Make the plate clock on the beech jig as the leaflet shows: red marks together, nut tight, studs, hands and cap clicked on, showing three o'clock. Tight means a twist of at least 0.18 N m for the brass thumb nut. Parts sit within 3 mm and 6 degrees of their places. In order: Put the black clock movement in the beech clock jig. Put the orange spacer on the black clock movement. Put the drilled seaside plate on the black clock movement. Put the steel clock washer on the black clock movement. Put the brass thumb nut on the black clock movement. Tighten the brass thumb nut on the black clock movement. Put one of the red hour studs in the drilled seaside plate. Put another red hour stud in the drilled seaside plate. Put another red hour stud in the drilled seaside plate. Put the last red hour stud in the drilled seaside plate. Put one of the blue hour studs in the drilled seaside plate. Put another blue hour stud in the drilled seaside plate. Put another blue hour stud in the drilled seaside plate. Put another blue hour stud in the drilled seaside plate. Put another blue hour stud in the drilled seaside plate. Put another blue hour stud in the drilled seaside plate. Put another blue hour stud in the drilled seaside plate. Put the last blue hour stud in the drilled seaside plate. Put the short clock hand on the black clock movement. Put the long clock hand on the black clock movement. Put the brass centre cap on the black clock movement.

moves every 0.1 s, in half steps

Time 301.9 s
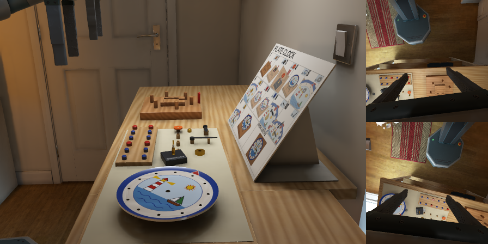C519 R440524440500600500487500599128e423469358 L433520531500600500487500599128e400465608

R498498500 L498498500
B502496500
B505487500
B510474500
B516461500
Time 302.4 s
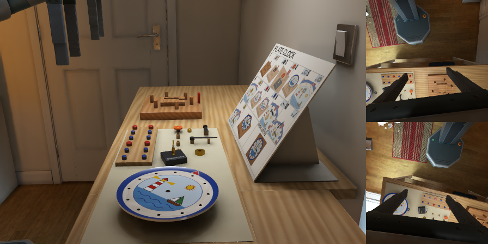C519 R443524435500600500487500599128e425469353 L437520526500600499487501599128e403465603

B520451500
B522445500
B523443500
B523441500
B521444500
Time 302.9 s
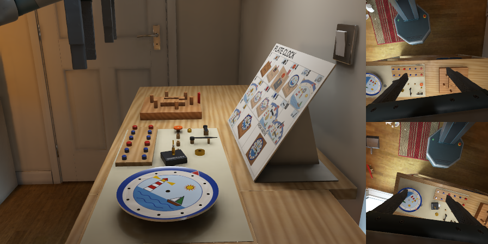C519 R459523411500600498486502599128e439470324 L452520503500600498486502599128e419464575

B517453499
B513464499
B509479500
B504494501
hold
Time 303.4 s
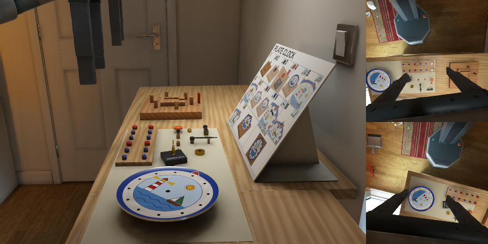C519 R467524394499600500487500599128e447471307 L461520485499600500487500599128e429464557

hold
hold
hold
hold
hold
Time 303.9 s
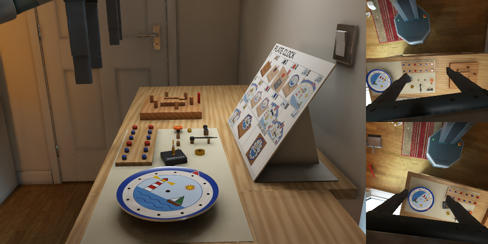C519 R466524393500600500487500599128e446471306 L460519484500600500487500599128e429463557

hold
hold
hold
hold
hold
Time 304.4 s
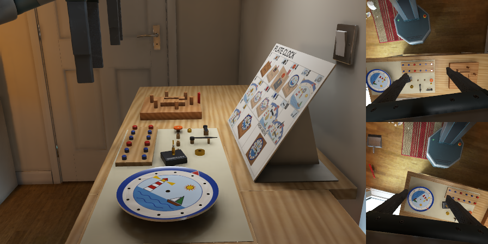C519 R466524394500600500487500599128e446471306 L460519485500600500487500599128e429463557

hold
R505502480 L498480498500494500500
R515502458 L500466494500486500460
R528502423 L515476475500462500460
R539502399 L536506451500438500461
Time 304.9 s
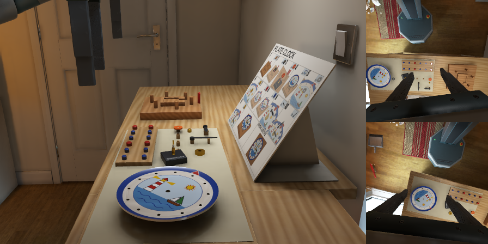C519 R469524387500600500487500599128e443473303 L461515483500600499475500597075e429461556

R546502384e473510469 L556546432502420500500e525510475
R548502384e475506473 L570574422502414500500e535522465
R541502403e483500485 L573590420500414498500e539532461
R528502427 L573598420500414498500e541542459
R515502456 L571600420500414498500e541544455
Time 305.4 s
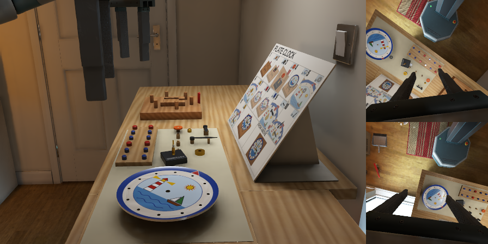C519 R477524367499600501487499599128e433478292 L475531468499600500425499566074e440463541

L569604420500414498500
R502502490 L569604420500416498500
L569606420500416498500
L569608420500420498500
L568608422500422496500
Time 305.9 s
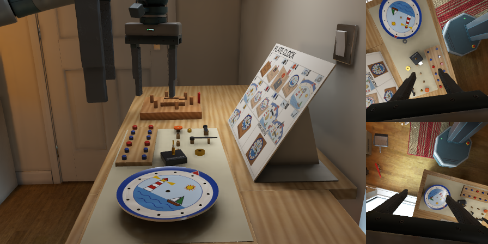C519 R478524366500600500487500599128e432478291 L489552452499600501401498513074e450473523

L564608426500426496500
L556604434500432496500
L541592453500444498500
L523574471500460498500
L512548486498476498500
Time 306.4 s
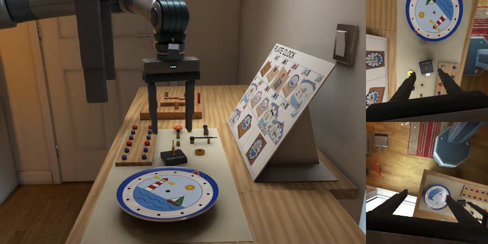C519 R478524366500600500487500599128e432478291 L498570442499600501404499472074e456485508

hold
hold
hold
R500502496
hold
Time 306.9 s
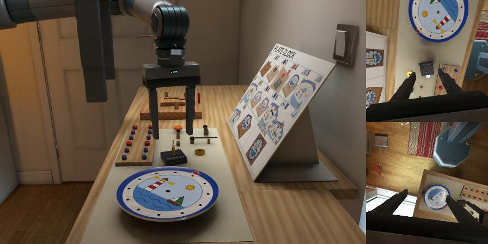C519 R478524366500600500487500599128e432478291 L498572442500600500405500469074e456487508

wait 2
R498504496
L498502496
R500504494
hold
R500502496
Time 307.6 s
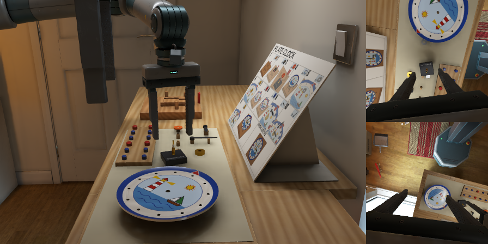C519 R478524365500600500487500599128e432478291 L498572442500600500405500469074e456487508

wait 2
L500514498502500500494
L500530500
L500552500
L500566500500500498500
L500566498e497534528
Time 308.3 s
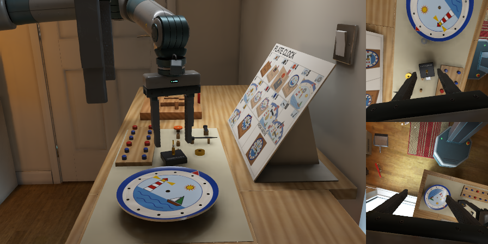C519 R478524365500600500487500599128e432478291 L498579442500600500405500469068e457491508

L500556498
L498536498
hold
L500508498
L500504498500500500482
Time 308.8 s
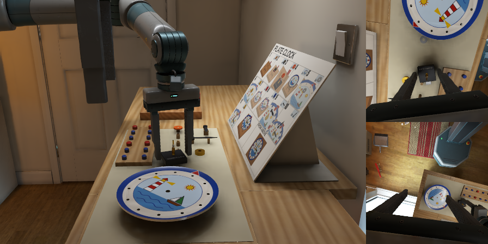C519 R478524365500600500487500599128e432478291 L498586442500600500405500469068e457495507

hold
hold
hold
L500498498
L500482498500504500494
L498462504500510500500
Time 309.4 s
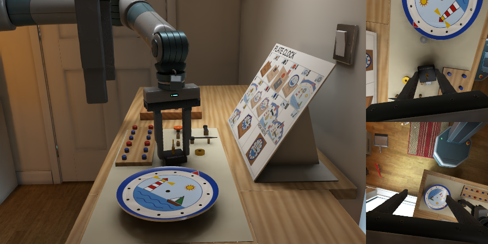C519 R478524365500600500487500599128e432478291 L498585442500600500405500470055e457494507

L497446528502528500500
L496440558502546500500
L495446592500556502500
L492458620500560502500
L492466636500560502500
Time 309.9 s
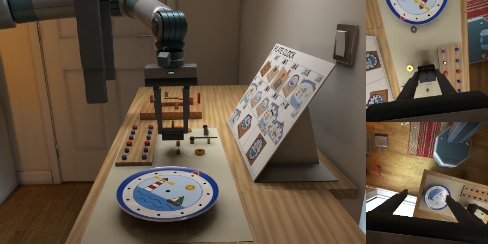C519 R478524365500600500487500599128e432478291 L498574458501600500400501503055e454488520

L490472640502562502500
L491476642502562502500e438490640
L491478642502562502500e434488632
L491482642502562500500
L491486642500562500500
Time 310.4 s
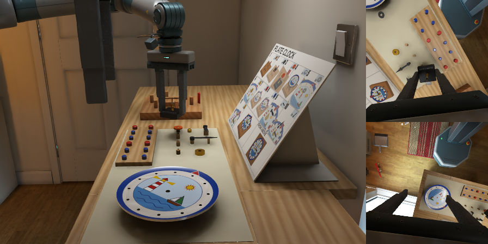C519 R478524365500600500487500599128e432478291 L496570487500600500411500545055e444484544

L491488644500564500500
L491490644502564502500
L491492644502564502500
L491494644502564500500
L491496644502562500500e419514589
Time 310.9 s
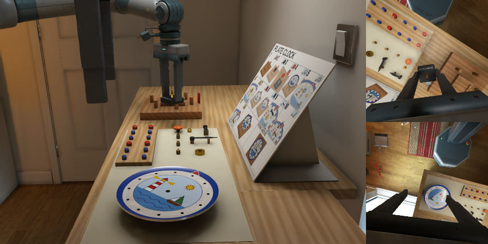C519 R478524365500600500487500599128e432478291 L495568517500600500439500579055e430485563

L491500646502562500500e421514581
L491502644502560500500e426514570
L491506642502560500500e428518564
L490512636502560500500
L492520624502558500500
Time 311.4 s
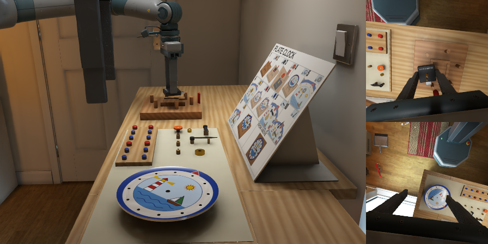C519 R478524365500600500487500599128e432478290 L493569547501600500478500597055e417487575

L493534590502548500500
L496540552502536500500
L497534522502522500500
hold
hold
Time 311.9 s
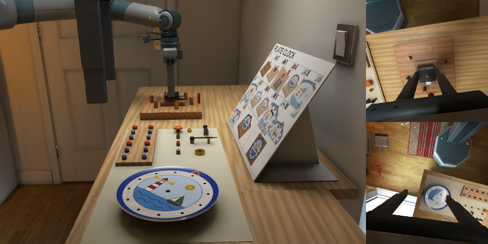C519 R478524365500600500487500599128e432478290 L493575557500600501498499600055e413491579

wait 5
L498498494
hold
hold
hold
L500504498506500494500
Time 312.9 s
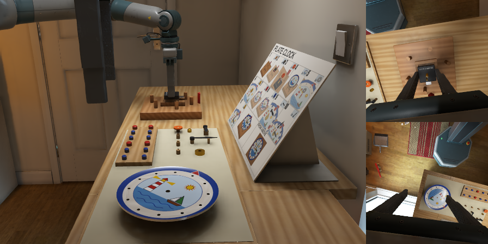C519 R478524365500600500487500599128e432478290 L493575556501600501498499600055e413491579

L500508502512498488500
L498512502
L498510500
L496508496502500498500
L494506492
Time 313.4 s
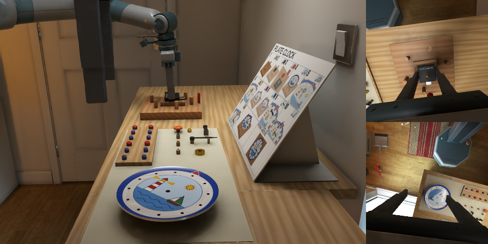C519 R478524365500600500487500599128e432478290 L493577557506600506497494600055e412491580

hold
L492504492496500504500
L494504494494500506500
L496506496492500508500
L498508496492500508500
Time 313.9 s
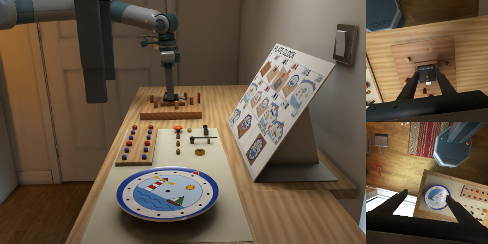C519 R478524366500600500487500599128e432478290 L492578557503600503497497600055e412492580

L500508496492500506500
L500508496
L500506498498500502500
L500506498
hold
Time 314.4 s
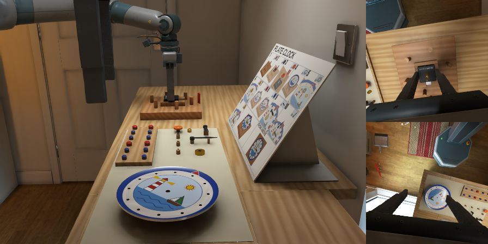C519 R477524365500600500487500599128e432478290 L492579557500600499498501600055e413493579

hold
L500502496
L500500496
L498498496
L498498496500500500519
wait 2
L498500498
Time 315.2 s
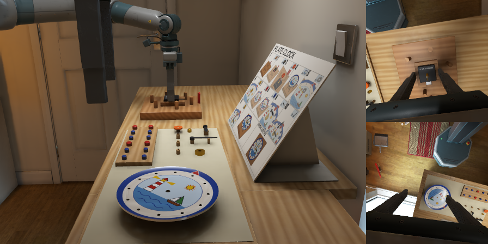C519 R478524365500600500487500599128e432478290 L492578556500600499498501600074e413493579

L498498498
L498482498
L498462496
L498442496
L498434490500500500468e492474504
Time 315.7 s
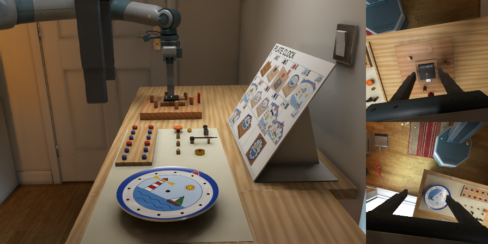C519 R478524365500600500487500599128e432478290 L492572557500600499497501600074e413491579

L501438470e500474498
L506446440e512480490
L511468404e527494479
L514492375e541504469
L516512361502500500500e549508460
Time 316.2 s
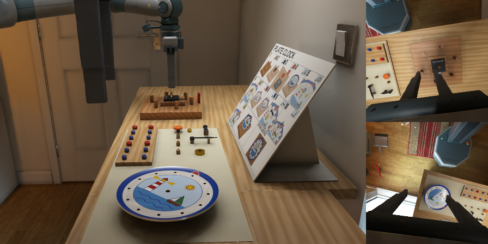C519 R478524365500600500487500599128e432478290 L494565541500600500498500600042e417485575

L515522355
L513528355
L513532355
L513538357
L513542357e554526440
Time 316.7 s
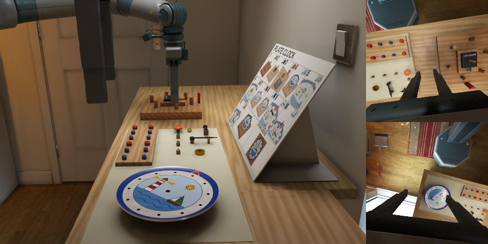C519 R478524365500600500487500599128e432478291 L498571513500600501497499600042e431487562

L514546363e552530438
L514550375e546532440
L509554410e529534461
L504554446e512538486
L501536474e498528504
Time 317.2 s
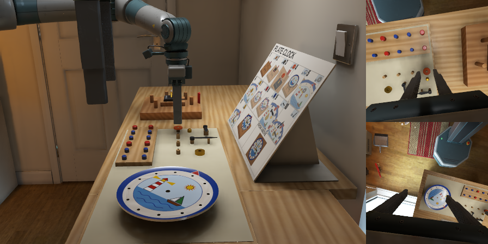C519 R478524365500600500487500599128e432478291 L500581493500600501497499600042e442492547

hold
L498508496
hold
hold
hold
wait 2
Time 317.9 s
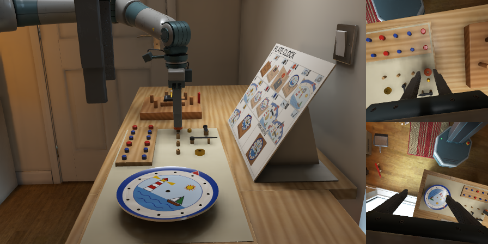C519 R478524365500600500487500599128e432479291 L500582492500600500497500600042e443493547

L498502498
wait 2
L500510502
L500520502
L498522502
L498518500
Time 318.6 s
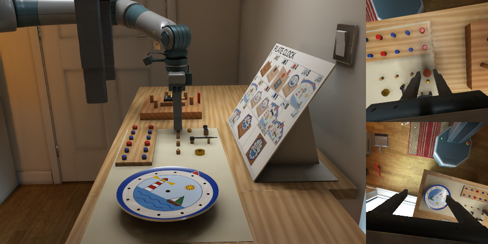C519 R478524365500600500487500599128e432479291 L500585493500600500498500600042e443495547

hold
L498506498
hold
L498502498500500500481
hold
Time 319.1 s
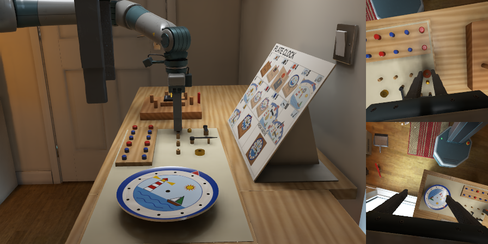C519 R478524365500600500487500599128e432479291 L500586493500600500498500600028e443496547

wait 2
L500496498500500500495
L500480498
L498460502500498500500
L495442524500494500500
L492432550500492500500
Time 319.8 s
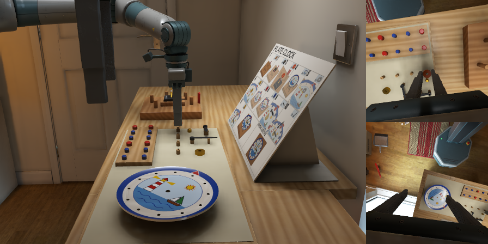C519 R478524365500600500487500599128e432479291 L500581494500600500496500600028e442493548

L487434584500488502500
L483438609500488502500
L482448627500486502500e425480592
L482454633502486500500e421484591
L482458635502484500500e421488585
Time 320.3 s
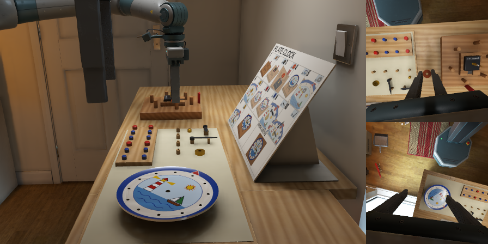C519 R478524366500600500487500599128e432478291 L498569516500600500488501599028e431486562

L480462637502484500500e420492579
L480464639500484500500
L480470639500486500500
L482480635500486500500
L484492623502486500500
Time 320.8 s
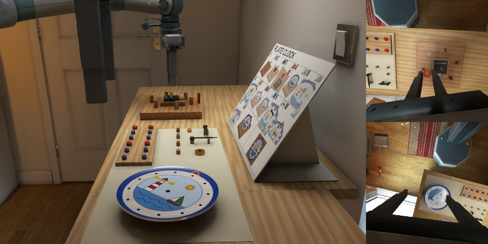C519 R478524365500600500487500599128e432478290 L494562545500600499477501597028e417484575

L487514588502488502500
L490532552
L495530520502496500500
L498518504
hold
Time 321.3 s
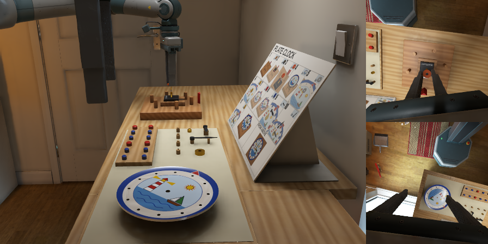C519 R478524365500600500487500599128e432478290 L493566557500600500472500596028e413487579

L498502496
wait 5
L498498494
hold
hold
hold
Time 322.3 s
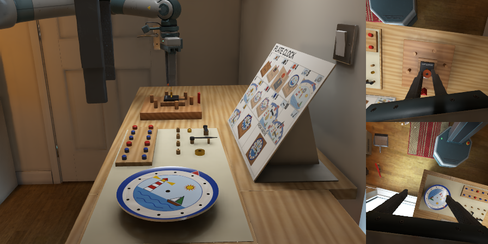C519 R478524365500600500487500599128e432478290 L493566557500600500472500596028e413487579

L498502496
L498504496
L498508496
L498512496
L498514496
L498514496
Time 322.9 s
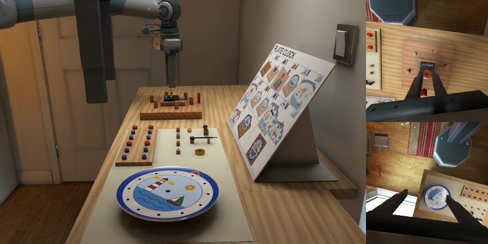C519 R478524365500600500487500599128e432478290 L493567557500600500472500596028e413488579

L498514496
L498514496
L498514496
L498514496
L498514496e496508504
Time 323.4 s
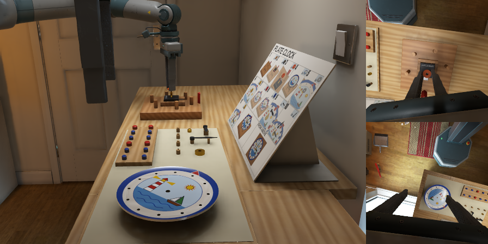C519 R478524365500600500487500599128e432478290 L492570557500600500472500596028e413489579

L498514496e496510504
L500514496
L498514496
L498514496
L498514496
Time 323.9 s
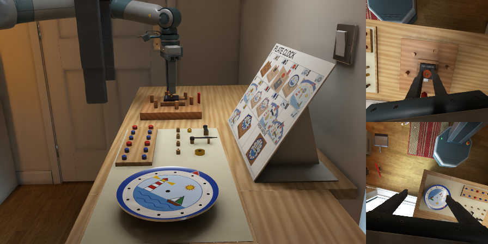C519 R478524365500600500487500599128e432478290 L493573556500600500472500596028e413489579

L498514498
L498514498
L498514496
L498514496
L498514496
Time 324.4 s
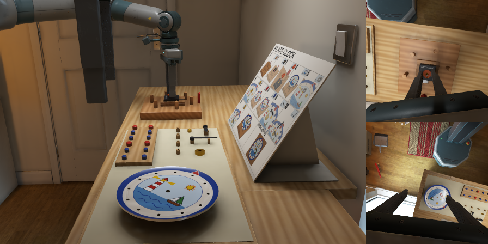C519 R478524365500600500487500599128e432478290 L492576557500600500472500596028e414491579

hold
hold
hold
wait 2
R504510492494516500460 L498500496500500500514
R508518488486536498460 L498498496
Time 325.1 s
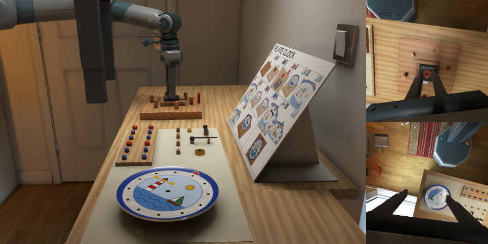C519 R478524365500600499489501599116e432478291 L492577557500600500472500596036e414491579

R513532482476564501460 L498480496
R517542477466586505460e568460572 L500456496
R515548474462600511460e571434588 L500428498
R515550474460608515474e571418600 L504410498
R513550474461610521500e571430604 L510396502
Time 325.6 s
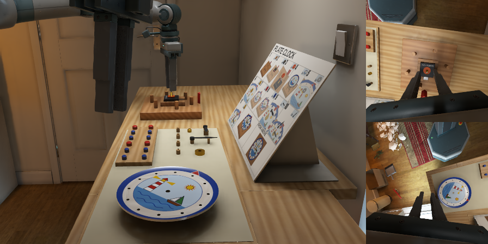C519 R481532362488597481543523587022e440472299 L493568557500600500472500596042e413487579

R511550478465612525500e573462600 L520390501
R513554480469612531500e571496590 L522402501
R515558483475612535500e569526578 L520424499
R516562487483612541500e560542564 L512454500
R518562493489612542500
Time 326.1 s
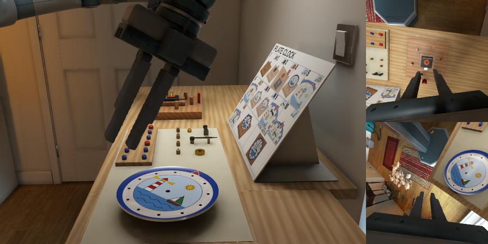C519 R484543358450586485582552526022e450473311 L497550558500600500472500596042e415479576

R520562499497610542500
R524562501503610542500
R528562501509610542500
R534564501517612539500
R542566501523612535500
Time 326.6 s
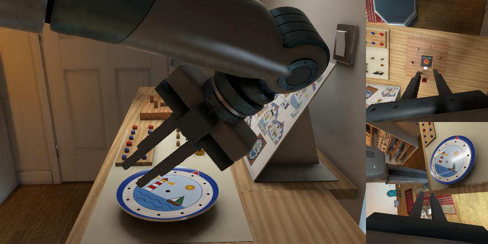C519 R489555359433566536558575469022e453490311 L497549558500600500472500596042e415479576

R548566500529612531500
R552566498533610527500
R554562496535606521500
R546550495532592513500
R536534495526576507500
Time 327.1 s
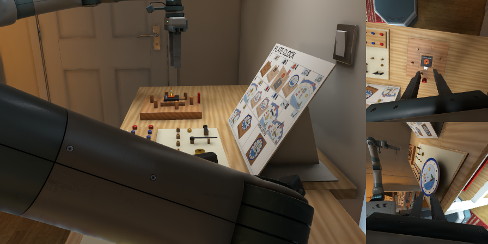C519 R498568359470542586513591460022e440508296 L497549558500600500472500596042e415479576

R522518497518550503500e442502450
hold
hold
hold
L498500496
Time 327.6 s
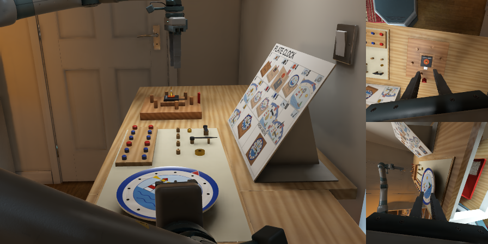C519 R501570359489534593503594466022e433510290 L497549558500600500472500596042e415479576

hold
hold
hold
L496500498
hold
hold
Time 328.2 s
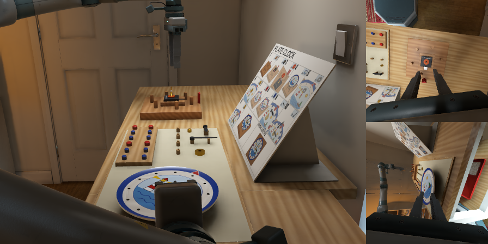C519 R501570359490534593504594466022e433510290 L497549558500600500472500596042e415479576

L498498496
hold
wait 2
R500520502
R500536508
R499550516
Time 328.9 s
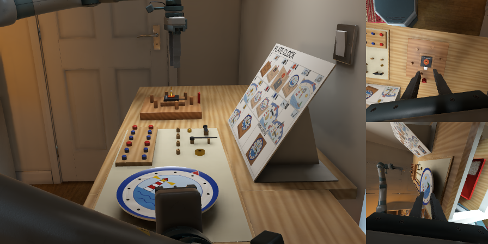C519 R501573360490534593504594466022e433511291 L497549558500600500472500596042e415479576

R499554522
R497546530
R497536532
R497524534
R495518532
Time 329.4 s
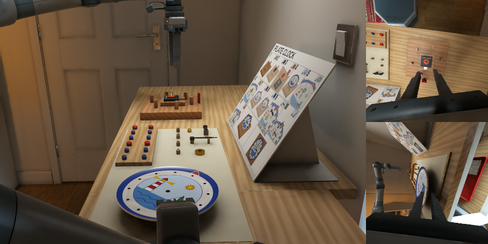C519 R500580367489534593504594466022e435515293 L497549558500600500472500596042e415479576

R497512522
R498508510
hold
hold
R502504498500500500478
hold
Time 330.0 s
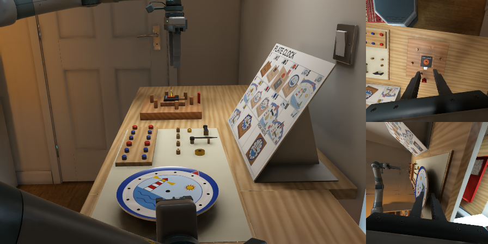C519 R500581369490534593504594466013e435515293 L497549558500600500472500596042e415479576

hold
hold
R500498498
R500480498502502500500
R500462502502506500500
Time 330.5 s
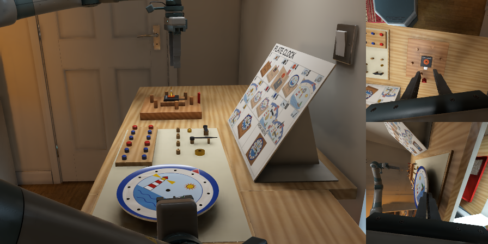C519 R500581369490535593503594465005e435515293 L497549558500600500472500596042e415479576

R497448530504512500500
R492446564504516500500e477456475
R487454600504518500500e487464484
R484464621504518500500e500472496
R480472633504516500500e510480506
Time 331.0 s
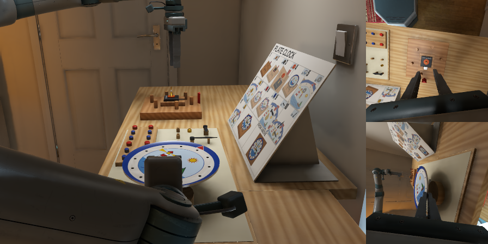C519 R499572383500536593500593464005e430508288 L497549558500600500472500596042e415479576

R480474637504516500500e525486517
R478476639504516500500e535494527
R478478639504516500500e545492535
R478478639504516500500
R478480639504516500500
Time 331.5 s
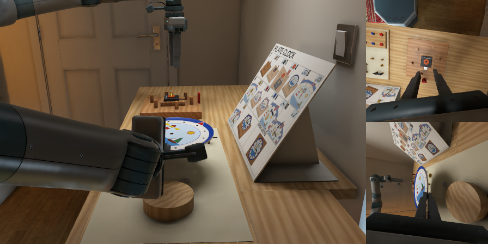C519 R495567411512535593495594465005e433507290 L497549558500600500472500596042e415479576

R478482639504516500500
R478484641504518500500
R478488641504518500500
R478488641504518500500
R478490641504516500500
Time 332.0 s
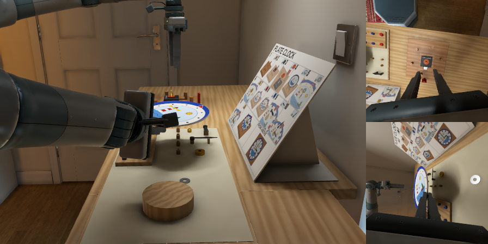C519 R492564440525535590491594466005e445511301 L497549558500600500472500596042e415479576

R478490641504516500500
R478490641504516498500
R478490639502516498500
R477490641502516498500
R477490641502516500500
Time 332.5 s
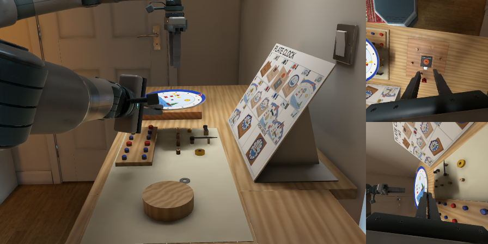C519 R488562469536535586487594467005e459518324 L497549558500600500472500596042e415479576

R477492641504518500500
R476494639504518500500e552534696
R476496639504516498500
R476498637504516498500
R476500637502516498500
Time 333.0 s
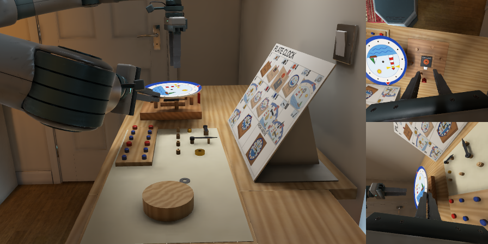C519 R484561498547535581482594470005e468525356 L497549558500600500472500596042e415479576

R478500637502516498500e501526706
R478500639502516498500e489520706
R476502639504516498500e475520705
R476502635504516498500
R478504627502516498500
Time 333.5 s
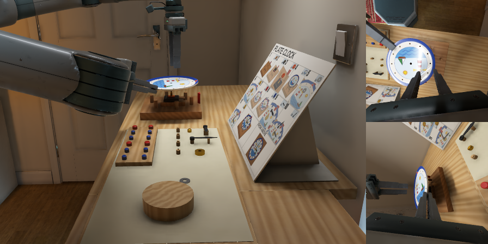C519 R480562527557535575479594472005e467530391 L497549558500600500472500596042e415479576

R483512595502516500500
R488522560502514500500
R495522526
hold
hold
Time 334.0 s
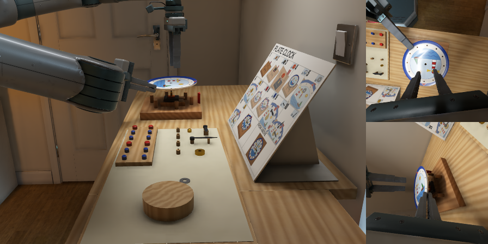C519 R478565540563535570476594474005e461534407 L497549558500600500472500596042e415479576

R498502498502500498500
hold
R498500498502500496500
hold
hold
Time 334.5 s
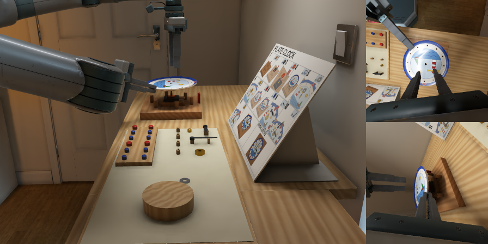C519 R478565540563535570477594474005e461534408 L497549558500600500472500596042e415479576

hold
R498498498500502500500
R496498500498502504500
R496500502496502506500
R496506500
R498510498
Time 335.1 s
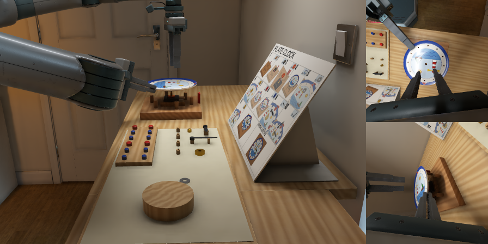C519 R478566541562539568473592472005e461533409 L497549558500600500472500596042e415479576

R498512496
R498514496
R498514496
R498516498
R498514498
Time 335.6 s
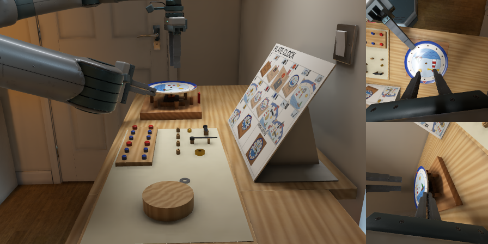C519 R478569541562539568473592472005e460535409 L497549558500600500472500596042e415479576

R498514498
R498514496
R498514496
R498514496e483502539
R498514496e483502539
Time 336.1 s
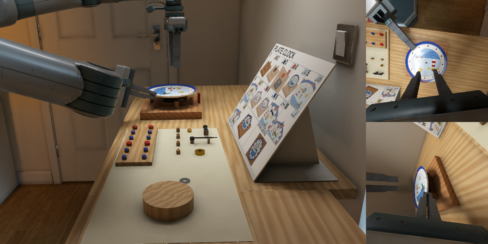C519 R478572541562539568473592472005e459537409 L497549558500600500472500596042e415479576

R498514498e483502539
R498516496e481508539
R498516496e481508537
R498512496e483506535
Re483506535
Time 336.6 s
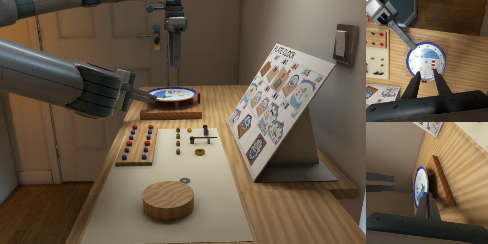C519 R478575541562539568473592472005e459537409 L497549558500600500472500596042e415479576

hold
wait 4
R498498498
hold
hold
R498498498500500500517
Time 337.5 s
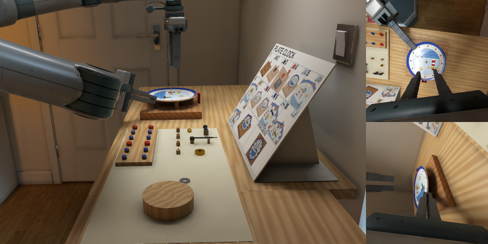C519 R478575541562539568473592472006e459538409 L497549558500600500472500596042e415479576

hold
hold
hold
R494500492
R488496486
R481492479
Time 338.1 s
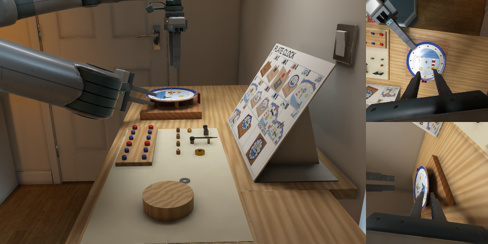C519 R477574540562539568473592472022e459537409 L497549558500600500472500596042e415479576

R479490475
R479488475
R483490479
R485484484
R492470490498500500500
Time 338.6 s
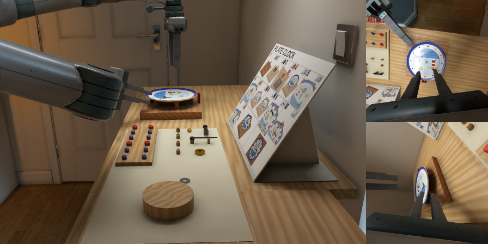C519 R473572536562539568473592472022e460537406 L497549558500600500472500596042e415479576

R495456482494500504500 L498490496
R495446462486500512500 L498470496
R494446428483500517500 L499460478500500500496
R495452394481500519500 L500462444
R494460372483500517500e534436445 L503478406
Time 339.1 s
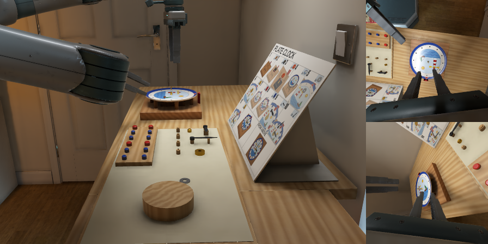C519 R473561525559550563465586463022e465528400 L497543554500600500472500596038e416477575

R495464358483500517500 L506498378
R493466354483500517500 L508514364e535506471
R493466354483500517500 L507522358e539508467
R493466354480500515500 L505526356e541512465
R493468354480500515500 L505526356e543514461
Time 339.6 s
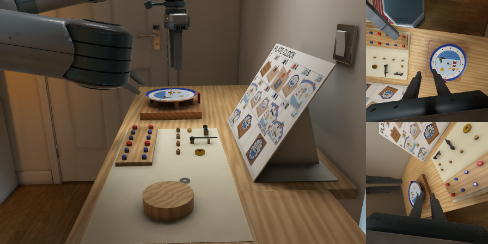C519 R471554496552564557457577453022e472515378 L499546527500600501472499596038e425475566

R493470352481500517500 L505530356e545516457
R493472352483500517500 L505532358e545514453
R495472350483500517500 L505534356e544520451
R493474350483500517500 L505534358e544522447
R493474350481500519500 L505536358
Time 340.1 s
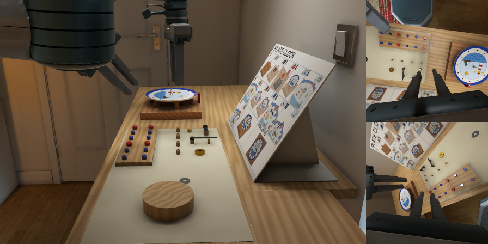C519 R470548466544575548449566444022e471504352 L500553498500600501472499596038e438476551

R493476350481500519500 L508538360
R493476350481500519500 L506540360
R493478348481502519500 L508540360
R493478348483502519500 L506540360
R493476348483500517500 L506542360e536528423
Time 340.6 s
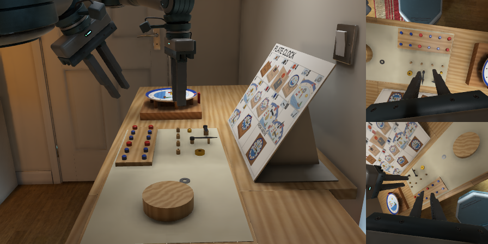C519 R469543436535586537441551437022e462494325 L502561470500600500472500596038e449481532

R493476348483500517500 L506544362e531528421
R493476348481500517500 L506548362
R493478348481500519500 L508550362
R493480348481500519500 L508550364
R493482350483500517500e446474444 L508552364
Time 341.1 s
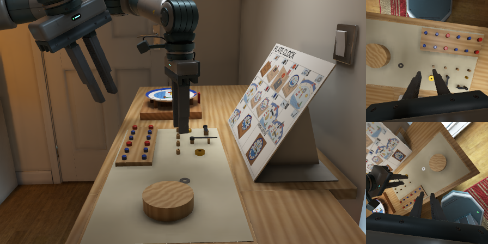C519 R468537406524594526436535431022e445489301 L504570442499600500472499596038e456487508

R491484348483500517500e444476446 L508552364
R491484348483500517500 L506554366
R491484348483500517500 L506556374
R491486348483500517540 L505558396
R491486348483500517540 L504556432
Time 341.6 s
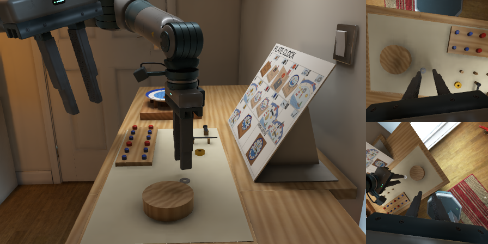C519 R466534375513598515433520428048e427488285 L505581417499600500472499596038e457497482

R491488350483500517540 L503546464
R491488354483500517518 L502530486
R492492374482500515500
R493498408482500515500e510482508
R494502444484500511500e533484519
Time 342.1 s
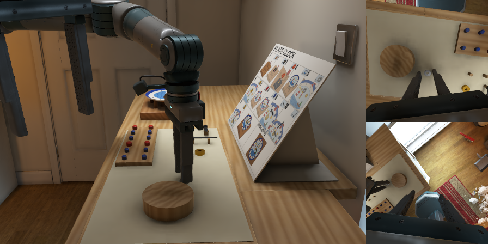C519 R465532350502600504432504427080e414489277 L505586414500600500472500596038e457501477

Re541480525
hold
hold
hold
hold
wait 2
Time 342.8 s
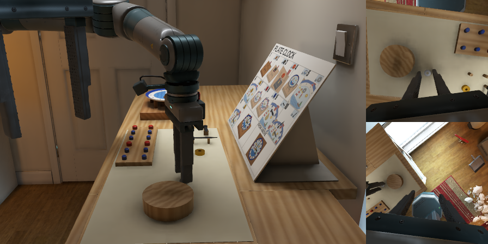C519 R464532349500600500432500427080e414488278 L505586414500600500472500596038e457501478

R500506498 L502504498
R502508496
L502504498
hold
hold
hold
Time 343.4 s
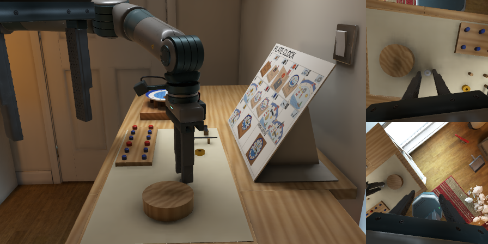C519 R465532348500600500432500427080e414488278 L505586415500600500472500596038e457501477

L502512500
L502520502
L502520500
R500502498 L502514500
hold
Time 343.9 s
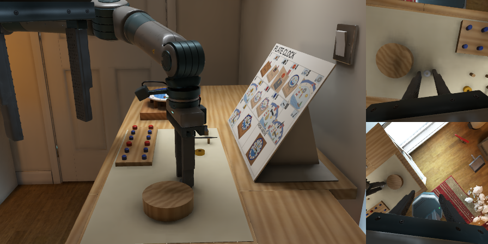C519 R465532348500600500432500427080e414488278 L506589415500600500472500596038e457503477

hold
hold
L500500498500500500482
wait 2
L500502496
L500492496
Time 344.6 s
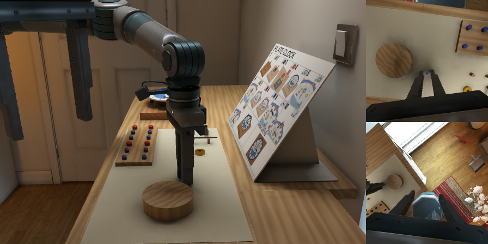C519 R465532349500600500432500427080e415488278 L506589415500600500472500596024e457503478

L500474496
L498456510
L497442536
L494442568
L491448600
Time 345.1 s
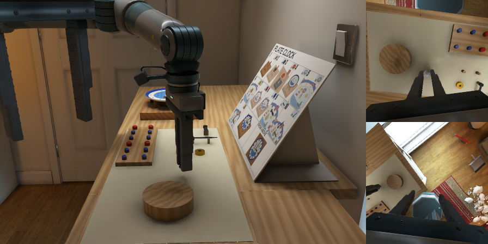C519 R465532348500600500432500427080e415488278 L505580420501600500472500596024e458497484

L488458620e497452654
L486462631e489456658
L486466633
L484468633
L486470635
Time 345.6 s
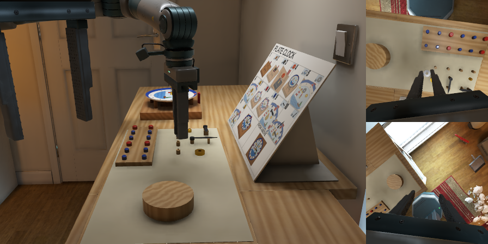C519 R465532349500600500432500427080e414488278 L503572446501600500472501596024e456488510

L486472635
L484474637
L484474637
L484476637502500500500
L486478635e438488626
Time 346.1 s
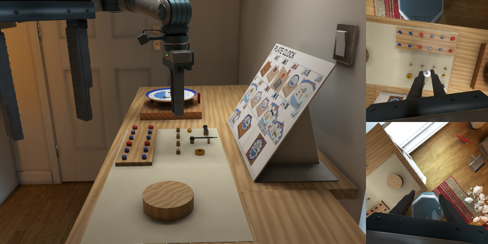C519 R465532349500600500432500427080e414488278 L500567474500600500472501596024e448484535

L486480635e434488620
L486480637
L484482637
L484484637
L484484637
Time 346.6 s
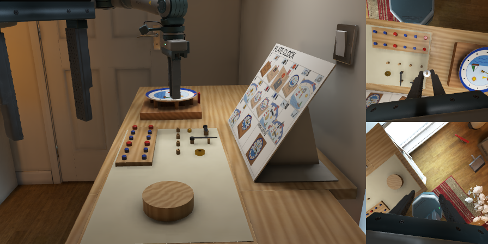C519 R465532349500600500432500427080e414488278 L498563502501600500472500596024e436482555

L484486637
L486488637e423510587
L486492639e424508578
L484494639
L484496639
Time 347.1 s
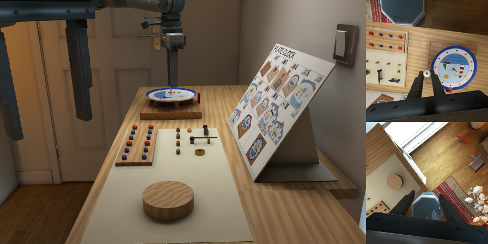C519 R465532349500600500432500427080e414488278 L495560531500600500472500596024e423482570

L484498635
L486506627
L489518600
L492532564
L495534532
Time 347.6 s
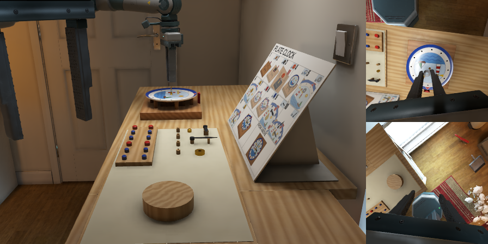C519 R465532349501600500432500427080e414488278 L493562555500600500472500596024e413485578

L496526510
hold
hold
hold
hold
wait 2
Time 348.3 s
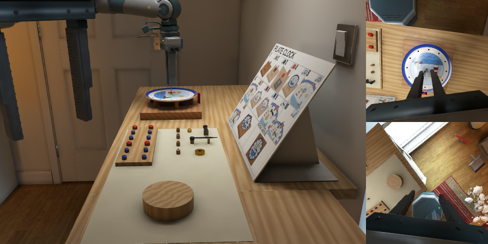C519 R465532349500600500432500427080e414488278 L493566557501600500472500596024e413486579

L498498494
hold
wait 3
L498502496
L498506498
L496512498500500502500
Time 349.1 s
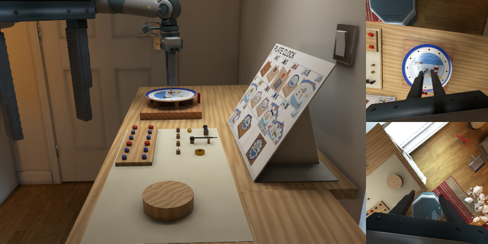C519 R465532349500600500432500427080e414488278 L493566557501600500472500596024e413486579

L496514498
L498514496
L498514496e492512506
L498514496e492512506
L498514496e492512506
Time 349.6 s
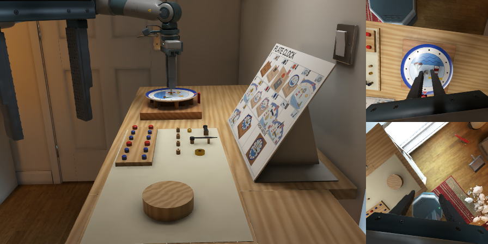C519 R465532349500600500432500427080e414488278 L493569557500600500472500596024e413487579

L498514496e492512506
L498514496
L498514496
L498516496
L498516498
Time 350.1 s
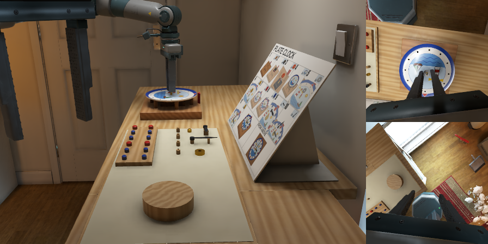C519 R465532349500600500432500427080e414488278 L493572557500600500472500596024e414488578

L500514498
L500514498
L498514496
L498512496
hold
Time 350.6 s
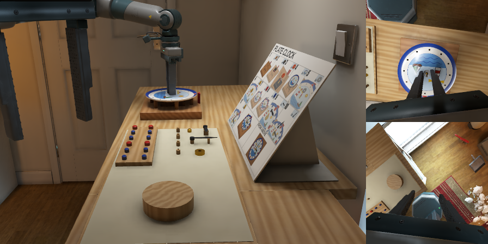C519 R465532349500600500432500427080e414488278 L493575557500600500472500596024e414489578

L498504496
hold
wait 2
L498500496500500500514
hold
hold
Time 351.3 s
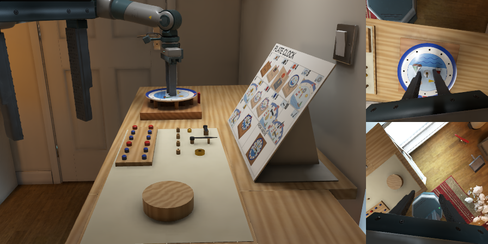C519 R465532349500600500432500427080e414488278 L493575557500600500472500596038e414489578

hold
L498492498
L498476498
L498454494500492500500
L500436486500470500503
L505436464500448500500
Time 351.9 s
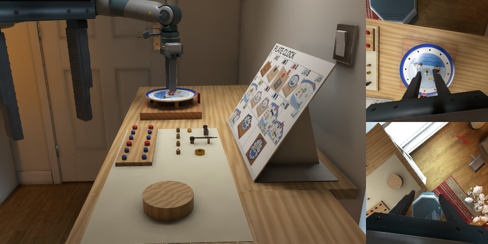C519 R465532349500600500432500427080e414488278 L493569556500600500467500594041e413487578

L514456424500428500500
L522480387500416500500e541492467
L528496365500410500500e551492456
L529504355500408500500
L527506355500408500500
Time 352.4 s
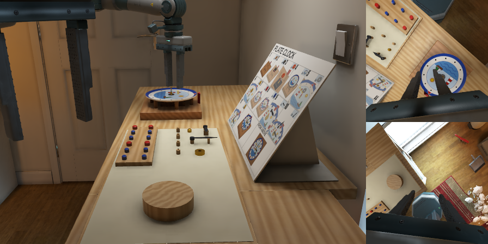C519 R465532348500600500432500427080e414488278 L497564536500600500421500562041e423483570

L527510355500406500500
L527514355500406498500
L527518355500406498500e558508432
L527520355500406498500e558508426
L529522355500406498500e554508422
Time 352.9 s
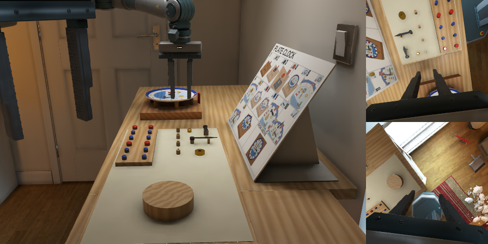C519 R465532349500600500432500427080e414488278 L503567507500600501400500501041e438482553

L527524355498406500500e551510418
L529526357498406498500e549518416
L529528357500408498500e545520413
L527532357500412498500e543526409
L527536357500414500500e537528405
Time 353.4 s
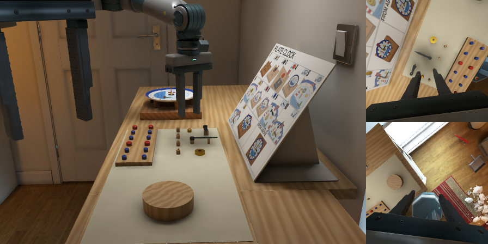C519 R465532349500600500432500427080e414488278 L509572478499600500420500440041e450484530

L528538361500414498500
L526542367500416498500
L522546385500422498500
L515550419500436498500
L509546454500452498500
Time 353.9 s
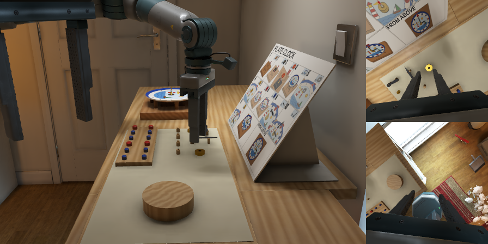C519 R465532348500600500432500427080e414488278 L515581453499600500465500406041e457490506

L503532480
hold
L498506498498496500500
hold
hold
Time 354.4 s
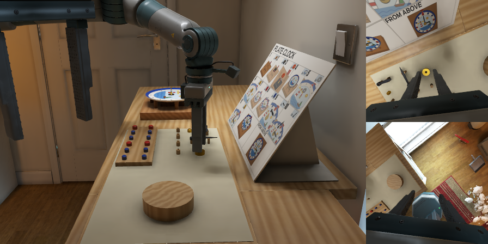C519 R465532349500600500432500427080e414488278 L515584451500600500477499403041e457493504

hold
hold
hold
L500502498
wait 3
L500510500502500498500
L502520502
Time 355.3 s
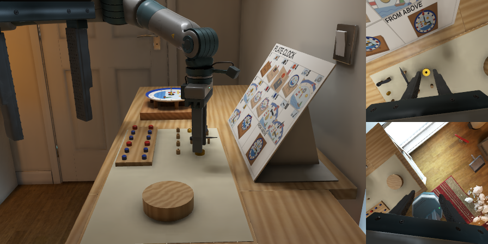C519 R465532349500600500432500427080e414488278 L515585451500600500477500403041e457493504

L502524502
L502520502
hold
L500506498502500500500
hold
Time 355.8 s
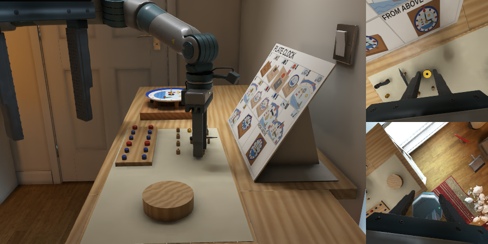C519 R465532349500600500432500427080e414488278 L516588452500600500477500403041e457495504

L498502498502500500477
hold
hold
hold
L500498498
L500482498500496500492
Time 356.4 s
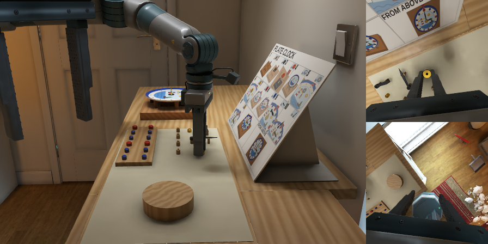C519 R465532349500600500432500427080e414488278 L515588452500600501477501403025e457495503

L498464500500490500500
L495444520500466500500
L487436544500442500500
L481438579498426500500
L475446605498420500500e468446625
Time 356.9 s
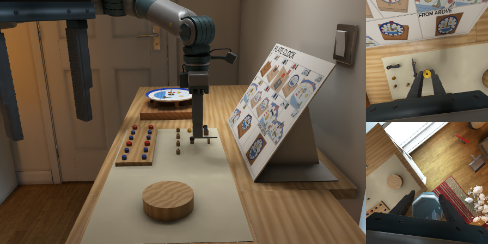C519 R465532348500600500432500427080e414488278 L514577460501600500509500400025e456487511

L472454623498418500500e458448635
L470458629500418502500
L468462629500416502500
L468464629500416502500
L468468631500414500500
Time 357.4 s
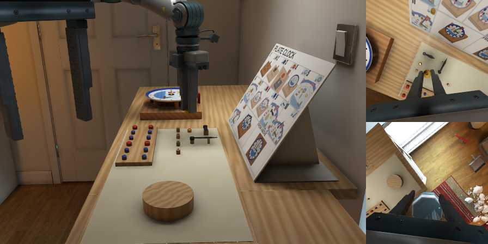C519 R465532349500600500432500427080e414488278 L508569487500600500563499422025e448477533

L468470633500414500500
L468472633500412500500
L468474633500412502500e427480604
L468474633500412500500
L468478633502412500500
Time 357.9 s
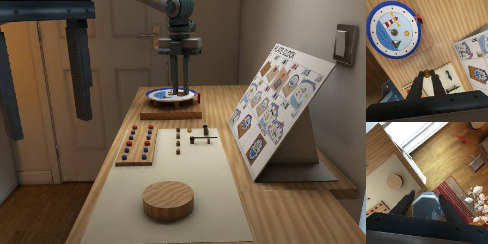C519 R465532349500600500432500427080e414488278 L502563515501600499596499473025e435470553

L468480635502414500500
L468484635500416500500
L468486635500416500500
L468490633500416500500e427528580
L468498629502418500500e432534572
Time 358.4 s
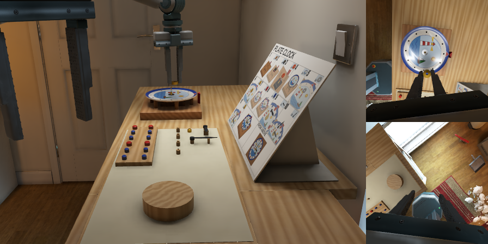C519 R465532349500600500432500427080e414488278 L496560543501600500595499533025e421468568

L472508617502422500500
L479522585502434500500
L488534548502452500500
L495530518502472500500
hold
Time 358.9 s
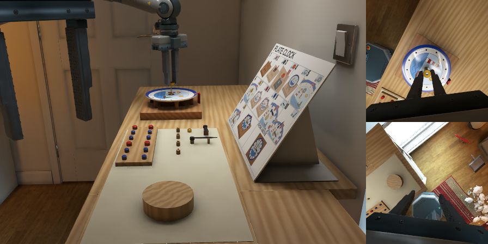C519 R465532349500600500432500427080e414488278 L493565557501600501576499565025e414472575

hold
L498502496
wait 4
L498498494
hold
hold
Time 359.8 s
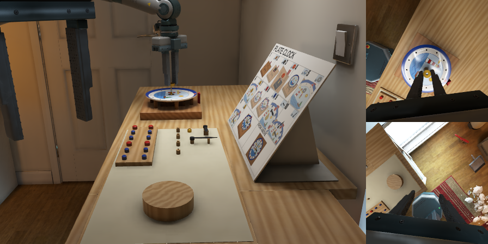C519 R465532349500600500432500427080e414488278 L493565557501600501575498566025e414473575

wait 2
L498504494498500502500
L498508494
L498512494
L498512496
L498514496
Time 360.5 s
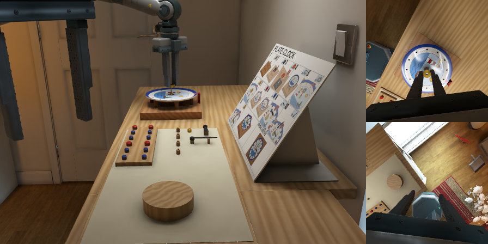C519 R465532349500600500432500427080e414488278 L493567556500600500575500566025e415474575

L498514496
L498514496
L498514496
L498514496
L498514496
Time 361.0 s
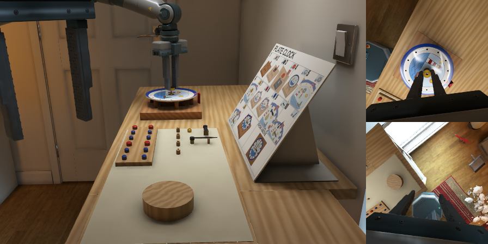C519 R465532349500600500432500427080e414488278 L493570556500600500575500566025e415475575

L498512498
L498512498
L498512496
L498512496
L498510496
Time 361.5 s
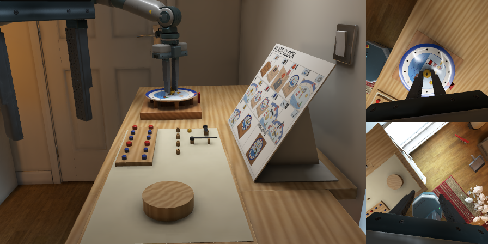C519 R465532349500600500432500427080e414488278 L493572557500600500575500566025e415476575

hold
hold
L498504496500546500500
L498504496500590500500
L498504496500628500500e488528514
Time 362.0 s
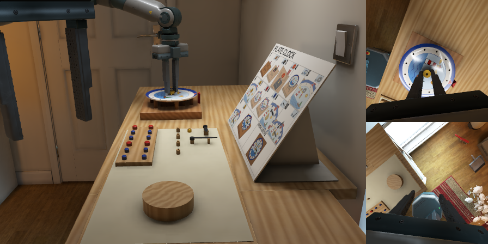C519 R465532348501600500432500427080e414488278 L493573557500600500586500551025e416477575

L498504496500640500500
L498504496500646500500
L498504496500646500500
L498504496498648500500e490526512
L498504496500648500500
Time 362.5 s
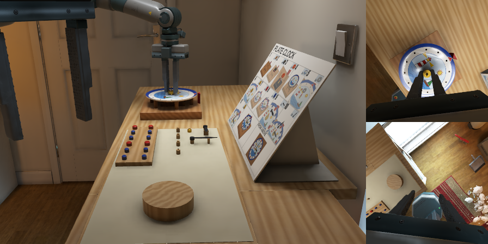C519 R465532349501600500432500427080e414488278 L493573557500600500589500455025e415480576

L498504496500648500500
L500504496500648500500
L500504496500648500500e492524510
L500504496500648500500
L500504496500648500500
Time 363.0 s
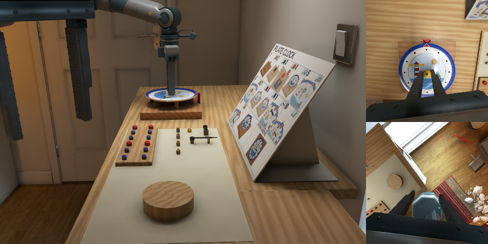C519 R465532349501600500432500427080e414488278 L493573557500600500507500400025e415482577

L500504496500648500500
L500504496500648500500e490522510
L500504496500648500500
L500504496500646500500
L500504496500646500500
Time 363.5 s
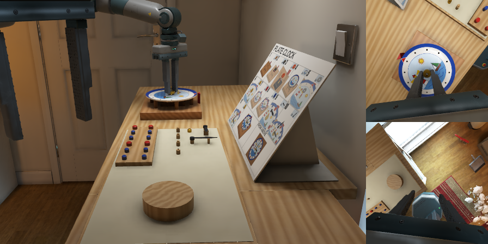C519 R465532349501600500432500427080e414488278 L493573557500600500418500442025e414484578

L500504496500648500500e494522508
L500504494500648500500
L500504494500648500500
L498504494500648500500e492518508
L498504496500648500500
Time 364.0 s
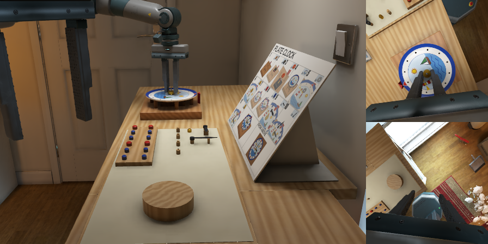C519 R465532349501600500432500427080e414488278 L493573557500600500408500540025e414486578

L498504496500648500500
L498504496500648500500
L498504496500640500500e496518506
L498504496500602500500
hold
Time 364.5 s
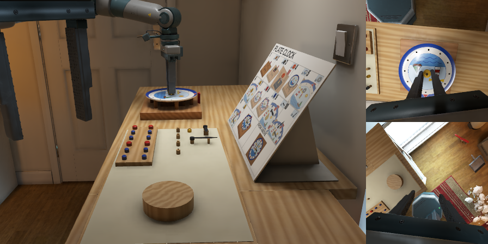C519 R465532348500600500432500427080e414488278 L493573557500600500481501598025e414487578

hold
L498504496500508500500
hold
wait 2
L498500498
hold
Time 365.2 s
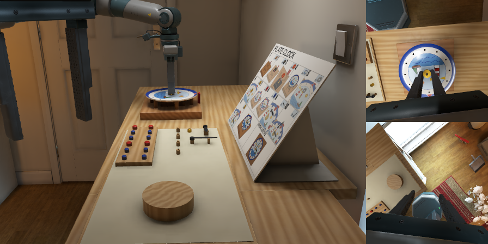C519 R465532348500600500432500427080e414488278 L493573557500600499491501600025e413487578

hold
hold
L498500498500500500510
hold
hold
hold
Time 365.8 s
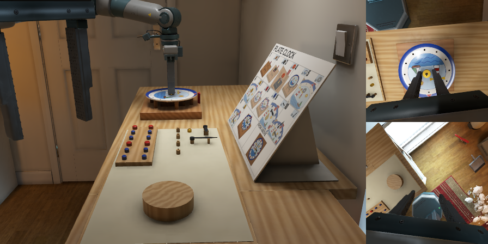C519 R465532349500600500432500427080e414488278 L493573557500600499491501600035e413487579

L498500496502482500500
L498502494502440500500
L498504494500398500500
L498504494500368500500e496508504
L498502496500356500500
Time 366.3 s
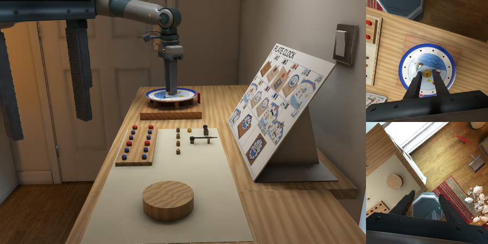C519 R465532349500600500432500427080e414488278 L493573557500600500449500586035e414487578

L498500496500352500500
L500498496500352500500e492500504
L498498496500352500500
L498498498500352500500
L498500498500352500500
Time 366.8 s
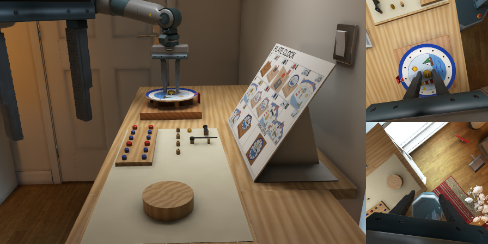C519 R465532348500600500432500427080e414489278 L493573557500600500400500499035e414485578

L498500496500352500500e494502504
L498500496500352500500
L498498496500350500500
L498498496500350498500
L498498496502352500500e494502504
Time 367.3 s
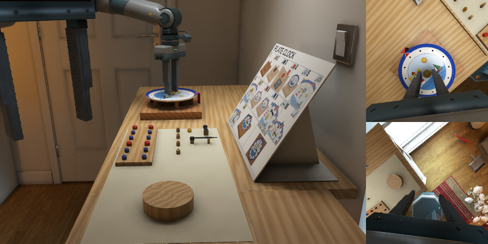C519 R465532348500600500432500427080e414489278 L493573557500600500451500413035e414484577

L498500496500352500500
L498500496500352500500e496496502
L498500496500352500500
L498498496502352500500
L500498496500352500500
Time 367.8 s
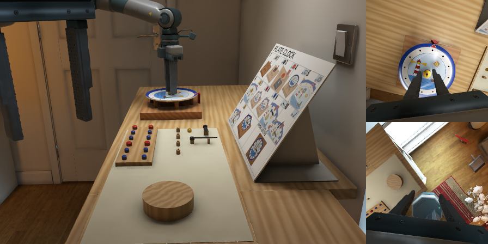C519 R465532349500600500432500427080e414489278 L493573557500600500551500414035e415481577

L498500496500350500500
L498500498500350500500e494500504
L498500498500350500500
L498498496502352500500
L498500496500370500500
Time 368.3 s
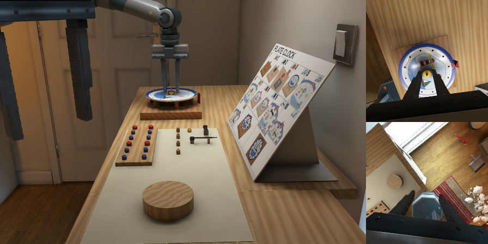C519 R465532349500600500432500427080e414488278 L493573557500600500600500501035e415479576

L498500496500412500500
hold
hold
hold
hold
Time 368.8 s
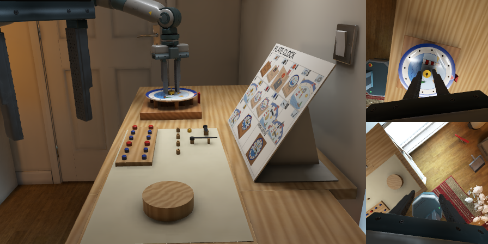C519 R465532349500600500432500427080e414488278 L493573557500600499592500539035e415478576

L498500496500500500483
hold
hold
hold
L498500496500516500500
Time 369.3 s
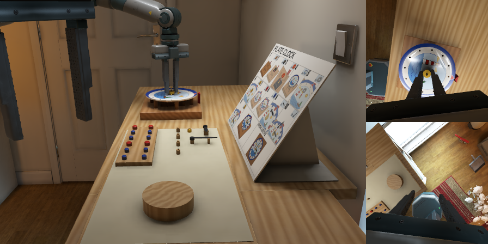C519 R465532349500600500432500427080e414488278 L493573557500600499592500539025e415478576

L498500496500556500492e494510506
L498500496500596500500
L498500496500622500500
L498500496500632500500
L498500496500636500500
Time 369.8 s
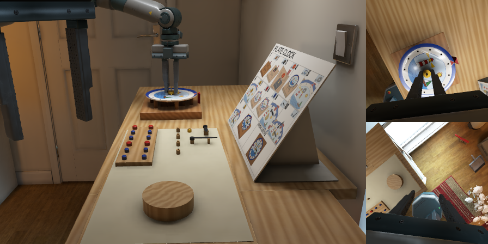C519 R465532349500600500432500427080e414489278 L493573557500600500595500470025e415479576

L498500496500638500500
L498500496500638500500e492524510
L498500496500638500500
L498500496500638500500
L500500496500638500500
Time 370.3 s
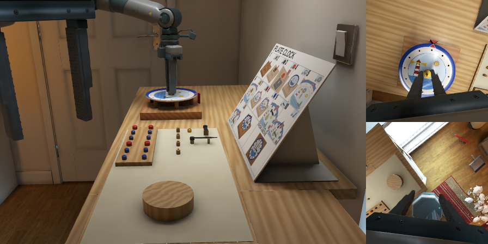C519 R465532349500600500432500427080e414488278 L493573557500600500529500404025e415482577

L500500496500638500500e492518508
L500500496500638500500
L500500496500638500500
L500500496500638500500
L498500496500638500500
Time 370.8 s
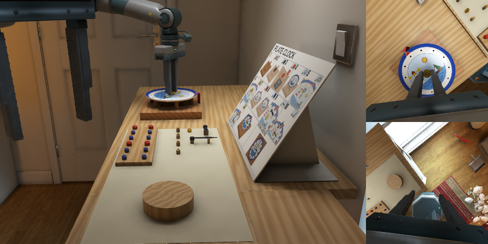C519 R465532349500600500432500427080e414489278 L493573557500600500437500422025e415484577

L498500496500638500500e490520510
L498500496500638500500
L498500496500638500500
L498500496500638500500
L498500496500640500500e492518508
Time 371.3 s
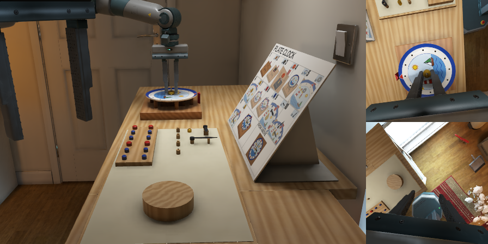C519 R465532349500600500432500427080e414488278 L493573557500600500400500508025e414486578

L498500496500640500500
L498500496500638500500
L498500496500638500500
L498500496500638500500e496516506
L498500496500638500500
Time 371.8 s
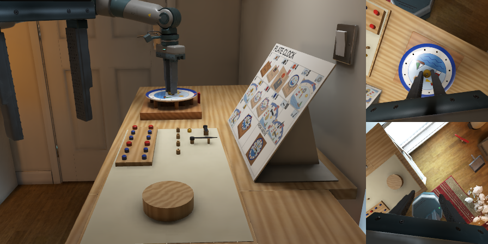C519 R465532349500600500432500427080e414489278 L493573557500600500451500587025e413487579

L498500496500622500500
L498500496500582500500
hold
hold
hold
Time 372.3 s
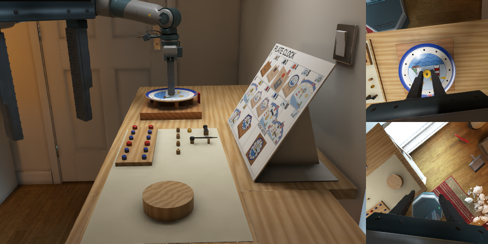C519 R465532349500600500432500427080e414488278 L493573557500600500494500600025e413488579

L498500496500502500500
hold
hold
L498500496500500500510
hold
hold
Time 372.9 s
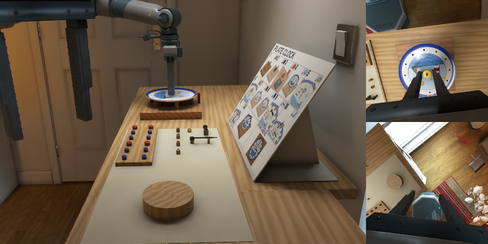C519 R465532349500600500432500427080e414488278 L493573557500600500495500600035e413488579

hold
L498500496500496500500
L498500496500462500500
L498500496500418500500
L498500496500380500500e494502504
L498500498500360500500
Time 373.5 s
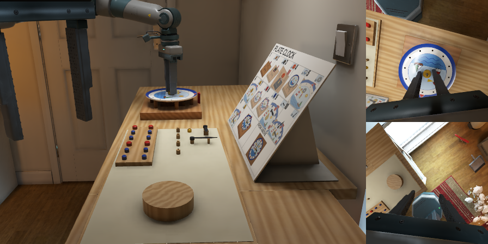C519 R465532349500600500432500427080e414488278 L493573556500600500451500587035e413488579

L500500496500354500500
L498500498500352500500
L500498496500352500500e494504504
L498500498500352500500
L498500496500352500500e498500502
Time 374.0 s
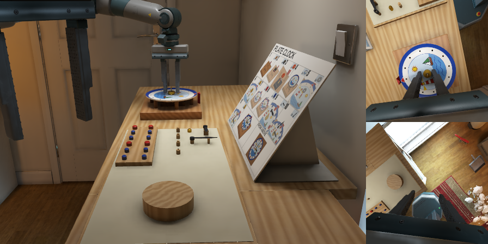C519 R465532349500600500432500427080e414489278 L493573557500600500400500502035e414486578

L496500496500352500500
L498500496500350500500
L498500496500350500500e494502504
L498500498500350500500
L498498498500352500500
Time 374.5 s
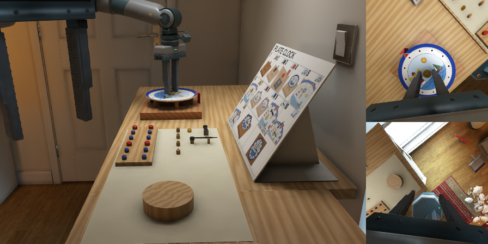C519 R465532349500600500432500427080e414489278 L493573557500600500448500414035e414484577

L498500496500352500500
L498500496500352500500e494500504
L498500496502352500500
L498500496502352500500
L498500496502352500500
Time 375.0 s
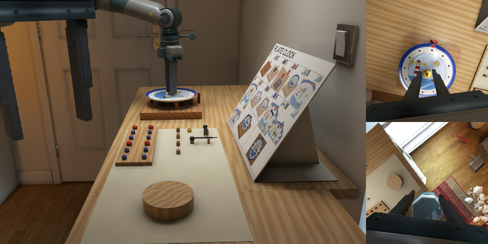C519 R465532349500600500432500427080e414488278 L493573557499600500548500412035e415482577

L498500496500352498500e496500504
L498500496500352500500
L498500496500350500500
L500498496500350500500
L500500496500354500500
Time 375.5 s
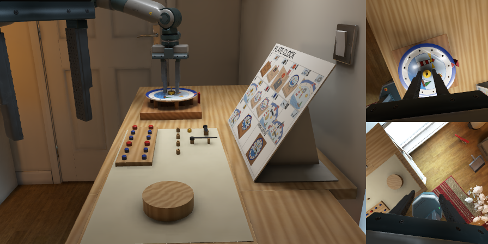C519 R465532349500600500432500427080e414488278 L493573556500600500600500498035e415479576

L498500496500390500500
L496500498500434500500
Le494508506
hold
L498500496
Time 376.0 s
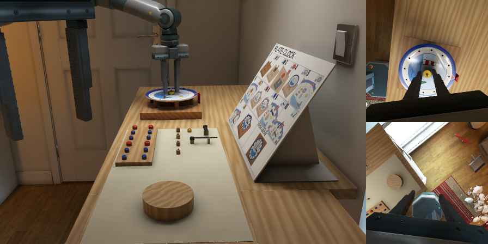C519 R465532349500600500432500427080e414489278 L493573557500600499593500536035e415478576

L500500496500500500483
hold
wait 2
L498500496502504500492
L498500496502536500500
L498500496500576500500
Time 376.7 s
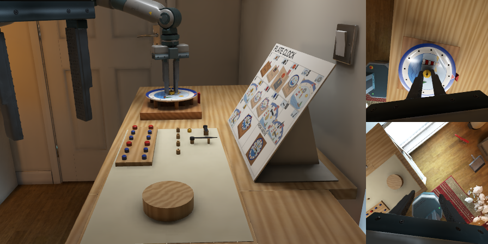C519 R465532349500600500432500427080e414489278 L493573557500600500595500532025e415478575

L498500496500612500500
L498500496500628500500e494524510
L498500496500634500500
L498500496500636500500
L498500496500638500500
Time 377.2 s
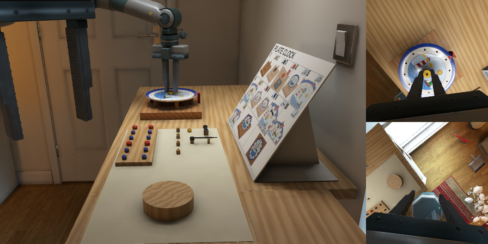C519 R465532349500600500432500427080e414489278 L493573557500600500586500450025e415480576

L498500496500638500500
L498500496500638500500e494518508
L498500496500636500500
L498500496500636500500
L498500496500638500500
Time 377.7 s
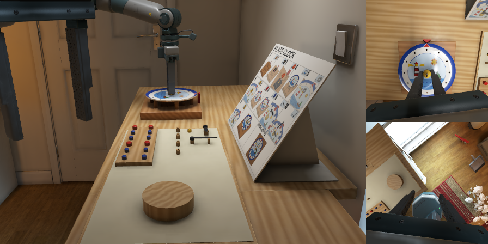C519 R465532349500600500432500427080e414489278 L493573557500600500508500400025e415482577

L498500496500638500500
L498500496500638500500
L498500496500636500500e492516508
L498500496500636500500
L500500496500638500500
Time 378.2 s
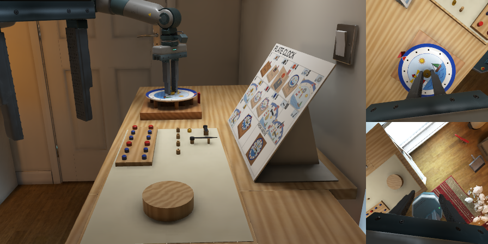C519 R465532349500600500432500427080e414489278 L493573557500600500422500437025e414484578

L500500496500638500500
L500500496500638500500
L498500496500636500500
L498500496500636500500e490514508
L498500496500638500500
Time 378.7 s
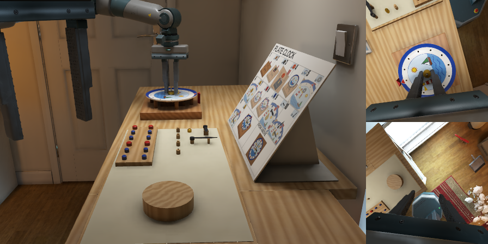C519 R465532349500600500432500427080e414489278 L493573557500600500404500528025e414486578

L498500496500638500500
L498500496500638500500
L498500496500638500500
L498500496500634500500e494516506
L498500496500602500500
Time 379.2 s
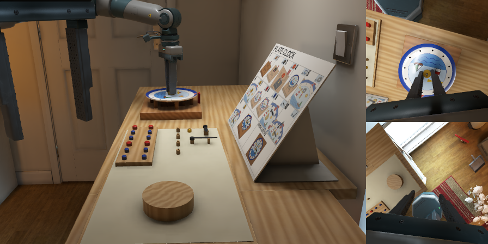C519 R465532349500600500432500427080e414489278 L493573557500600500469500595025e414488578

L498500496500560500500
hold
hold
hold
hold
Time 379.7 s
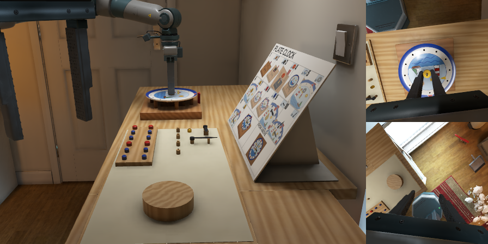C519 R465532349500600500432500427080e414489278 L493573557500600500494500600025e414488578

L498500496500500500510
hold
hold
hold
L498500496500484500500
L498500496500440500500
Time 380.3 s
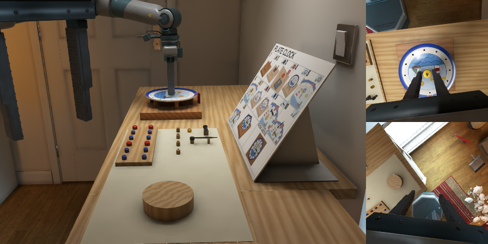C519 R465532349500600500432500427080e414489278 L493573556500600500493500600035e414488578

L498500496500396500500
L498500498500368500500e496502504
L498500498500356500500
L500500498500354500500
L500500496500352500500
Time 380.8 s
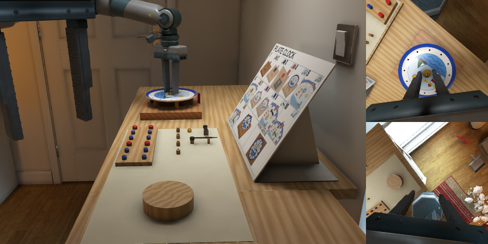C519 R465532349500600500432500427080e414488278 L493574557500600500420500560035e414486578

L498500496500352500500
L498500496500352500500e494502504
L498500496500352500500
L498498496500350500500
L498500496500350500500
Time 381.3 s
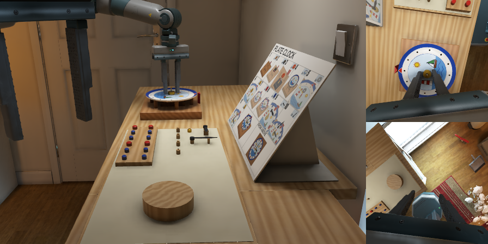C519 R465532348500600500432500427080e414489278 L493573556500600500408500462035e414485578

L498500498500350500500e494500504
L498500498500352500500
L498498496502352500500
L498500496502352500500
L498500496500352500500
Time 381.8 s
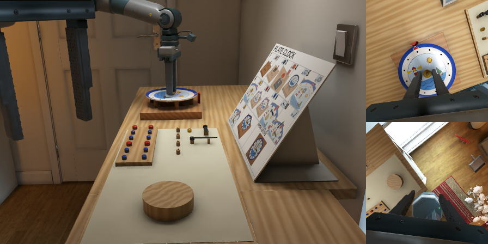C519 R465532349501600500432500427080e414489278 L493573557500600500487500401035e415483577

L498500496500352500500e494502504
L498500496500352500500
L498500496500352500500
L498500496500352500500
L498500496500350500500e498498502
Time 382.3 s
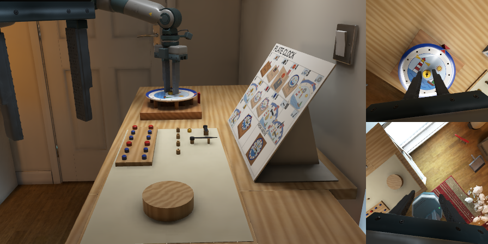C519 R465532348500600500432500427080e414489278 L493573557500600500579500439035e415481577

L498500496500350500500
L498498496502352500500
L498500496502370500500
L498500496500412500500
L498500498500454500500
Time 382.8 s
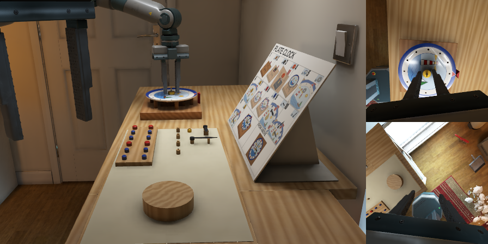C519 R465532348500600500432500427080e414488278 L493574556500600500596500529035e415479576

hold
hold
L498500496
L498500496500500500483
hold
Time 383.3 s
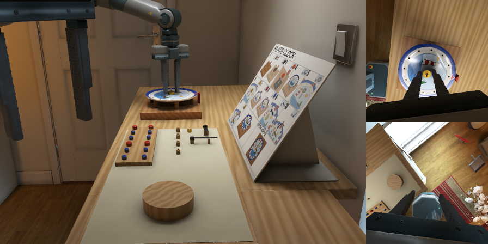C519 R465532349500600500432500427080e414488278 L493573557500600500593500536025e415479576

hold
hold
L498500496500518500492
L498500496500560500500
L498500496500604500500e492522510
L498500496500632500500
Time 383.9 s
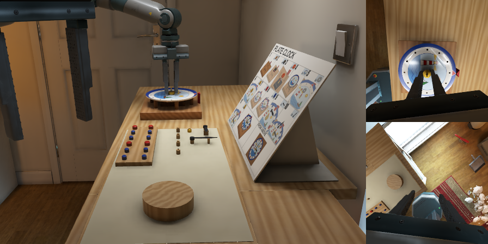C519 R465532349500600500432500427080e414489278 L493573557500600500599500511025e415479576

L498500496500644500500
L498500496500646500500
L498500496500648500500e490520510
L498500496500648500500
L498500496500650500500
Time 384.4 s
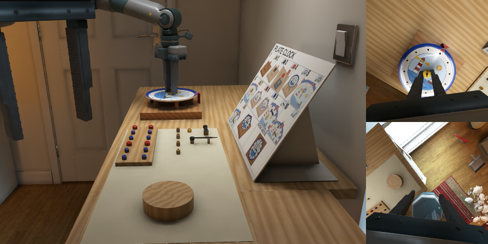C519 R465532349500600500432500427080e414489278 L493574557500600500561500421025e415481577

L498500496500650500500
L498500496500648500500
L498500496500648500500e494520508
L498500496500648500500
L498500496500650500500
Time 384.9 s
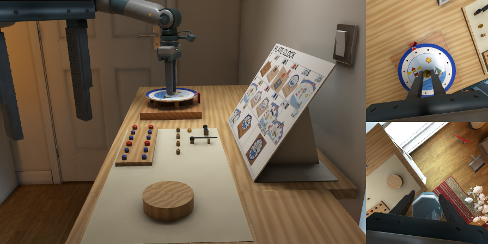C519 R465532349500600500432500427080e414488278 L493574557500600500462500408025e414484577

L498500496500650500500
L498500496500648500500
L498500496500648500500e492518508
L498500496500648500500
L498500496500650500500
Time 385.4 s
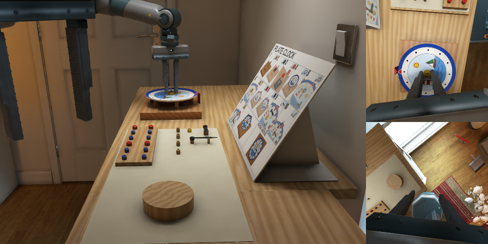C519 R465532349500600500432500427080e414488278 L493574557500600500401500487025e414486578

L498500496500650500500
L498500496500648500500e492520508
L498500496500648500500
L498500496500648500500
L500500496500650500500e492514506
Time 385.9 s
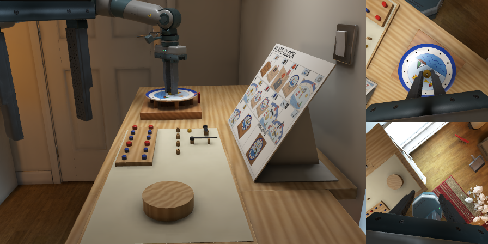C519 R465532349500600500432500427080e414488278 L493574557500600500439500579025e414488578

L500500496500632500500
L500500496500588500500
L498500496500546500500
hold
hold
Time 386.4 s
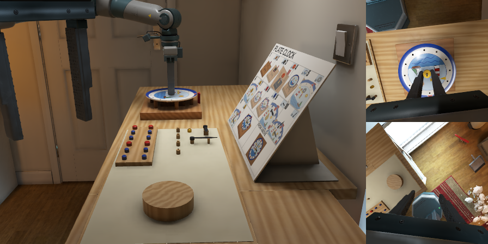C519 R465532349500600500432500427080e414489278 L493574557500600500494500600025e414488578

hold
L498500496500500500510
hold
hold
hold
L498500496500496500500
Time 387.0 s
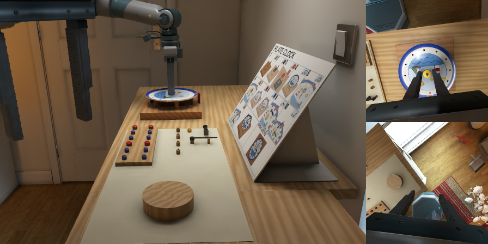C519 R465532348500600500432500427080e414489278 L493574556500600500495500600035e414488578

L498500496500462500500
L498500498500416500500
L498500498500380500500
L498500498500360500500e496504504
L498500496500354500500
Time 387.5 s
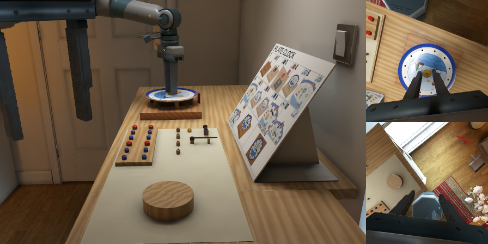C519 R465532349500600500432500427080e414489278 L493574557500600500443500582035e414488578

L500500496500352500500
L498500496500352500500
L498500496500352500500e494500504
L498500496500352500500
L498500496500352500500
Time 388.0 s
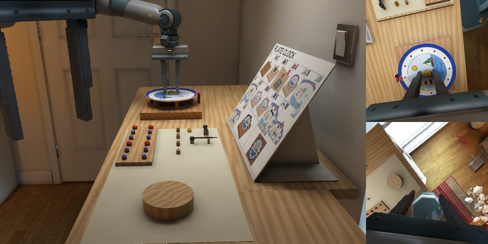C519 R465532349500600500432500427080e414488278 L493574557500600500400500492035e414486578

L498500496500350500500
L498500498500350500500e494502504
L498500498500350500500
L498500496502352500500
L498498496502352500500
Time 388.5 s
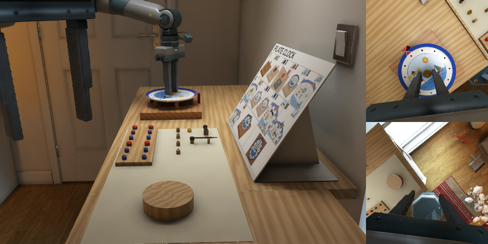C519 R465532349500600500432500427080e414489278 L493574557500600500458500409035e414484577

L498500496500352500500e496504504
L498500496500352500500
L498500496500352500500
L498500496500352500500e498500502
L498500496500352500500
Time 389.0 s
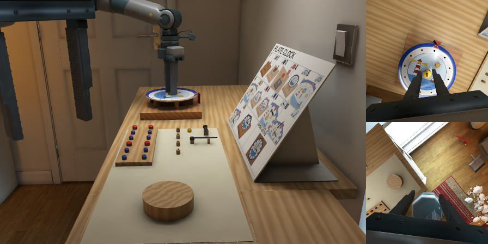C519 R465532349500600500432500427080e414488278 L493574557499600500557500418035e415482577

L500498496500352500500
L498500496502350500500
L498500496502350500500
L498500496502354500500e496498502
L498500498500390500500
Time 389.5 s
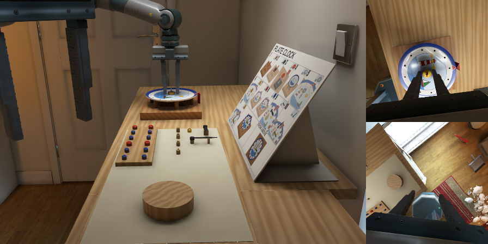C519 R465532349500600500432500427080e414489278 L493574556500600500600500508035e415480576

L498498498500434500483
hold
L498500496
hold
L498500496500504500500
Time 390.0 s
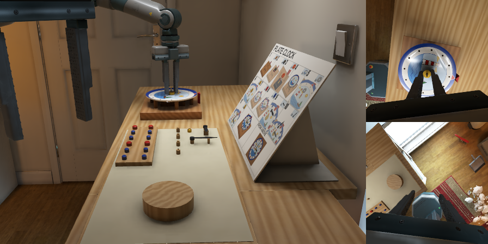C519 R465532349500600500432500427080e414489278 L493574557500600500593500536025e415479576

L498500496500536500492
L498500496500578500500
L498500496500614500500
L498500496500632500500e492522510
L498500496500638500500
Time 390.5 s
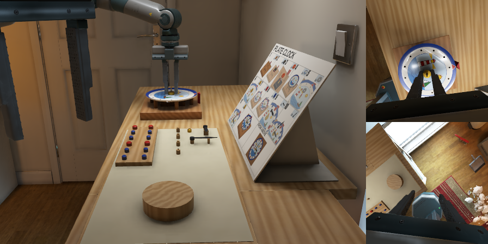C519 R465532349500600500432500427080e414489278 L493574557500600500599500484025e415480576

L498500496500640500500
L498500496500640500500
L498500496500640500500
L498500496500640500500e492524510
L498500496500640500500
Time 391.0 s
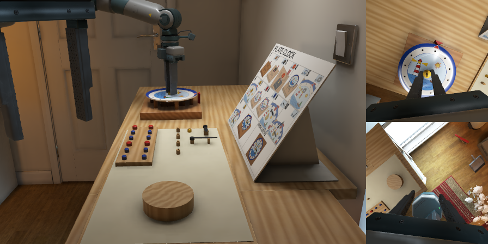C519 R465532349500600500432500427080e414489278 L493574557500600500542500409025e415483577

L498500496500640500500
L498500496500640500500e494520508
L498500496500640500500
L498500496500642500500
L498500496500642500500
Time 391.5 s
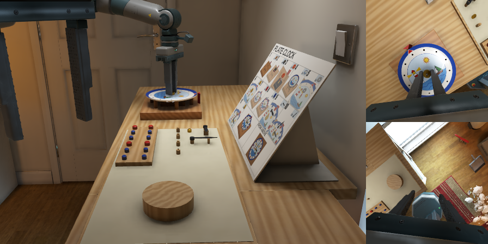C519 R465532349500600500432500427080e414489278 L493574557500600500447500415025e414484578

L498500496500640500500e492518508
L498500496500640500500
L498500496500640500500
L498500496500640500500
L498500496500640500500
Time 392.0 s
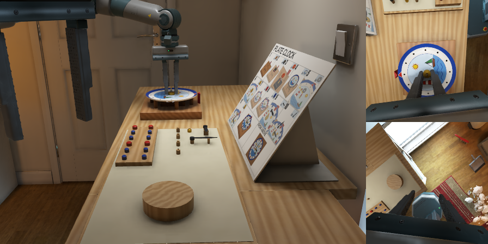C519 R465532349500600500432500427080e414489278 L493574557500600500400500498025e414486578

L498500496500640500500e496516506
L498500496500640500500
L498500496500628500500
L498500496500610500500
L498500496500588500500
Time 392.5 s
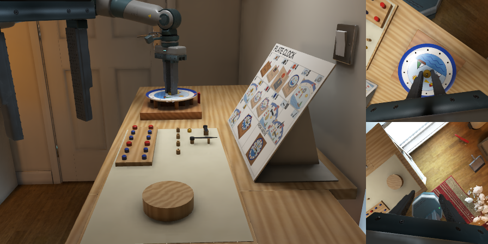C519 R465532349500600500432500427080e414488278 L493574557500600500438500579025e414488578

L498500496500570500500
L498500496500554500500
L500500496500544500500
L500500496500532500500
hold
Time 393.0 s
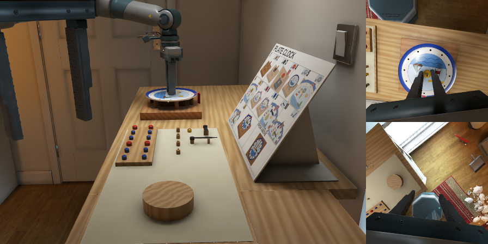C519 R465532349501600500432500427080e414488278 L492574557500600500472500596025e413489579

hold
hold
hold
L500500494500502500515
hold
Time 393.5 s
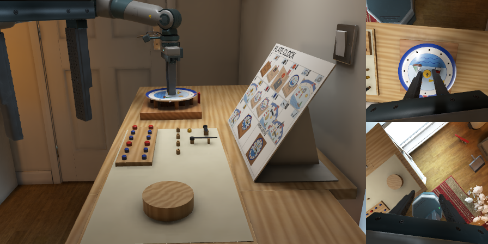C519 R465532349500600500432500427080e414488278 L493574557500600499476500597040e414489578

hold
hold
hold
L496484498
L498466496500498498488e490486506
L495448482500484498500e488478506
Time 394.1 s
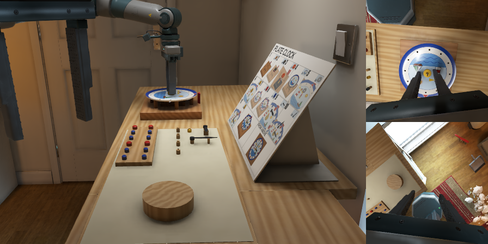C519 R465532349500600500432500427080e414488278 L493572557500600499476501597038e413488578

L491442460502464500500
L482456425502444500500
L474480391500430500500
L470504367500424500500
L467516357500420500500
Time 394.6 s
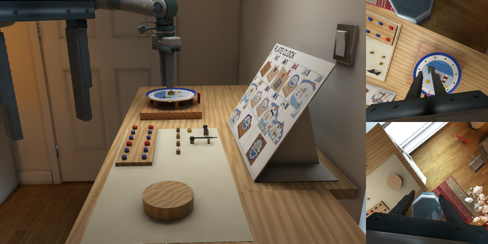C519 R465532348500600500432500427080e414488278 L489565542501600500443500582028e415482576

L465524353500418502500e531502475
L465528355498416500500e535504471
L465532355498418500500e539508467
L465536355498420500500e541510463
L468542361498424500500
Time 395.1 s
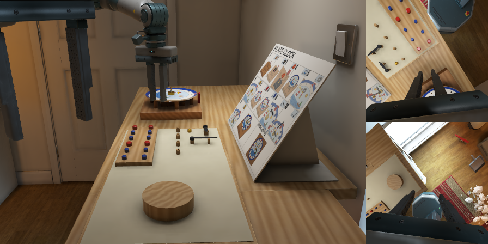C519 R465532348500600500432500427080e414488278 L483571513500600501407500538028e426481566

L470548369498426500500
L477552401498440500500
L484554434498456500500
L491542468498474500500
hold
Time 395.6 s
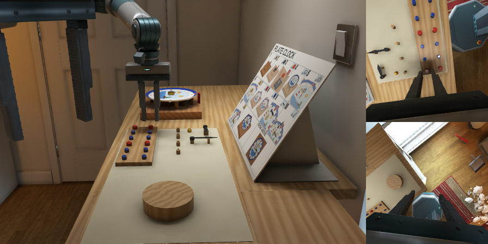C519 R465532348500600500432500427080e414489278 L479580494500600500400500499028e435485557

hold
hold
hold
L500510498502500500500
L500518498
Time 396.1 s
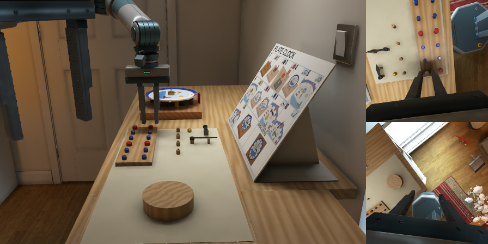C519 R465532348501600500432500427080e414489278 L479582494500600500400500497028e436486557

L500520500
L500516498
hold
hold
L498502498
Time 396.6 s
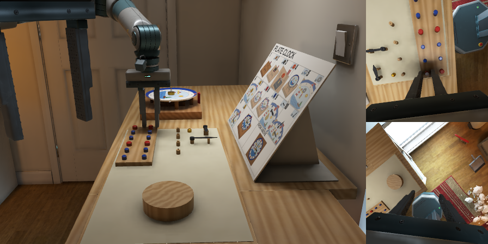C519 R465532349500600500432500427080e414489278 L479585494500600501400500497028e436488556

L498502498500500500472
hold
hold
hold
L498498498
L498482498500498500500
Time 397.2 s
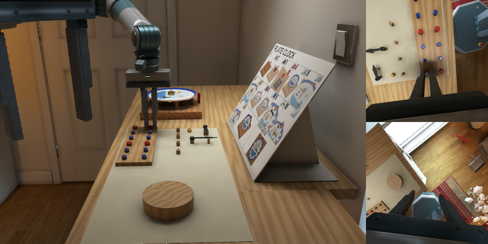C519 R465532349500600500432500427080e414489278 L479585494500600500400500497013e436488556

L500464500500494500500
L509446518500476500500
L521438539500456500500e461472543
L536442569500438500500e454474552
L549452592500430500500e452484554
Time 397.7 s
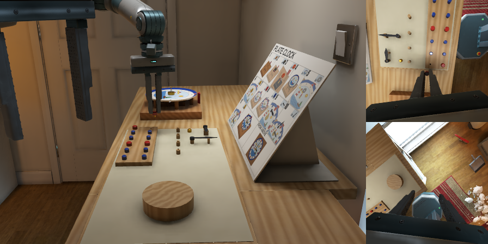C519 R465532349501600500432500427080e414488278 L483574501500600500404500473013e433483559

L555462608500424500500e450490554
L560468614500424500500
L562470618502422498500
L562472616502422498500
L562476618502420498500
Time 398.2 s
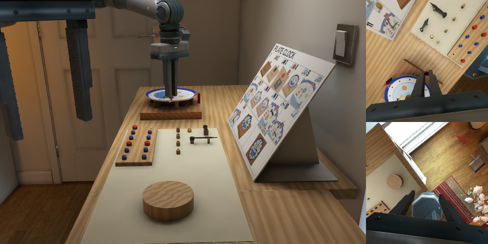C519 R465532349500600500432500427080e414489278 L495567525499600500432499427013e427480566

L562480618502420498500
L562486620502422498500
L562490618502424498500
L558500612502426500500
L551510600502430500500
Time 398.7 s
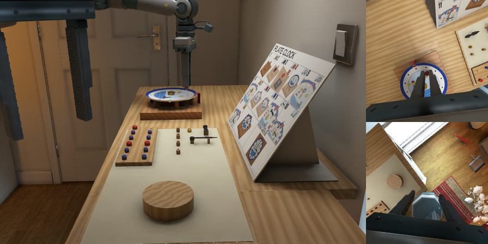C519 R465532349501600500432500427080e414489278 L508565550499600499481499402013e427482566

L536526571502446498500
L521536539502462498500
L508532514
hold
hold
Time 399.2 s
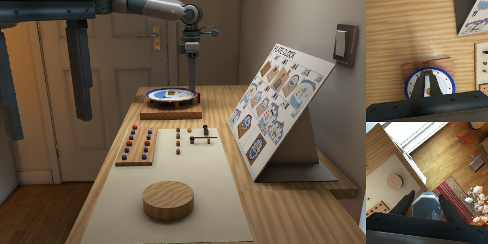C519 R465532349500600500432500427080e414489278 L512570557500600500502500400013e429486564

hold
hold
L496502496
L496506496e496510504
L496508496
L498508496
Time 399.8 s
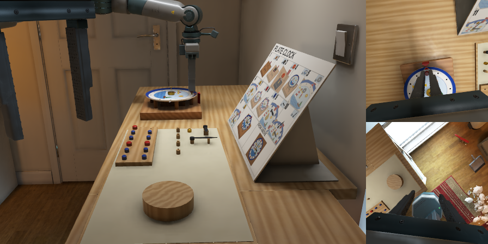C519 R465532349500600500432500427080e414488278 L512571557500600500502500400013e429485564

L498508496
L498508496
L496506496
hold
hold
hold
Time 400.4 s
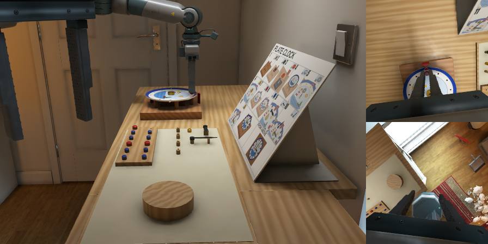C519 R465532349500600500432500427080e414488278 L512573557500600500502500400013e430486564

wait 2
L498506496
L498512496
L498516496
L498518496
L498522496
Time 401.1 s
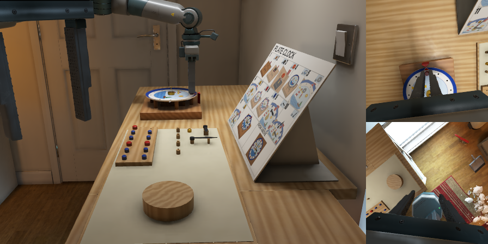C519 R464532348501600500432500427080e414488278 L512573557500600500502500400013e430486564

R502504498500500502500 L498524498
L498524496
hold
hold
L498512496
L496502496
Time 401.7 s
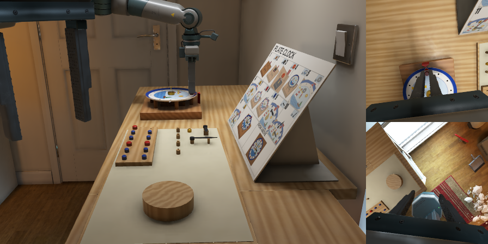C519 R465532348500600500432500427080e415488278 L512573557500600500502500400013e430487563

L496498496
L496498496500500500515
hold
hold
L498498496
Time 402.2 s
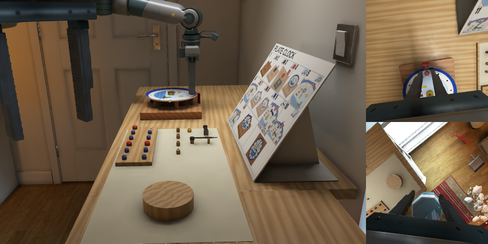C519 R465532348500600500432500427080e414488278 L512573557500600500502500400028e430486564

R498502498 L498496496
L498480496
L494462492
L477454471
L458458441
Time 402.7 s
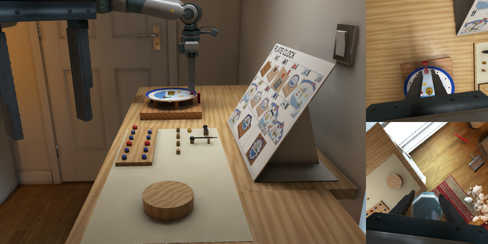C519 R465532349500600500432500427080e414488278 L511569556500600500502500400028e429484565

L437472414
L425488392
L416502383e467488529
L414512379e473492523
L412516379
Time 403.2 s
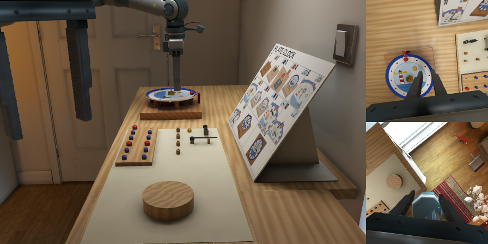C519 R465532349500600500432500427080e414488278 L497566536501600501502501400028e423478569

L412520379
L412522379
L414526379
L414530381
L416534383e512510492
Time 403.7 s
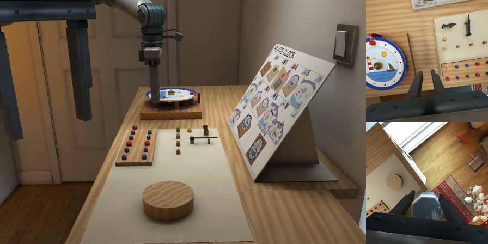C519 R465532349500600500432500427080e415489278 L480571512500600501502501400028e425477567

L418538387e516512487
L425542394e518518487
L443548422e512530496
L464550453e504534504
L483538479
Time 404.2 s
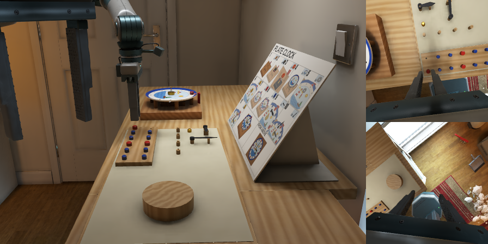C519 R465532348500600500432500427080e415488278 L467579494500600500502500400028e432479560

hold
hold
hold
hold
L500510500
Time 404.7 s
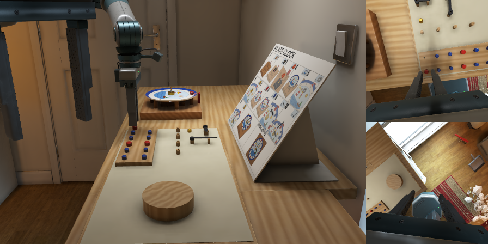C519 R465532349500600500432500427080e415488278 L466582493500600500502500400028e433481559

L502518500
L502520500
L502516500
L500510498
hold
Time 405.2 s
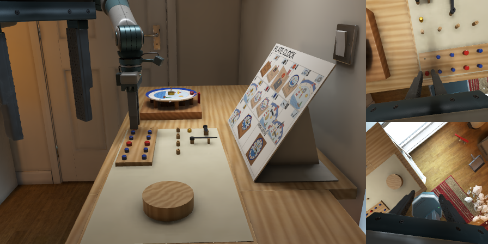C519 R465532349500600500432500427080e415488278 L466585494500600500502500400028e433483559

hold
hold
L498502496500500500472
hold
hold
L498500498
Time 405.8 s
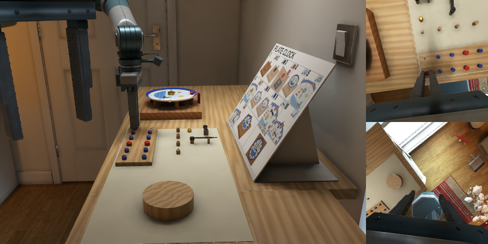C519 R465532349500600500432500427080e415488278 L466585494500600500502500400014e433483559

L498490498
L498472498
L506452508
L517438529
L534434557e442472558
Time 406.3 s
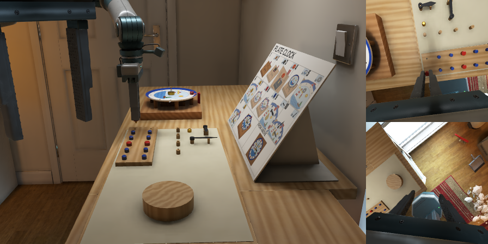C519 R465532348500600500432500427080e415488278 L468577496500600500502500400014e431480561

L549442582e438478560
L561450602
L568460610
L570466616
L570472618
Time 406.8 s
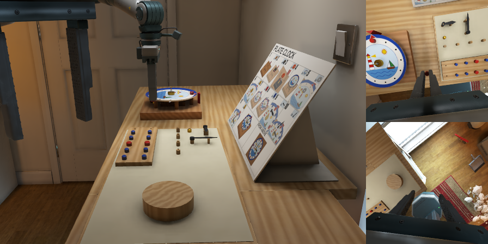C519 R465532349500600500432500427080e415488278 L481568518499600499502499400014e423476568

L568480616
L566490610
L553508588
L534528559e489528516
L517534529
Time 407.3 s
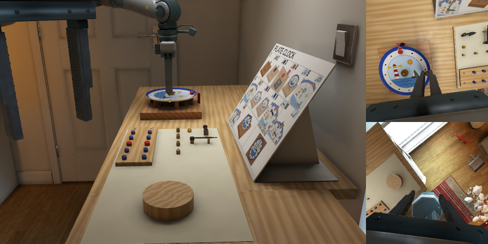C519 R465532349500600500432500427080e414488278 L492568537499600499502499400014e420479572

hold
L500512500
hold
hold
hold
L500504494
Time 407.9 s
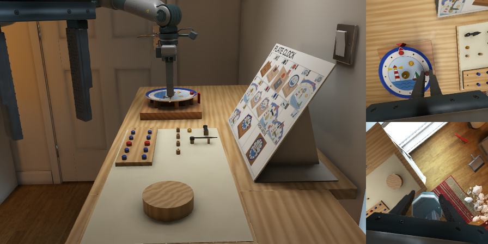C519 R465532349500600500432500427080e414488278 L493571538500600500502500400014e420480572

L500506494
L500508494
L500508496
L498508496
L498508496
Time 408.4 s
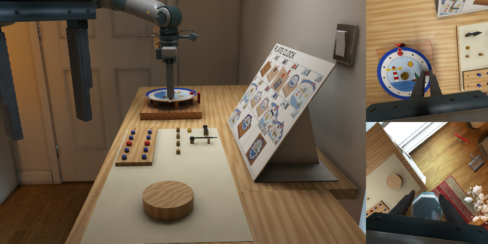C519 R465532349500600500432500427080e414488278 L493572537500600500502500400014e421480571

L498508496
hold
hold
L498506496
L500504498
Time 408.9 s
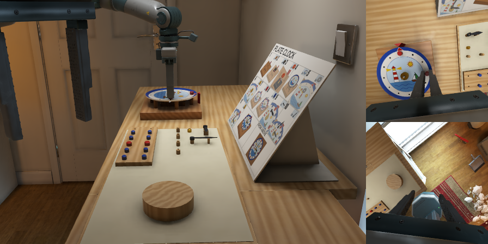C519 R465532349500600500432500427080e415488278 L493573537500600500502500400014e421481571

hold
L498496498
L496498498
L494500498
L496500496
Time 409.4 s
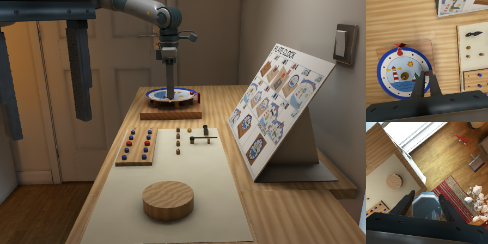C519 R465532349500600500432500427080e414488278 L493572538500600500502500400014e421481572

L496500494
hold
hold
L500500494
hold
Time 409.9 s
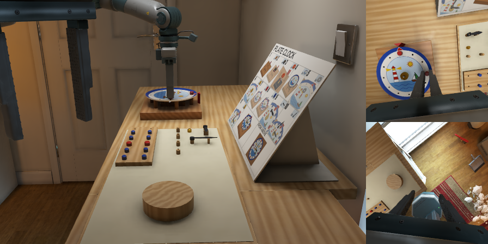C519 R465532349500600500432500427080e414488278 L493572537500600500502500400014e421481572

L500500496
L500500498
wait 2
L498500498
hold
L496502496
hold
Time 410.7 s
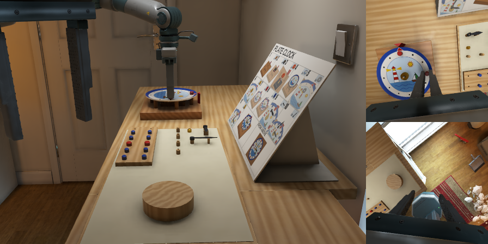C519 R465532349500600500432500427080e414488278 L493573537500600500502500400014e421481571

L498504496
hold
hold
hold
hold
L498504496
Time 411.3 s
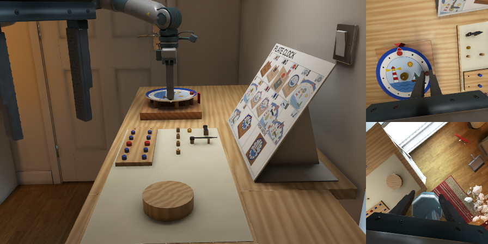C519 R465532349500600500432500427080e414488278 L493573537500600500502500400014e421481571

L498510496
L498516496
L498518498
L498522498
L498524498
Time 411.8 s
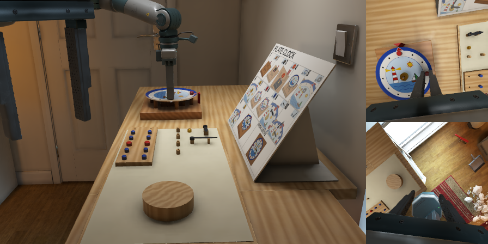C519 R464532348500600500432500427080e415488278 L493574537500600500502500400014e421482571

hold
hold
L498512496
L498502496
L498500496
L498500496500500500515
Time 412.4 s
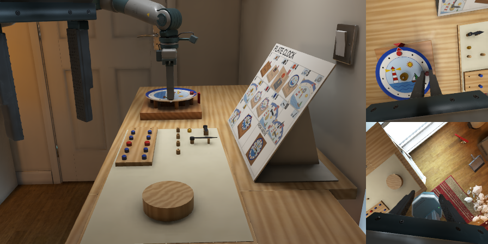C519 R465532349500600500432500427080e415488278 L493574537500600500502500400014e421482571

hold
hold
hold
L496496498
L498480498
L498462492
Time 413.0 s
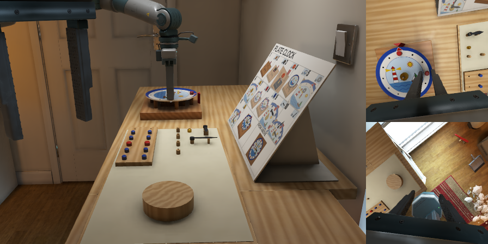C519 R465532349500600500432500427080e414488278 L493573537500600500502500400029e421481572

L493454464
L488456430e502480494
L481472395e513484484
L478488373e525488473
L476502361e533498467
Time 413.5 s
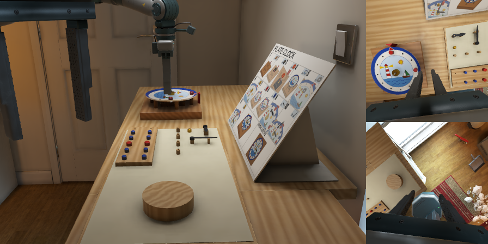C519 R465532349500600500432500427080e414488278 L490566524500600500502500400029e424476567

L473510357e537498461
L473516357
L473518357
L473522357
L473524357
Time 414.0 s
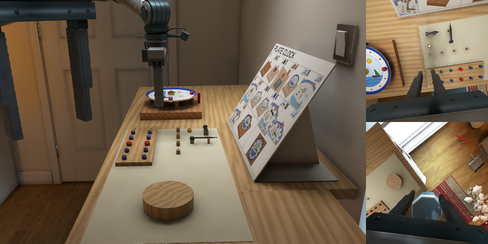C519 R465532349500600500432500427080e415488278 L486568495500600501502501400029e436475553

L475528357e544514439
L475532359e542516437
L476538365e540520435
L478542377
L483546410
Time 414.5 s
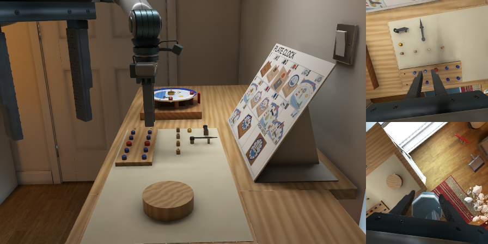C519 R465532349500600500432500427080e415488278 L481575467500600500502500400029e447477534

L488548446
L495536476
L498522490
hold
hold
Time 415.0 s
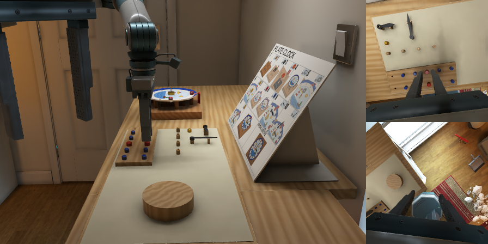C519 R465532349500600500432500427080e415488278 L480581461500600500502500400029e450481529

hold
hold
L498510498
L498518498
L498522498
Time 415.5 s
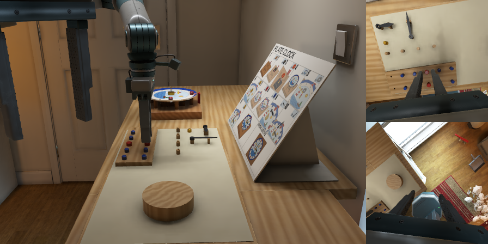C519 R465532349500600500432500427080e415488278 L479582461500600500502500400029e450482529

L500518498
hold
hold
hold
L498502498500500498471
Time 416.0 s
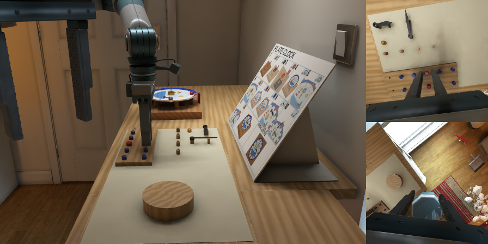C519 R465532349500600500432500427080e415488278 L480585461500600500502500400029e451484528

hold
hold
hold
L500498498
L500484498
L500464502
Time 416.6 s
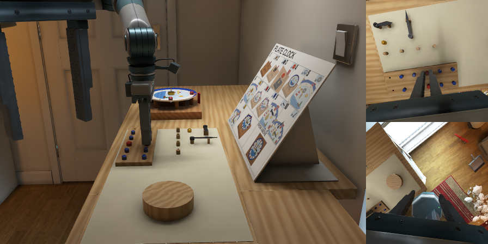C519 R465532349500600500432500427080e415488278 L480584461501600500502500400014e450483529

L497448522
L496440548
L493444584e445462602
L490454610
L490462626
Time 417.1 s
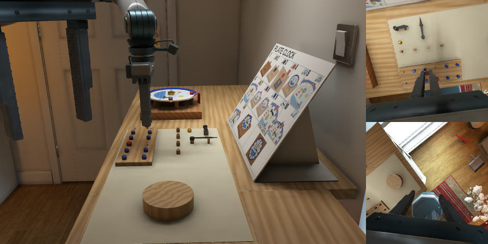C519 R465532349500600500432500427080e415488278 L479573472501600500502500400014e444475539

L488468632500498502500
L488474632
L488476634
L488480634e402504615
L488482636e399504607
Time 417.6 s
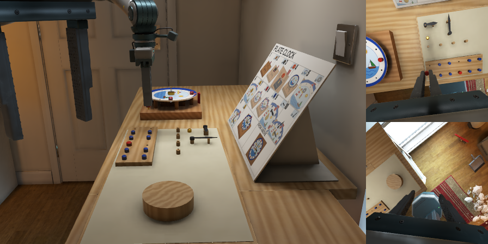C519 R465532349500600500432500427080e415488278 L477567500500600499503499400014e429474561

L488484636
L488486636
L488490636
L488492636
L488494638e406528571
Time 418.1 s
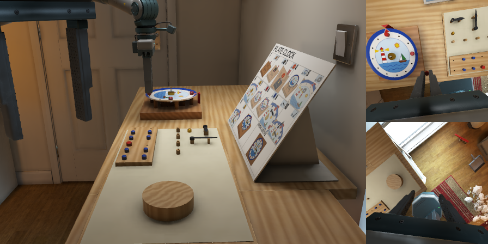C519 R465532349500600500432500427080e414489278 L475565529500600499503499400014e412475577

L488498636e410526563
L488508628e422528553
L490516616e431532544
L493530582e451530532
L496538548e471532521
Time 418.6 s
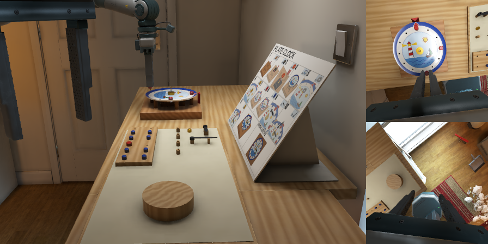C519 R465532349500600500432500427080e414488278 L473567554500600499503499400014e399478586

L497532518
hold
hold
hold
hold
L500502494
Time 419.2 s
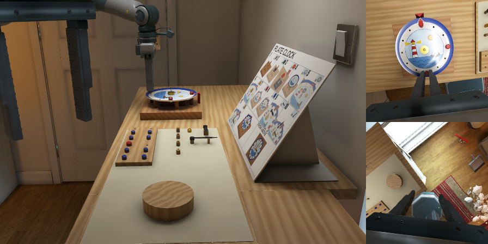C519 R465532349500600500432500427080e414488278 L473571557500600500503500400014e398480587

L500506492
L500508492
L498508494
L498508496
L498508496
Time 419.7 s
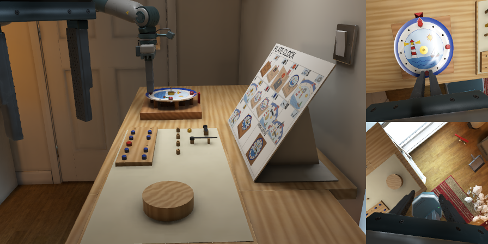C519 R465532349500600500432500427080e414488278 L473572557500600500503500400014e399481587

L498508496
hold
L498502496
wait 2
L498506496
L498510496
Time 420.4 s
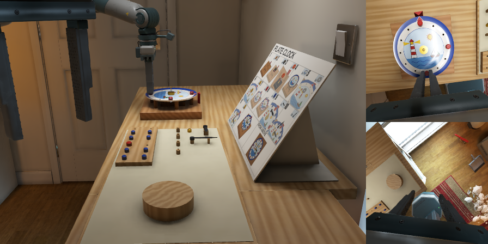C519 R465532349500600500432500427080e414488278 L473573556500600500503500400014e399481587

L498516496
L498520498
L498522498
L498524498
hold
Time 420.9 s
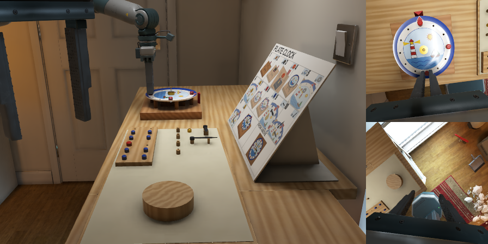C519 R464532348500600500432500427080e415488278 L473573557501600500503500400013e399482587

L498524496
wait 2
L498512496
L498502496
L498498496
L498498496500500500515
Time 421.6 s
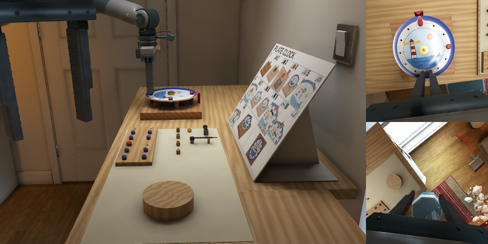C519 R465533349500600500432500427080e415488278 L473573557500600500503500400014e399482587

hold
hold
hold
L498496496
L498482496
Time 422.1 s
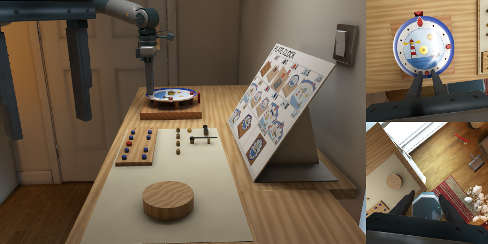C519 R465532349500600500432500427080e414488278 L473573557500600500503500400029e399482587

L498466492
L497454468
L494456436e506482494
L493468402
L492482378
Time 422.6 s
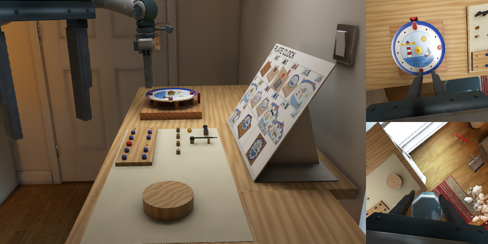C519 R465532349500600500432500427080e414488278 L472566549501600500503500400029e400477585

L492496364
L492502360
L492508360e555496462
L489510358e557496458
L489514358e559498454
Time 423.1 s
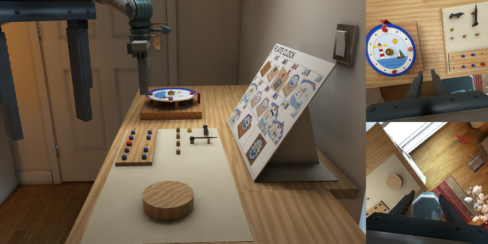C519 R465532349500600500432500427080e415488278 L471566522500600501503501400029e414474575

L489514358e558500450
L490516360
L490518360
L490522360
L490526362
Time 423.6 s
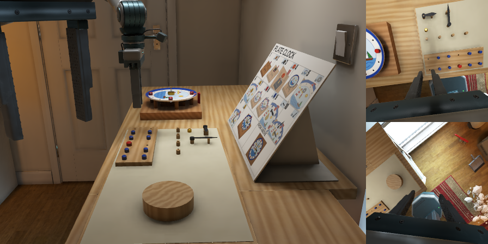C519 R465532349500600500432500427080e415488278 L469569493500600500503500400029e431473559

L492528362e558518428
L490532364e554518426
L492536368e550522426
L490540380e542530435
L493546412498502500500e527534461
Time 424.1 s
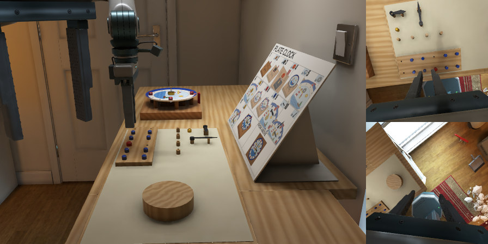C519 R465532348500600500432500427080e415488278 L468575467500600500503500400029e446476537

L496546448
L497534478
hold
hold
hold
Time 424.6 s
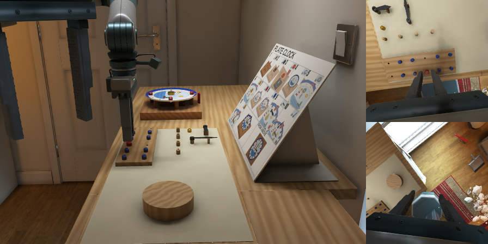C519 R465532349500600500432500427080e415488278 L467581461500600500502500400029e449480531

hold
L498512498
L498522498502500500500
L496526498
L498520498
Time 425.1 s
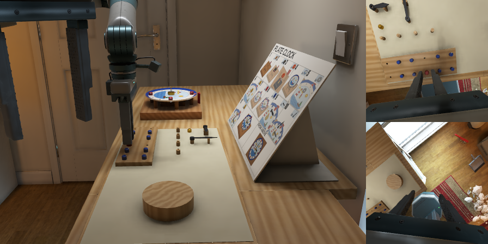C519 R465532349500600500432500427080e415488278 L467584460500600500502500400029e449481531

L500512498
L500506498
hold
hold
L498502498500500500472
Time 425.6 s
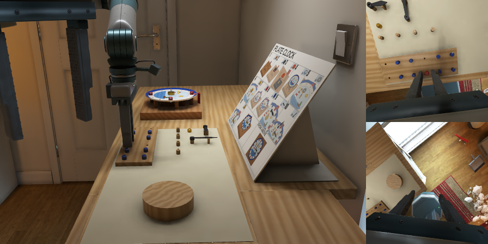C519 R465532349500600500432500427080e415488278 L467585460500600500502500400029e450482531

hold
hold
hold
L500490498
L500472498
L502454510
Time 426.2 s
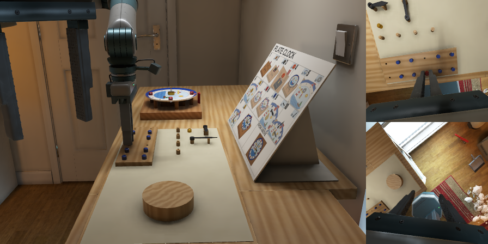C519 R465532349500600500432500427080e415488278 L467584461500600500502500400014e449482531

L507442534
L512444566
L519450597e436470612
L524460619
L528466629
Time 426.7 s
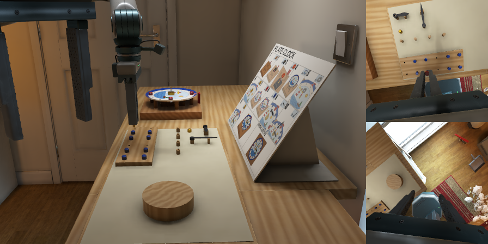C519 R465532349500600500432500427080e415488278 L470573475500600500502500400014e442475544

L528468631
L528468631
L526468633
L526468633e413500597
L526468633
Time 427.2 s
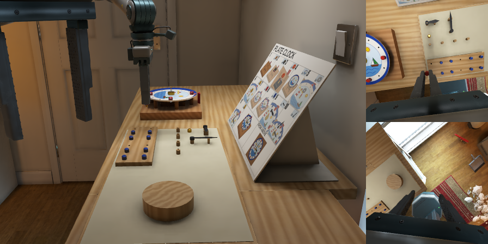C519 R465532349500600500432500427080e415488278 L476566502500600500502500400014e428473562

L528468631
L528470631
L528472633
L528476633
L528482635e442518550
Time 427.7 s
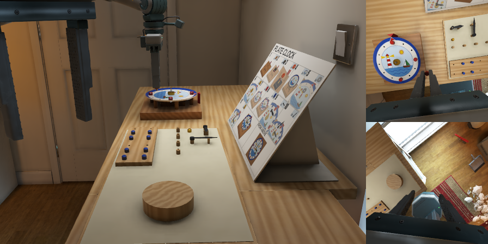C519 R465532349500600500432500427080e414488278 L482560530500600500502500400014e416474574

L526492635e449524544
L526502635e457528537
L526512633e465532531
L528520633e479536523
L528528627e487538516
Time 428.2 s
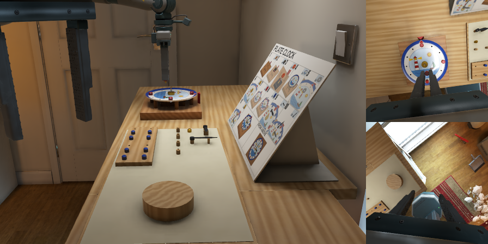C519 R465532349500600500432500427080e414488278 L488561558500600499502499400014e409477580

L524536619e494542512
L517544594
L510550560
L505542528
L502528508
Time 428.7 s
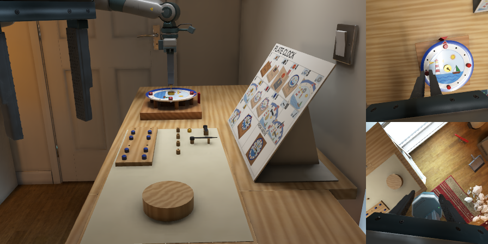C519 R465532349500600500432500427080e414489278 L492569576500600500502500400014e409482581

L500512498
hold
hold
hold
L498502496
L498504496
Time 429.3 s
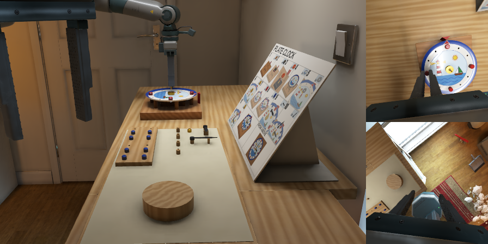C519 R465532349500600500432500427080e414489278 L492571576500600500502500400014e409483581

L498506496
L498508494
L498510496
hold
L498504496
hold
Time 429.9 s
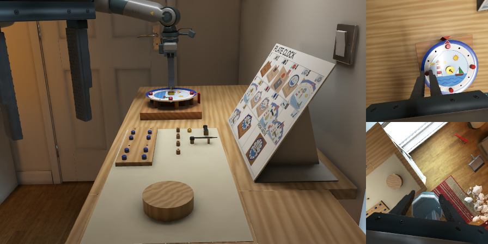C519 R465532349500600500432500427080e414488278 L492572576500600500502500400014e410484581

hold
L498508496
L498514496
L498520496
L498526496
L498528496
L498532496498500502500
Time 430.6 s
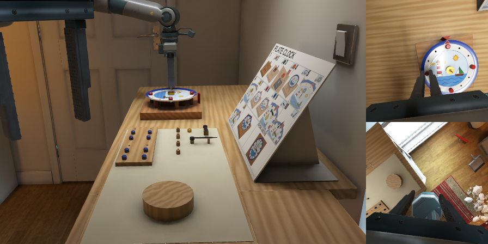C519 R464532348500600500432500427080e415488278 L492572576501600501502501400014e410484580

hold
hold
hold
hold
hold
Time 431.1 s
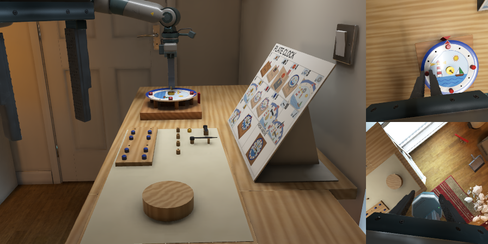C519 R464532348500600500432500427080e415488278 L492573576500600500503500400014e411485580

hold
L496528496
L498518496
L498520496
hold
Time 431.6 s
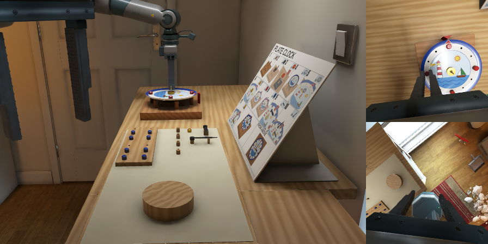C519 R464532348500600500432500427080e415488278 L492574576500600501503501400014e411485580

hold
L498510496
L498500496
L498498496
L498500496498500500512
L498500496
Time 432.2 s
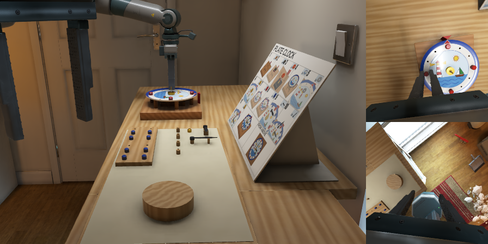C519 R465532349500600500432500427080e415489278 L492574576500600500502500400026e410485580

hold
hold
L496498498
L496490498
L498482496
L498474494
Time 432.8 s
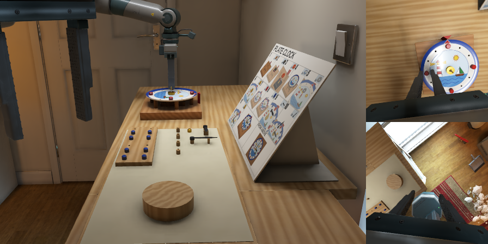C519 R465532349500600500432500427080e414488278 L492573577500600500503500400025e410484581

L498476494
L498482496
hold
hold
hold
hold
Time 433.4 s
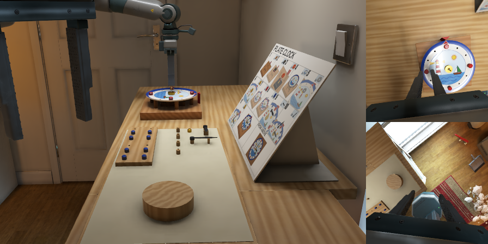C519 R465532349500600500432500427080e414488278 L492570576500600500503500400025e409483581

L498500496500500500475
hold
hold
hold
L498504496
L498512496
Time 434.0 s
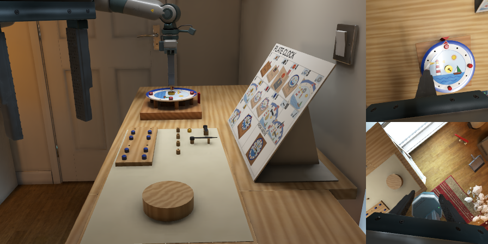C519 R465532349500600500432500427080e414488278 L492570576500600500503500400000e410483581

L498518496
L498522496
L498520496
L498520496
L496522496
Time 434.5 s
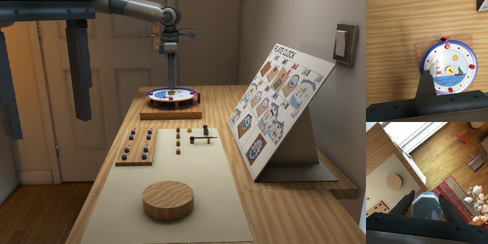C519 R464532348500600500432500427080e414488278 L492572576500600500503500400000e410485581

L496526496500500500500
L496528496
hold
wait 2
L496524496
L496508496
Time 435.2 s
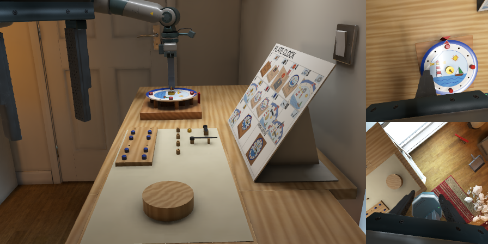C519 R464532348500600500432500427080e415488278 L492573576501600500503500400000e410485581

L496488496500500502525e498500502
L496464490e494488502
L493442474500500500500
L488442436
L481464397
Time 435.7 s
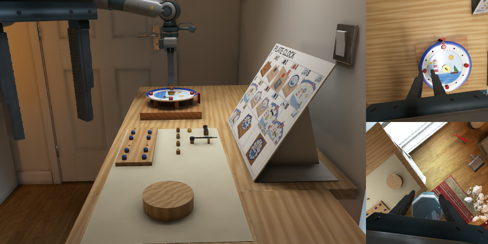C519 R465532349500600500432500427080e414489278 L492566573500600500503500400025e409481581

L480486371
L479500359
L479504357e522498485
L479508355e525496481
L477512355e529494477
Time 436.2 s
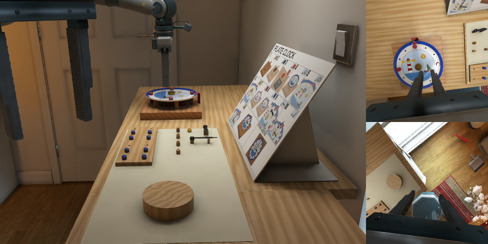C519 R465532349500600500432500427080e414488278 L488565546500600500503500400025e413477577

L477516355
L477520355
L477522355
L477524357
L477526357
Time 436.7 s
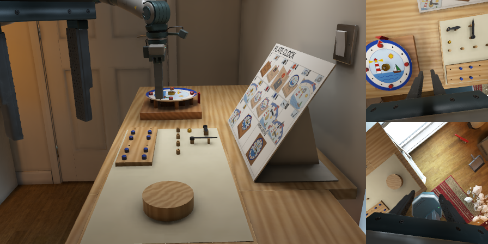C519 R465532349500600500432500427080e415488278 L484568517500600500503500400025e424476567

L477530359e547514454
L479534359e548514448
L482536365e548514444
L482540375
L485546408
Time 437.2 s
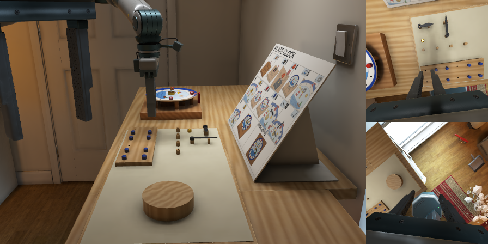C519 R465532349500600500432500427080e415488278 L480575489500600500503500400025e438477551

L490548444
L495536474
hold
hold
hold
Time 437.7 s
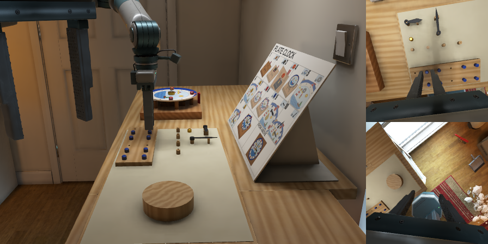C519 R465532349500600500432500427080e415488278 L479581483500600500503500400025e442481546

hold
L498512498
L498520498
L498524498
L498518498500500498500
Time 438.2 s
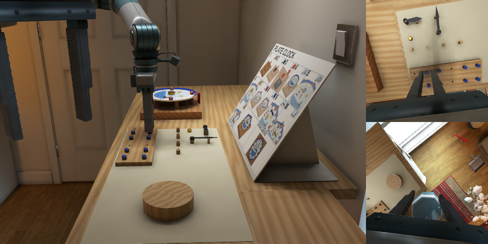C519 R465532349500600500432500427080e415488278 L479584483500600500503500400025e442482546

hold
L498506498
hold
hold
hold
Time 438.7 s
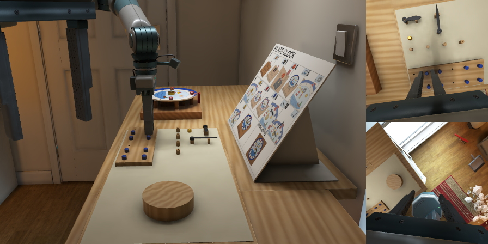C519 R465532349500600500432500427080e415488278 L479585483501600500503500400025e442483547

L500500498500500500475
hold
hold
hold
L498492498
L498474498
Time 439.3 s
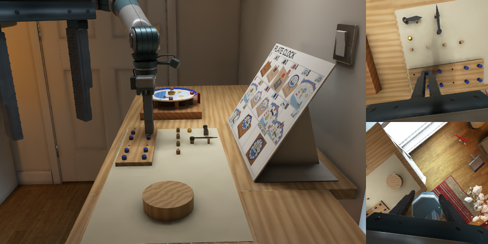C519 R465532349500600500432500427080e415488278 L479585483500600500503500400010e442483547

L504454508
L513440528
L526440555
L539446585
L549456604e446488570
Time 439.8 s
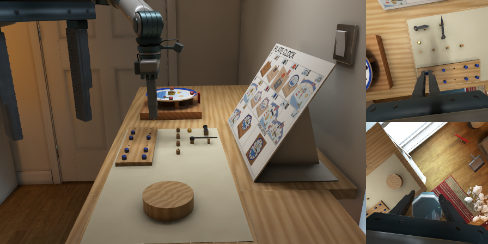C519 R465532349500600500432500427080e415488278 L483574490501600499503499400010e437478552

L554464614
L554468618
L554474618502500500500
L556476620
L556480620
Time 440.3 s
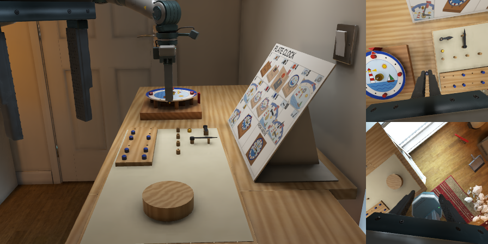C519 R465532349500600500432500427080e415488278 L494568515500600499503499400010e430477561

L556484622
L556488622
L554494618
L552504610
L541516589
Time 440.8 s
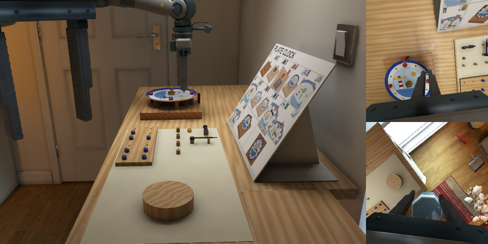C519 R465532349500600500432500427080e414488278 L506566540500600499503499400010e428480564

L526532557
L513534528e498530506
L504524508e496520506
hold
L498504496
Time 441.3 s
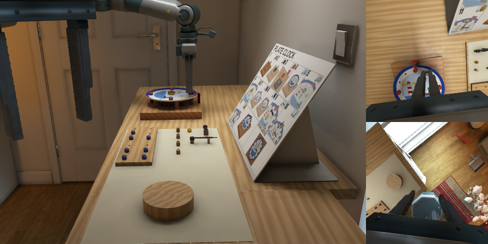C519 R465532349500600500432500427080e414488278 L509571547500600500503500400010e429483564

hold
hold
L498504498
L498506498500500502500
L498506498
L498506498
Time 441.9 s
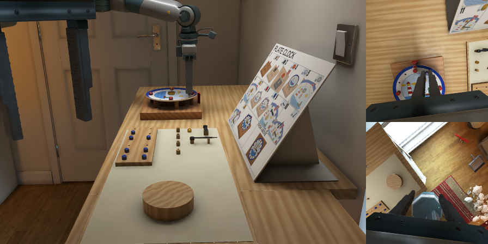C519 R465532349500600500432500427080e414488278 L509572548500600500503500400010e429484564

L500508498
L498508496
L498506496
L498504496
hold
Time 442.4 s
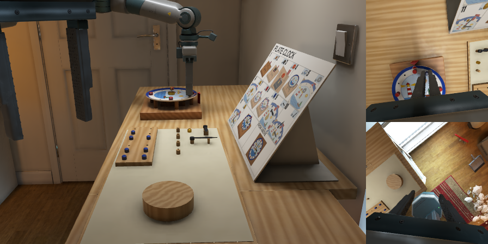C519 R465532349500600500432500427080e414488278 L510573548500600500503500400010e430484563

hold
hold
L498506496
L498510496
L498516498
L498516498
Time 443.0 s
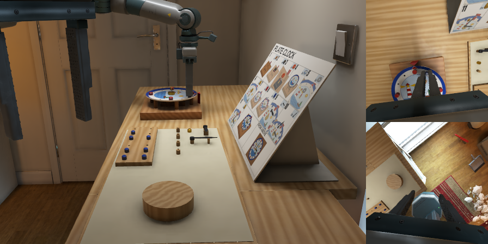C519 R465532349500600500432500427080e414488278 L510574548500600500503500400010e430485563

L498520498
L498522498
L498522496
hold
hold
L498510496
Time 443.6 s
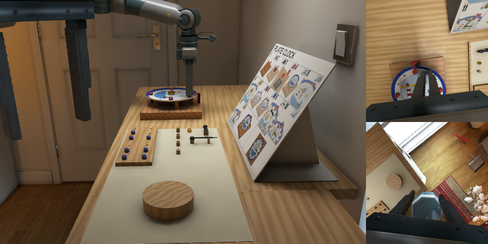C519 R464532348500600500432500427080e415488278 L510574548500600500503500400010e430485563

L498502496
L498500496
L498500496500500500515
hold
hold
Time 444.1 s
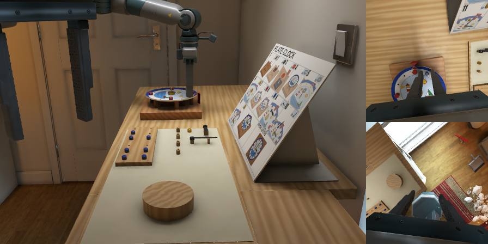C519 R465532349500600500432500427080e415488278 L510574548499600500503500400025e430485563

hold
L496496496
L496480498
L494462492
L481452469
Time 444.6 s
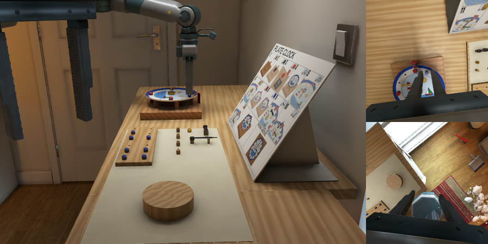C519 R465532349500600500432500427080e414488278 L509571547500600500503500400025e429484564

L462456441
L441472412
L429488392e473482523
L422502380e479490519
L420508377e484490513
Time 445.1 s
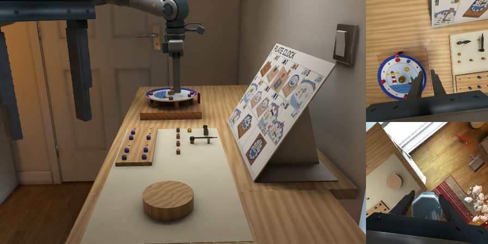C519 R465532349500600500432500427080e414488278 L497566529500600501503500400025e426478566

L418514377e490496508
L418518377e498500502
L418522377e502506500
L420524377e508506494
L420528378e514508488
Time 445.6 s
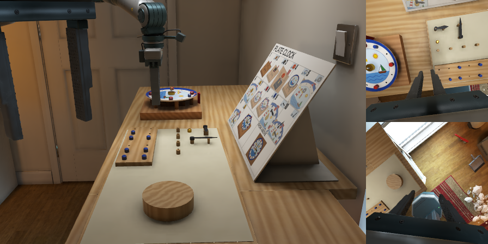C519 R465532349500600500432500427080e415488278 L481570504500600500503500400025e429475562

L422532380e519510481
L422538384e523516477
L429542394498500500500e523524477
L447546422e516528487
L468548451
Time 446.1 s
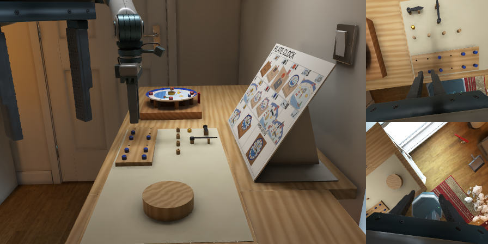C519 R465532348500600500432500427080e415488278 L468578484500600500503500400025e437477552

L485536478
hold
L498508496
hold
hold
L498510496
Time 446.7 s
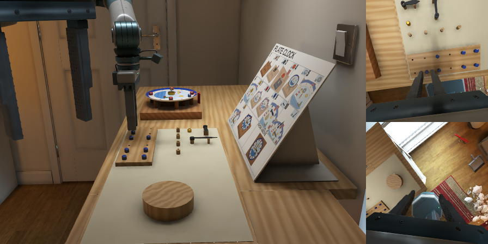C519 R465532349500600500432500427080e415488278 L467581482500600500503500400025e439480550

L498520498502500500500
L498522498
L498518498
hold
hold
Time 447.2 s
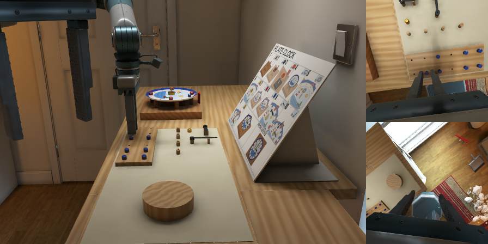C519 R465532349500600500432500427080e415488278 L466585482500600500503500400025e440482550

L500504498
L500502498500500500475
hold
hold
hold
L498498496
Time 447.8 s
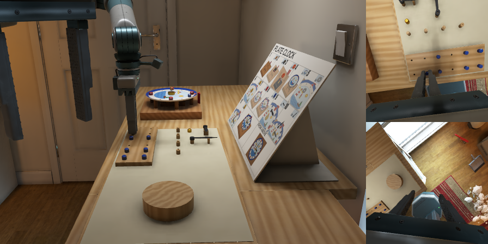C519 R465532349500600500432500427080e415488278 L467585483500600500503500400010e440482550

L498484496
L500466500
L510448514
L521438533
L538442563
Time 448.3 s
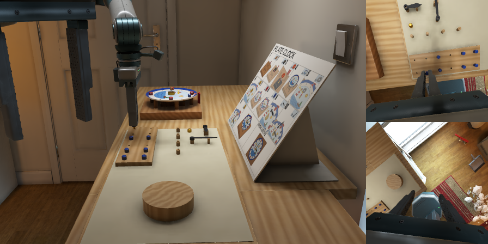C519 R465532348500600500432500427080e415488278 L468578485500600500503500400010e438478552

L553452584e440484572
L561460600e438494574
L565468606e442500568
L567470608e446504562
L567474608
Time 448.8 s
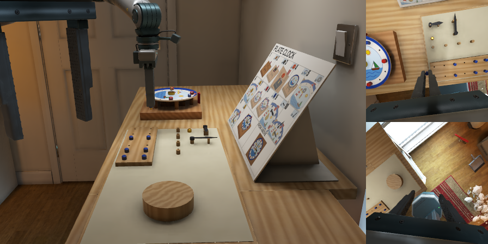C519 R465532349500600500432500427080e415488278 L480569504500600500503500400010e429475561

L568478610
L568480610
L570484612
L568490610
L563500602
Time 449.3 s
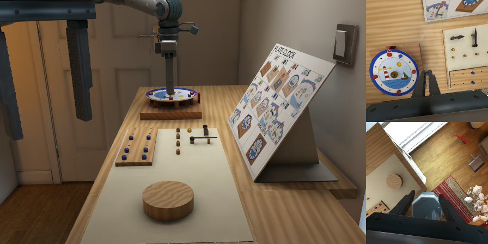C519 R465532349500600500432500427080e415489278 L495565527499600500503500400010e425476566

L557512592
L540526565502502498500
L523534537
L508530514
hold
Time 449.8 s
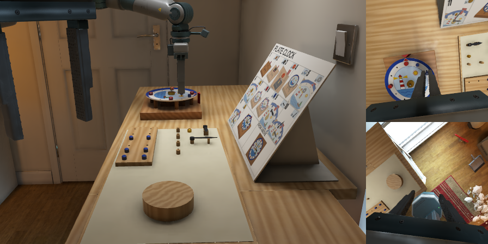C519 R465532349500600500432500427080e414489278 L503570540500600500502500400010e426481567

hold
hold
hold
L498504496
L496506496
L496508496
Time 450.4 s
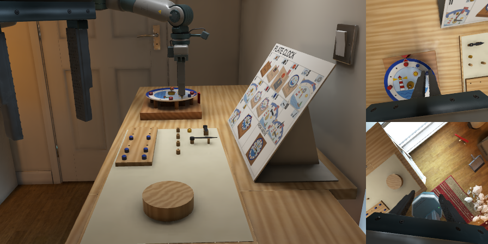C519 R465532349500600500432500427080e414489278 L503571541500600500502500400010e426482567

L496508496
L498508496
L498508496
L498508496e494510508
hold
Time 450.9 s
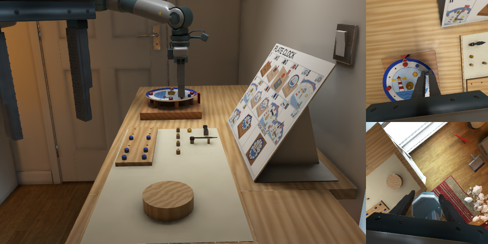C519 R465532349500600500432500427080e414489278 L502573540500600500502500400010e426482567

hold
L500498496498500500500
hold
hold
L498500496
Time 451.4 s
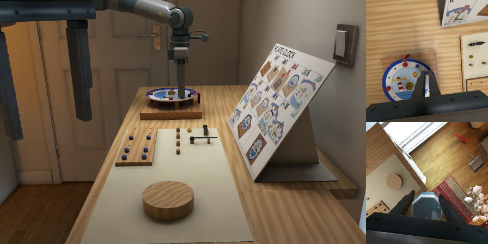C519 R465532349500600500432500427080e414488278 L503573540500600500502500400010e427482566

L498504496
L498508496
L498514496
L498516496
L498520496
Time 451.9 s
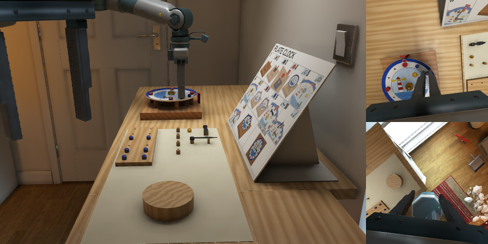C519 R464532348500600500432500427080e414488278 L503574540500600500502500400010e427482566

L498522496
L498524496
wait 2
L498512496
L498502496
L498500496
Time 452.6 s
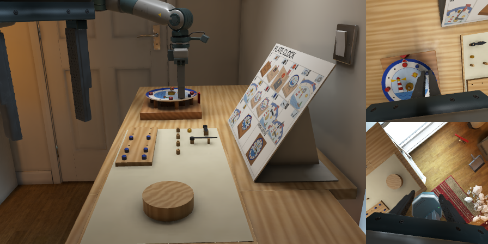C519 R465532349500600500432500427080e415488278 L503574540500600500502500400010e427483566

L498500496500500500515
hold
hold
hold
L498494496
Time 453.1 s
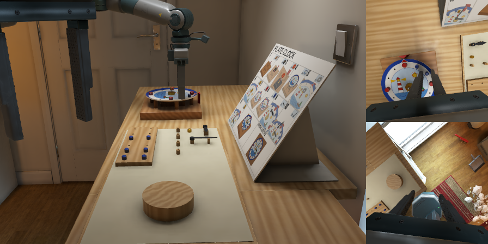C519 R465532349500600500432500427080e414488278 L503574540500600500502500400025e427483566

L498480496
L496464492
L489456470
L480458443
L469472411
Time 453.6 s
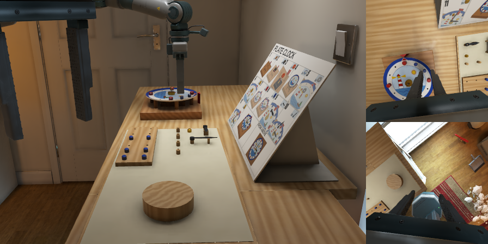C519 R465532349500600500432500427080e414488278 L501568537500600500502500400025e426479566

L462488387e504486492
L456502373
L454510367
L454514369
L454518367
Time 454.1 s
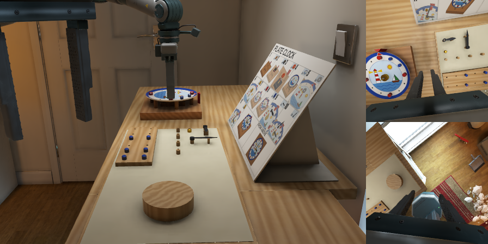C519 R465532348500600500432500427080e415489278 L493567513500600500502500400025e431475560

L454522369
L454526369e529506465
L456528371
L456532371
L458538377
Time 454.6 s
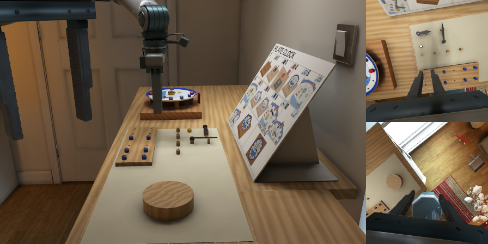C519 R465532349500600500432500427080e415488278 L485572487500600500502500400025e440475548

L462542389
L471546421
L482546453
L491536478
L496520492500498500500
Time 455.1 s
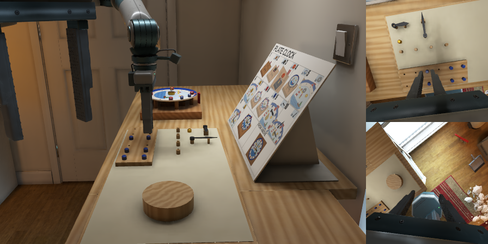C519 R465532349500600500432500427080e415488278 L479581472500600500502500400025e446480538

hold
hold
hold
L500510498
L500520498
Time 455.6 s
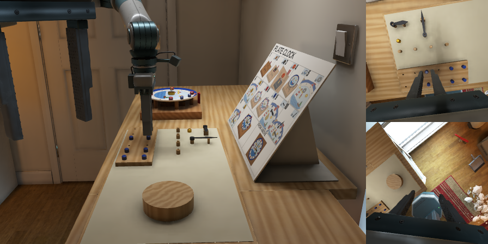C519 R465532349500600500432500427080e415488278 L479582472500600500503500400025e446481538

L500522498
L500518498500500498500
hold
hold
L498502498
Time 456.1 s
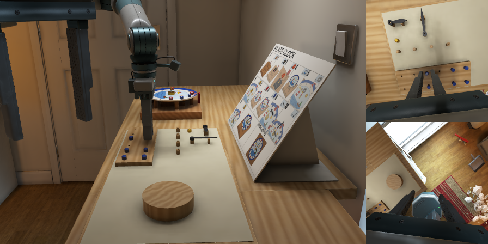C519 R465532349500600500432500427080e415488278 L479585472500600500503500400025e447483538

hold
L498502498500500500475
hold
hold
hold
L500492496
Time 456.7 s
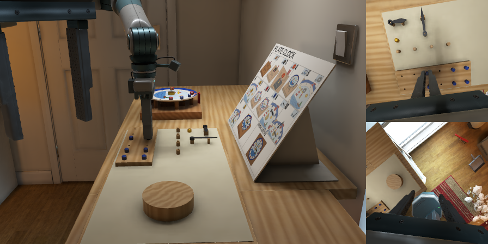C519 R465532349500600500432500427080e415488278 L479585472500600500503500400010e447483538

L500476496e483484529
L500456508e475472539
L501440526e464466557
L502438558e451468580
L503446588e437476598
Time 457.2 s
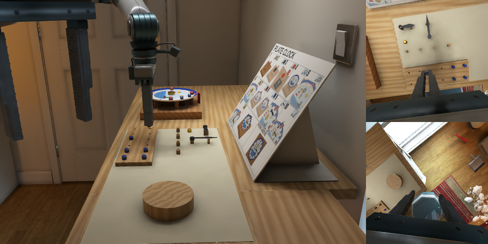C519 R465532348500600500432500427080e415488278 L480575477501600500503500400010e444477541

L504458612e427484608
L504466624
L504470626
L506472628
L506476628
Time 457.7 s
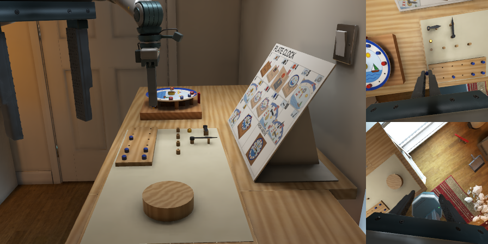C519 R465532349500600500432500427080e415488278 L481568503501600499503499400010e431474559

L506480630e419512589
L506484630e419512583
L506486630e422516575
L504494626e428520566
L504506618
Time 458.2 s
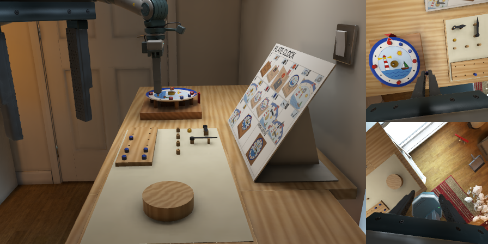C519 R465532349500600500432500427080e414488278 L483565530500600499503499400010e418475573

L503518594
L502532560
L501534528
L500524508
hold
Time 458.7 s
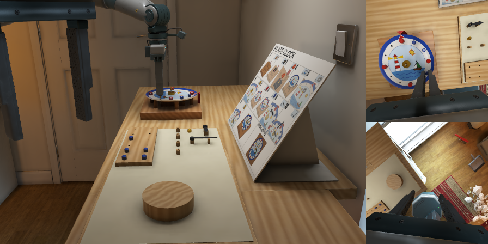C519 R465532349500600500432500427080e414488278 L483570540500600500503500400010e413478577

hold
hold
L496504496
L496508496500502502500
L496510494
L498510496
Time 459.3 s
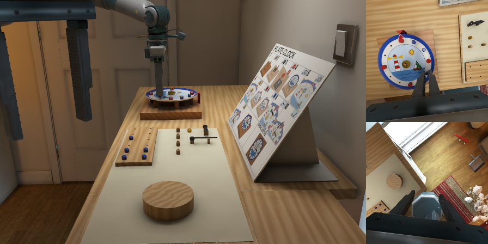C519 R465532349500600500432500427080e414488278 L483571540500600500502500400010e413479577

L498508496
L498508496
L498506496
hold
L498502496
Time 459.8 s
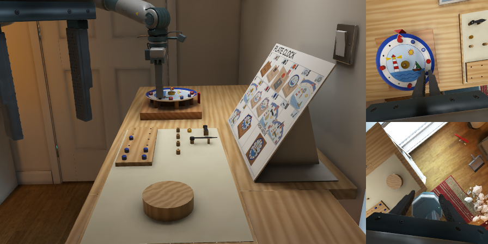C519 R465532349500600500432500427080e414488278 L483573540500600500502500400010e414480577

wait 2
L498506496
L498512496
L498516496
L498520496
L498524496
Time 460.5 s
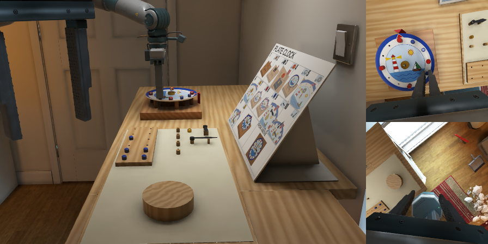C519 R464532348500600500432500427080e414488278 L483573540500600500502500400010e414480577

L498526496
hold
hold
L496512496
L496502496
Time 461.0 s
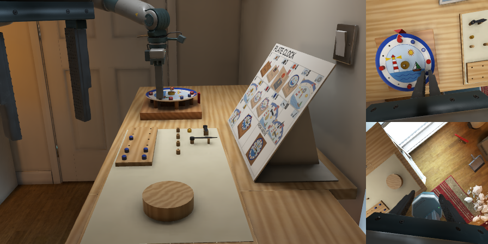C519 R464532348500600500432500427080e415488278 L483574540500600500502500400010e414480577

L496500496
L496500496500500500515
hold
hold
hold
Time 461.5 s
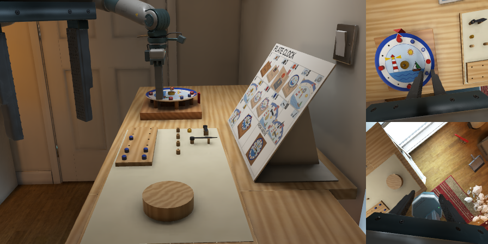C519 R465532349500600500432500427080e414488278 L483574540500600500502500400025e414480577

L500496496
L500482498
L498466492
L493456472e490486504
L486456442e496480498
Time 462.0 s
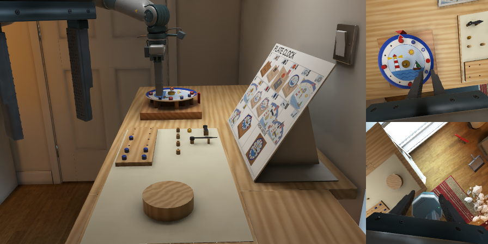C519 R465532349500600500432500427080e414488278 L483569539500600500502500400025e413478577

L479470411e508482490
L472486387e521490481
L470502373e529500477
L470510367e535502471
L468516367e539506467
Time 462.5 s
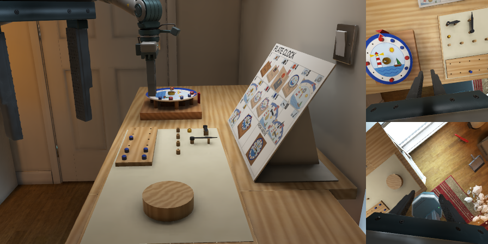C519 R465532349500600500432500427080e414488278 L478566518500600500502500400025e420474570

L468520367e541506463
L468522369e543508459
L468526369e545512455
L468530369e546516450
L468532371498498500500e546518446
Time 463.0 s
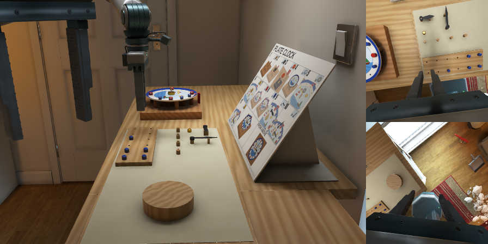C519 R465532349500600500432500427080e415488278 L472571492500600501502501400025e434473556

L470538377e544520445
L472542391e538528451
L479546421
L488546452
L493534478
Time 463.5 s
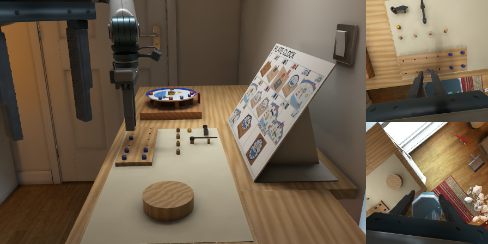C519 R465532348500600500432500427080e415488278 L467579472500600500503500400025e444477541

hold
hold
hold
hold
hold
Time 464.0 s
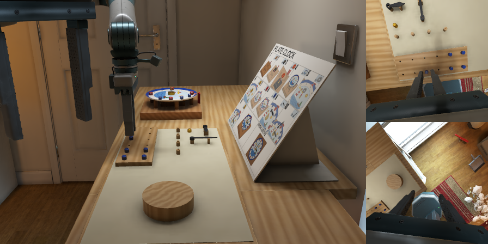C519 R465532349500600500432500427080e415488278 L467581471500600500503500400025e445479541

hold
L500502500
hold
L500502500
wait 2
L498510498
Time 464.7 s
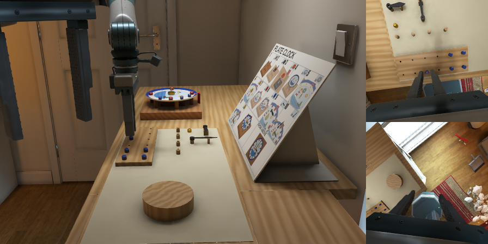C519 R465532349500600500432500427080e415488278 L467581472500600500503500400025e444479541

L498520498502500500500
L498522498
L498518498
L498512498
hold
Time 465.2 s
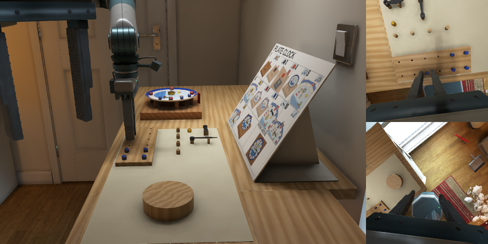C519 R465532349500600500432500427080e415488278 L467585472500600500503500400025e445481540

hold
hold
L500502498500500500475
hold
hold
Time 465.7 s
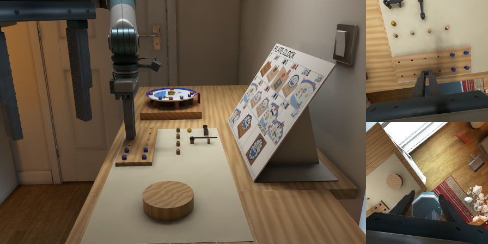C519 R465532349500600500432500427080e415488278 L467585472500600500503500400011e445481540

hold
L500492498
L500474498
L500454512
L503438536
L506438570e437464590
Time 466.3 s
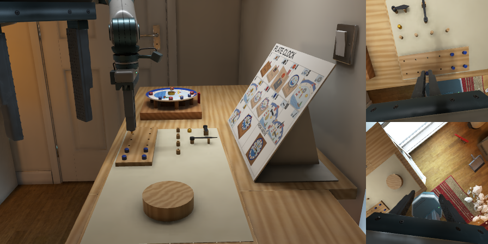C519 R465532348500600500432500427080e415488278 L467578475500600500503500400010e443478543

L511446600e421472609
L514456622e408480621
L514464634
L514470638
L514474638
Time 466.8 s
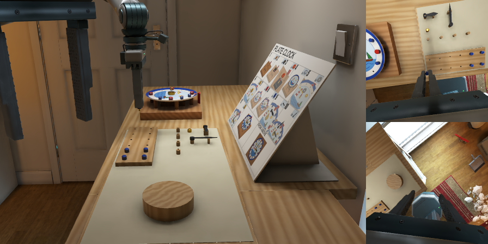C519 R465532349500600500432500427080e415488278 L470569501500600500503500400010e429473561

L514478638
L514480640e403514589
L514484640e407518581
L514488640e410520573
L514496636502502500500e418526565
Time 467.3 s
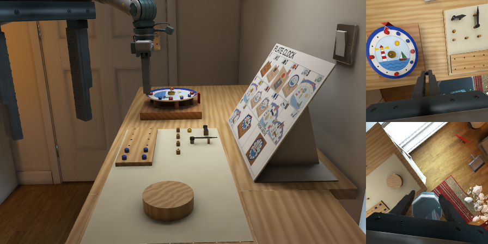C519 R465532349500600500432500427080e414488278 L474565530500600500503500400010e413474576

L514504632e430532554
L511518606e445532542
L506532570
L503536534
hold
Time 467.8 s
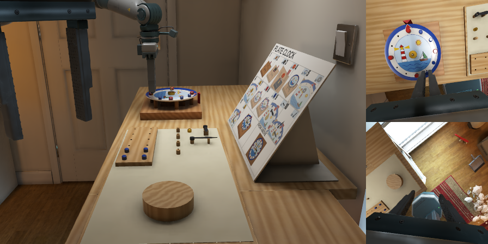C519 R465532349500600500432500427080e414489278 L476570547500600500502500400010e405478582

L500512500
hold
hold
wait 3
L500500494
hold
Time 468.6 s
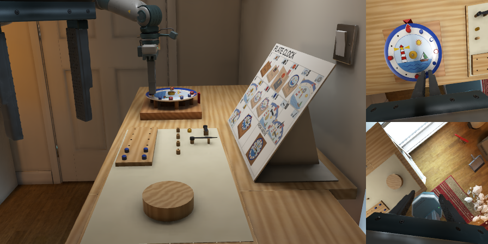C519 R465532349500600500432500427080e414488278 L476571547500600501502501400010e405479583

hold
hold
L498502496
L496504496498500500500
L496506496
L498508496
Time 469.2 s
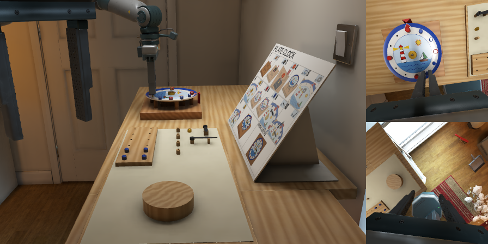C519 R465532349500600500432500427080e414488278 L476571547500600500502500400010e405479583

L498508496
L498510496
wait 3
L498504496
L500504496
L498502496
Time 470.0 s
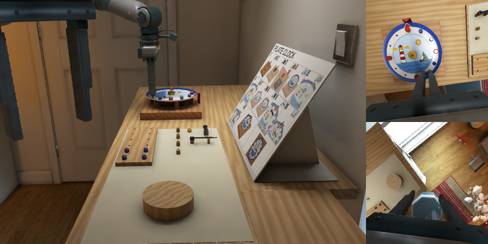C519 R465532349500600500432500427080e415489278 L476572547500600500502500400010e405479583

hold
L496498498502500500500
hold
L496500496
L496500494
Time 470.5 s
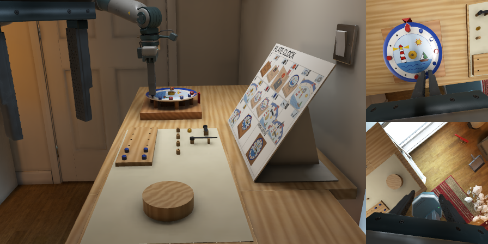C519 R465532349500600500432500427080e414488278 L476572547500600500502500400010e405479583

hold
L498500494
L500500494
hold
L502500496
L502500498
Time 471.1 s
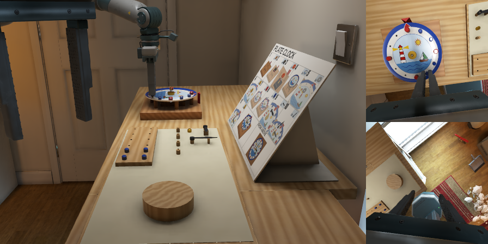C519 R465532349500600500432500427080e414488278 L476572547500600501502501400010e406479582

L500500500
hold
hold
L498502496
hold
L498504496
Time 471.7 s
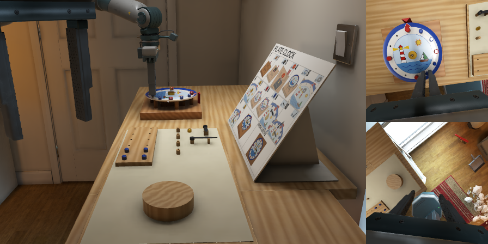C519 R465532349500600500432500427080e414488278 L476572547500600500502500400010e405479583

hold
hold
hold
L498506496
L498512496
L498516496
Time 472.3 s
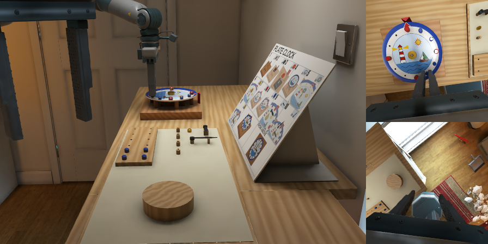C519 R465532349500600500432500427080e414488278 L476573547500600500502500400010e406480583

L498518496
L498520496
L498522496
L498522496
hold
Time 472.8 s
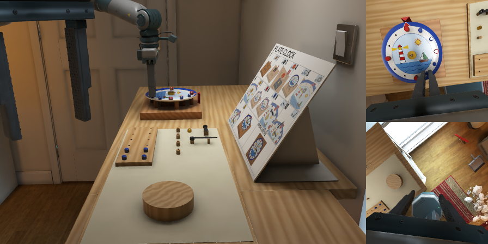C519 R464532348500600500432500427080e415488278 L476574547500600501502501400010e406480583

hold
L498510498
L498500498
L498498496
L498498496500500500515
hold
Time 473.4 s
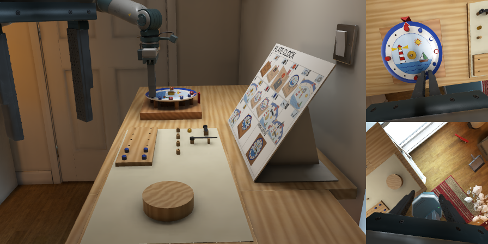C519 R465532349500600500432500427080e415489278 L476574547500600500502500400012e406480583

hold
hold
L498496496
L498480498
L500464492
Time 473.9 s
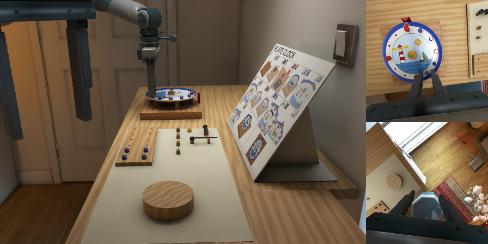C519 R465532349500600500432500427080e414488278 L476573547500600500502500400025e405480583

L501454468e494484500
L502456436e510480490
L503468400e529480477
L504482376e543488469
L506494364e555496460
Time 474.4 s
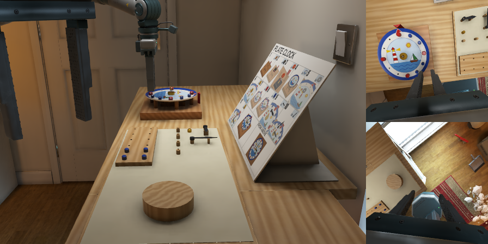C519 R465532349500600500432500427080e414488278 L476565534500600501502501400025e411474578

L503502358e557498456
L503506358e558502452
L503510358e560504446
L503512358e560506442
L503516358e558504438
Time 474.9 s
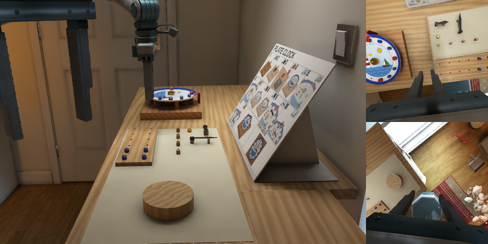C519 R465532349500600500432500427080e415488278 L478566506500600501502501400025e427472563

L503518358
L504520360498498500500
L506522360
L506524360
L504528360e548520422
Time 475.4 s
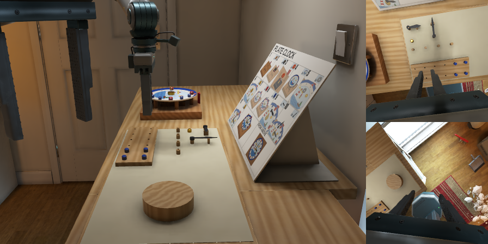C519 R465532349500600500432500427080e415488278 L479570478500600500503500400025e442473543

L504530362e545524419
L504534368e539524421
L504540380
L503544412
L500546448
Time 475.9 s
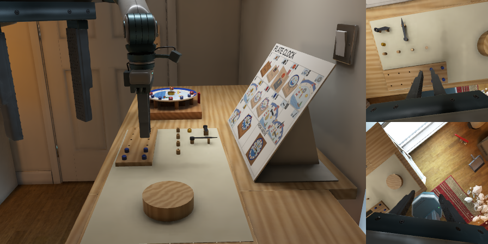C519 R465532348500600500432500427080e415488278 L480577452499600500503500400025e452478521

L499534476
L500520492
hold
hold
hold
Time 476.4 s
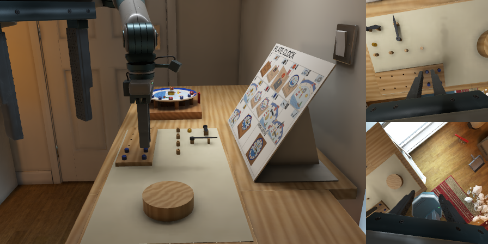C519 R465532349500600500432500427080e415488278 L480581450500600500503500400025e453481518

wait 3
L498502500
hold
hold
L500502498
hold
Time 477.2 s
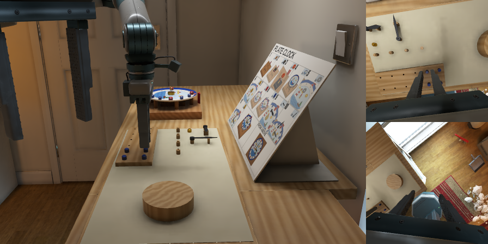C519 R465532349500600500432500427080e415488278 L480581450500600500503500400025e453481519

hold
L500510498
L500520498
L500522498
L500518498
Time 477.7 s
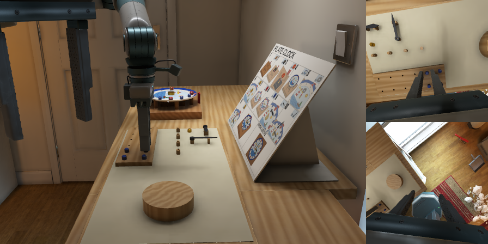C519 R465532349500600500432500427080e415488278 L480584450500600500503500400025e454482518

L498512498
hold
L498504498
hold
L500502498500500498475
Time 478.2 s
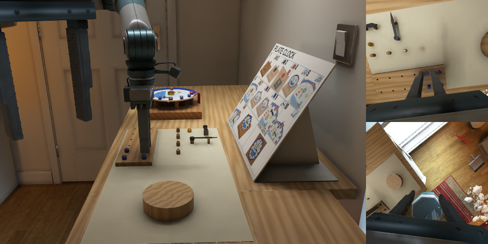C519 R465532349500600500432500427080e415488278 L480585450500600500503500400024e454483518

hold
hold
hold
L498498498
L498480498
L498460502
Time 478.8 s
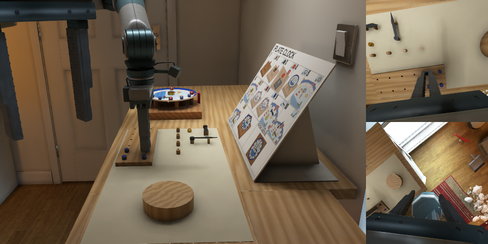C519 R465532349500600500432500427080e415488278 L480584450501600500503500400010e454483519

L499444528
L498440560
L495446596e450460618
L494456622
L492464636
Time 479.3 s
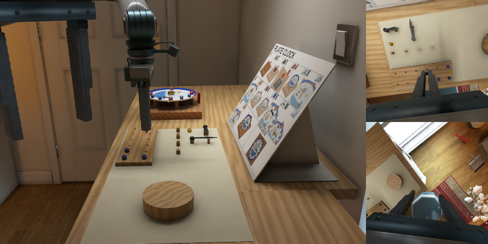C519 R465532349500600500432500427080e415488278 L480573463501600499503499400010e448475531

L493468642502500502500
L493472644
L493476644
L493480644e404504631
L491484646e402506621
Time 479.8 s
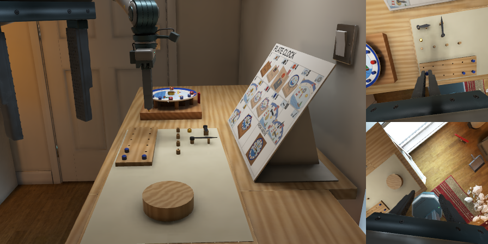C519 R465532349500600500432500427080e415488278 L478568493500600500503500400010e434472555

L493484646e400508613
L493484646e397514607
L493488646e397520599
L493490646e399524591
L493494646e403526581
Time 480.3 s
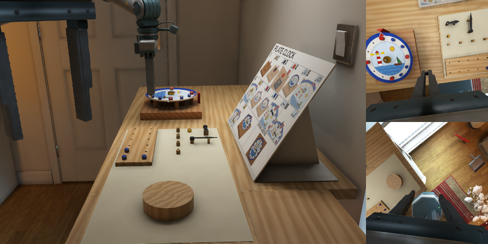C519 R465532349500600500432500427080e414488278 L477565524500600500503500400010e416473573

L493496646e406528573
L493500646e412532565
L493502644e418532557
L492508640e428534548
L492516628e437534540
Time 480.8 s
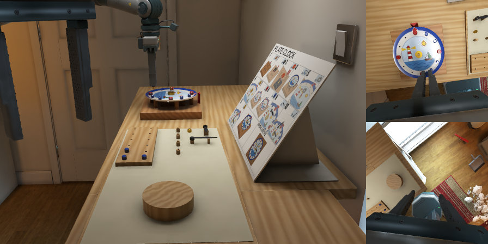C519 R465532349500600500432500427080e414489278 L476565554500600500503500400010e401477584

L493530592e459532527
L496540554
L499534522
hold
hold
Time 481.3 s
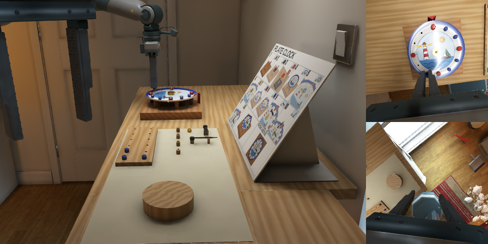C519 R465532349500600500432500427080e414489278 L476571567500600500503500400010e397480587

hold
hold
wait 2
L498500494
L498500492
hold
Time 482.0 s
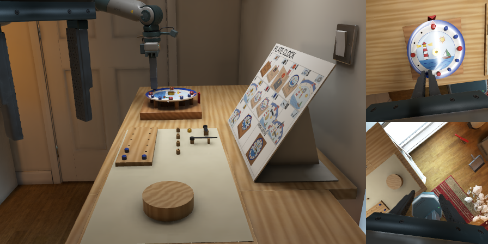C519 R465532349500600500432500427080e414488278 L476571566500600500503500400010e397480587

hold
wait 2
L496502496498502500500
L496504496
L496508496
L498508496500500500500
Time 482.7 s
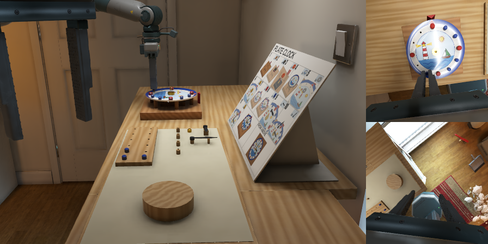C519 R465532349500600500432500427080e414488278 L475571566500600499502499400010e397481587

L498510496
hold
hold
hold
hold
L498506496
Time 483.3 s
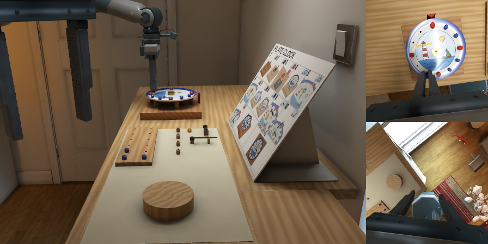C519 R465532349500600500432500427080e414488278 L475573566500600500502500400010e397481587

L498512496
L500516496
L500516496
L498518496
L498522498
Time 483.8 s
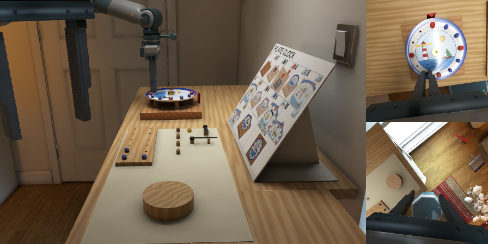C519 R464532348500600500432500427080e414488278 L475574566501600500502500400010e398482587

hold
hold
hold
L498508496
L498500496
L498498496
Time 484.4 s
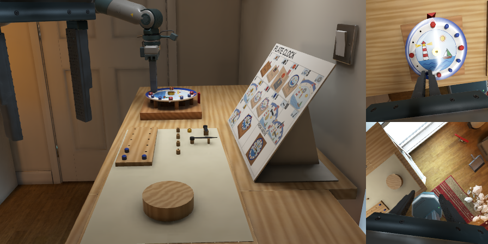C519 R465533349500600500432500427080e415489278 L475574566500600500502500400010e398482587

L498498496500500500515
hold
hold
hold
L498496496
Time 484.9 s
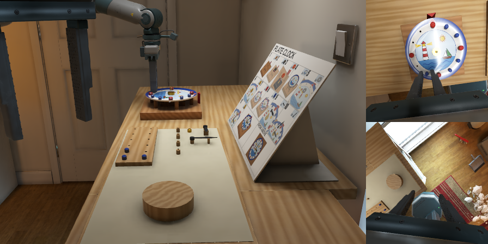C519 R465532349500600500432500427080e414488278 L475573566500600500502500400025e398482587

L498480496
L498460490
L497452462
L494454426
L492468388e520484487
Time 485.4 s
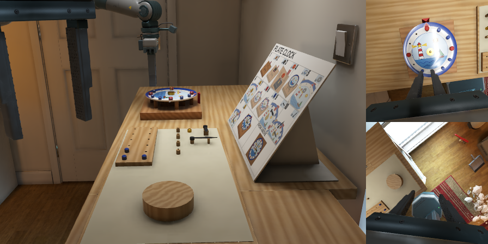C519 R465532349500600500432500427080e414488278 L475566560500600500502500400025e398479587

L490480366e529482481
L489492354
L489498350
L487502348
L487504348e553492462
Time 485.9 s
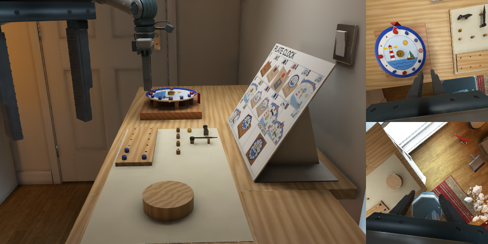C519 R465532349500600500432500427080e414488278 L473565531500600500502500400025e409474579

L487508350
L487510350
L487514350
L489516348e564504440
L489518348e564504434
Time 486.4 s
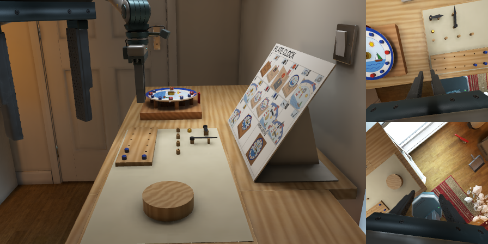C519 R465532349500600500432500427080e415488278 L471567501500600500502500400025e426472564

L489518350e564506428
L487522350e562512426
L487526352e559516420
L487530352
L489532354
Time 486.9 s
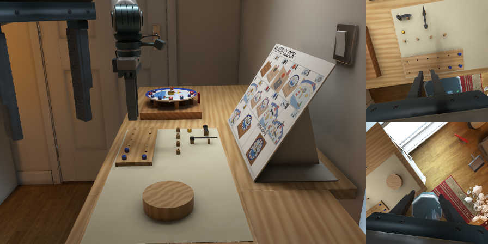C519 R465532349500600500432500427080e415488278 L469572471500600500502500400025e442472542

L489534358
L490536368
L491544402
L494548440e513530480
L497538472
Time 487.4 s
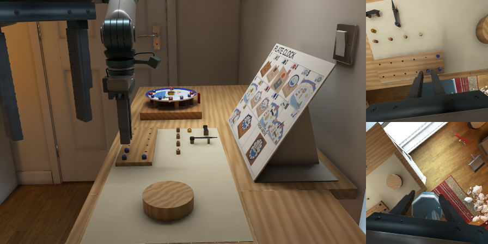C519 R465532348500600500432500427080e415488278 L467580450500600500502500400025e452478522

hold
hold
hold
hold
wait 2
L500502500
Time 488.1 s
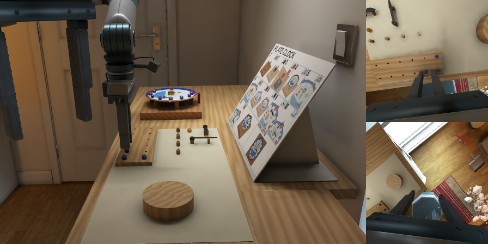C519 R465532349500600500432500427080e415488278 L467581449500600500502500400025e453479520

hold
hold
L498502500
hold
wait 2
L498512498
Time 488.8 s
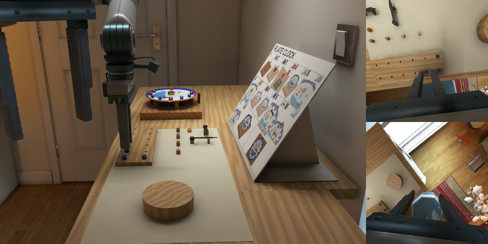C519 R465532349500600500432500427080e415488278 L467581450500600500502500400025e452479521

L498520498
L498524498502500500500
L498518498
L500512498
hold
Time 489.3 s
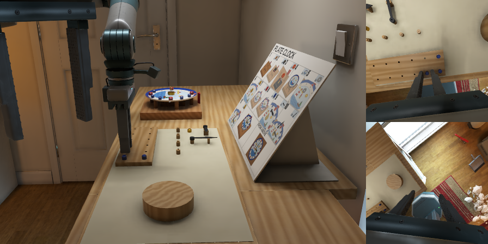C519 R465532349500600500432500427080e415488278 L467585450500600500502500400025e453481520

hold
hold
L500502496500500500475
hold
hold
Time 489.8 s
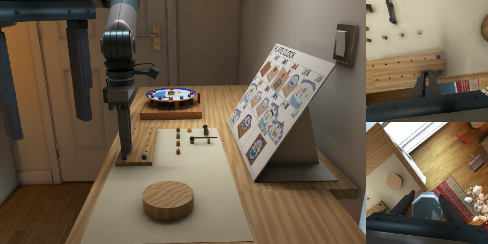C519 R465532349500600500432500427080e415488278 L467585450500600500502500400011e453482520

L498500498
L498490498
L498472498
L500454512
L505442540
L508442574
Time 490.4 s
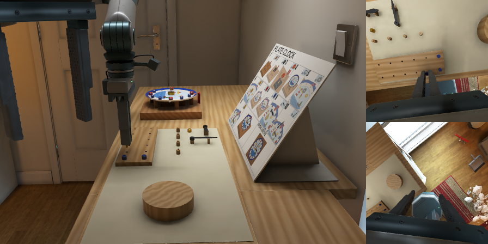C519 R465532348500600500432500427080e415488278 L468579452500600500502500400010e452478523

L511450606
R500502498 L514462626e431476642
L514468636
L514472638
L514474638
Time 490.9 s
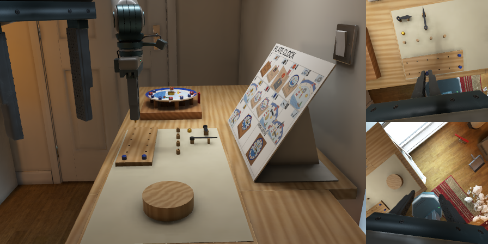C519 R465532349500600500432500427080e415488278 L471570476500600500502500400010e441472545

L514478640
L515480642e406506621
L515482642e404508613
L517484642e403512605
L517486642e407520595
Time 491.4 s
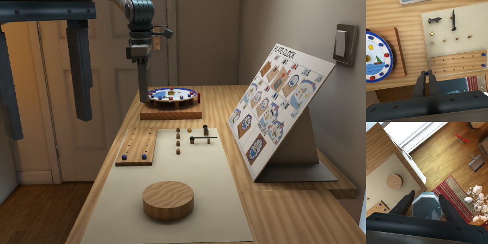C519 R465532349500600500432500427080e415488278 L474566506500600500502500400010e425472565

L517488642502498500500e409520587
L515490642e410520579
L515492642
L515494642
L517496642
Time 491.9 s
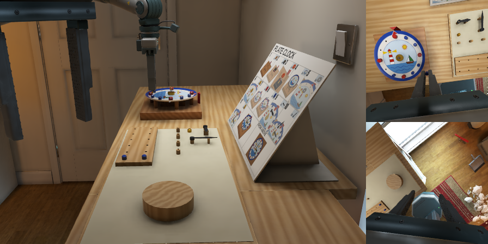C519 R465532349500600500432500427080e414488278 L478564535500600500503500400010e411474578

L517500642
L517502642e449528538
L514508638e455526531
L514512632
L511524606
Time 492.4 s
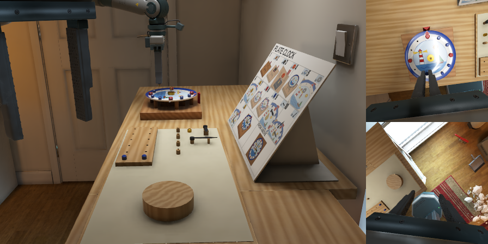C519 R465532349500600500432500427080e414488278 L481565564500600500503500400010e402478584

L506536570
L503538534
L500526510
hold
hold
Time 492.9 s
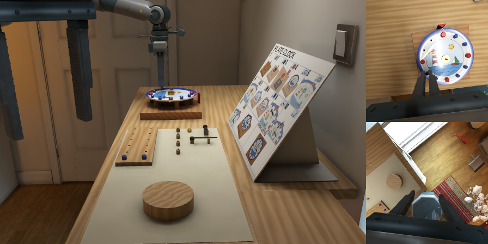C519 R465532348500600500432500427080e414489278 L482571574500600501503501400010e402481585

hold
hold
hold
hold
L498498494
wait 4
L498502496
L498504496498500500500
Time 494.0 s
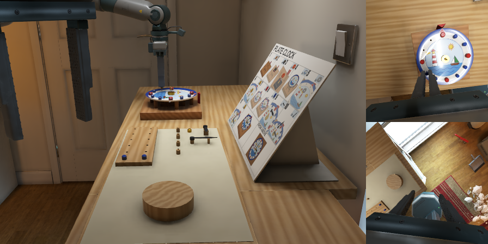C519 R465532349500600500432500427080e414489278 L482571573500600501503501400010e402481585

L498508498
L498508498
L498508498
L498508496
hold
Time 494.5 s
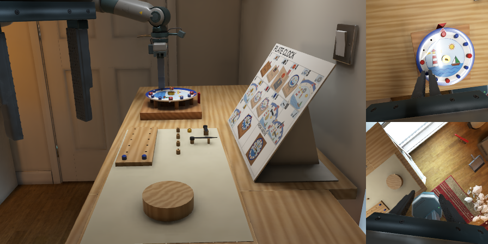C519 R465532349500600500432500427080e414489278 L482572574500600500503500400010e402482585

L498504496
hold
hold
L498508496
L498512496
L498516494
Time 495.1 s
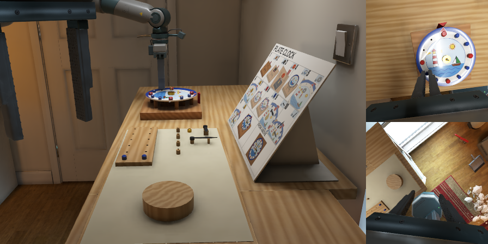C519 R465532349500600500432500427080e414489278 L482573574500600500503500400010e402483585

L498516496
L498518496
L498520496
hold
hold
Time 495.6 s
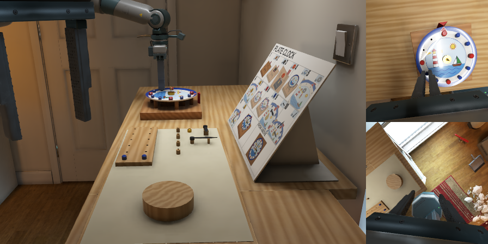C519 R464532348500600500432500427080e415488278 L482574574500600500503500400010e402483585

L498508496
L498500496
L498498496
L498498496500500500515
hold
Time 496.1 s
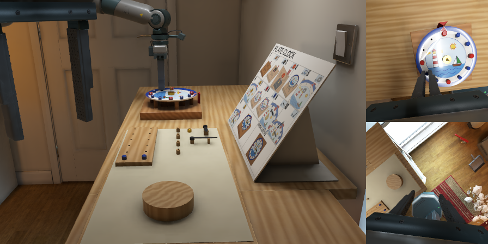C519 R465532349500600500432500427080e415489278 L482574574500600500503500400010e402483585

hold
hold
L498496496
L498480496
L498462490
L497452464
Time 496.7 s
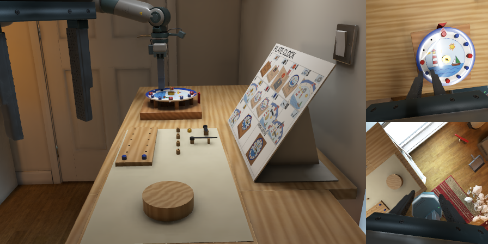C519 R465532349500600500432500427080e414489278 L482571574500600500503500400025e402482585

L496454432e502482496
L497466396e514484490
L496480374e523484483
L498490360
L497496356
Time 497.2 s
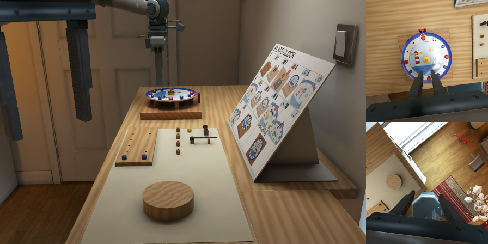C519 R465532348500600500432500427080e414488278 L482565555500600500503500400025e406477582

L497498354
L495500354
L495502354e547496464
L495504354e549496460
L495506354e553498454
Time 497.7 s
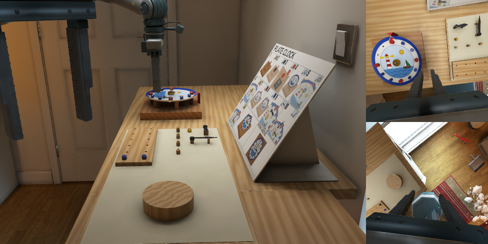C519 R465532349500600500432500427080e414488278 L482565526500600500503500400025e419473572

L495510354e552500450
L495512356e552504448
L495512356e552504444
L495514356e552506440
L495516356e552506434
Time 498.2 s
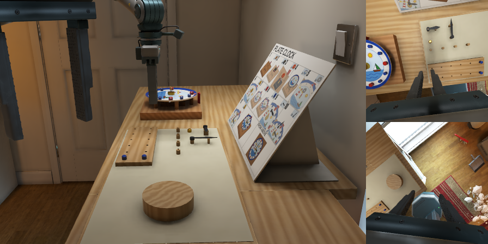C519 R465532349500600500432500427080e415488278 L481567496500600500503500400025e433472556

L495518356
L497518356
L495522356
L495524358
L495526358
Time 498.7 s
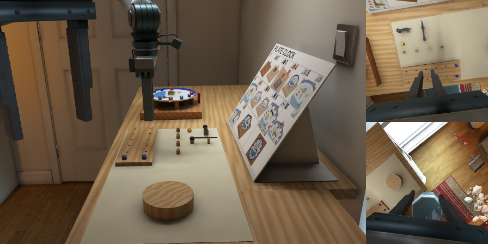C519 R465532348500600500432500427080e415488278 L481571468499600500503500400025e446473534

L495528358e537524415
L496532362e531522417
L498536374
L497542408
L498546444
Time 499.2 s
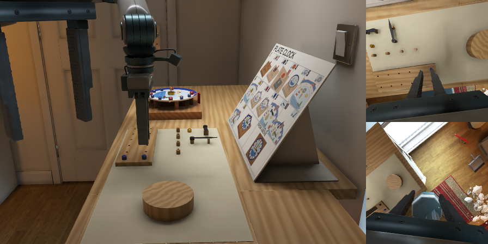C519 R465532348500600500432500427080e415488278 L480577441499600500503500400025e455478511

L499534476
hold
hold
hold
hold
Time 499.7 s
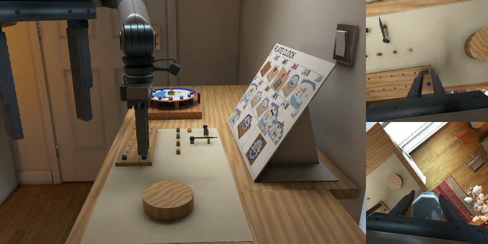C519 R465532349500600500432500427080e415488278 L480581439500600500503500400025e456481508

L498512498500500498500
L498522498
L498526498
L500520498
L500512498
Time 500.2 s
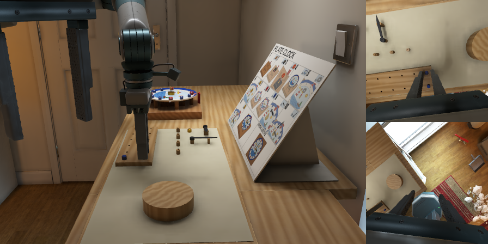C519 R465532349500600500432500427080e415488278 L480584439500600500503500400025e456483508

hold
hold
L500502498500500500475
hold
hold
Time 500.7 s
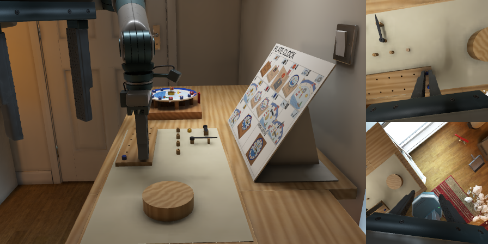C519 R465532349500600500432500427080e415488278 L480585439500600500503500400011e456484508

hold
L500498498
L498482498
L500462502
L503446526
L508442556
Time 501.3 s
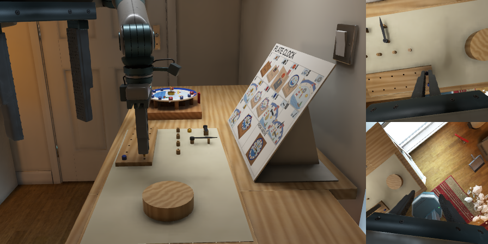C519 R465532348500600500432500427080e415488278 L480580440500600500503500400010e455481510

L515448594
L518460619
L520466633e449476642
L520470637502502500500
L520470639
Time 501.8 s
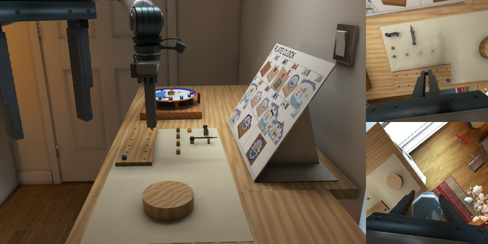C519 R465532349500600500432500427080e415488278 L484571463501600499503499400010e448474530

L520470639
L520472639
L520472639
L522472639e428502610
L520472639e427504602
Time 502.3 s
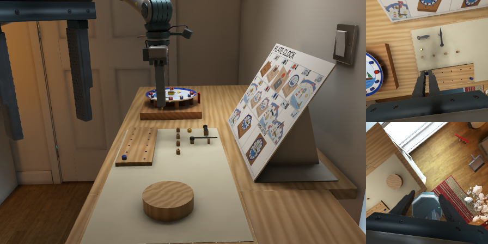C519 R465532349500600500432500427080e415488278 L489565492501600500502500400010e437472550

L520472639e427504594
L520472639e429510588
L521474641e433512580
L521480641e438520572
L521488641e442520564
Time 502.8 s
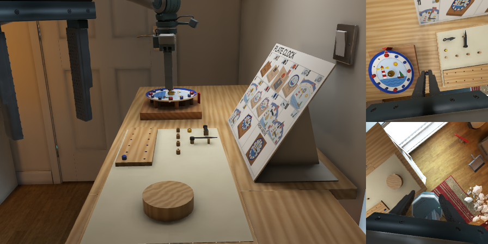C519 R465532349500600500432500427080e414488278 L493560521501600500502500400010e426472564

L521494641
L523502641
L523510641
L521518641
L520524639
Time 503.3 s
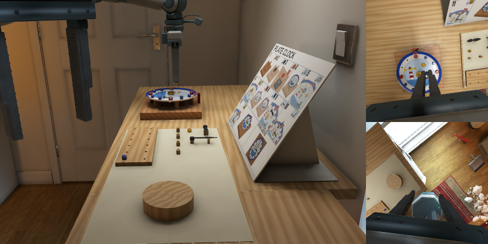C519 R465532349500600500432500427080e414488278 L498561551500600500502500400010e419476572

L520530633
L518536619
L511544586
L506548548
L501536518
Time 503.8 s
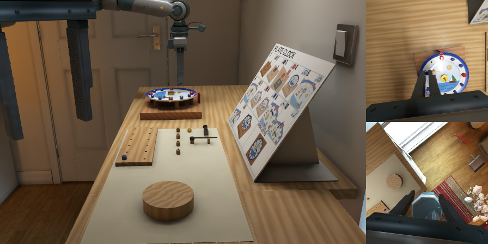C519 R465532349500600500432500427080e414488278 L502568573500600500502500400010e418483575

hold
L498506498500500500500
hold
hold
hold
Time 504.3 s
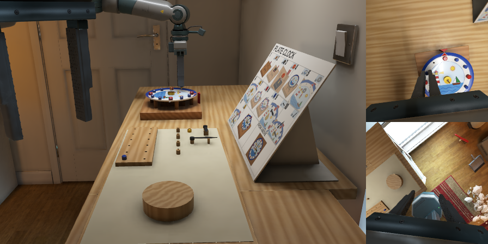C519 R465532348500600500432500427080e414489278 L502571574501600500502500400010e418485575

L498502494e506510498
L498504494
L498506496500500502500
L498506496
L498508498
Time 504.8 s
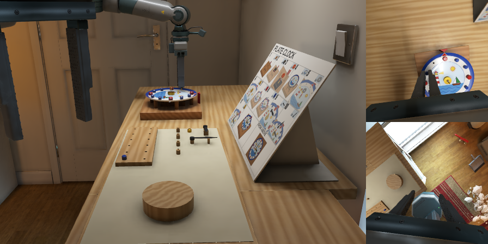C519 R465532348500600500432500427080e414489278 L502572574500600500502500400010e419484574

L498508496500500500500
L498506496
hold
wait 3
L498504498
hold
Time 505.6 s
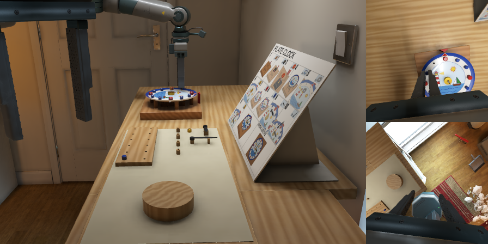C519 R465532348500600500432500427080e414489278 L502572574500600500502500400010e419485574

hold
L496504498
hold
hold
L496504496
L496500494
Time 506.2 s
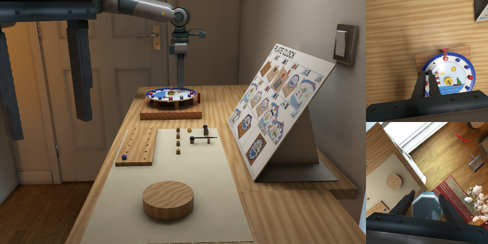C519 R465532349500600500432500427080e414489278 L502573574500600500502500400010e419485574

hold
L498498494
L500498496
hold
L500500498
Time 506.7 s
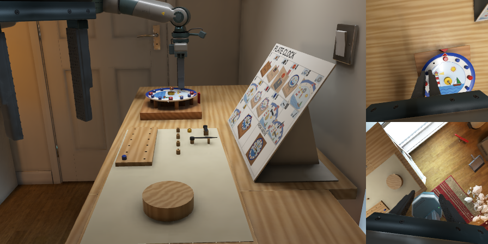C519 R465532349500600500432500427080e414489278 L502573574500600500502500400010e419485574

hold
L498500498
hold
L496500496
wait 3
L498500496
hold
L498504496
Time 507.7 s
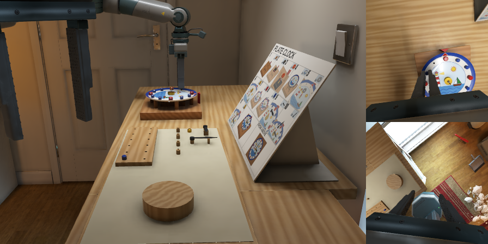C519 R465532349500600500432500427080e414489278 L502573574500600500502500400010e419485574

L498508496
L498514496
L498516496
L498518496
L496520496
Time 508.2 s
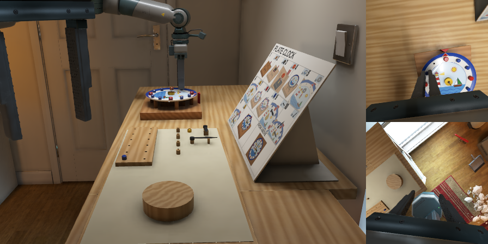C519 R464532348500600500432500427080e414489278 L502574574500600500502500400010e419486574

L496522496
hold
hold
L498510496
L498502496
L498500496
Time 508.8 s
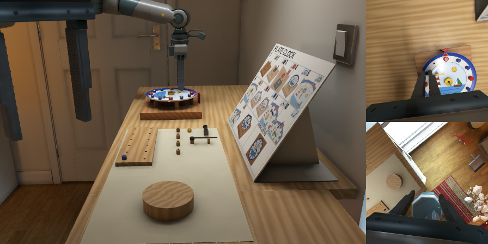C519 R465532348500600500432500427080e415489278 L502574574500600500502500400010e419486574

L498500496500500500515
hold
hold
L496498496
L496496496
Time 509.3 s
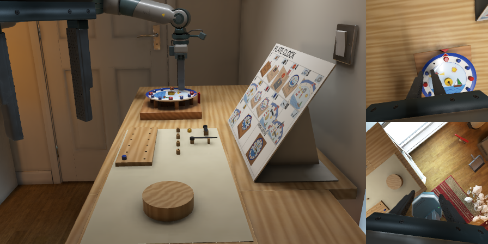C519 R465532348500600500432500427080e414489278 L502574574500600500502500400025e419486574

L496478496
L496460492
L491448466
L482448433
L473462397
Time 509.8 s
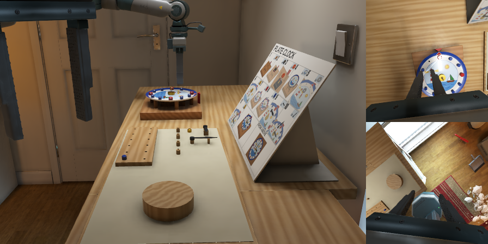C519 R465532349500600500432500427080e414489278 L500566568500600500502500400025e418482574

L468476373e490482504
L463490359e496486500
L463494355e502488496
L461500353e508494492
L459502355e516494485
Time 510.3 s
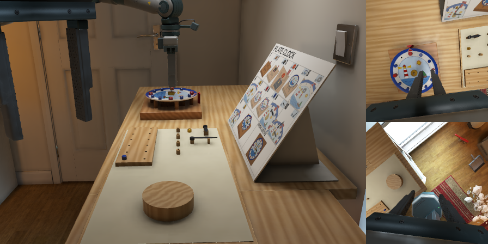C519 R465532348500600500432500427080e414488278 L494564541500600500502500400025e419476572

L461504353
L461506355
L461508353
L461512355
L461512353e535500463
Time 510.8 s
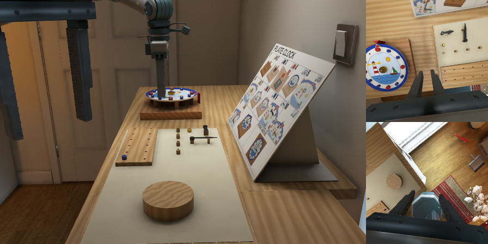C519 R465532349500600500432500427080e415488278 L486565511500600500502500400025e427473564

L461512355e537500459
L461514355e540498451
L463516355
L463518355
L463520355
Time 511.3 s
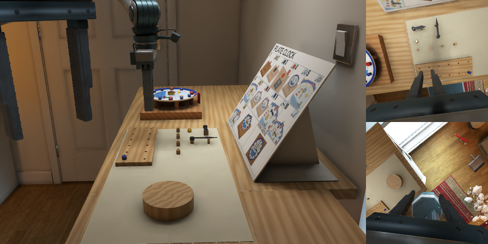C519 R465532348500600500432500427080e415488278 L479568482500600500502500400025e438472548

L461524355
L461526357e540512429
L463528357
L463528359
L464532363
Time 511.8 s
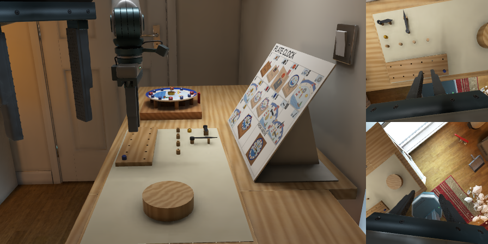C519 R465532348500600500432500427080e415488278 L471573453500600500502500400025e450474526

L466536373
L475542405
L486546440
L493536472
hold
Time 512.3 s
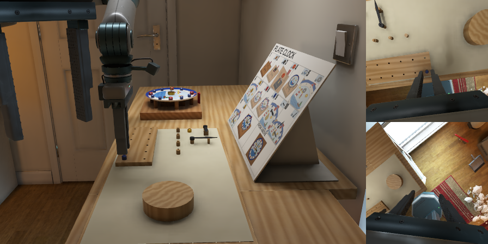C519 R465532349500600500432500427080e415488278 L468581438499600500502500400025e455480510

hold
hold
hold
hold
L500502500
hold
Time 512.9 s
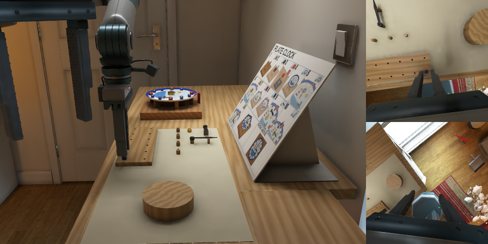C519 R465532348500600500432500427080e415488278 L467581438500600500502500400025e455480510

L500502500
L500502500
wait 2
L500512498502498498500
L498520498
L498524498
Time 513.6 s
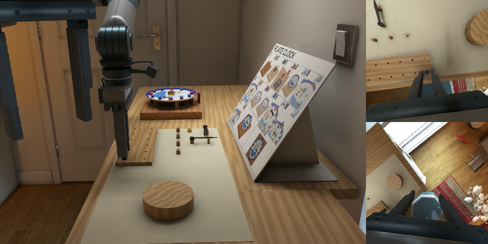C519 R465532349500600500432500427080e415488278 L468583439500600500503500400025e455481510

L500518498
L500512498
hold
hold
hold
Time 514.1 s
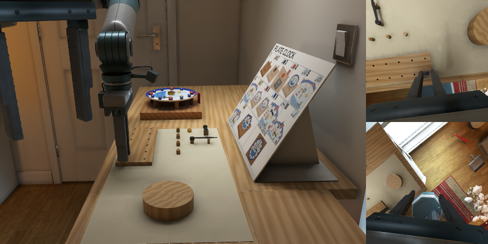C519 R465532349500600500432500427080e415488278 L468585439500600500503500400025e455482510

L498502498500500500475
hold
hold
hold
L500490498e493488528
L500472498e489474536
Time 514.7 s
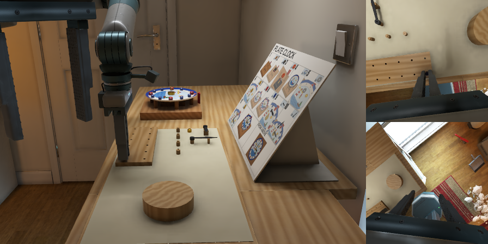C519 R465532349500600500432500427080e415488278 L467585439500600500503500400010e455482510

L504454512e484462551
L511442536
L522444569
L531452599
L538464619
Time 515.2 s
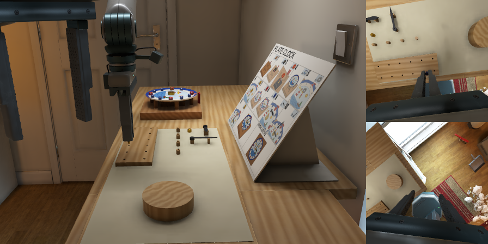C519 R465532348500600500432500427080e415488278 L471575448501600500503500400010e452475519

L540470629
L542474631
L542476633e438494628
L542478633e436496620
L542478635
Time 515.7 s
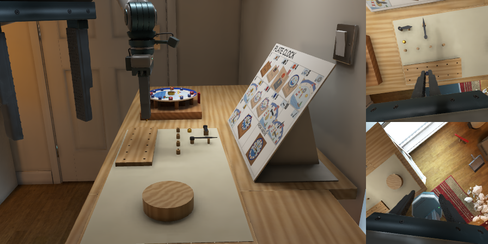C519 R465532349500600500432500427080e415488278 L479569475500600500503500400010e443472541

L542480635
L542484635
L542486635
L542488635
L542490635e442514574
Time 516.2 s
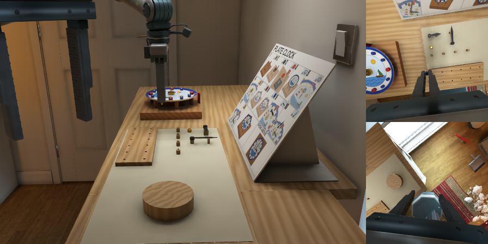C519 R465532349500600500432500427080e415488278 L489565503500600500503500400010e432473557

L542490635e448520566
L542492635e450518560
L542492633
L542496633
L542498635
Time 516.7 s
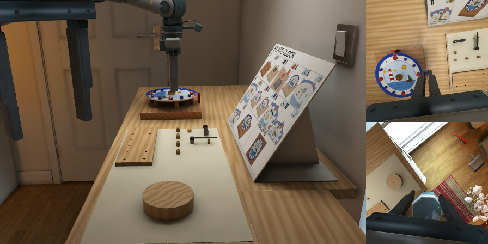C519 R465532349500600500432500427080e414488278 L498564531500600500503500400010e425475566

L542502635
L542502635
L540506631
L538514623
L531526599
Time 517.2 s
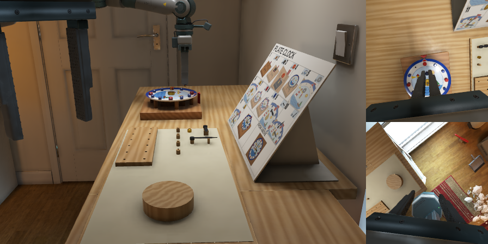C519 R465532349500600500432500427080e414488278 L507565559500600500503500400010e424481569

L520536563
L509538530
hold
hold
hold
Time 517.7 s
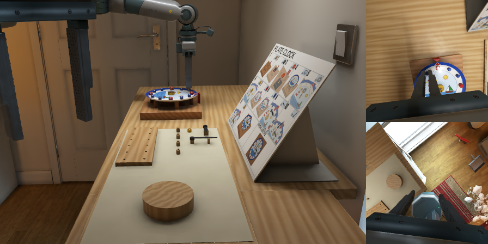C519 R465532349500600500432500427080e414488278 L509571567500600500503500400010e425485568

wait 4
L496498494
hold
hold
hold
L498502496
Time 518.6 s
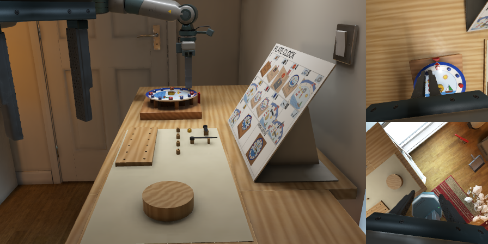C519 R465532349500600500432500427080e414488278 L509571567501600500503500400010e425485568

L498504496498500502500
L498508496
L498508496
L498510496500500500500
L498508496
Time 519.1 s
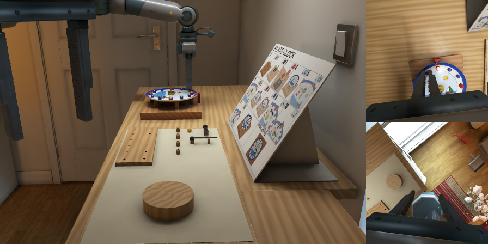C519 R465532349500600500432500427080e414488278 L509572567500600500503500400010e426486568

hold
L496504496
hold
hold
L498500496
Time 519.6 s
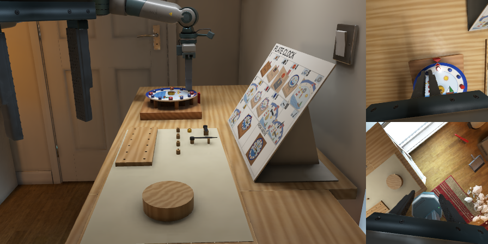C519 R465532349500600500432500427080e414488278 L509573567500600500503500400010e426487568

hold
L498502496
L498508496
L498512496
L498516496
L498514496
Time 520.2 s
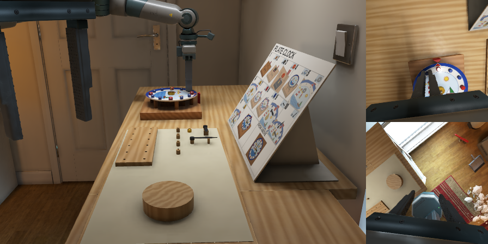C519 R465532348500600500432500427080e414488278 L509574567500600500503500400010e426487567

L496518496
L496520496
hold
L498518496
hold
hold
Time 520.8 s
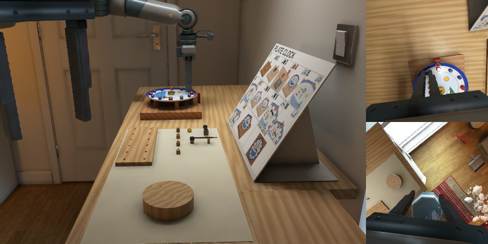C519 R464532348500600500432500427080e415488278 L509574567500600500503500400010e426488567

L498508496
L498500496e498508502
L498498496
L498498496500498500500
L496498498
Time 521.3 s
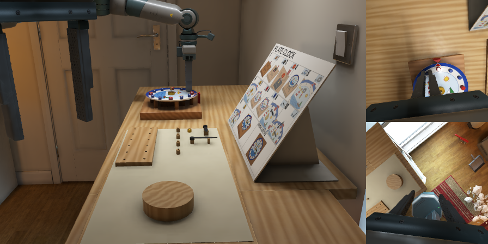C519 R465532349500600500432500427080e415489278 L509574567500600500503500400010e426487567

hold
L496498498500498500500
hold
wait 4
L496498496500498500500
hold
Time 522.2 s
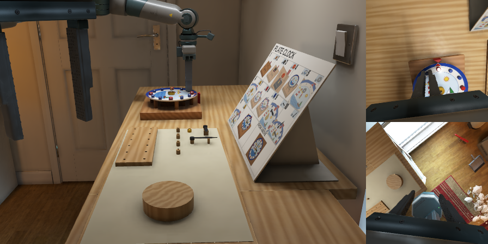C519 R465532349500600500432500427080e414488278 L509574567500600500505500400010e426486568

L496498498500496500500
hold
hold
hold
L496498498500500500515
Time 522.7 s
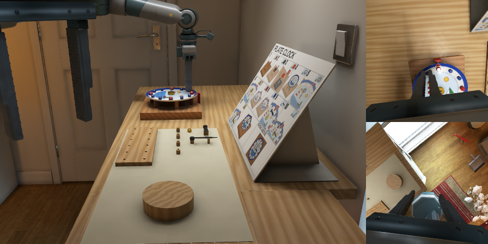C519 R465532348500600500432500427080e414488278 L509574567500600500506500400010e426487568

hold
hold
hold
L498498494
L498482494502504500500
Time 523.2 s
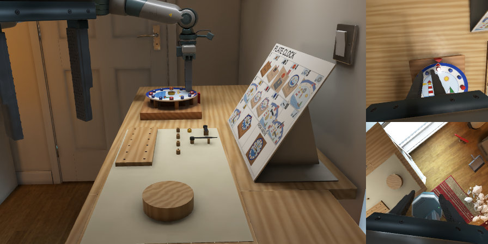C519 R465532349500600500432500427080e414488278 L509574568500600499506499400025e426486568

L498464490502510500500
L501454466500530500500
L506456434500552500500
L513472400500568500500
L518488375500574500500
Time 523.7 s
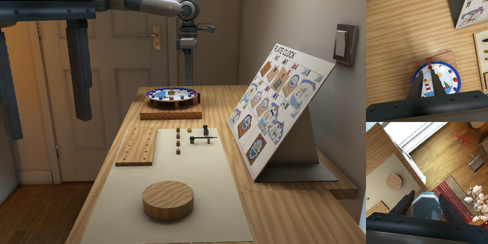C519 R465532349500600500432500427080e414488278 L510567560500600500482500402025e427483566

L520502363500576500500
L522510359500578502500e543514453
L519516357500578500500e544514451
L519518357500578500500
L520522359500578500500
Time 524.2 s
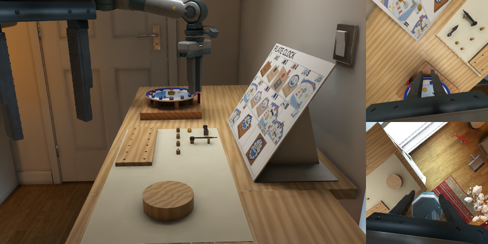C519 R465532348500600500432500427080e414488278 L515568532500600500434500425025e436483555

L520524359500578500500
L520528361498576500500
L520534361498574500500
L520538367500570500500
L518542379500566500500
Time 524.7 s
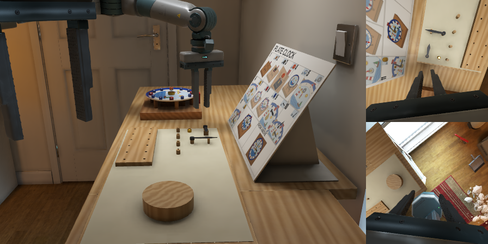C519 R465532349500600500432500427080e415488278 L519574504500600500405500470025e447488539

L511546412500554500500
L506548448500538500500
L501536476500522498500
hold
hold
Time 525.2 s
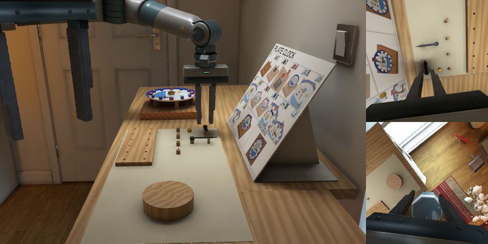C519 R465532349500600500432500427080e415488278 L521582493500600500400500496025e451494531

hold
hold
L500508500
L500518504498502500500
L500520504
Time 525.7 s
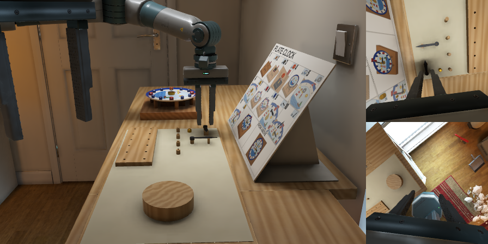C519 R465532348500600500432500427080e415488278 L521583493500600500400500497025e451494531

L500516502
L498510500
L498506498
hold
hold
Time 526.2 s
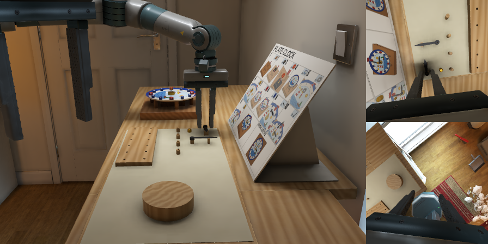C519 R465532349500600500432500427080e415488278 L521585494500600499400500497025e450496531

L498500498500500500475
hold
hold
hold
L498492496
L498474496
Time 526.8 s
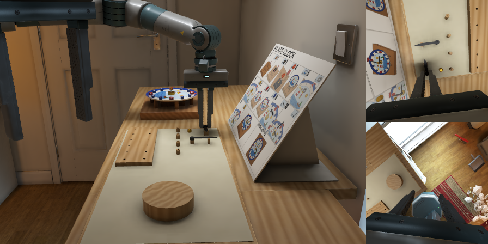C519 R465532349500600500432500427080e415488278 L521585494500600499400500497013e450496531

L494454508
L485438526e478462549
L472434555
L461438581
L451446602500500502500
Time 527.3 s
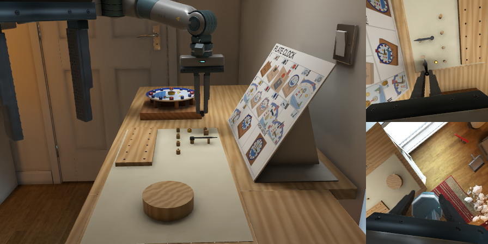C519 R465532348500600500432500427080e415488278 L518574501501600499400501497013e446488539

L446452612
L444456616
L442460616
L442464616
L442468618e417492595
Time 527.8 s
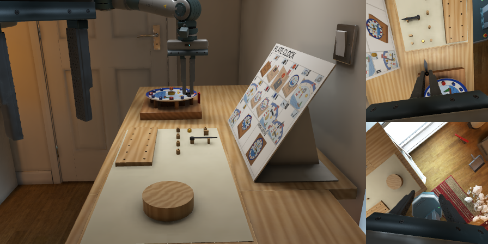C519 R465532349500600500432500427080e414488278 L507565525500600499400500498013e433482559

L444470620e413490589
L442474620e415498583
L444482616e414504577
L445492610e418518571
L455508589e434522556
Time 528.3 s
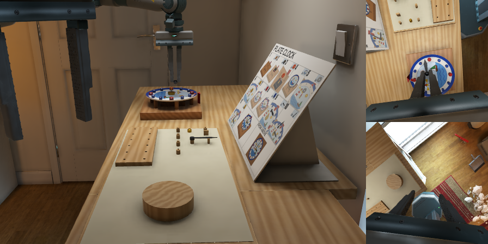C519 R465532349500600500432500427080e414489278 L496560549500600499400500497013e417480574

L470526557
L485532526
L494524508
hold
hold
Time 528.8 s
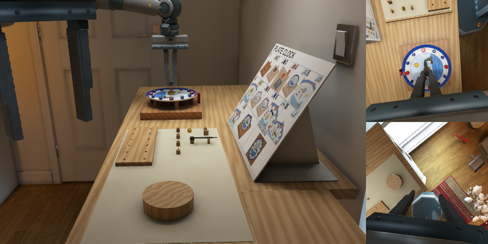C519 R465532348500600500432500427080e414488278 L493565557500600500400500497013e413482578

hold
L498502496
L498506496
L498510496502500498500
L498514496
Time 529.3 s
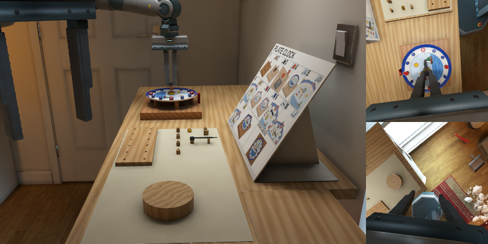C519 R465532349500600500432500427080e414488278 L492566557500600500400500497013e413483578

L498514496
L498516496
L500516496
L498518496
L498516496
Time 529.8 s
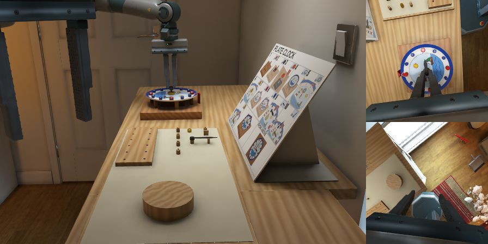C519 R465532348500600500432500427080e414488278 L492569557500600500400500497013e413484578

L498514496
L498514496
L498514496
L498514498
hold
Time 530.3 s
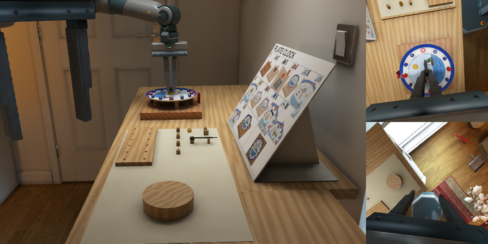C519 R465532348500600500432500427080e414488278 L492571557501600500400501497013e413485578

hold
L498504498
L498508498
L498514498
L498518498
L498522498
L498524498
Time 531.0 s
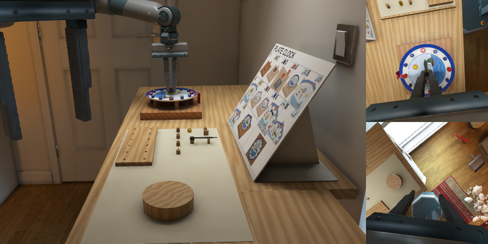C519 R464532348500600500432500427080e415488278 L493572557501600500400501497013e413486578

L498526498
hold
hold
L498514498
L498502498
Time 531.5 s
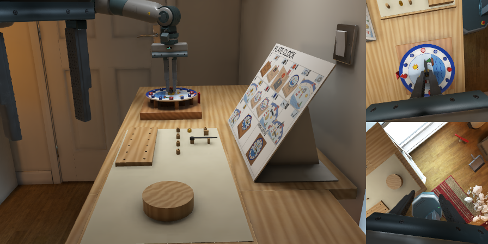C519 R465532348500600500432500427080e415488278 L493572557501600500400501497013e414486578

L498500498
L498498498500502500513
hold
L498498498
hold
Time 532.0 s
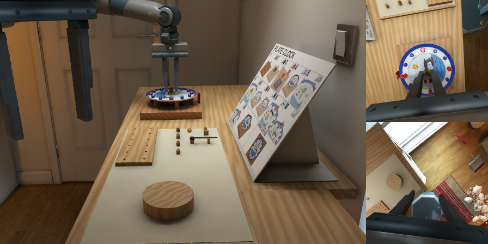C519 R465532349500600500432500427080e415488278 L493572557500600500400500498026e413486578

L498494496500498500500
L498480496500496500500
L500462490500488500500
L505454464500472500500e502484496
L512458430500454500500e521480481
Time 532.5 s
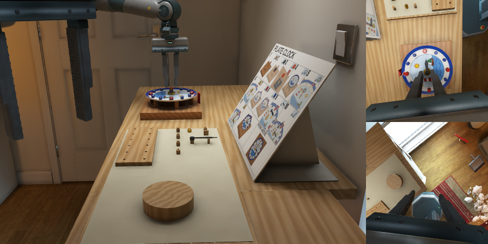C519 R465532349500600500432500427080e414488278 L493566555500600500401500489026e413484578

L519474393500442500500
L524490371500436500500
L526502361500434500500
L527508357500434500500
L525514355500434500500e560502440
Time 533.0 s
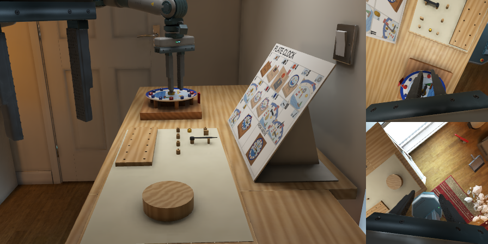C519 R465532348500600500432500427080e414488278 L498564529500600501415500447026e425480568

L525518355500432500500e560506436
L525522355500432500500e558506432
L527524357498432500500e556512430
L527526357498434500500
L527528357498436498500
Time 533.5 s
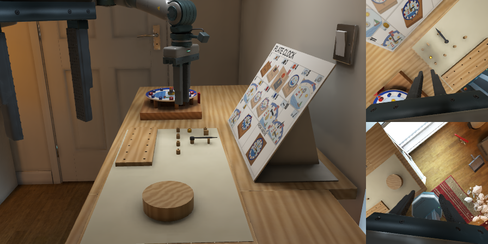C519 R465532348500600500432500427080e415488278 L504569500499600500449500414026e440479549

L525532357500436498500
L525536359500438498500
L526540365500440498500
L524544377500442498500
L517548409500452498500
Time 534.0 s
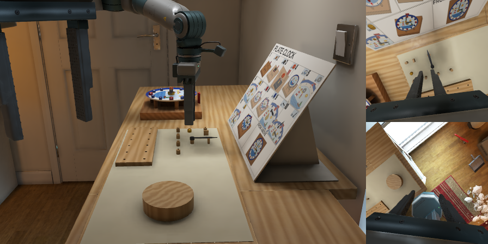C519 R465532348500600500432500427080e415488278 L510577473500600500490500401026e451484528

L508550444500464500500
L503536474
L500520490498490498500
hold
L498502498
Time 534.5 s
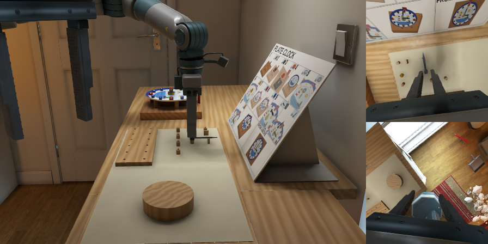C519 R465532349500600500432500427080e415488278 L510582469500600500502500400026e453488522

L500500498500500500500
hold
hold
L498502498
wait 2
L498502500
hold
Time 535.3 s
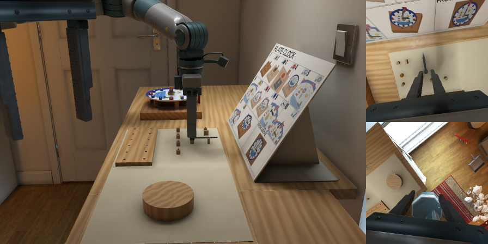C519 R465532349500600500432500427080e415488278 L510582469500600500502500400026e453488522

hold
hold
L498510500
L498520502502500500500
L500522502e493510522
L500518500
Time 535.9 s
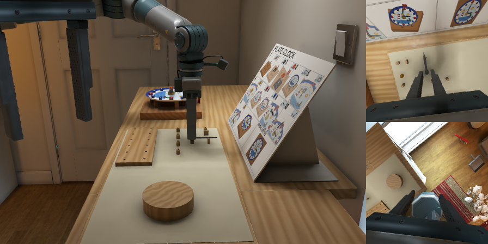C519 R465532349500600500432500427080e415488278 L510584470500600500502500400026e453489522

hold
L498506498
hold
L498502498500500500474
hold
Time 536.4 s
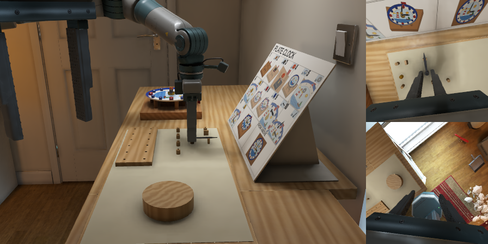C519 R465532349500600500432500427080e415488278 L510586470500600500502500400017e454489521

hold
hold
L500498498
L500482498
L498462502
L493442526
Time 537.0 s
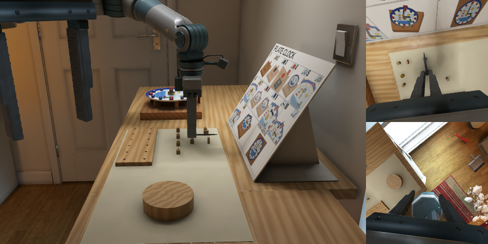C519 R465532349500600500432500427080e415488278 L510582470500600500502500400013e453488522

L486434554
L481436589
L474444613
L472452629
L470458633e430476624
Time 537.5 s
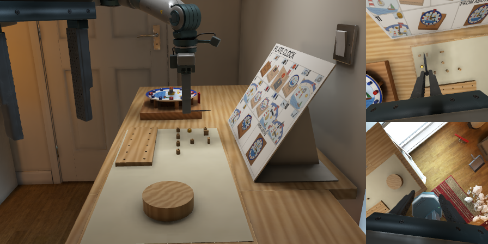C519 R465532349500600500432500427080e415488278 L506570490500600500502500400013e446480538

L468464635
L468466637
L468468637
L468470639
L468474639
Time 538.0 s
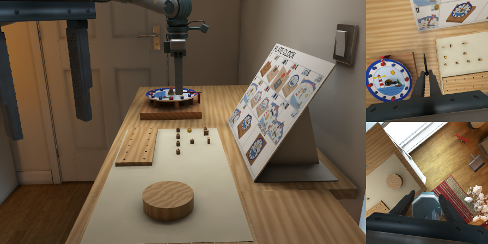C519 R465532349500600500432500427080e414488278 L500563519500600500502500400013e433476558

L468478639e419502589
L470480639
L468486639
L470494635
L472504623
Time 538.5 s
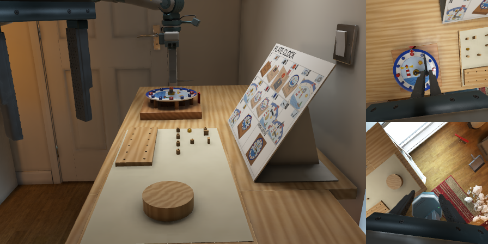C519 R465532349500600500432500427080e414488278 L495560548500600500502500400013e418475572

L479520589
L486534552
L493532522
hold
hold
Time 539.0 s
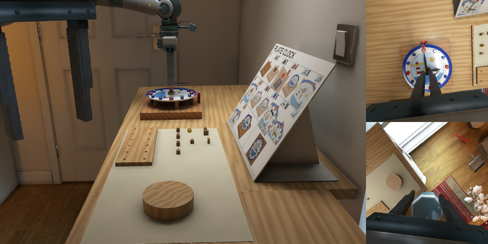C519 R465532348500600500432500427080e414488278 L493565557500600500502500400013e413479577

hold
hold
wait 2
L500498494
hold
hold
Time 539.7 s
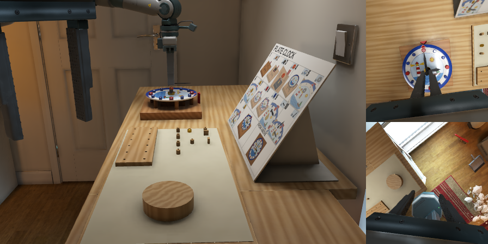C519 R465532349500600500432500427080e414488278 L493565557500600500502500400013e413479577

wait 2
L498502496
L496506494
L494510494
L494514496
L496514496
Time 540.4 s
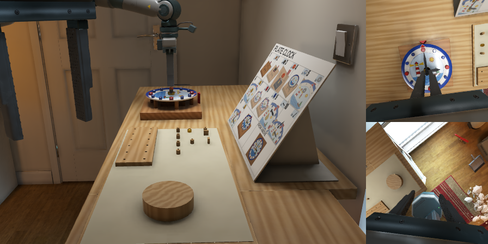C519 R465532349500600500432500427080e414488278 L492567557500600500502500400013e413479577

L498514496
L498514496
L498514496
L498512498
hold
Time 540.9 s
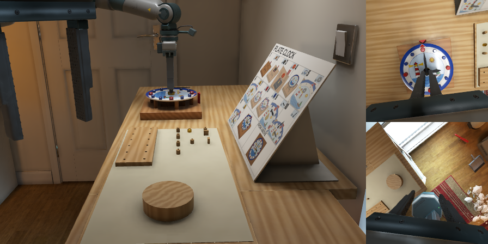C519 R465532349500600500432500427080e414488278 L492569557500600500502500400013e414481577

hold
L498502496
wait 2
L498506496
L498510496
L498516496
L498520496
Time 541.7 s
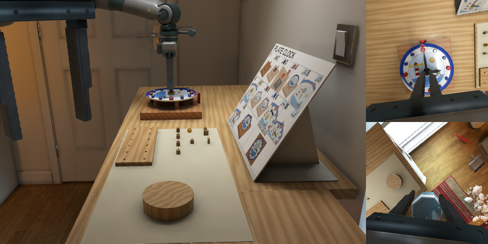C519 R464532348500600500432500427080e414488278 L492570557500600500502500400013e414481577

L498524496
L498526496
hold
hold
L498528498
L498530498
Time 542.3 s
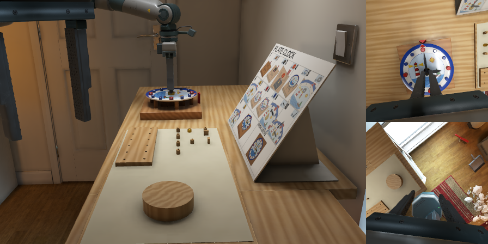C519 R464532348500600500432500427080e415488278 L492570557500600501502501400013e414481577

hold
L498530496
L498530496500500500500
hold
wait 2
L498514496
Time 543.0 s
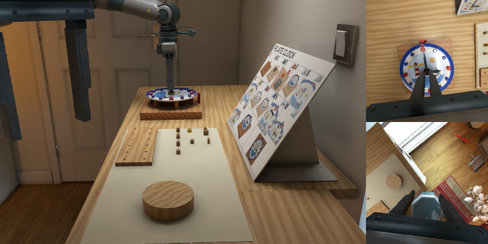C519 R464532348500600500432500427080e415488278 L492570557501600501502501400013e414482577

L498502496e490506508
L498498496e488502508
L498498496500500500513
hold
hold
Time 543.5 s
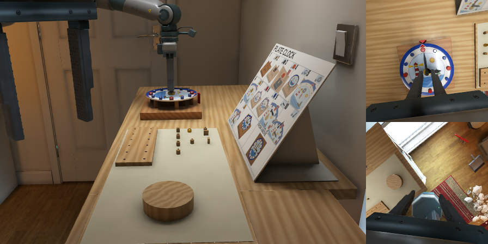C519 R465532349500600500432500427080e415489278 L492570557500600500502500400026e414480577

hold
L498494496
L498480496
L500462492
L507458462
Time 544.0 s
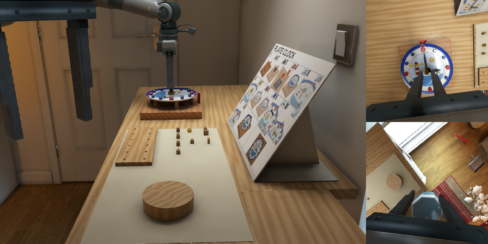C519 R465532349500600500432500427080e414488278 L492567557500600501502500400026e413479577

L516466427
L525486391
L532506371
L534522361e560510448
L533530357e564514442
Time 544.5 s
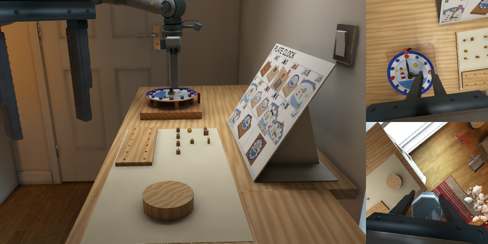C519 R465532348500600500432500427080e414488278 L497564537500600501502501400026e423477569

L533534357e564520438
L533536357498500500500e564526434
L533542359e560530432
L534546361e558532428
L532550367
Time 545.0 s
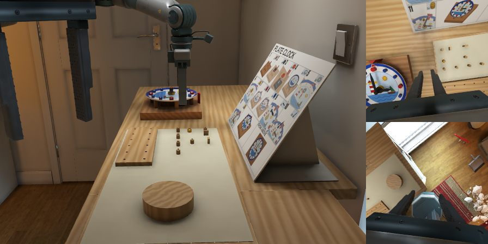C519 R465532349500600500432500427080e415488278 L505572509500600500502500400026e438479551

L528554379
L521556411
L510554446
L503540476
L500522490
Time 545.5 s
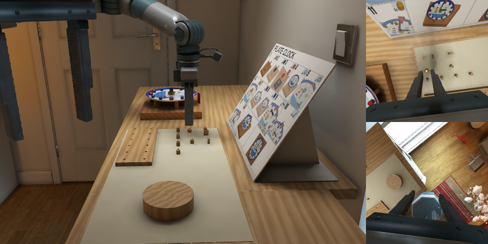C519 R465532348500600500432500427080e415488278 L509583492499600500502500400026e447486538

hold
hold
hold
L500514500
L500526502
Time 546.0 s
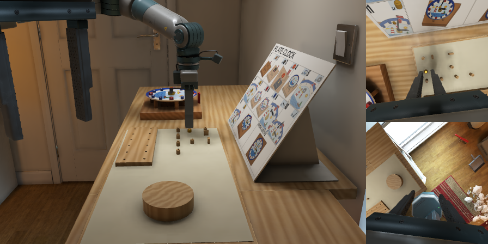C519 R465532348500600500432500427080e415488278 L509584492500600500502500400026e447487538

L498532502
L498524500
L498514498
hold
hold
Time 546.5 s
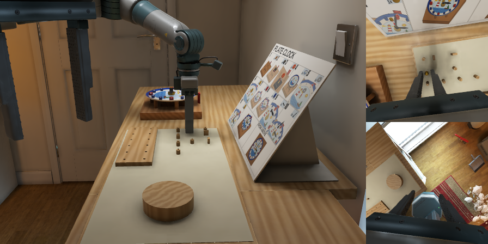C519 R465532349500600500432500427080e415488278 L509588493500600500502500400026e447490538

hold
L500502498500500500474
hold
hold
hold
L498492498
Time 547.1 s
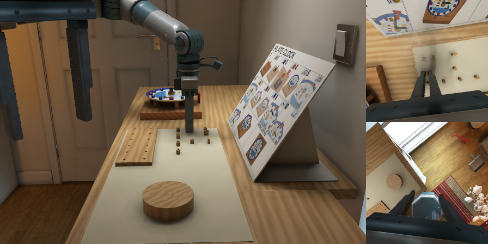C519 R465532349500600500432500427080e415488278 L509588493500600500502500400012e447490538

L498476498
L496454506
L491436524
L484430553
L477436581
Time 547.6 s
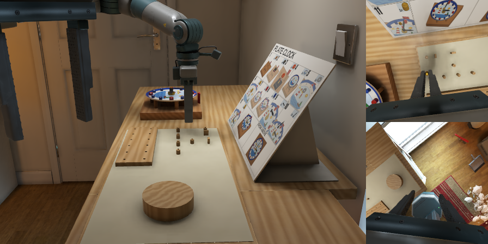C519 R465532348500600500432500427080e415488278 L508579496500600500502500400012e445485542

L471442601e437470594
L468448613
L466452617
L466456619
L466460619
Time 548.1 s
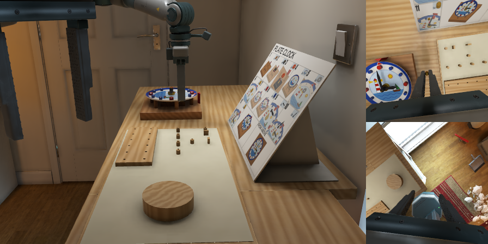C519 R465532349500600500432500427080e415488278 L502569519500600499502499400012e433478558

L466460621
L466464621
L466468623e422500573
L466476619
L468488613
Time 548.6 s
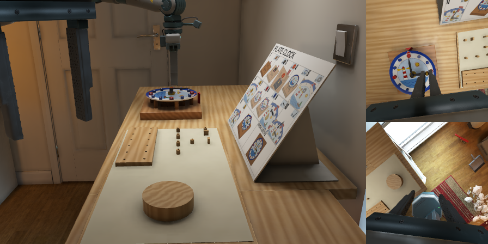C519 R465532349500600500432500427080e414488278 L496561544500600499502499400012e419476572

L473504591
L482522559
L489530526
L496522508
hold
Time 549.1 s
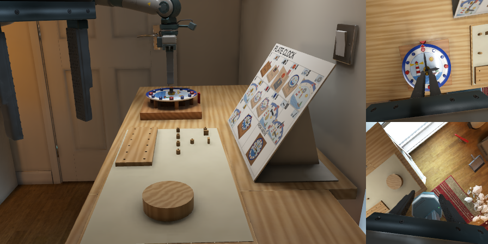C519 R465532349500600500432500427080e414488278 L492565557500600500502500400012e413478577

hold
hold
L498506496
L498510496
L498512496
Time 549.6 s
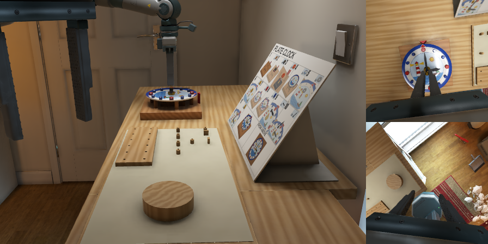C519 R465532349500600500432500427080e414488278 L492566557500600500502500400012e413479577

L498510496
L498510496
L498508496
L498506496
L498506496502500500500
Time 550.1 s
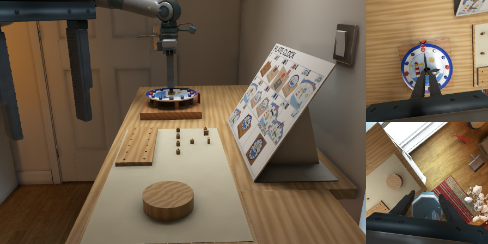C519 R465532348500600500432500427080e414488278 L492567557500600500502500400012e413480577

hold
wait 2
L498506498
L498512498
L498516498
L498520498
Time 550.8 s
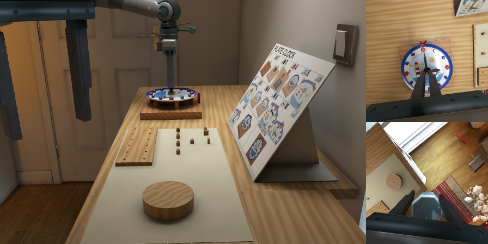C519 R464532348500600500432500427080e414488278 L492567557500600501502501400012e414480577

L498524498
L498526498
hold
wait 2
L498512498
L498502498
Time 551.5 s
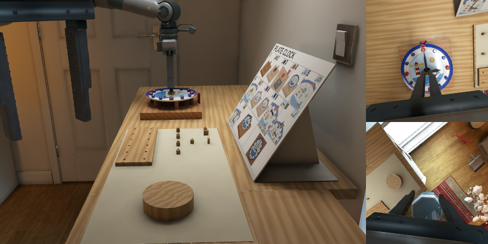C519 R464532348500600500432500427080e415488278 L492568557501600501502501400012e414480577

L498500498
L498500496500500500514
hold
L498498496
hold
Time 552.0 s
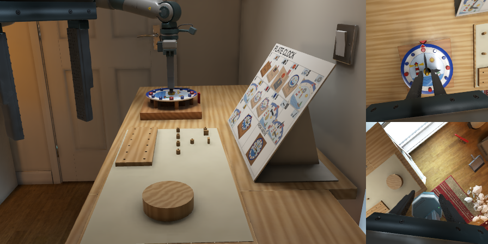C519 R465532349500600500432500427080e415488278 L493568557500600500503500400026e413480577

L498494496500500500540
L498482496500500500540
L496462496500500500524
L492434496e480476509
L480412495
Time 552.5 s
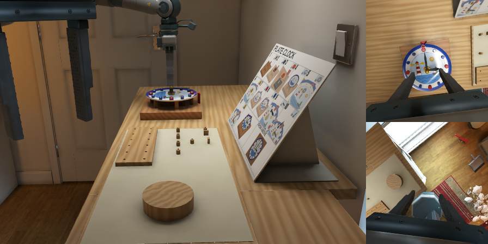C519 R465532349500600500432500427080e414488278 L492563557500600500503500400080e412478578

L452406496
L422412495
L402424495
L398432495
L414446495
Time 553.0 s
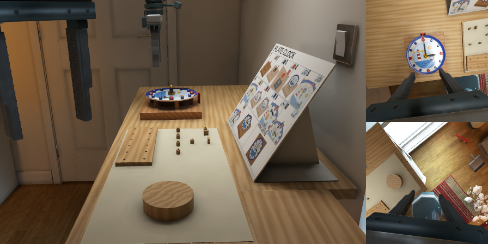C519 R465532349500600500432500427080e414488278 L478545557501600501502501400080e399470584

L436460494
L462478493
hold
hold
L496500496
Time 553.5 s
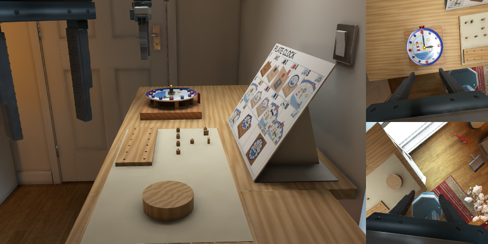C519 R465532348500600500432500427080e414488278 L470540557500600500502500400080e393470587

hold
hold
L516508491500500500460
L536516489500500500460
L565530482500500500460e549510478
L589540477500500500484e567512468
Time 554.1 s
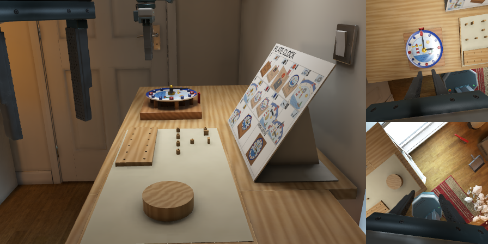C519 R465532349500600500432500427080e414488278 L475542556500600500503500400031e398470585

L605548473
L613552472
L615554472
L615554472
L601558473
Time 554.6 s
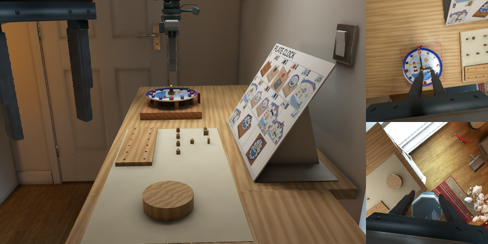C519 R465532349500600500432500427080e414488278 L497552551499600500502500400025e418473572

L585562477
L558568484
L536568489
L516564493
L506554496
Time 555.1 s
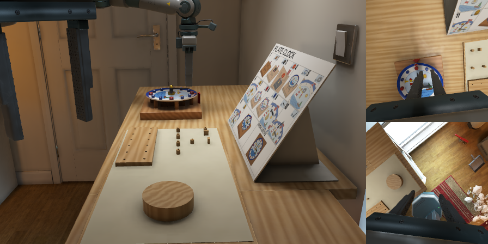C519 R465532349500600500432500427080e414488278 L510565548499600500502500400025e429481564

L500536496
L498518496
hold
hold
hold
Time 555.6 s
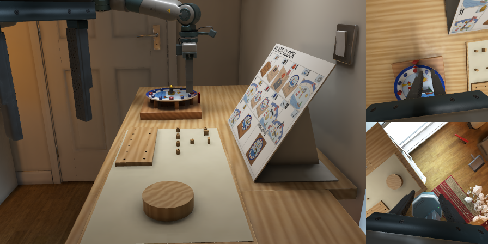C519 R465532348500600500432500427080e414488278 L510570548500600500502500400025e429483564

L498510498
L500520498502500498500e496516506
L500522498
L500518498
hold
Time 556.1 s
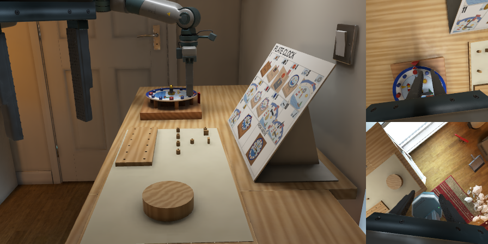C519 R465532348500600500432500427080e414488278 L510573548501600501502501400025e429484564

hold
L498502496
L498500496500500500475
hold
L498500496
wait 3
L496500494
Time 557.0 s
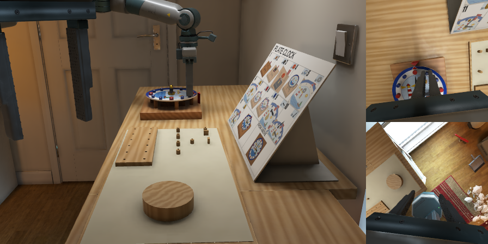C519 R465532349500600500432500427080e414488278 L510574548501600501502501400010e430484564

L496500492500502500500
hold
L496500492
hold
L496500494
hold
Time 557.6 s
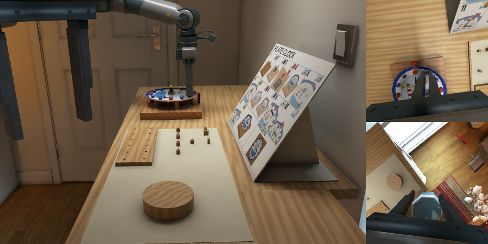C519 R465532349500600500432500427080e414488278 L510574548501600501502501400010e429484564

hold
L496500494498502502515
hold
hold
L498500498500500500500
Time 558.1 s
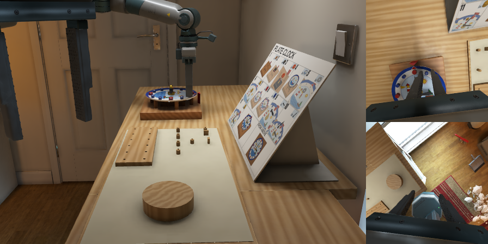C519 R465532348500600500432500427080e414488278 L509574547500600501501501400025e430484563

L498490498
L498474498
L498454496500500500540
L498442496500500500540
L496428496500500500540
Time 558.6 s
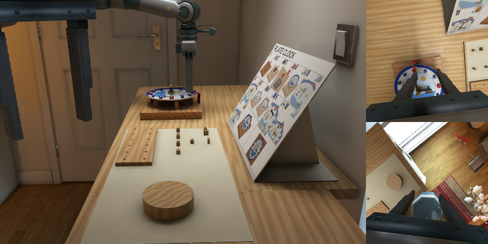C519 R465532348500600500432500427080e414488278 L510567547501600500501500400065e429481564

L492412500502500500517
L472404497
L440406496
L412414495500500500500e422458561
L396422493
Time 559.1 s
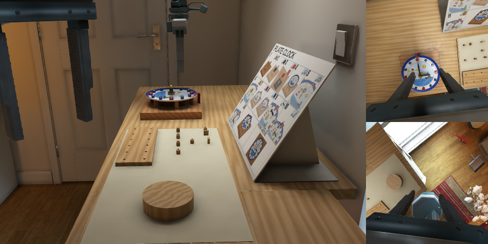C519 R465532349500600500432500427080e414488278 L500548547501600501501501400081e421472569

L400434493
L418450495
L444470494
L470486495
hold
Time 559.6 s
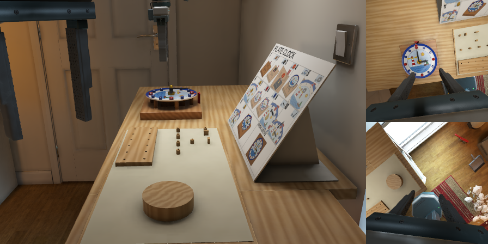C519 R465532348500600500432500427080e414489278 L487540547501600501501501400081e410466576

L496498496
hold
hold
hold
L512512498500500500460
L530526497500498500460
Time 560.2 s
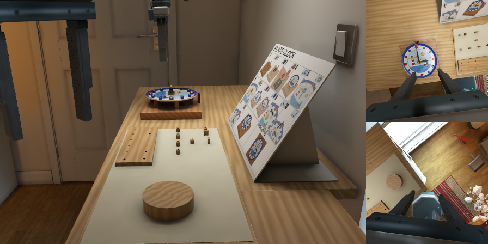C519 R465532349500600500432500427080e414488278 L488541547501600501501501400057e410466576

L554548498500498500460
L574564500500498500483
L588574501498498500500
L590578501
L576576502
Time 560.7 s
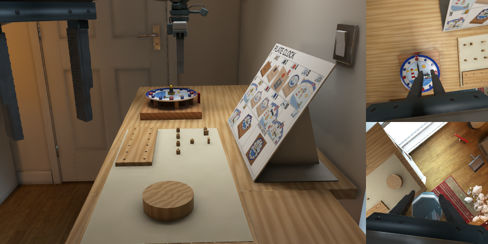C519 R465532349500600500432500427080e414488278 L504554548499600500502500400025e422473569

L554572500
L532566499e526548487
L514562498e514544498
L504554496e508534502
L500546496e502532506
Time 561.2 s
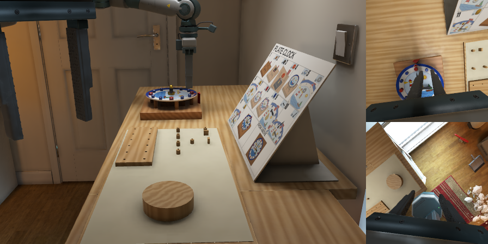C519 R465532349500600500432500427080e414488278 L510567548500600500502500400025e429480564

L498536496500498500500e500530506
L498530496
L498526496
L498524496
L498518498
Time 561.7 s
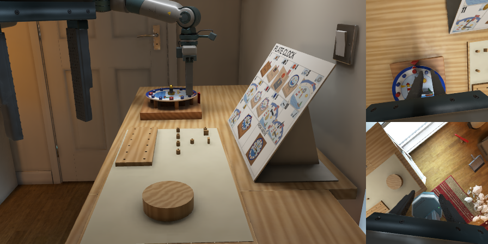C519 R465532348500600500432500427080e414489278 L510573548500600500503500400025e429483563

hold
hold
L498500496
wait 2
L498498492
L498498490
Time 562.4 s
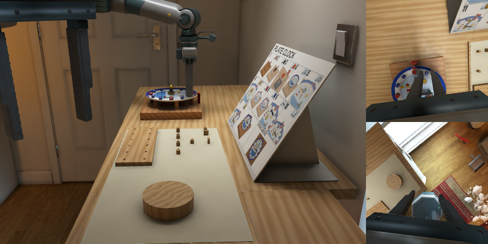C519 R465532349500600500432500427080e414489278 L510574548500600500503500400025e430484563

L498498486
L498500488
L498500488
hold
L498500490
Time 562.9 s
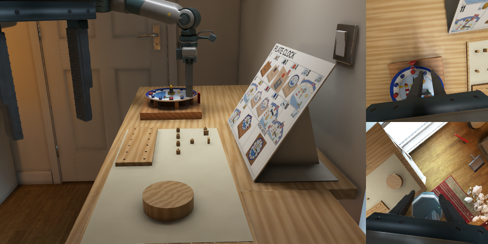C519 R465532349500600500432500427080e414489278 L509574546500600500503500400025e430484563

hold
L498500492
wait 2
L498500496
hold
L498500498
L498500500
hold
L498500504
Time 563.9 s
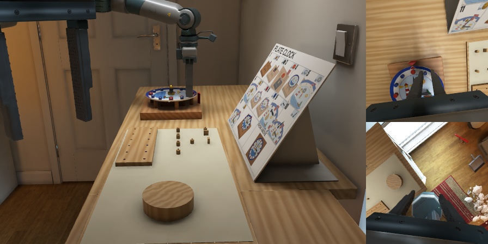C519 R465532348500600500432500427080e414489278 L510574546500600500503500400025e430484563

L498500506
hold
hold
hold
hold
L498480496
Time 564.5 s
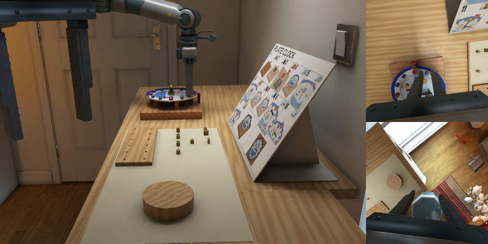C519 R465532349500600500432500427080e414489278 L510574547500600500503500400025e430484563

L498458496
L498434496
L496420496500500500540
L492414496500500500540
L482412497500500500540
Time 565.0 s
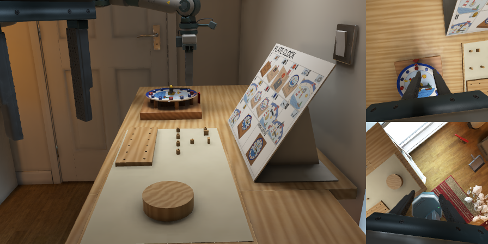C519 R465532349500600500432500427080e414489278 L509561547500600500503500400054e428478564

L456416497500500500526
L428420496
L404426495e416464565
L396432495
L410446495
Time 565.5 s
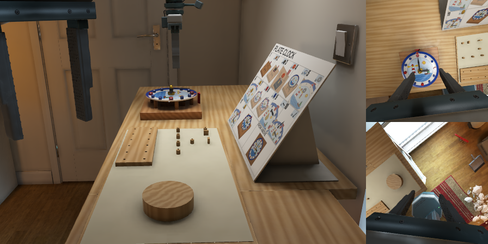C519 R465532349500600500432500427080e414488278 L496545547501600500503500400080e416469572

L430462494
L458478493
hold
hold
hold
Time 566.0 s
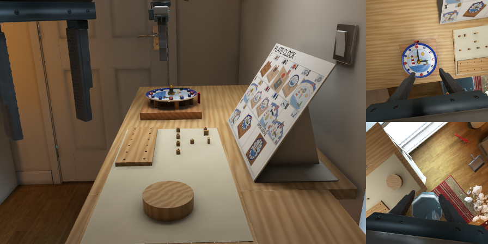C519 R465532348500600500432500427080e414489278 L487540547500600499503499400080e410466576

hold
hold
hold
hold
hold
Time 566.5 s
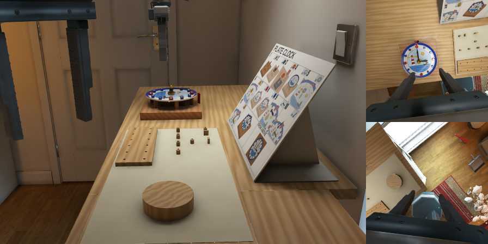C519 R465532349500600500432500427080e414488278 L487540547500600499503499400080e410466576

hold
hold
hold
hold
hold
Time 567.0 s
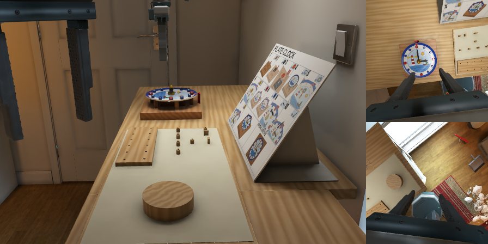C519 R465532349500600500432500427080e414488278 L487540547500600499503499400080e410466576

done
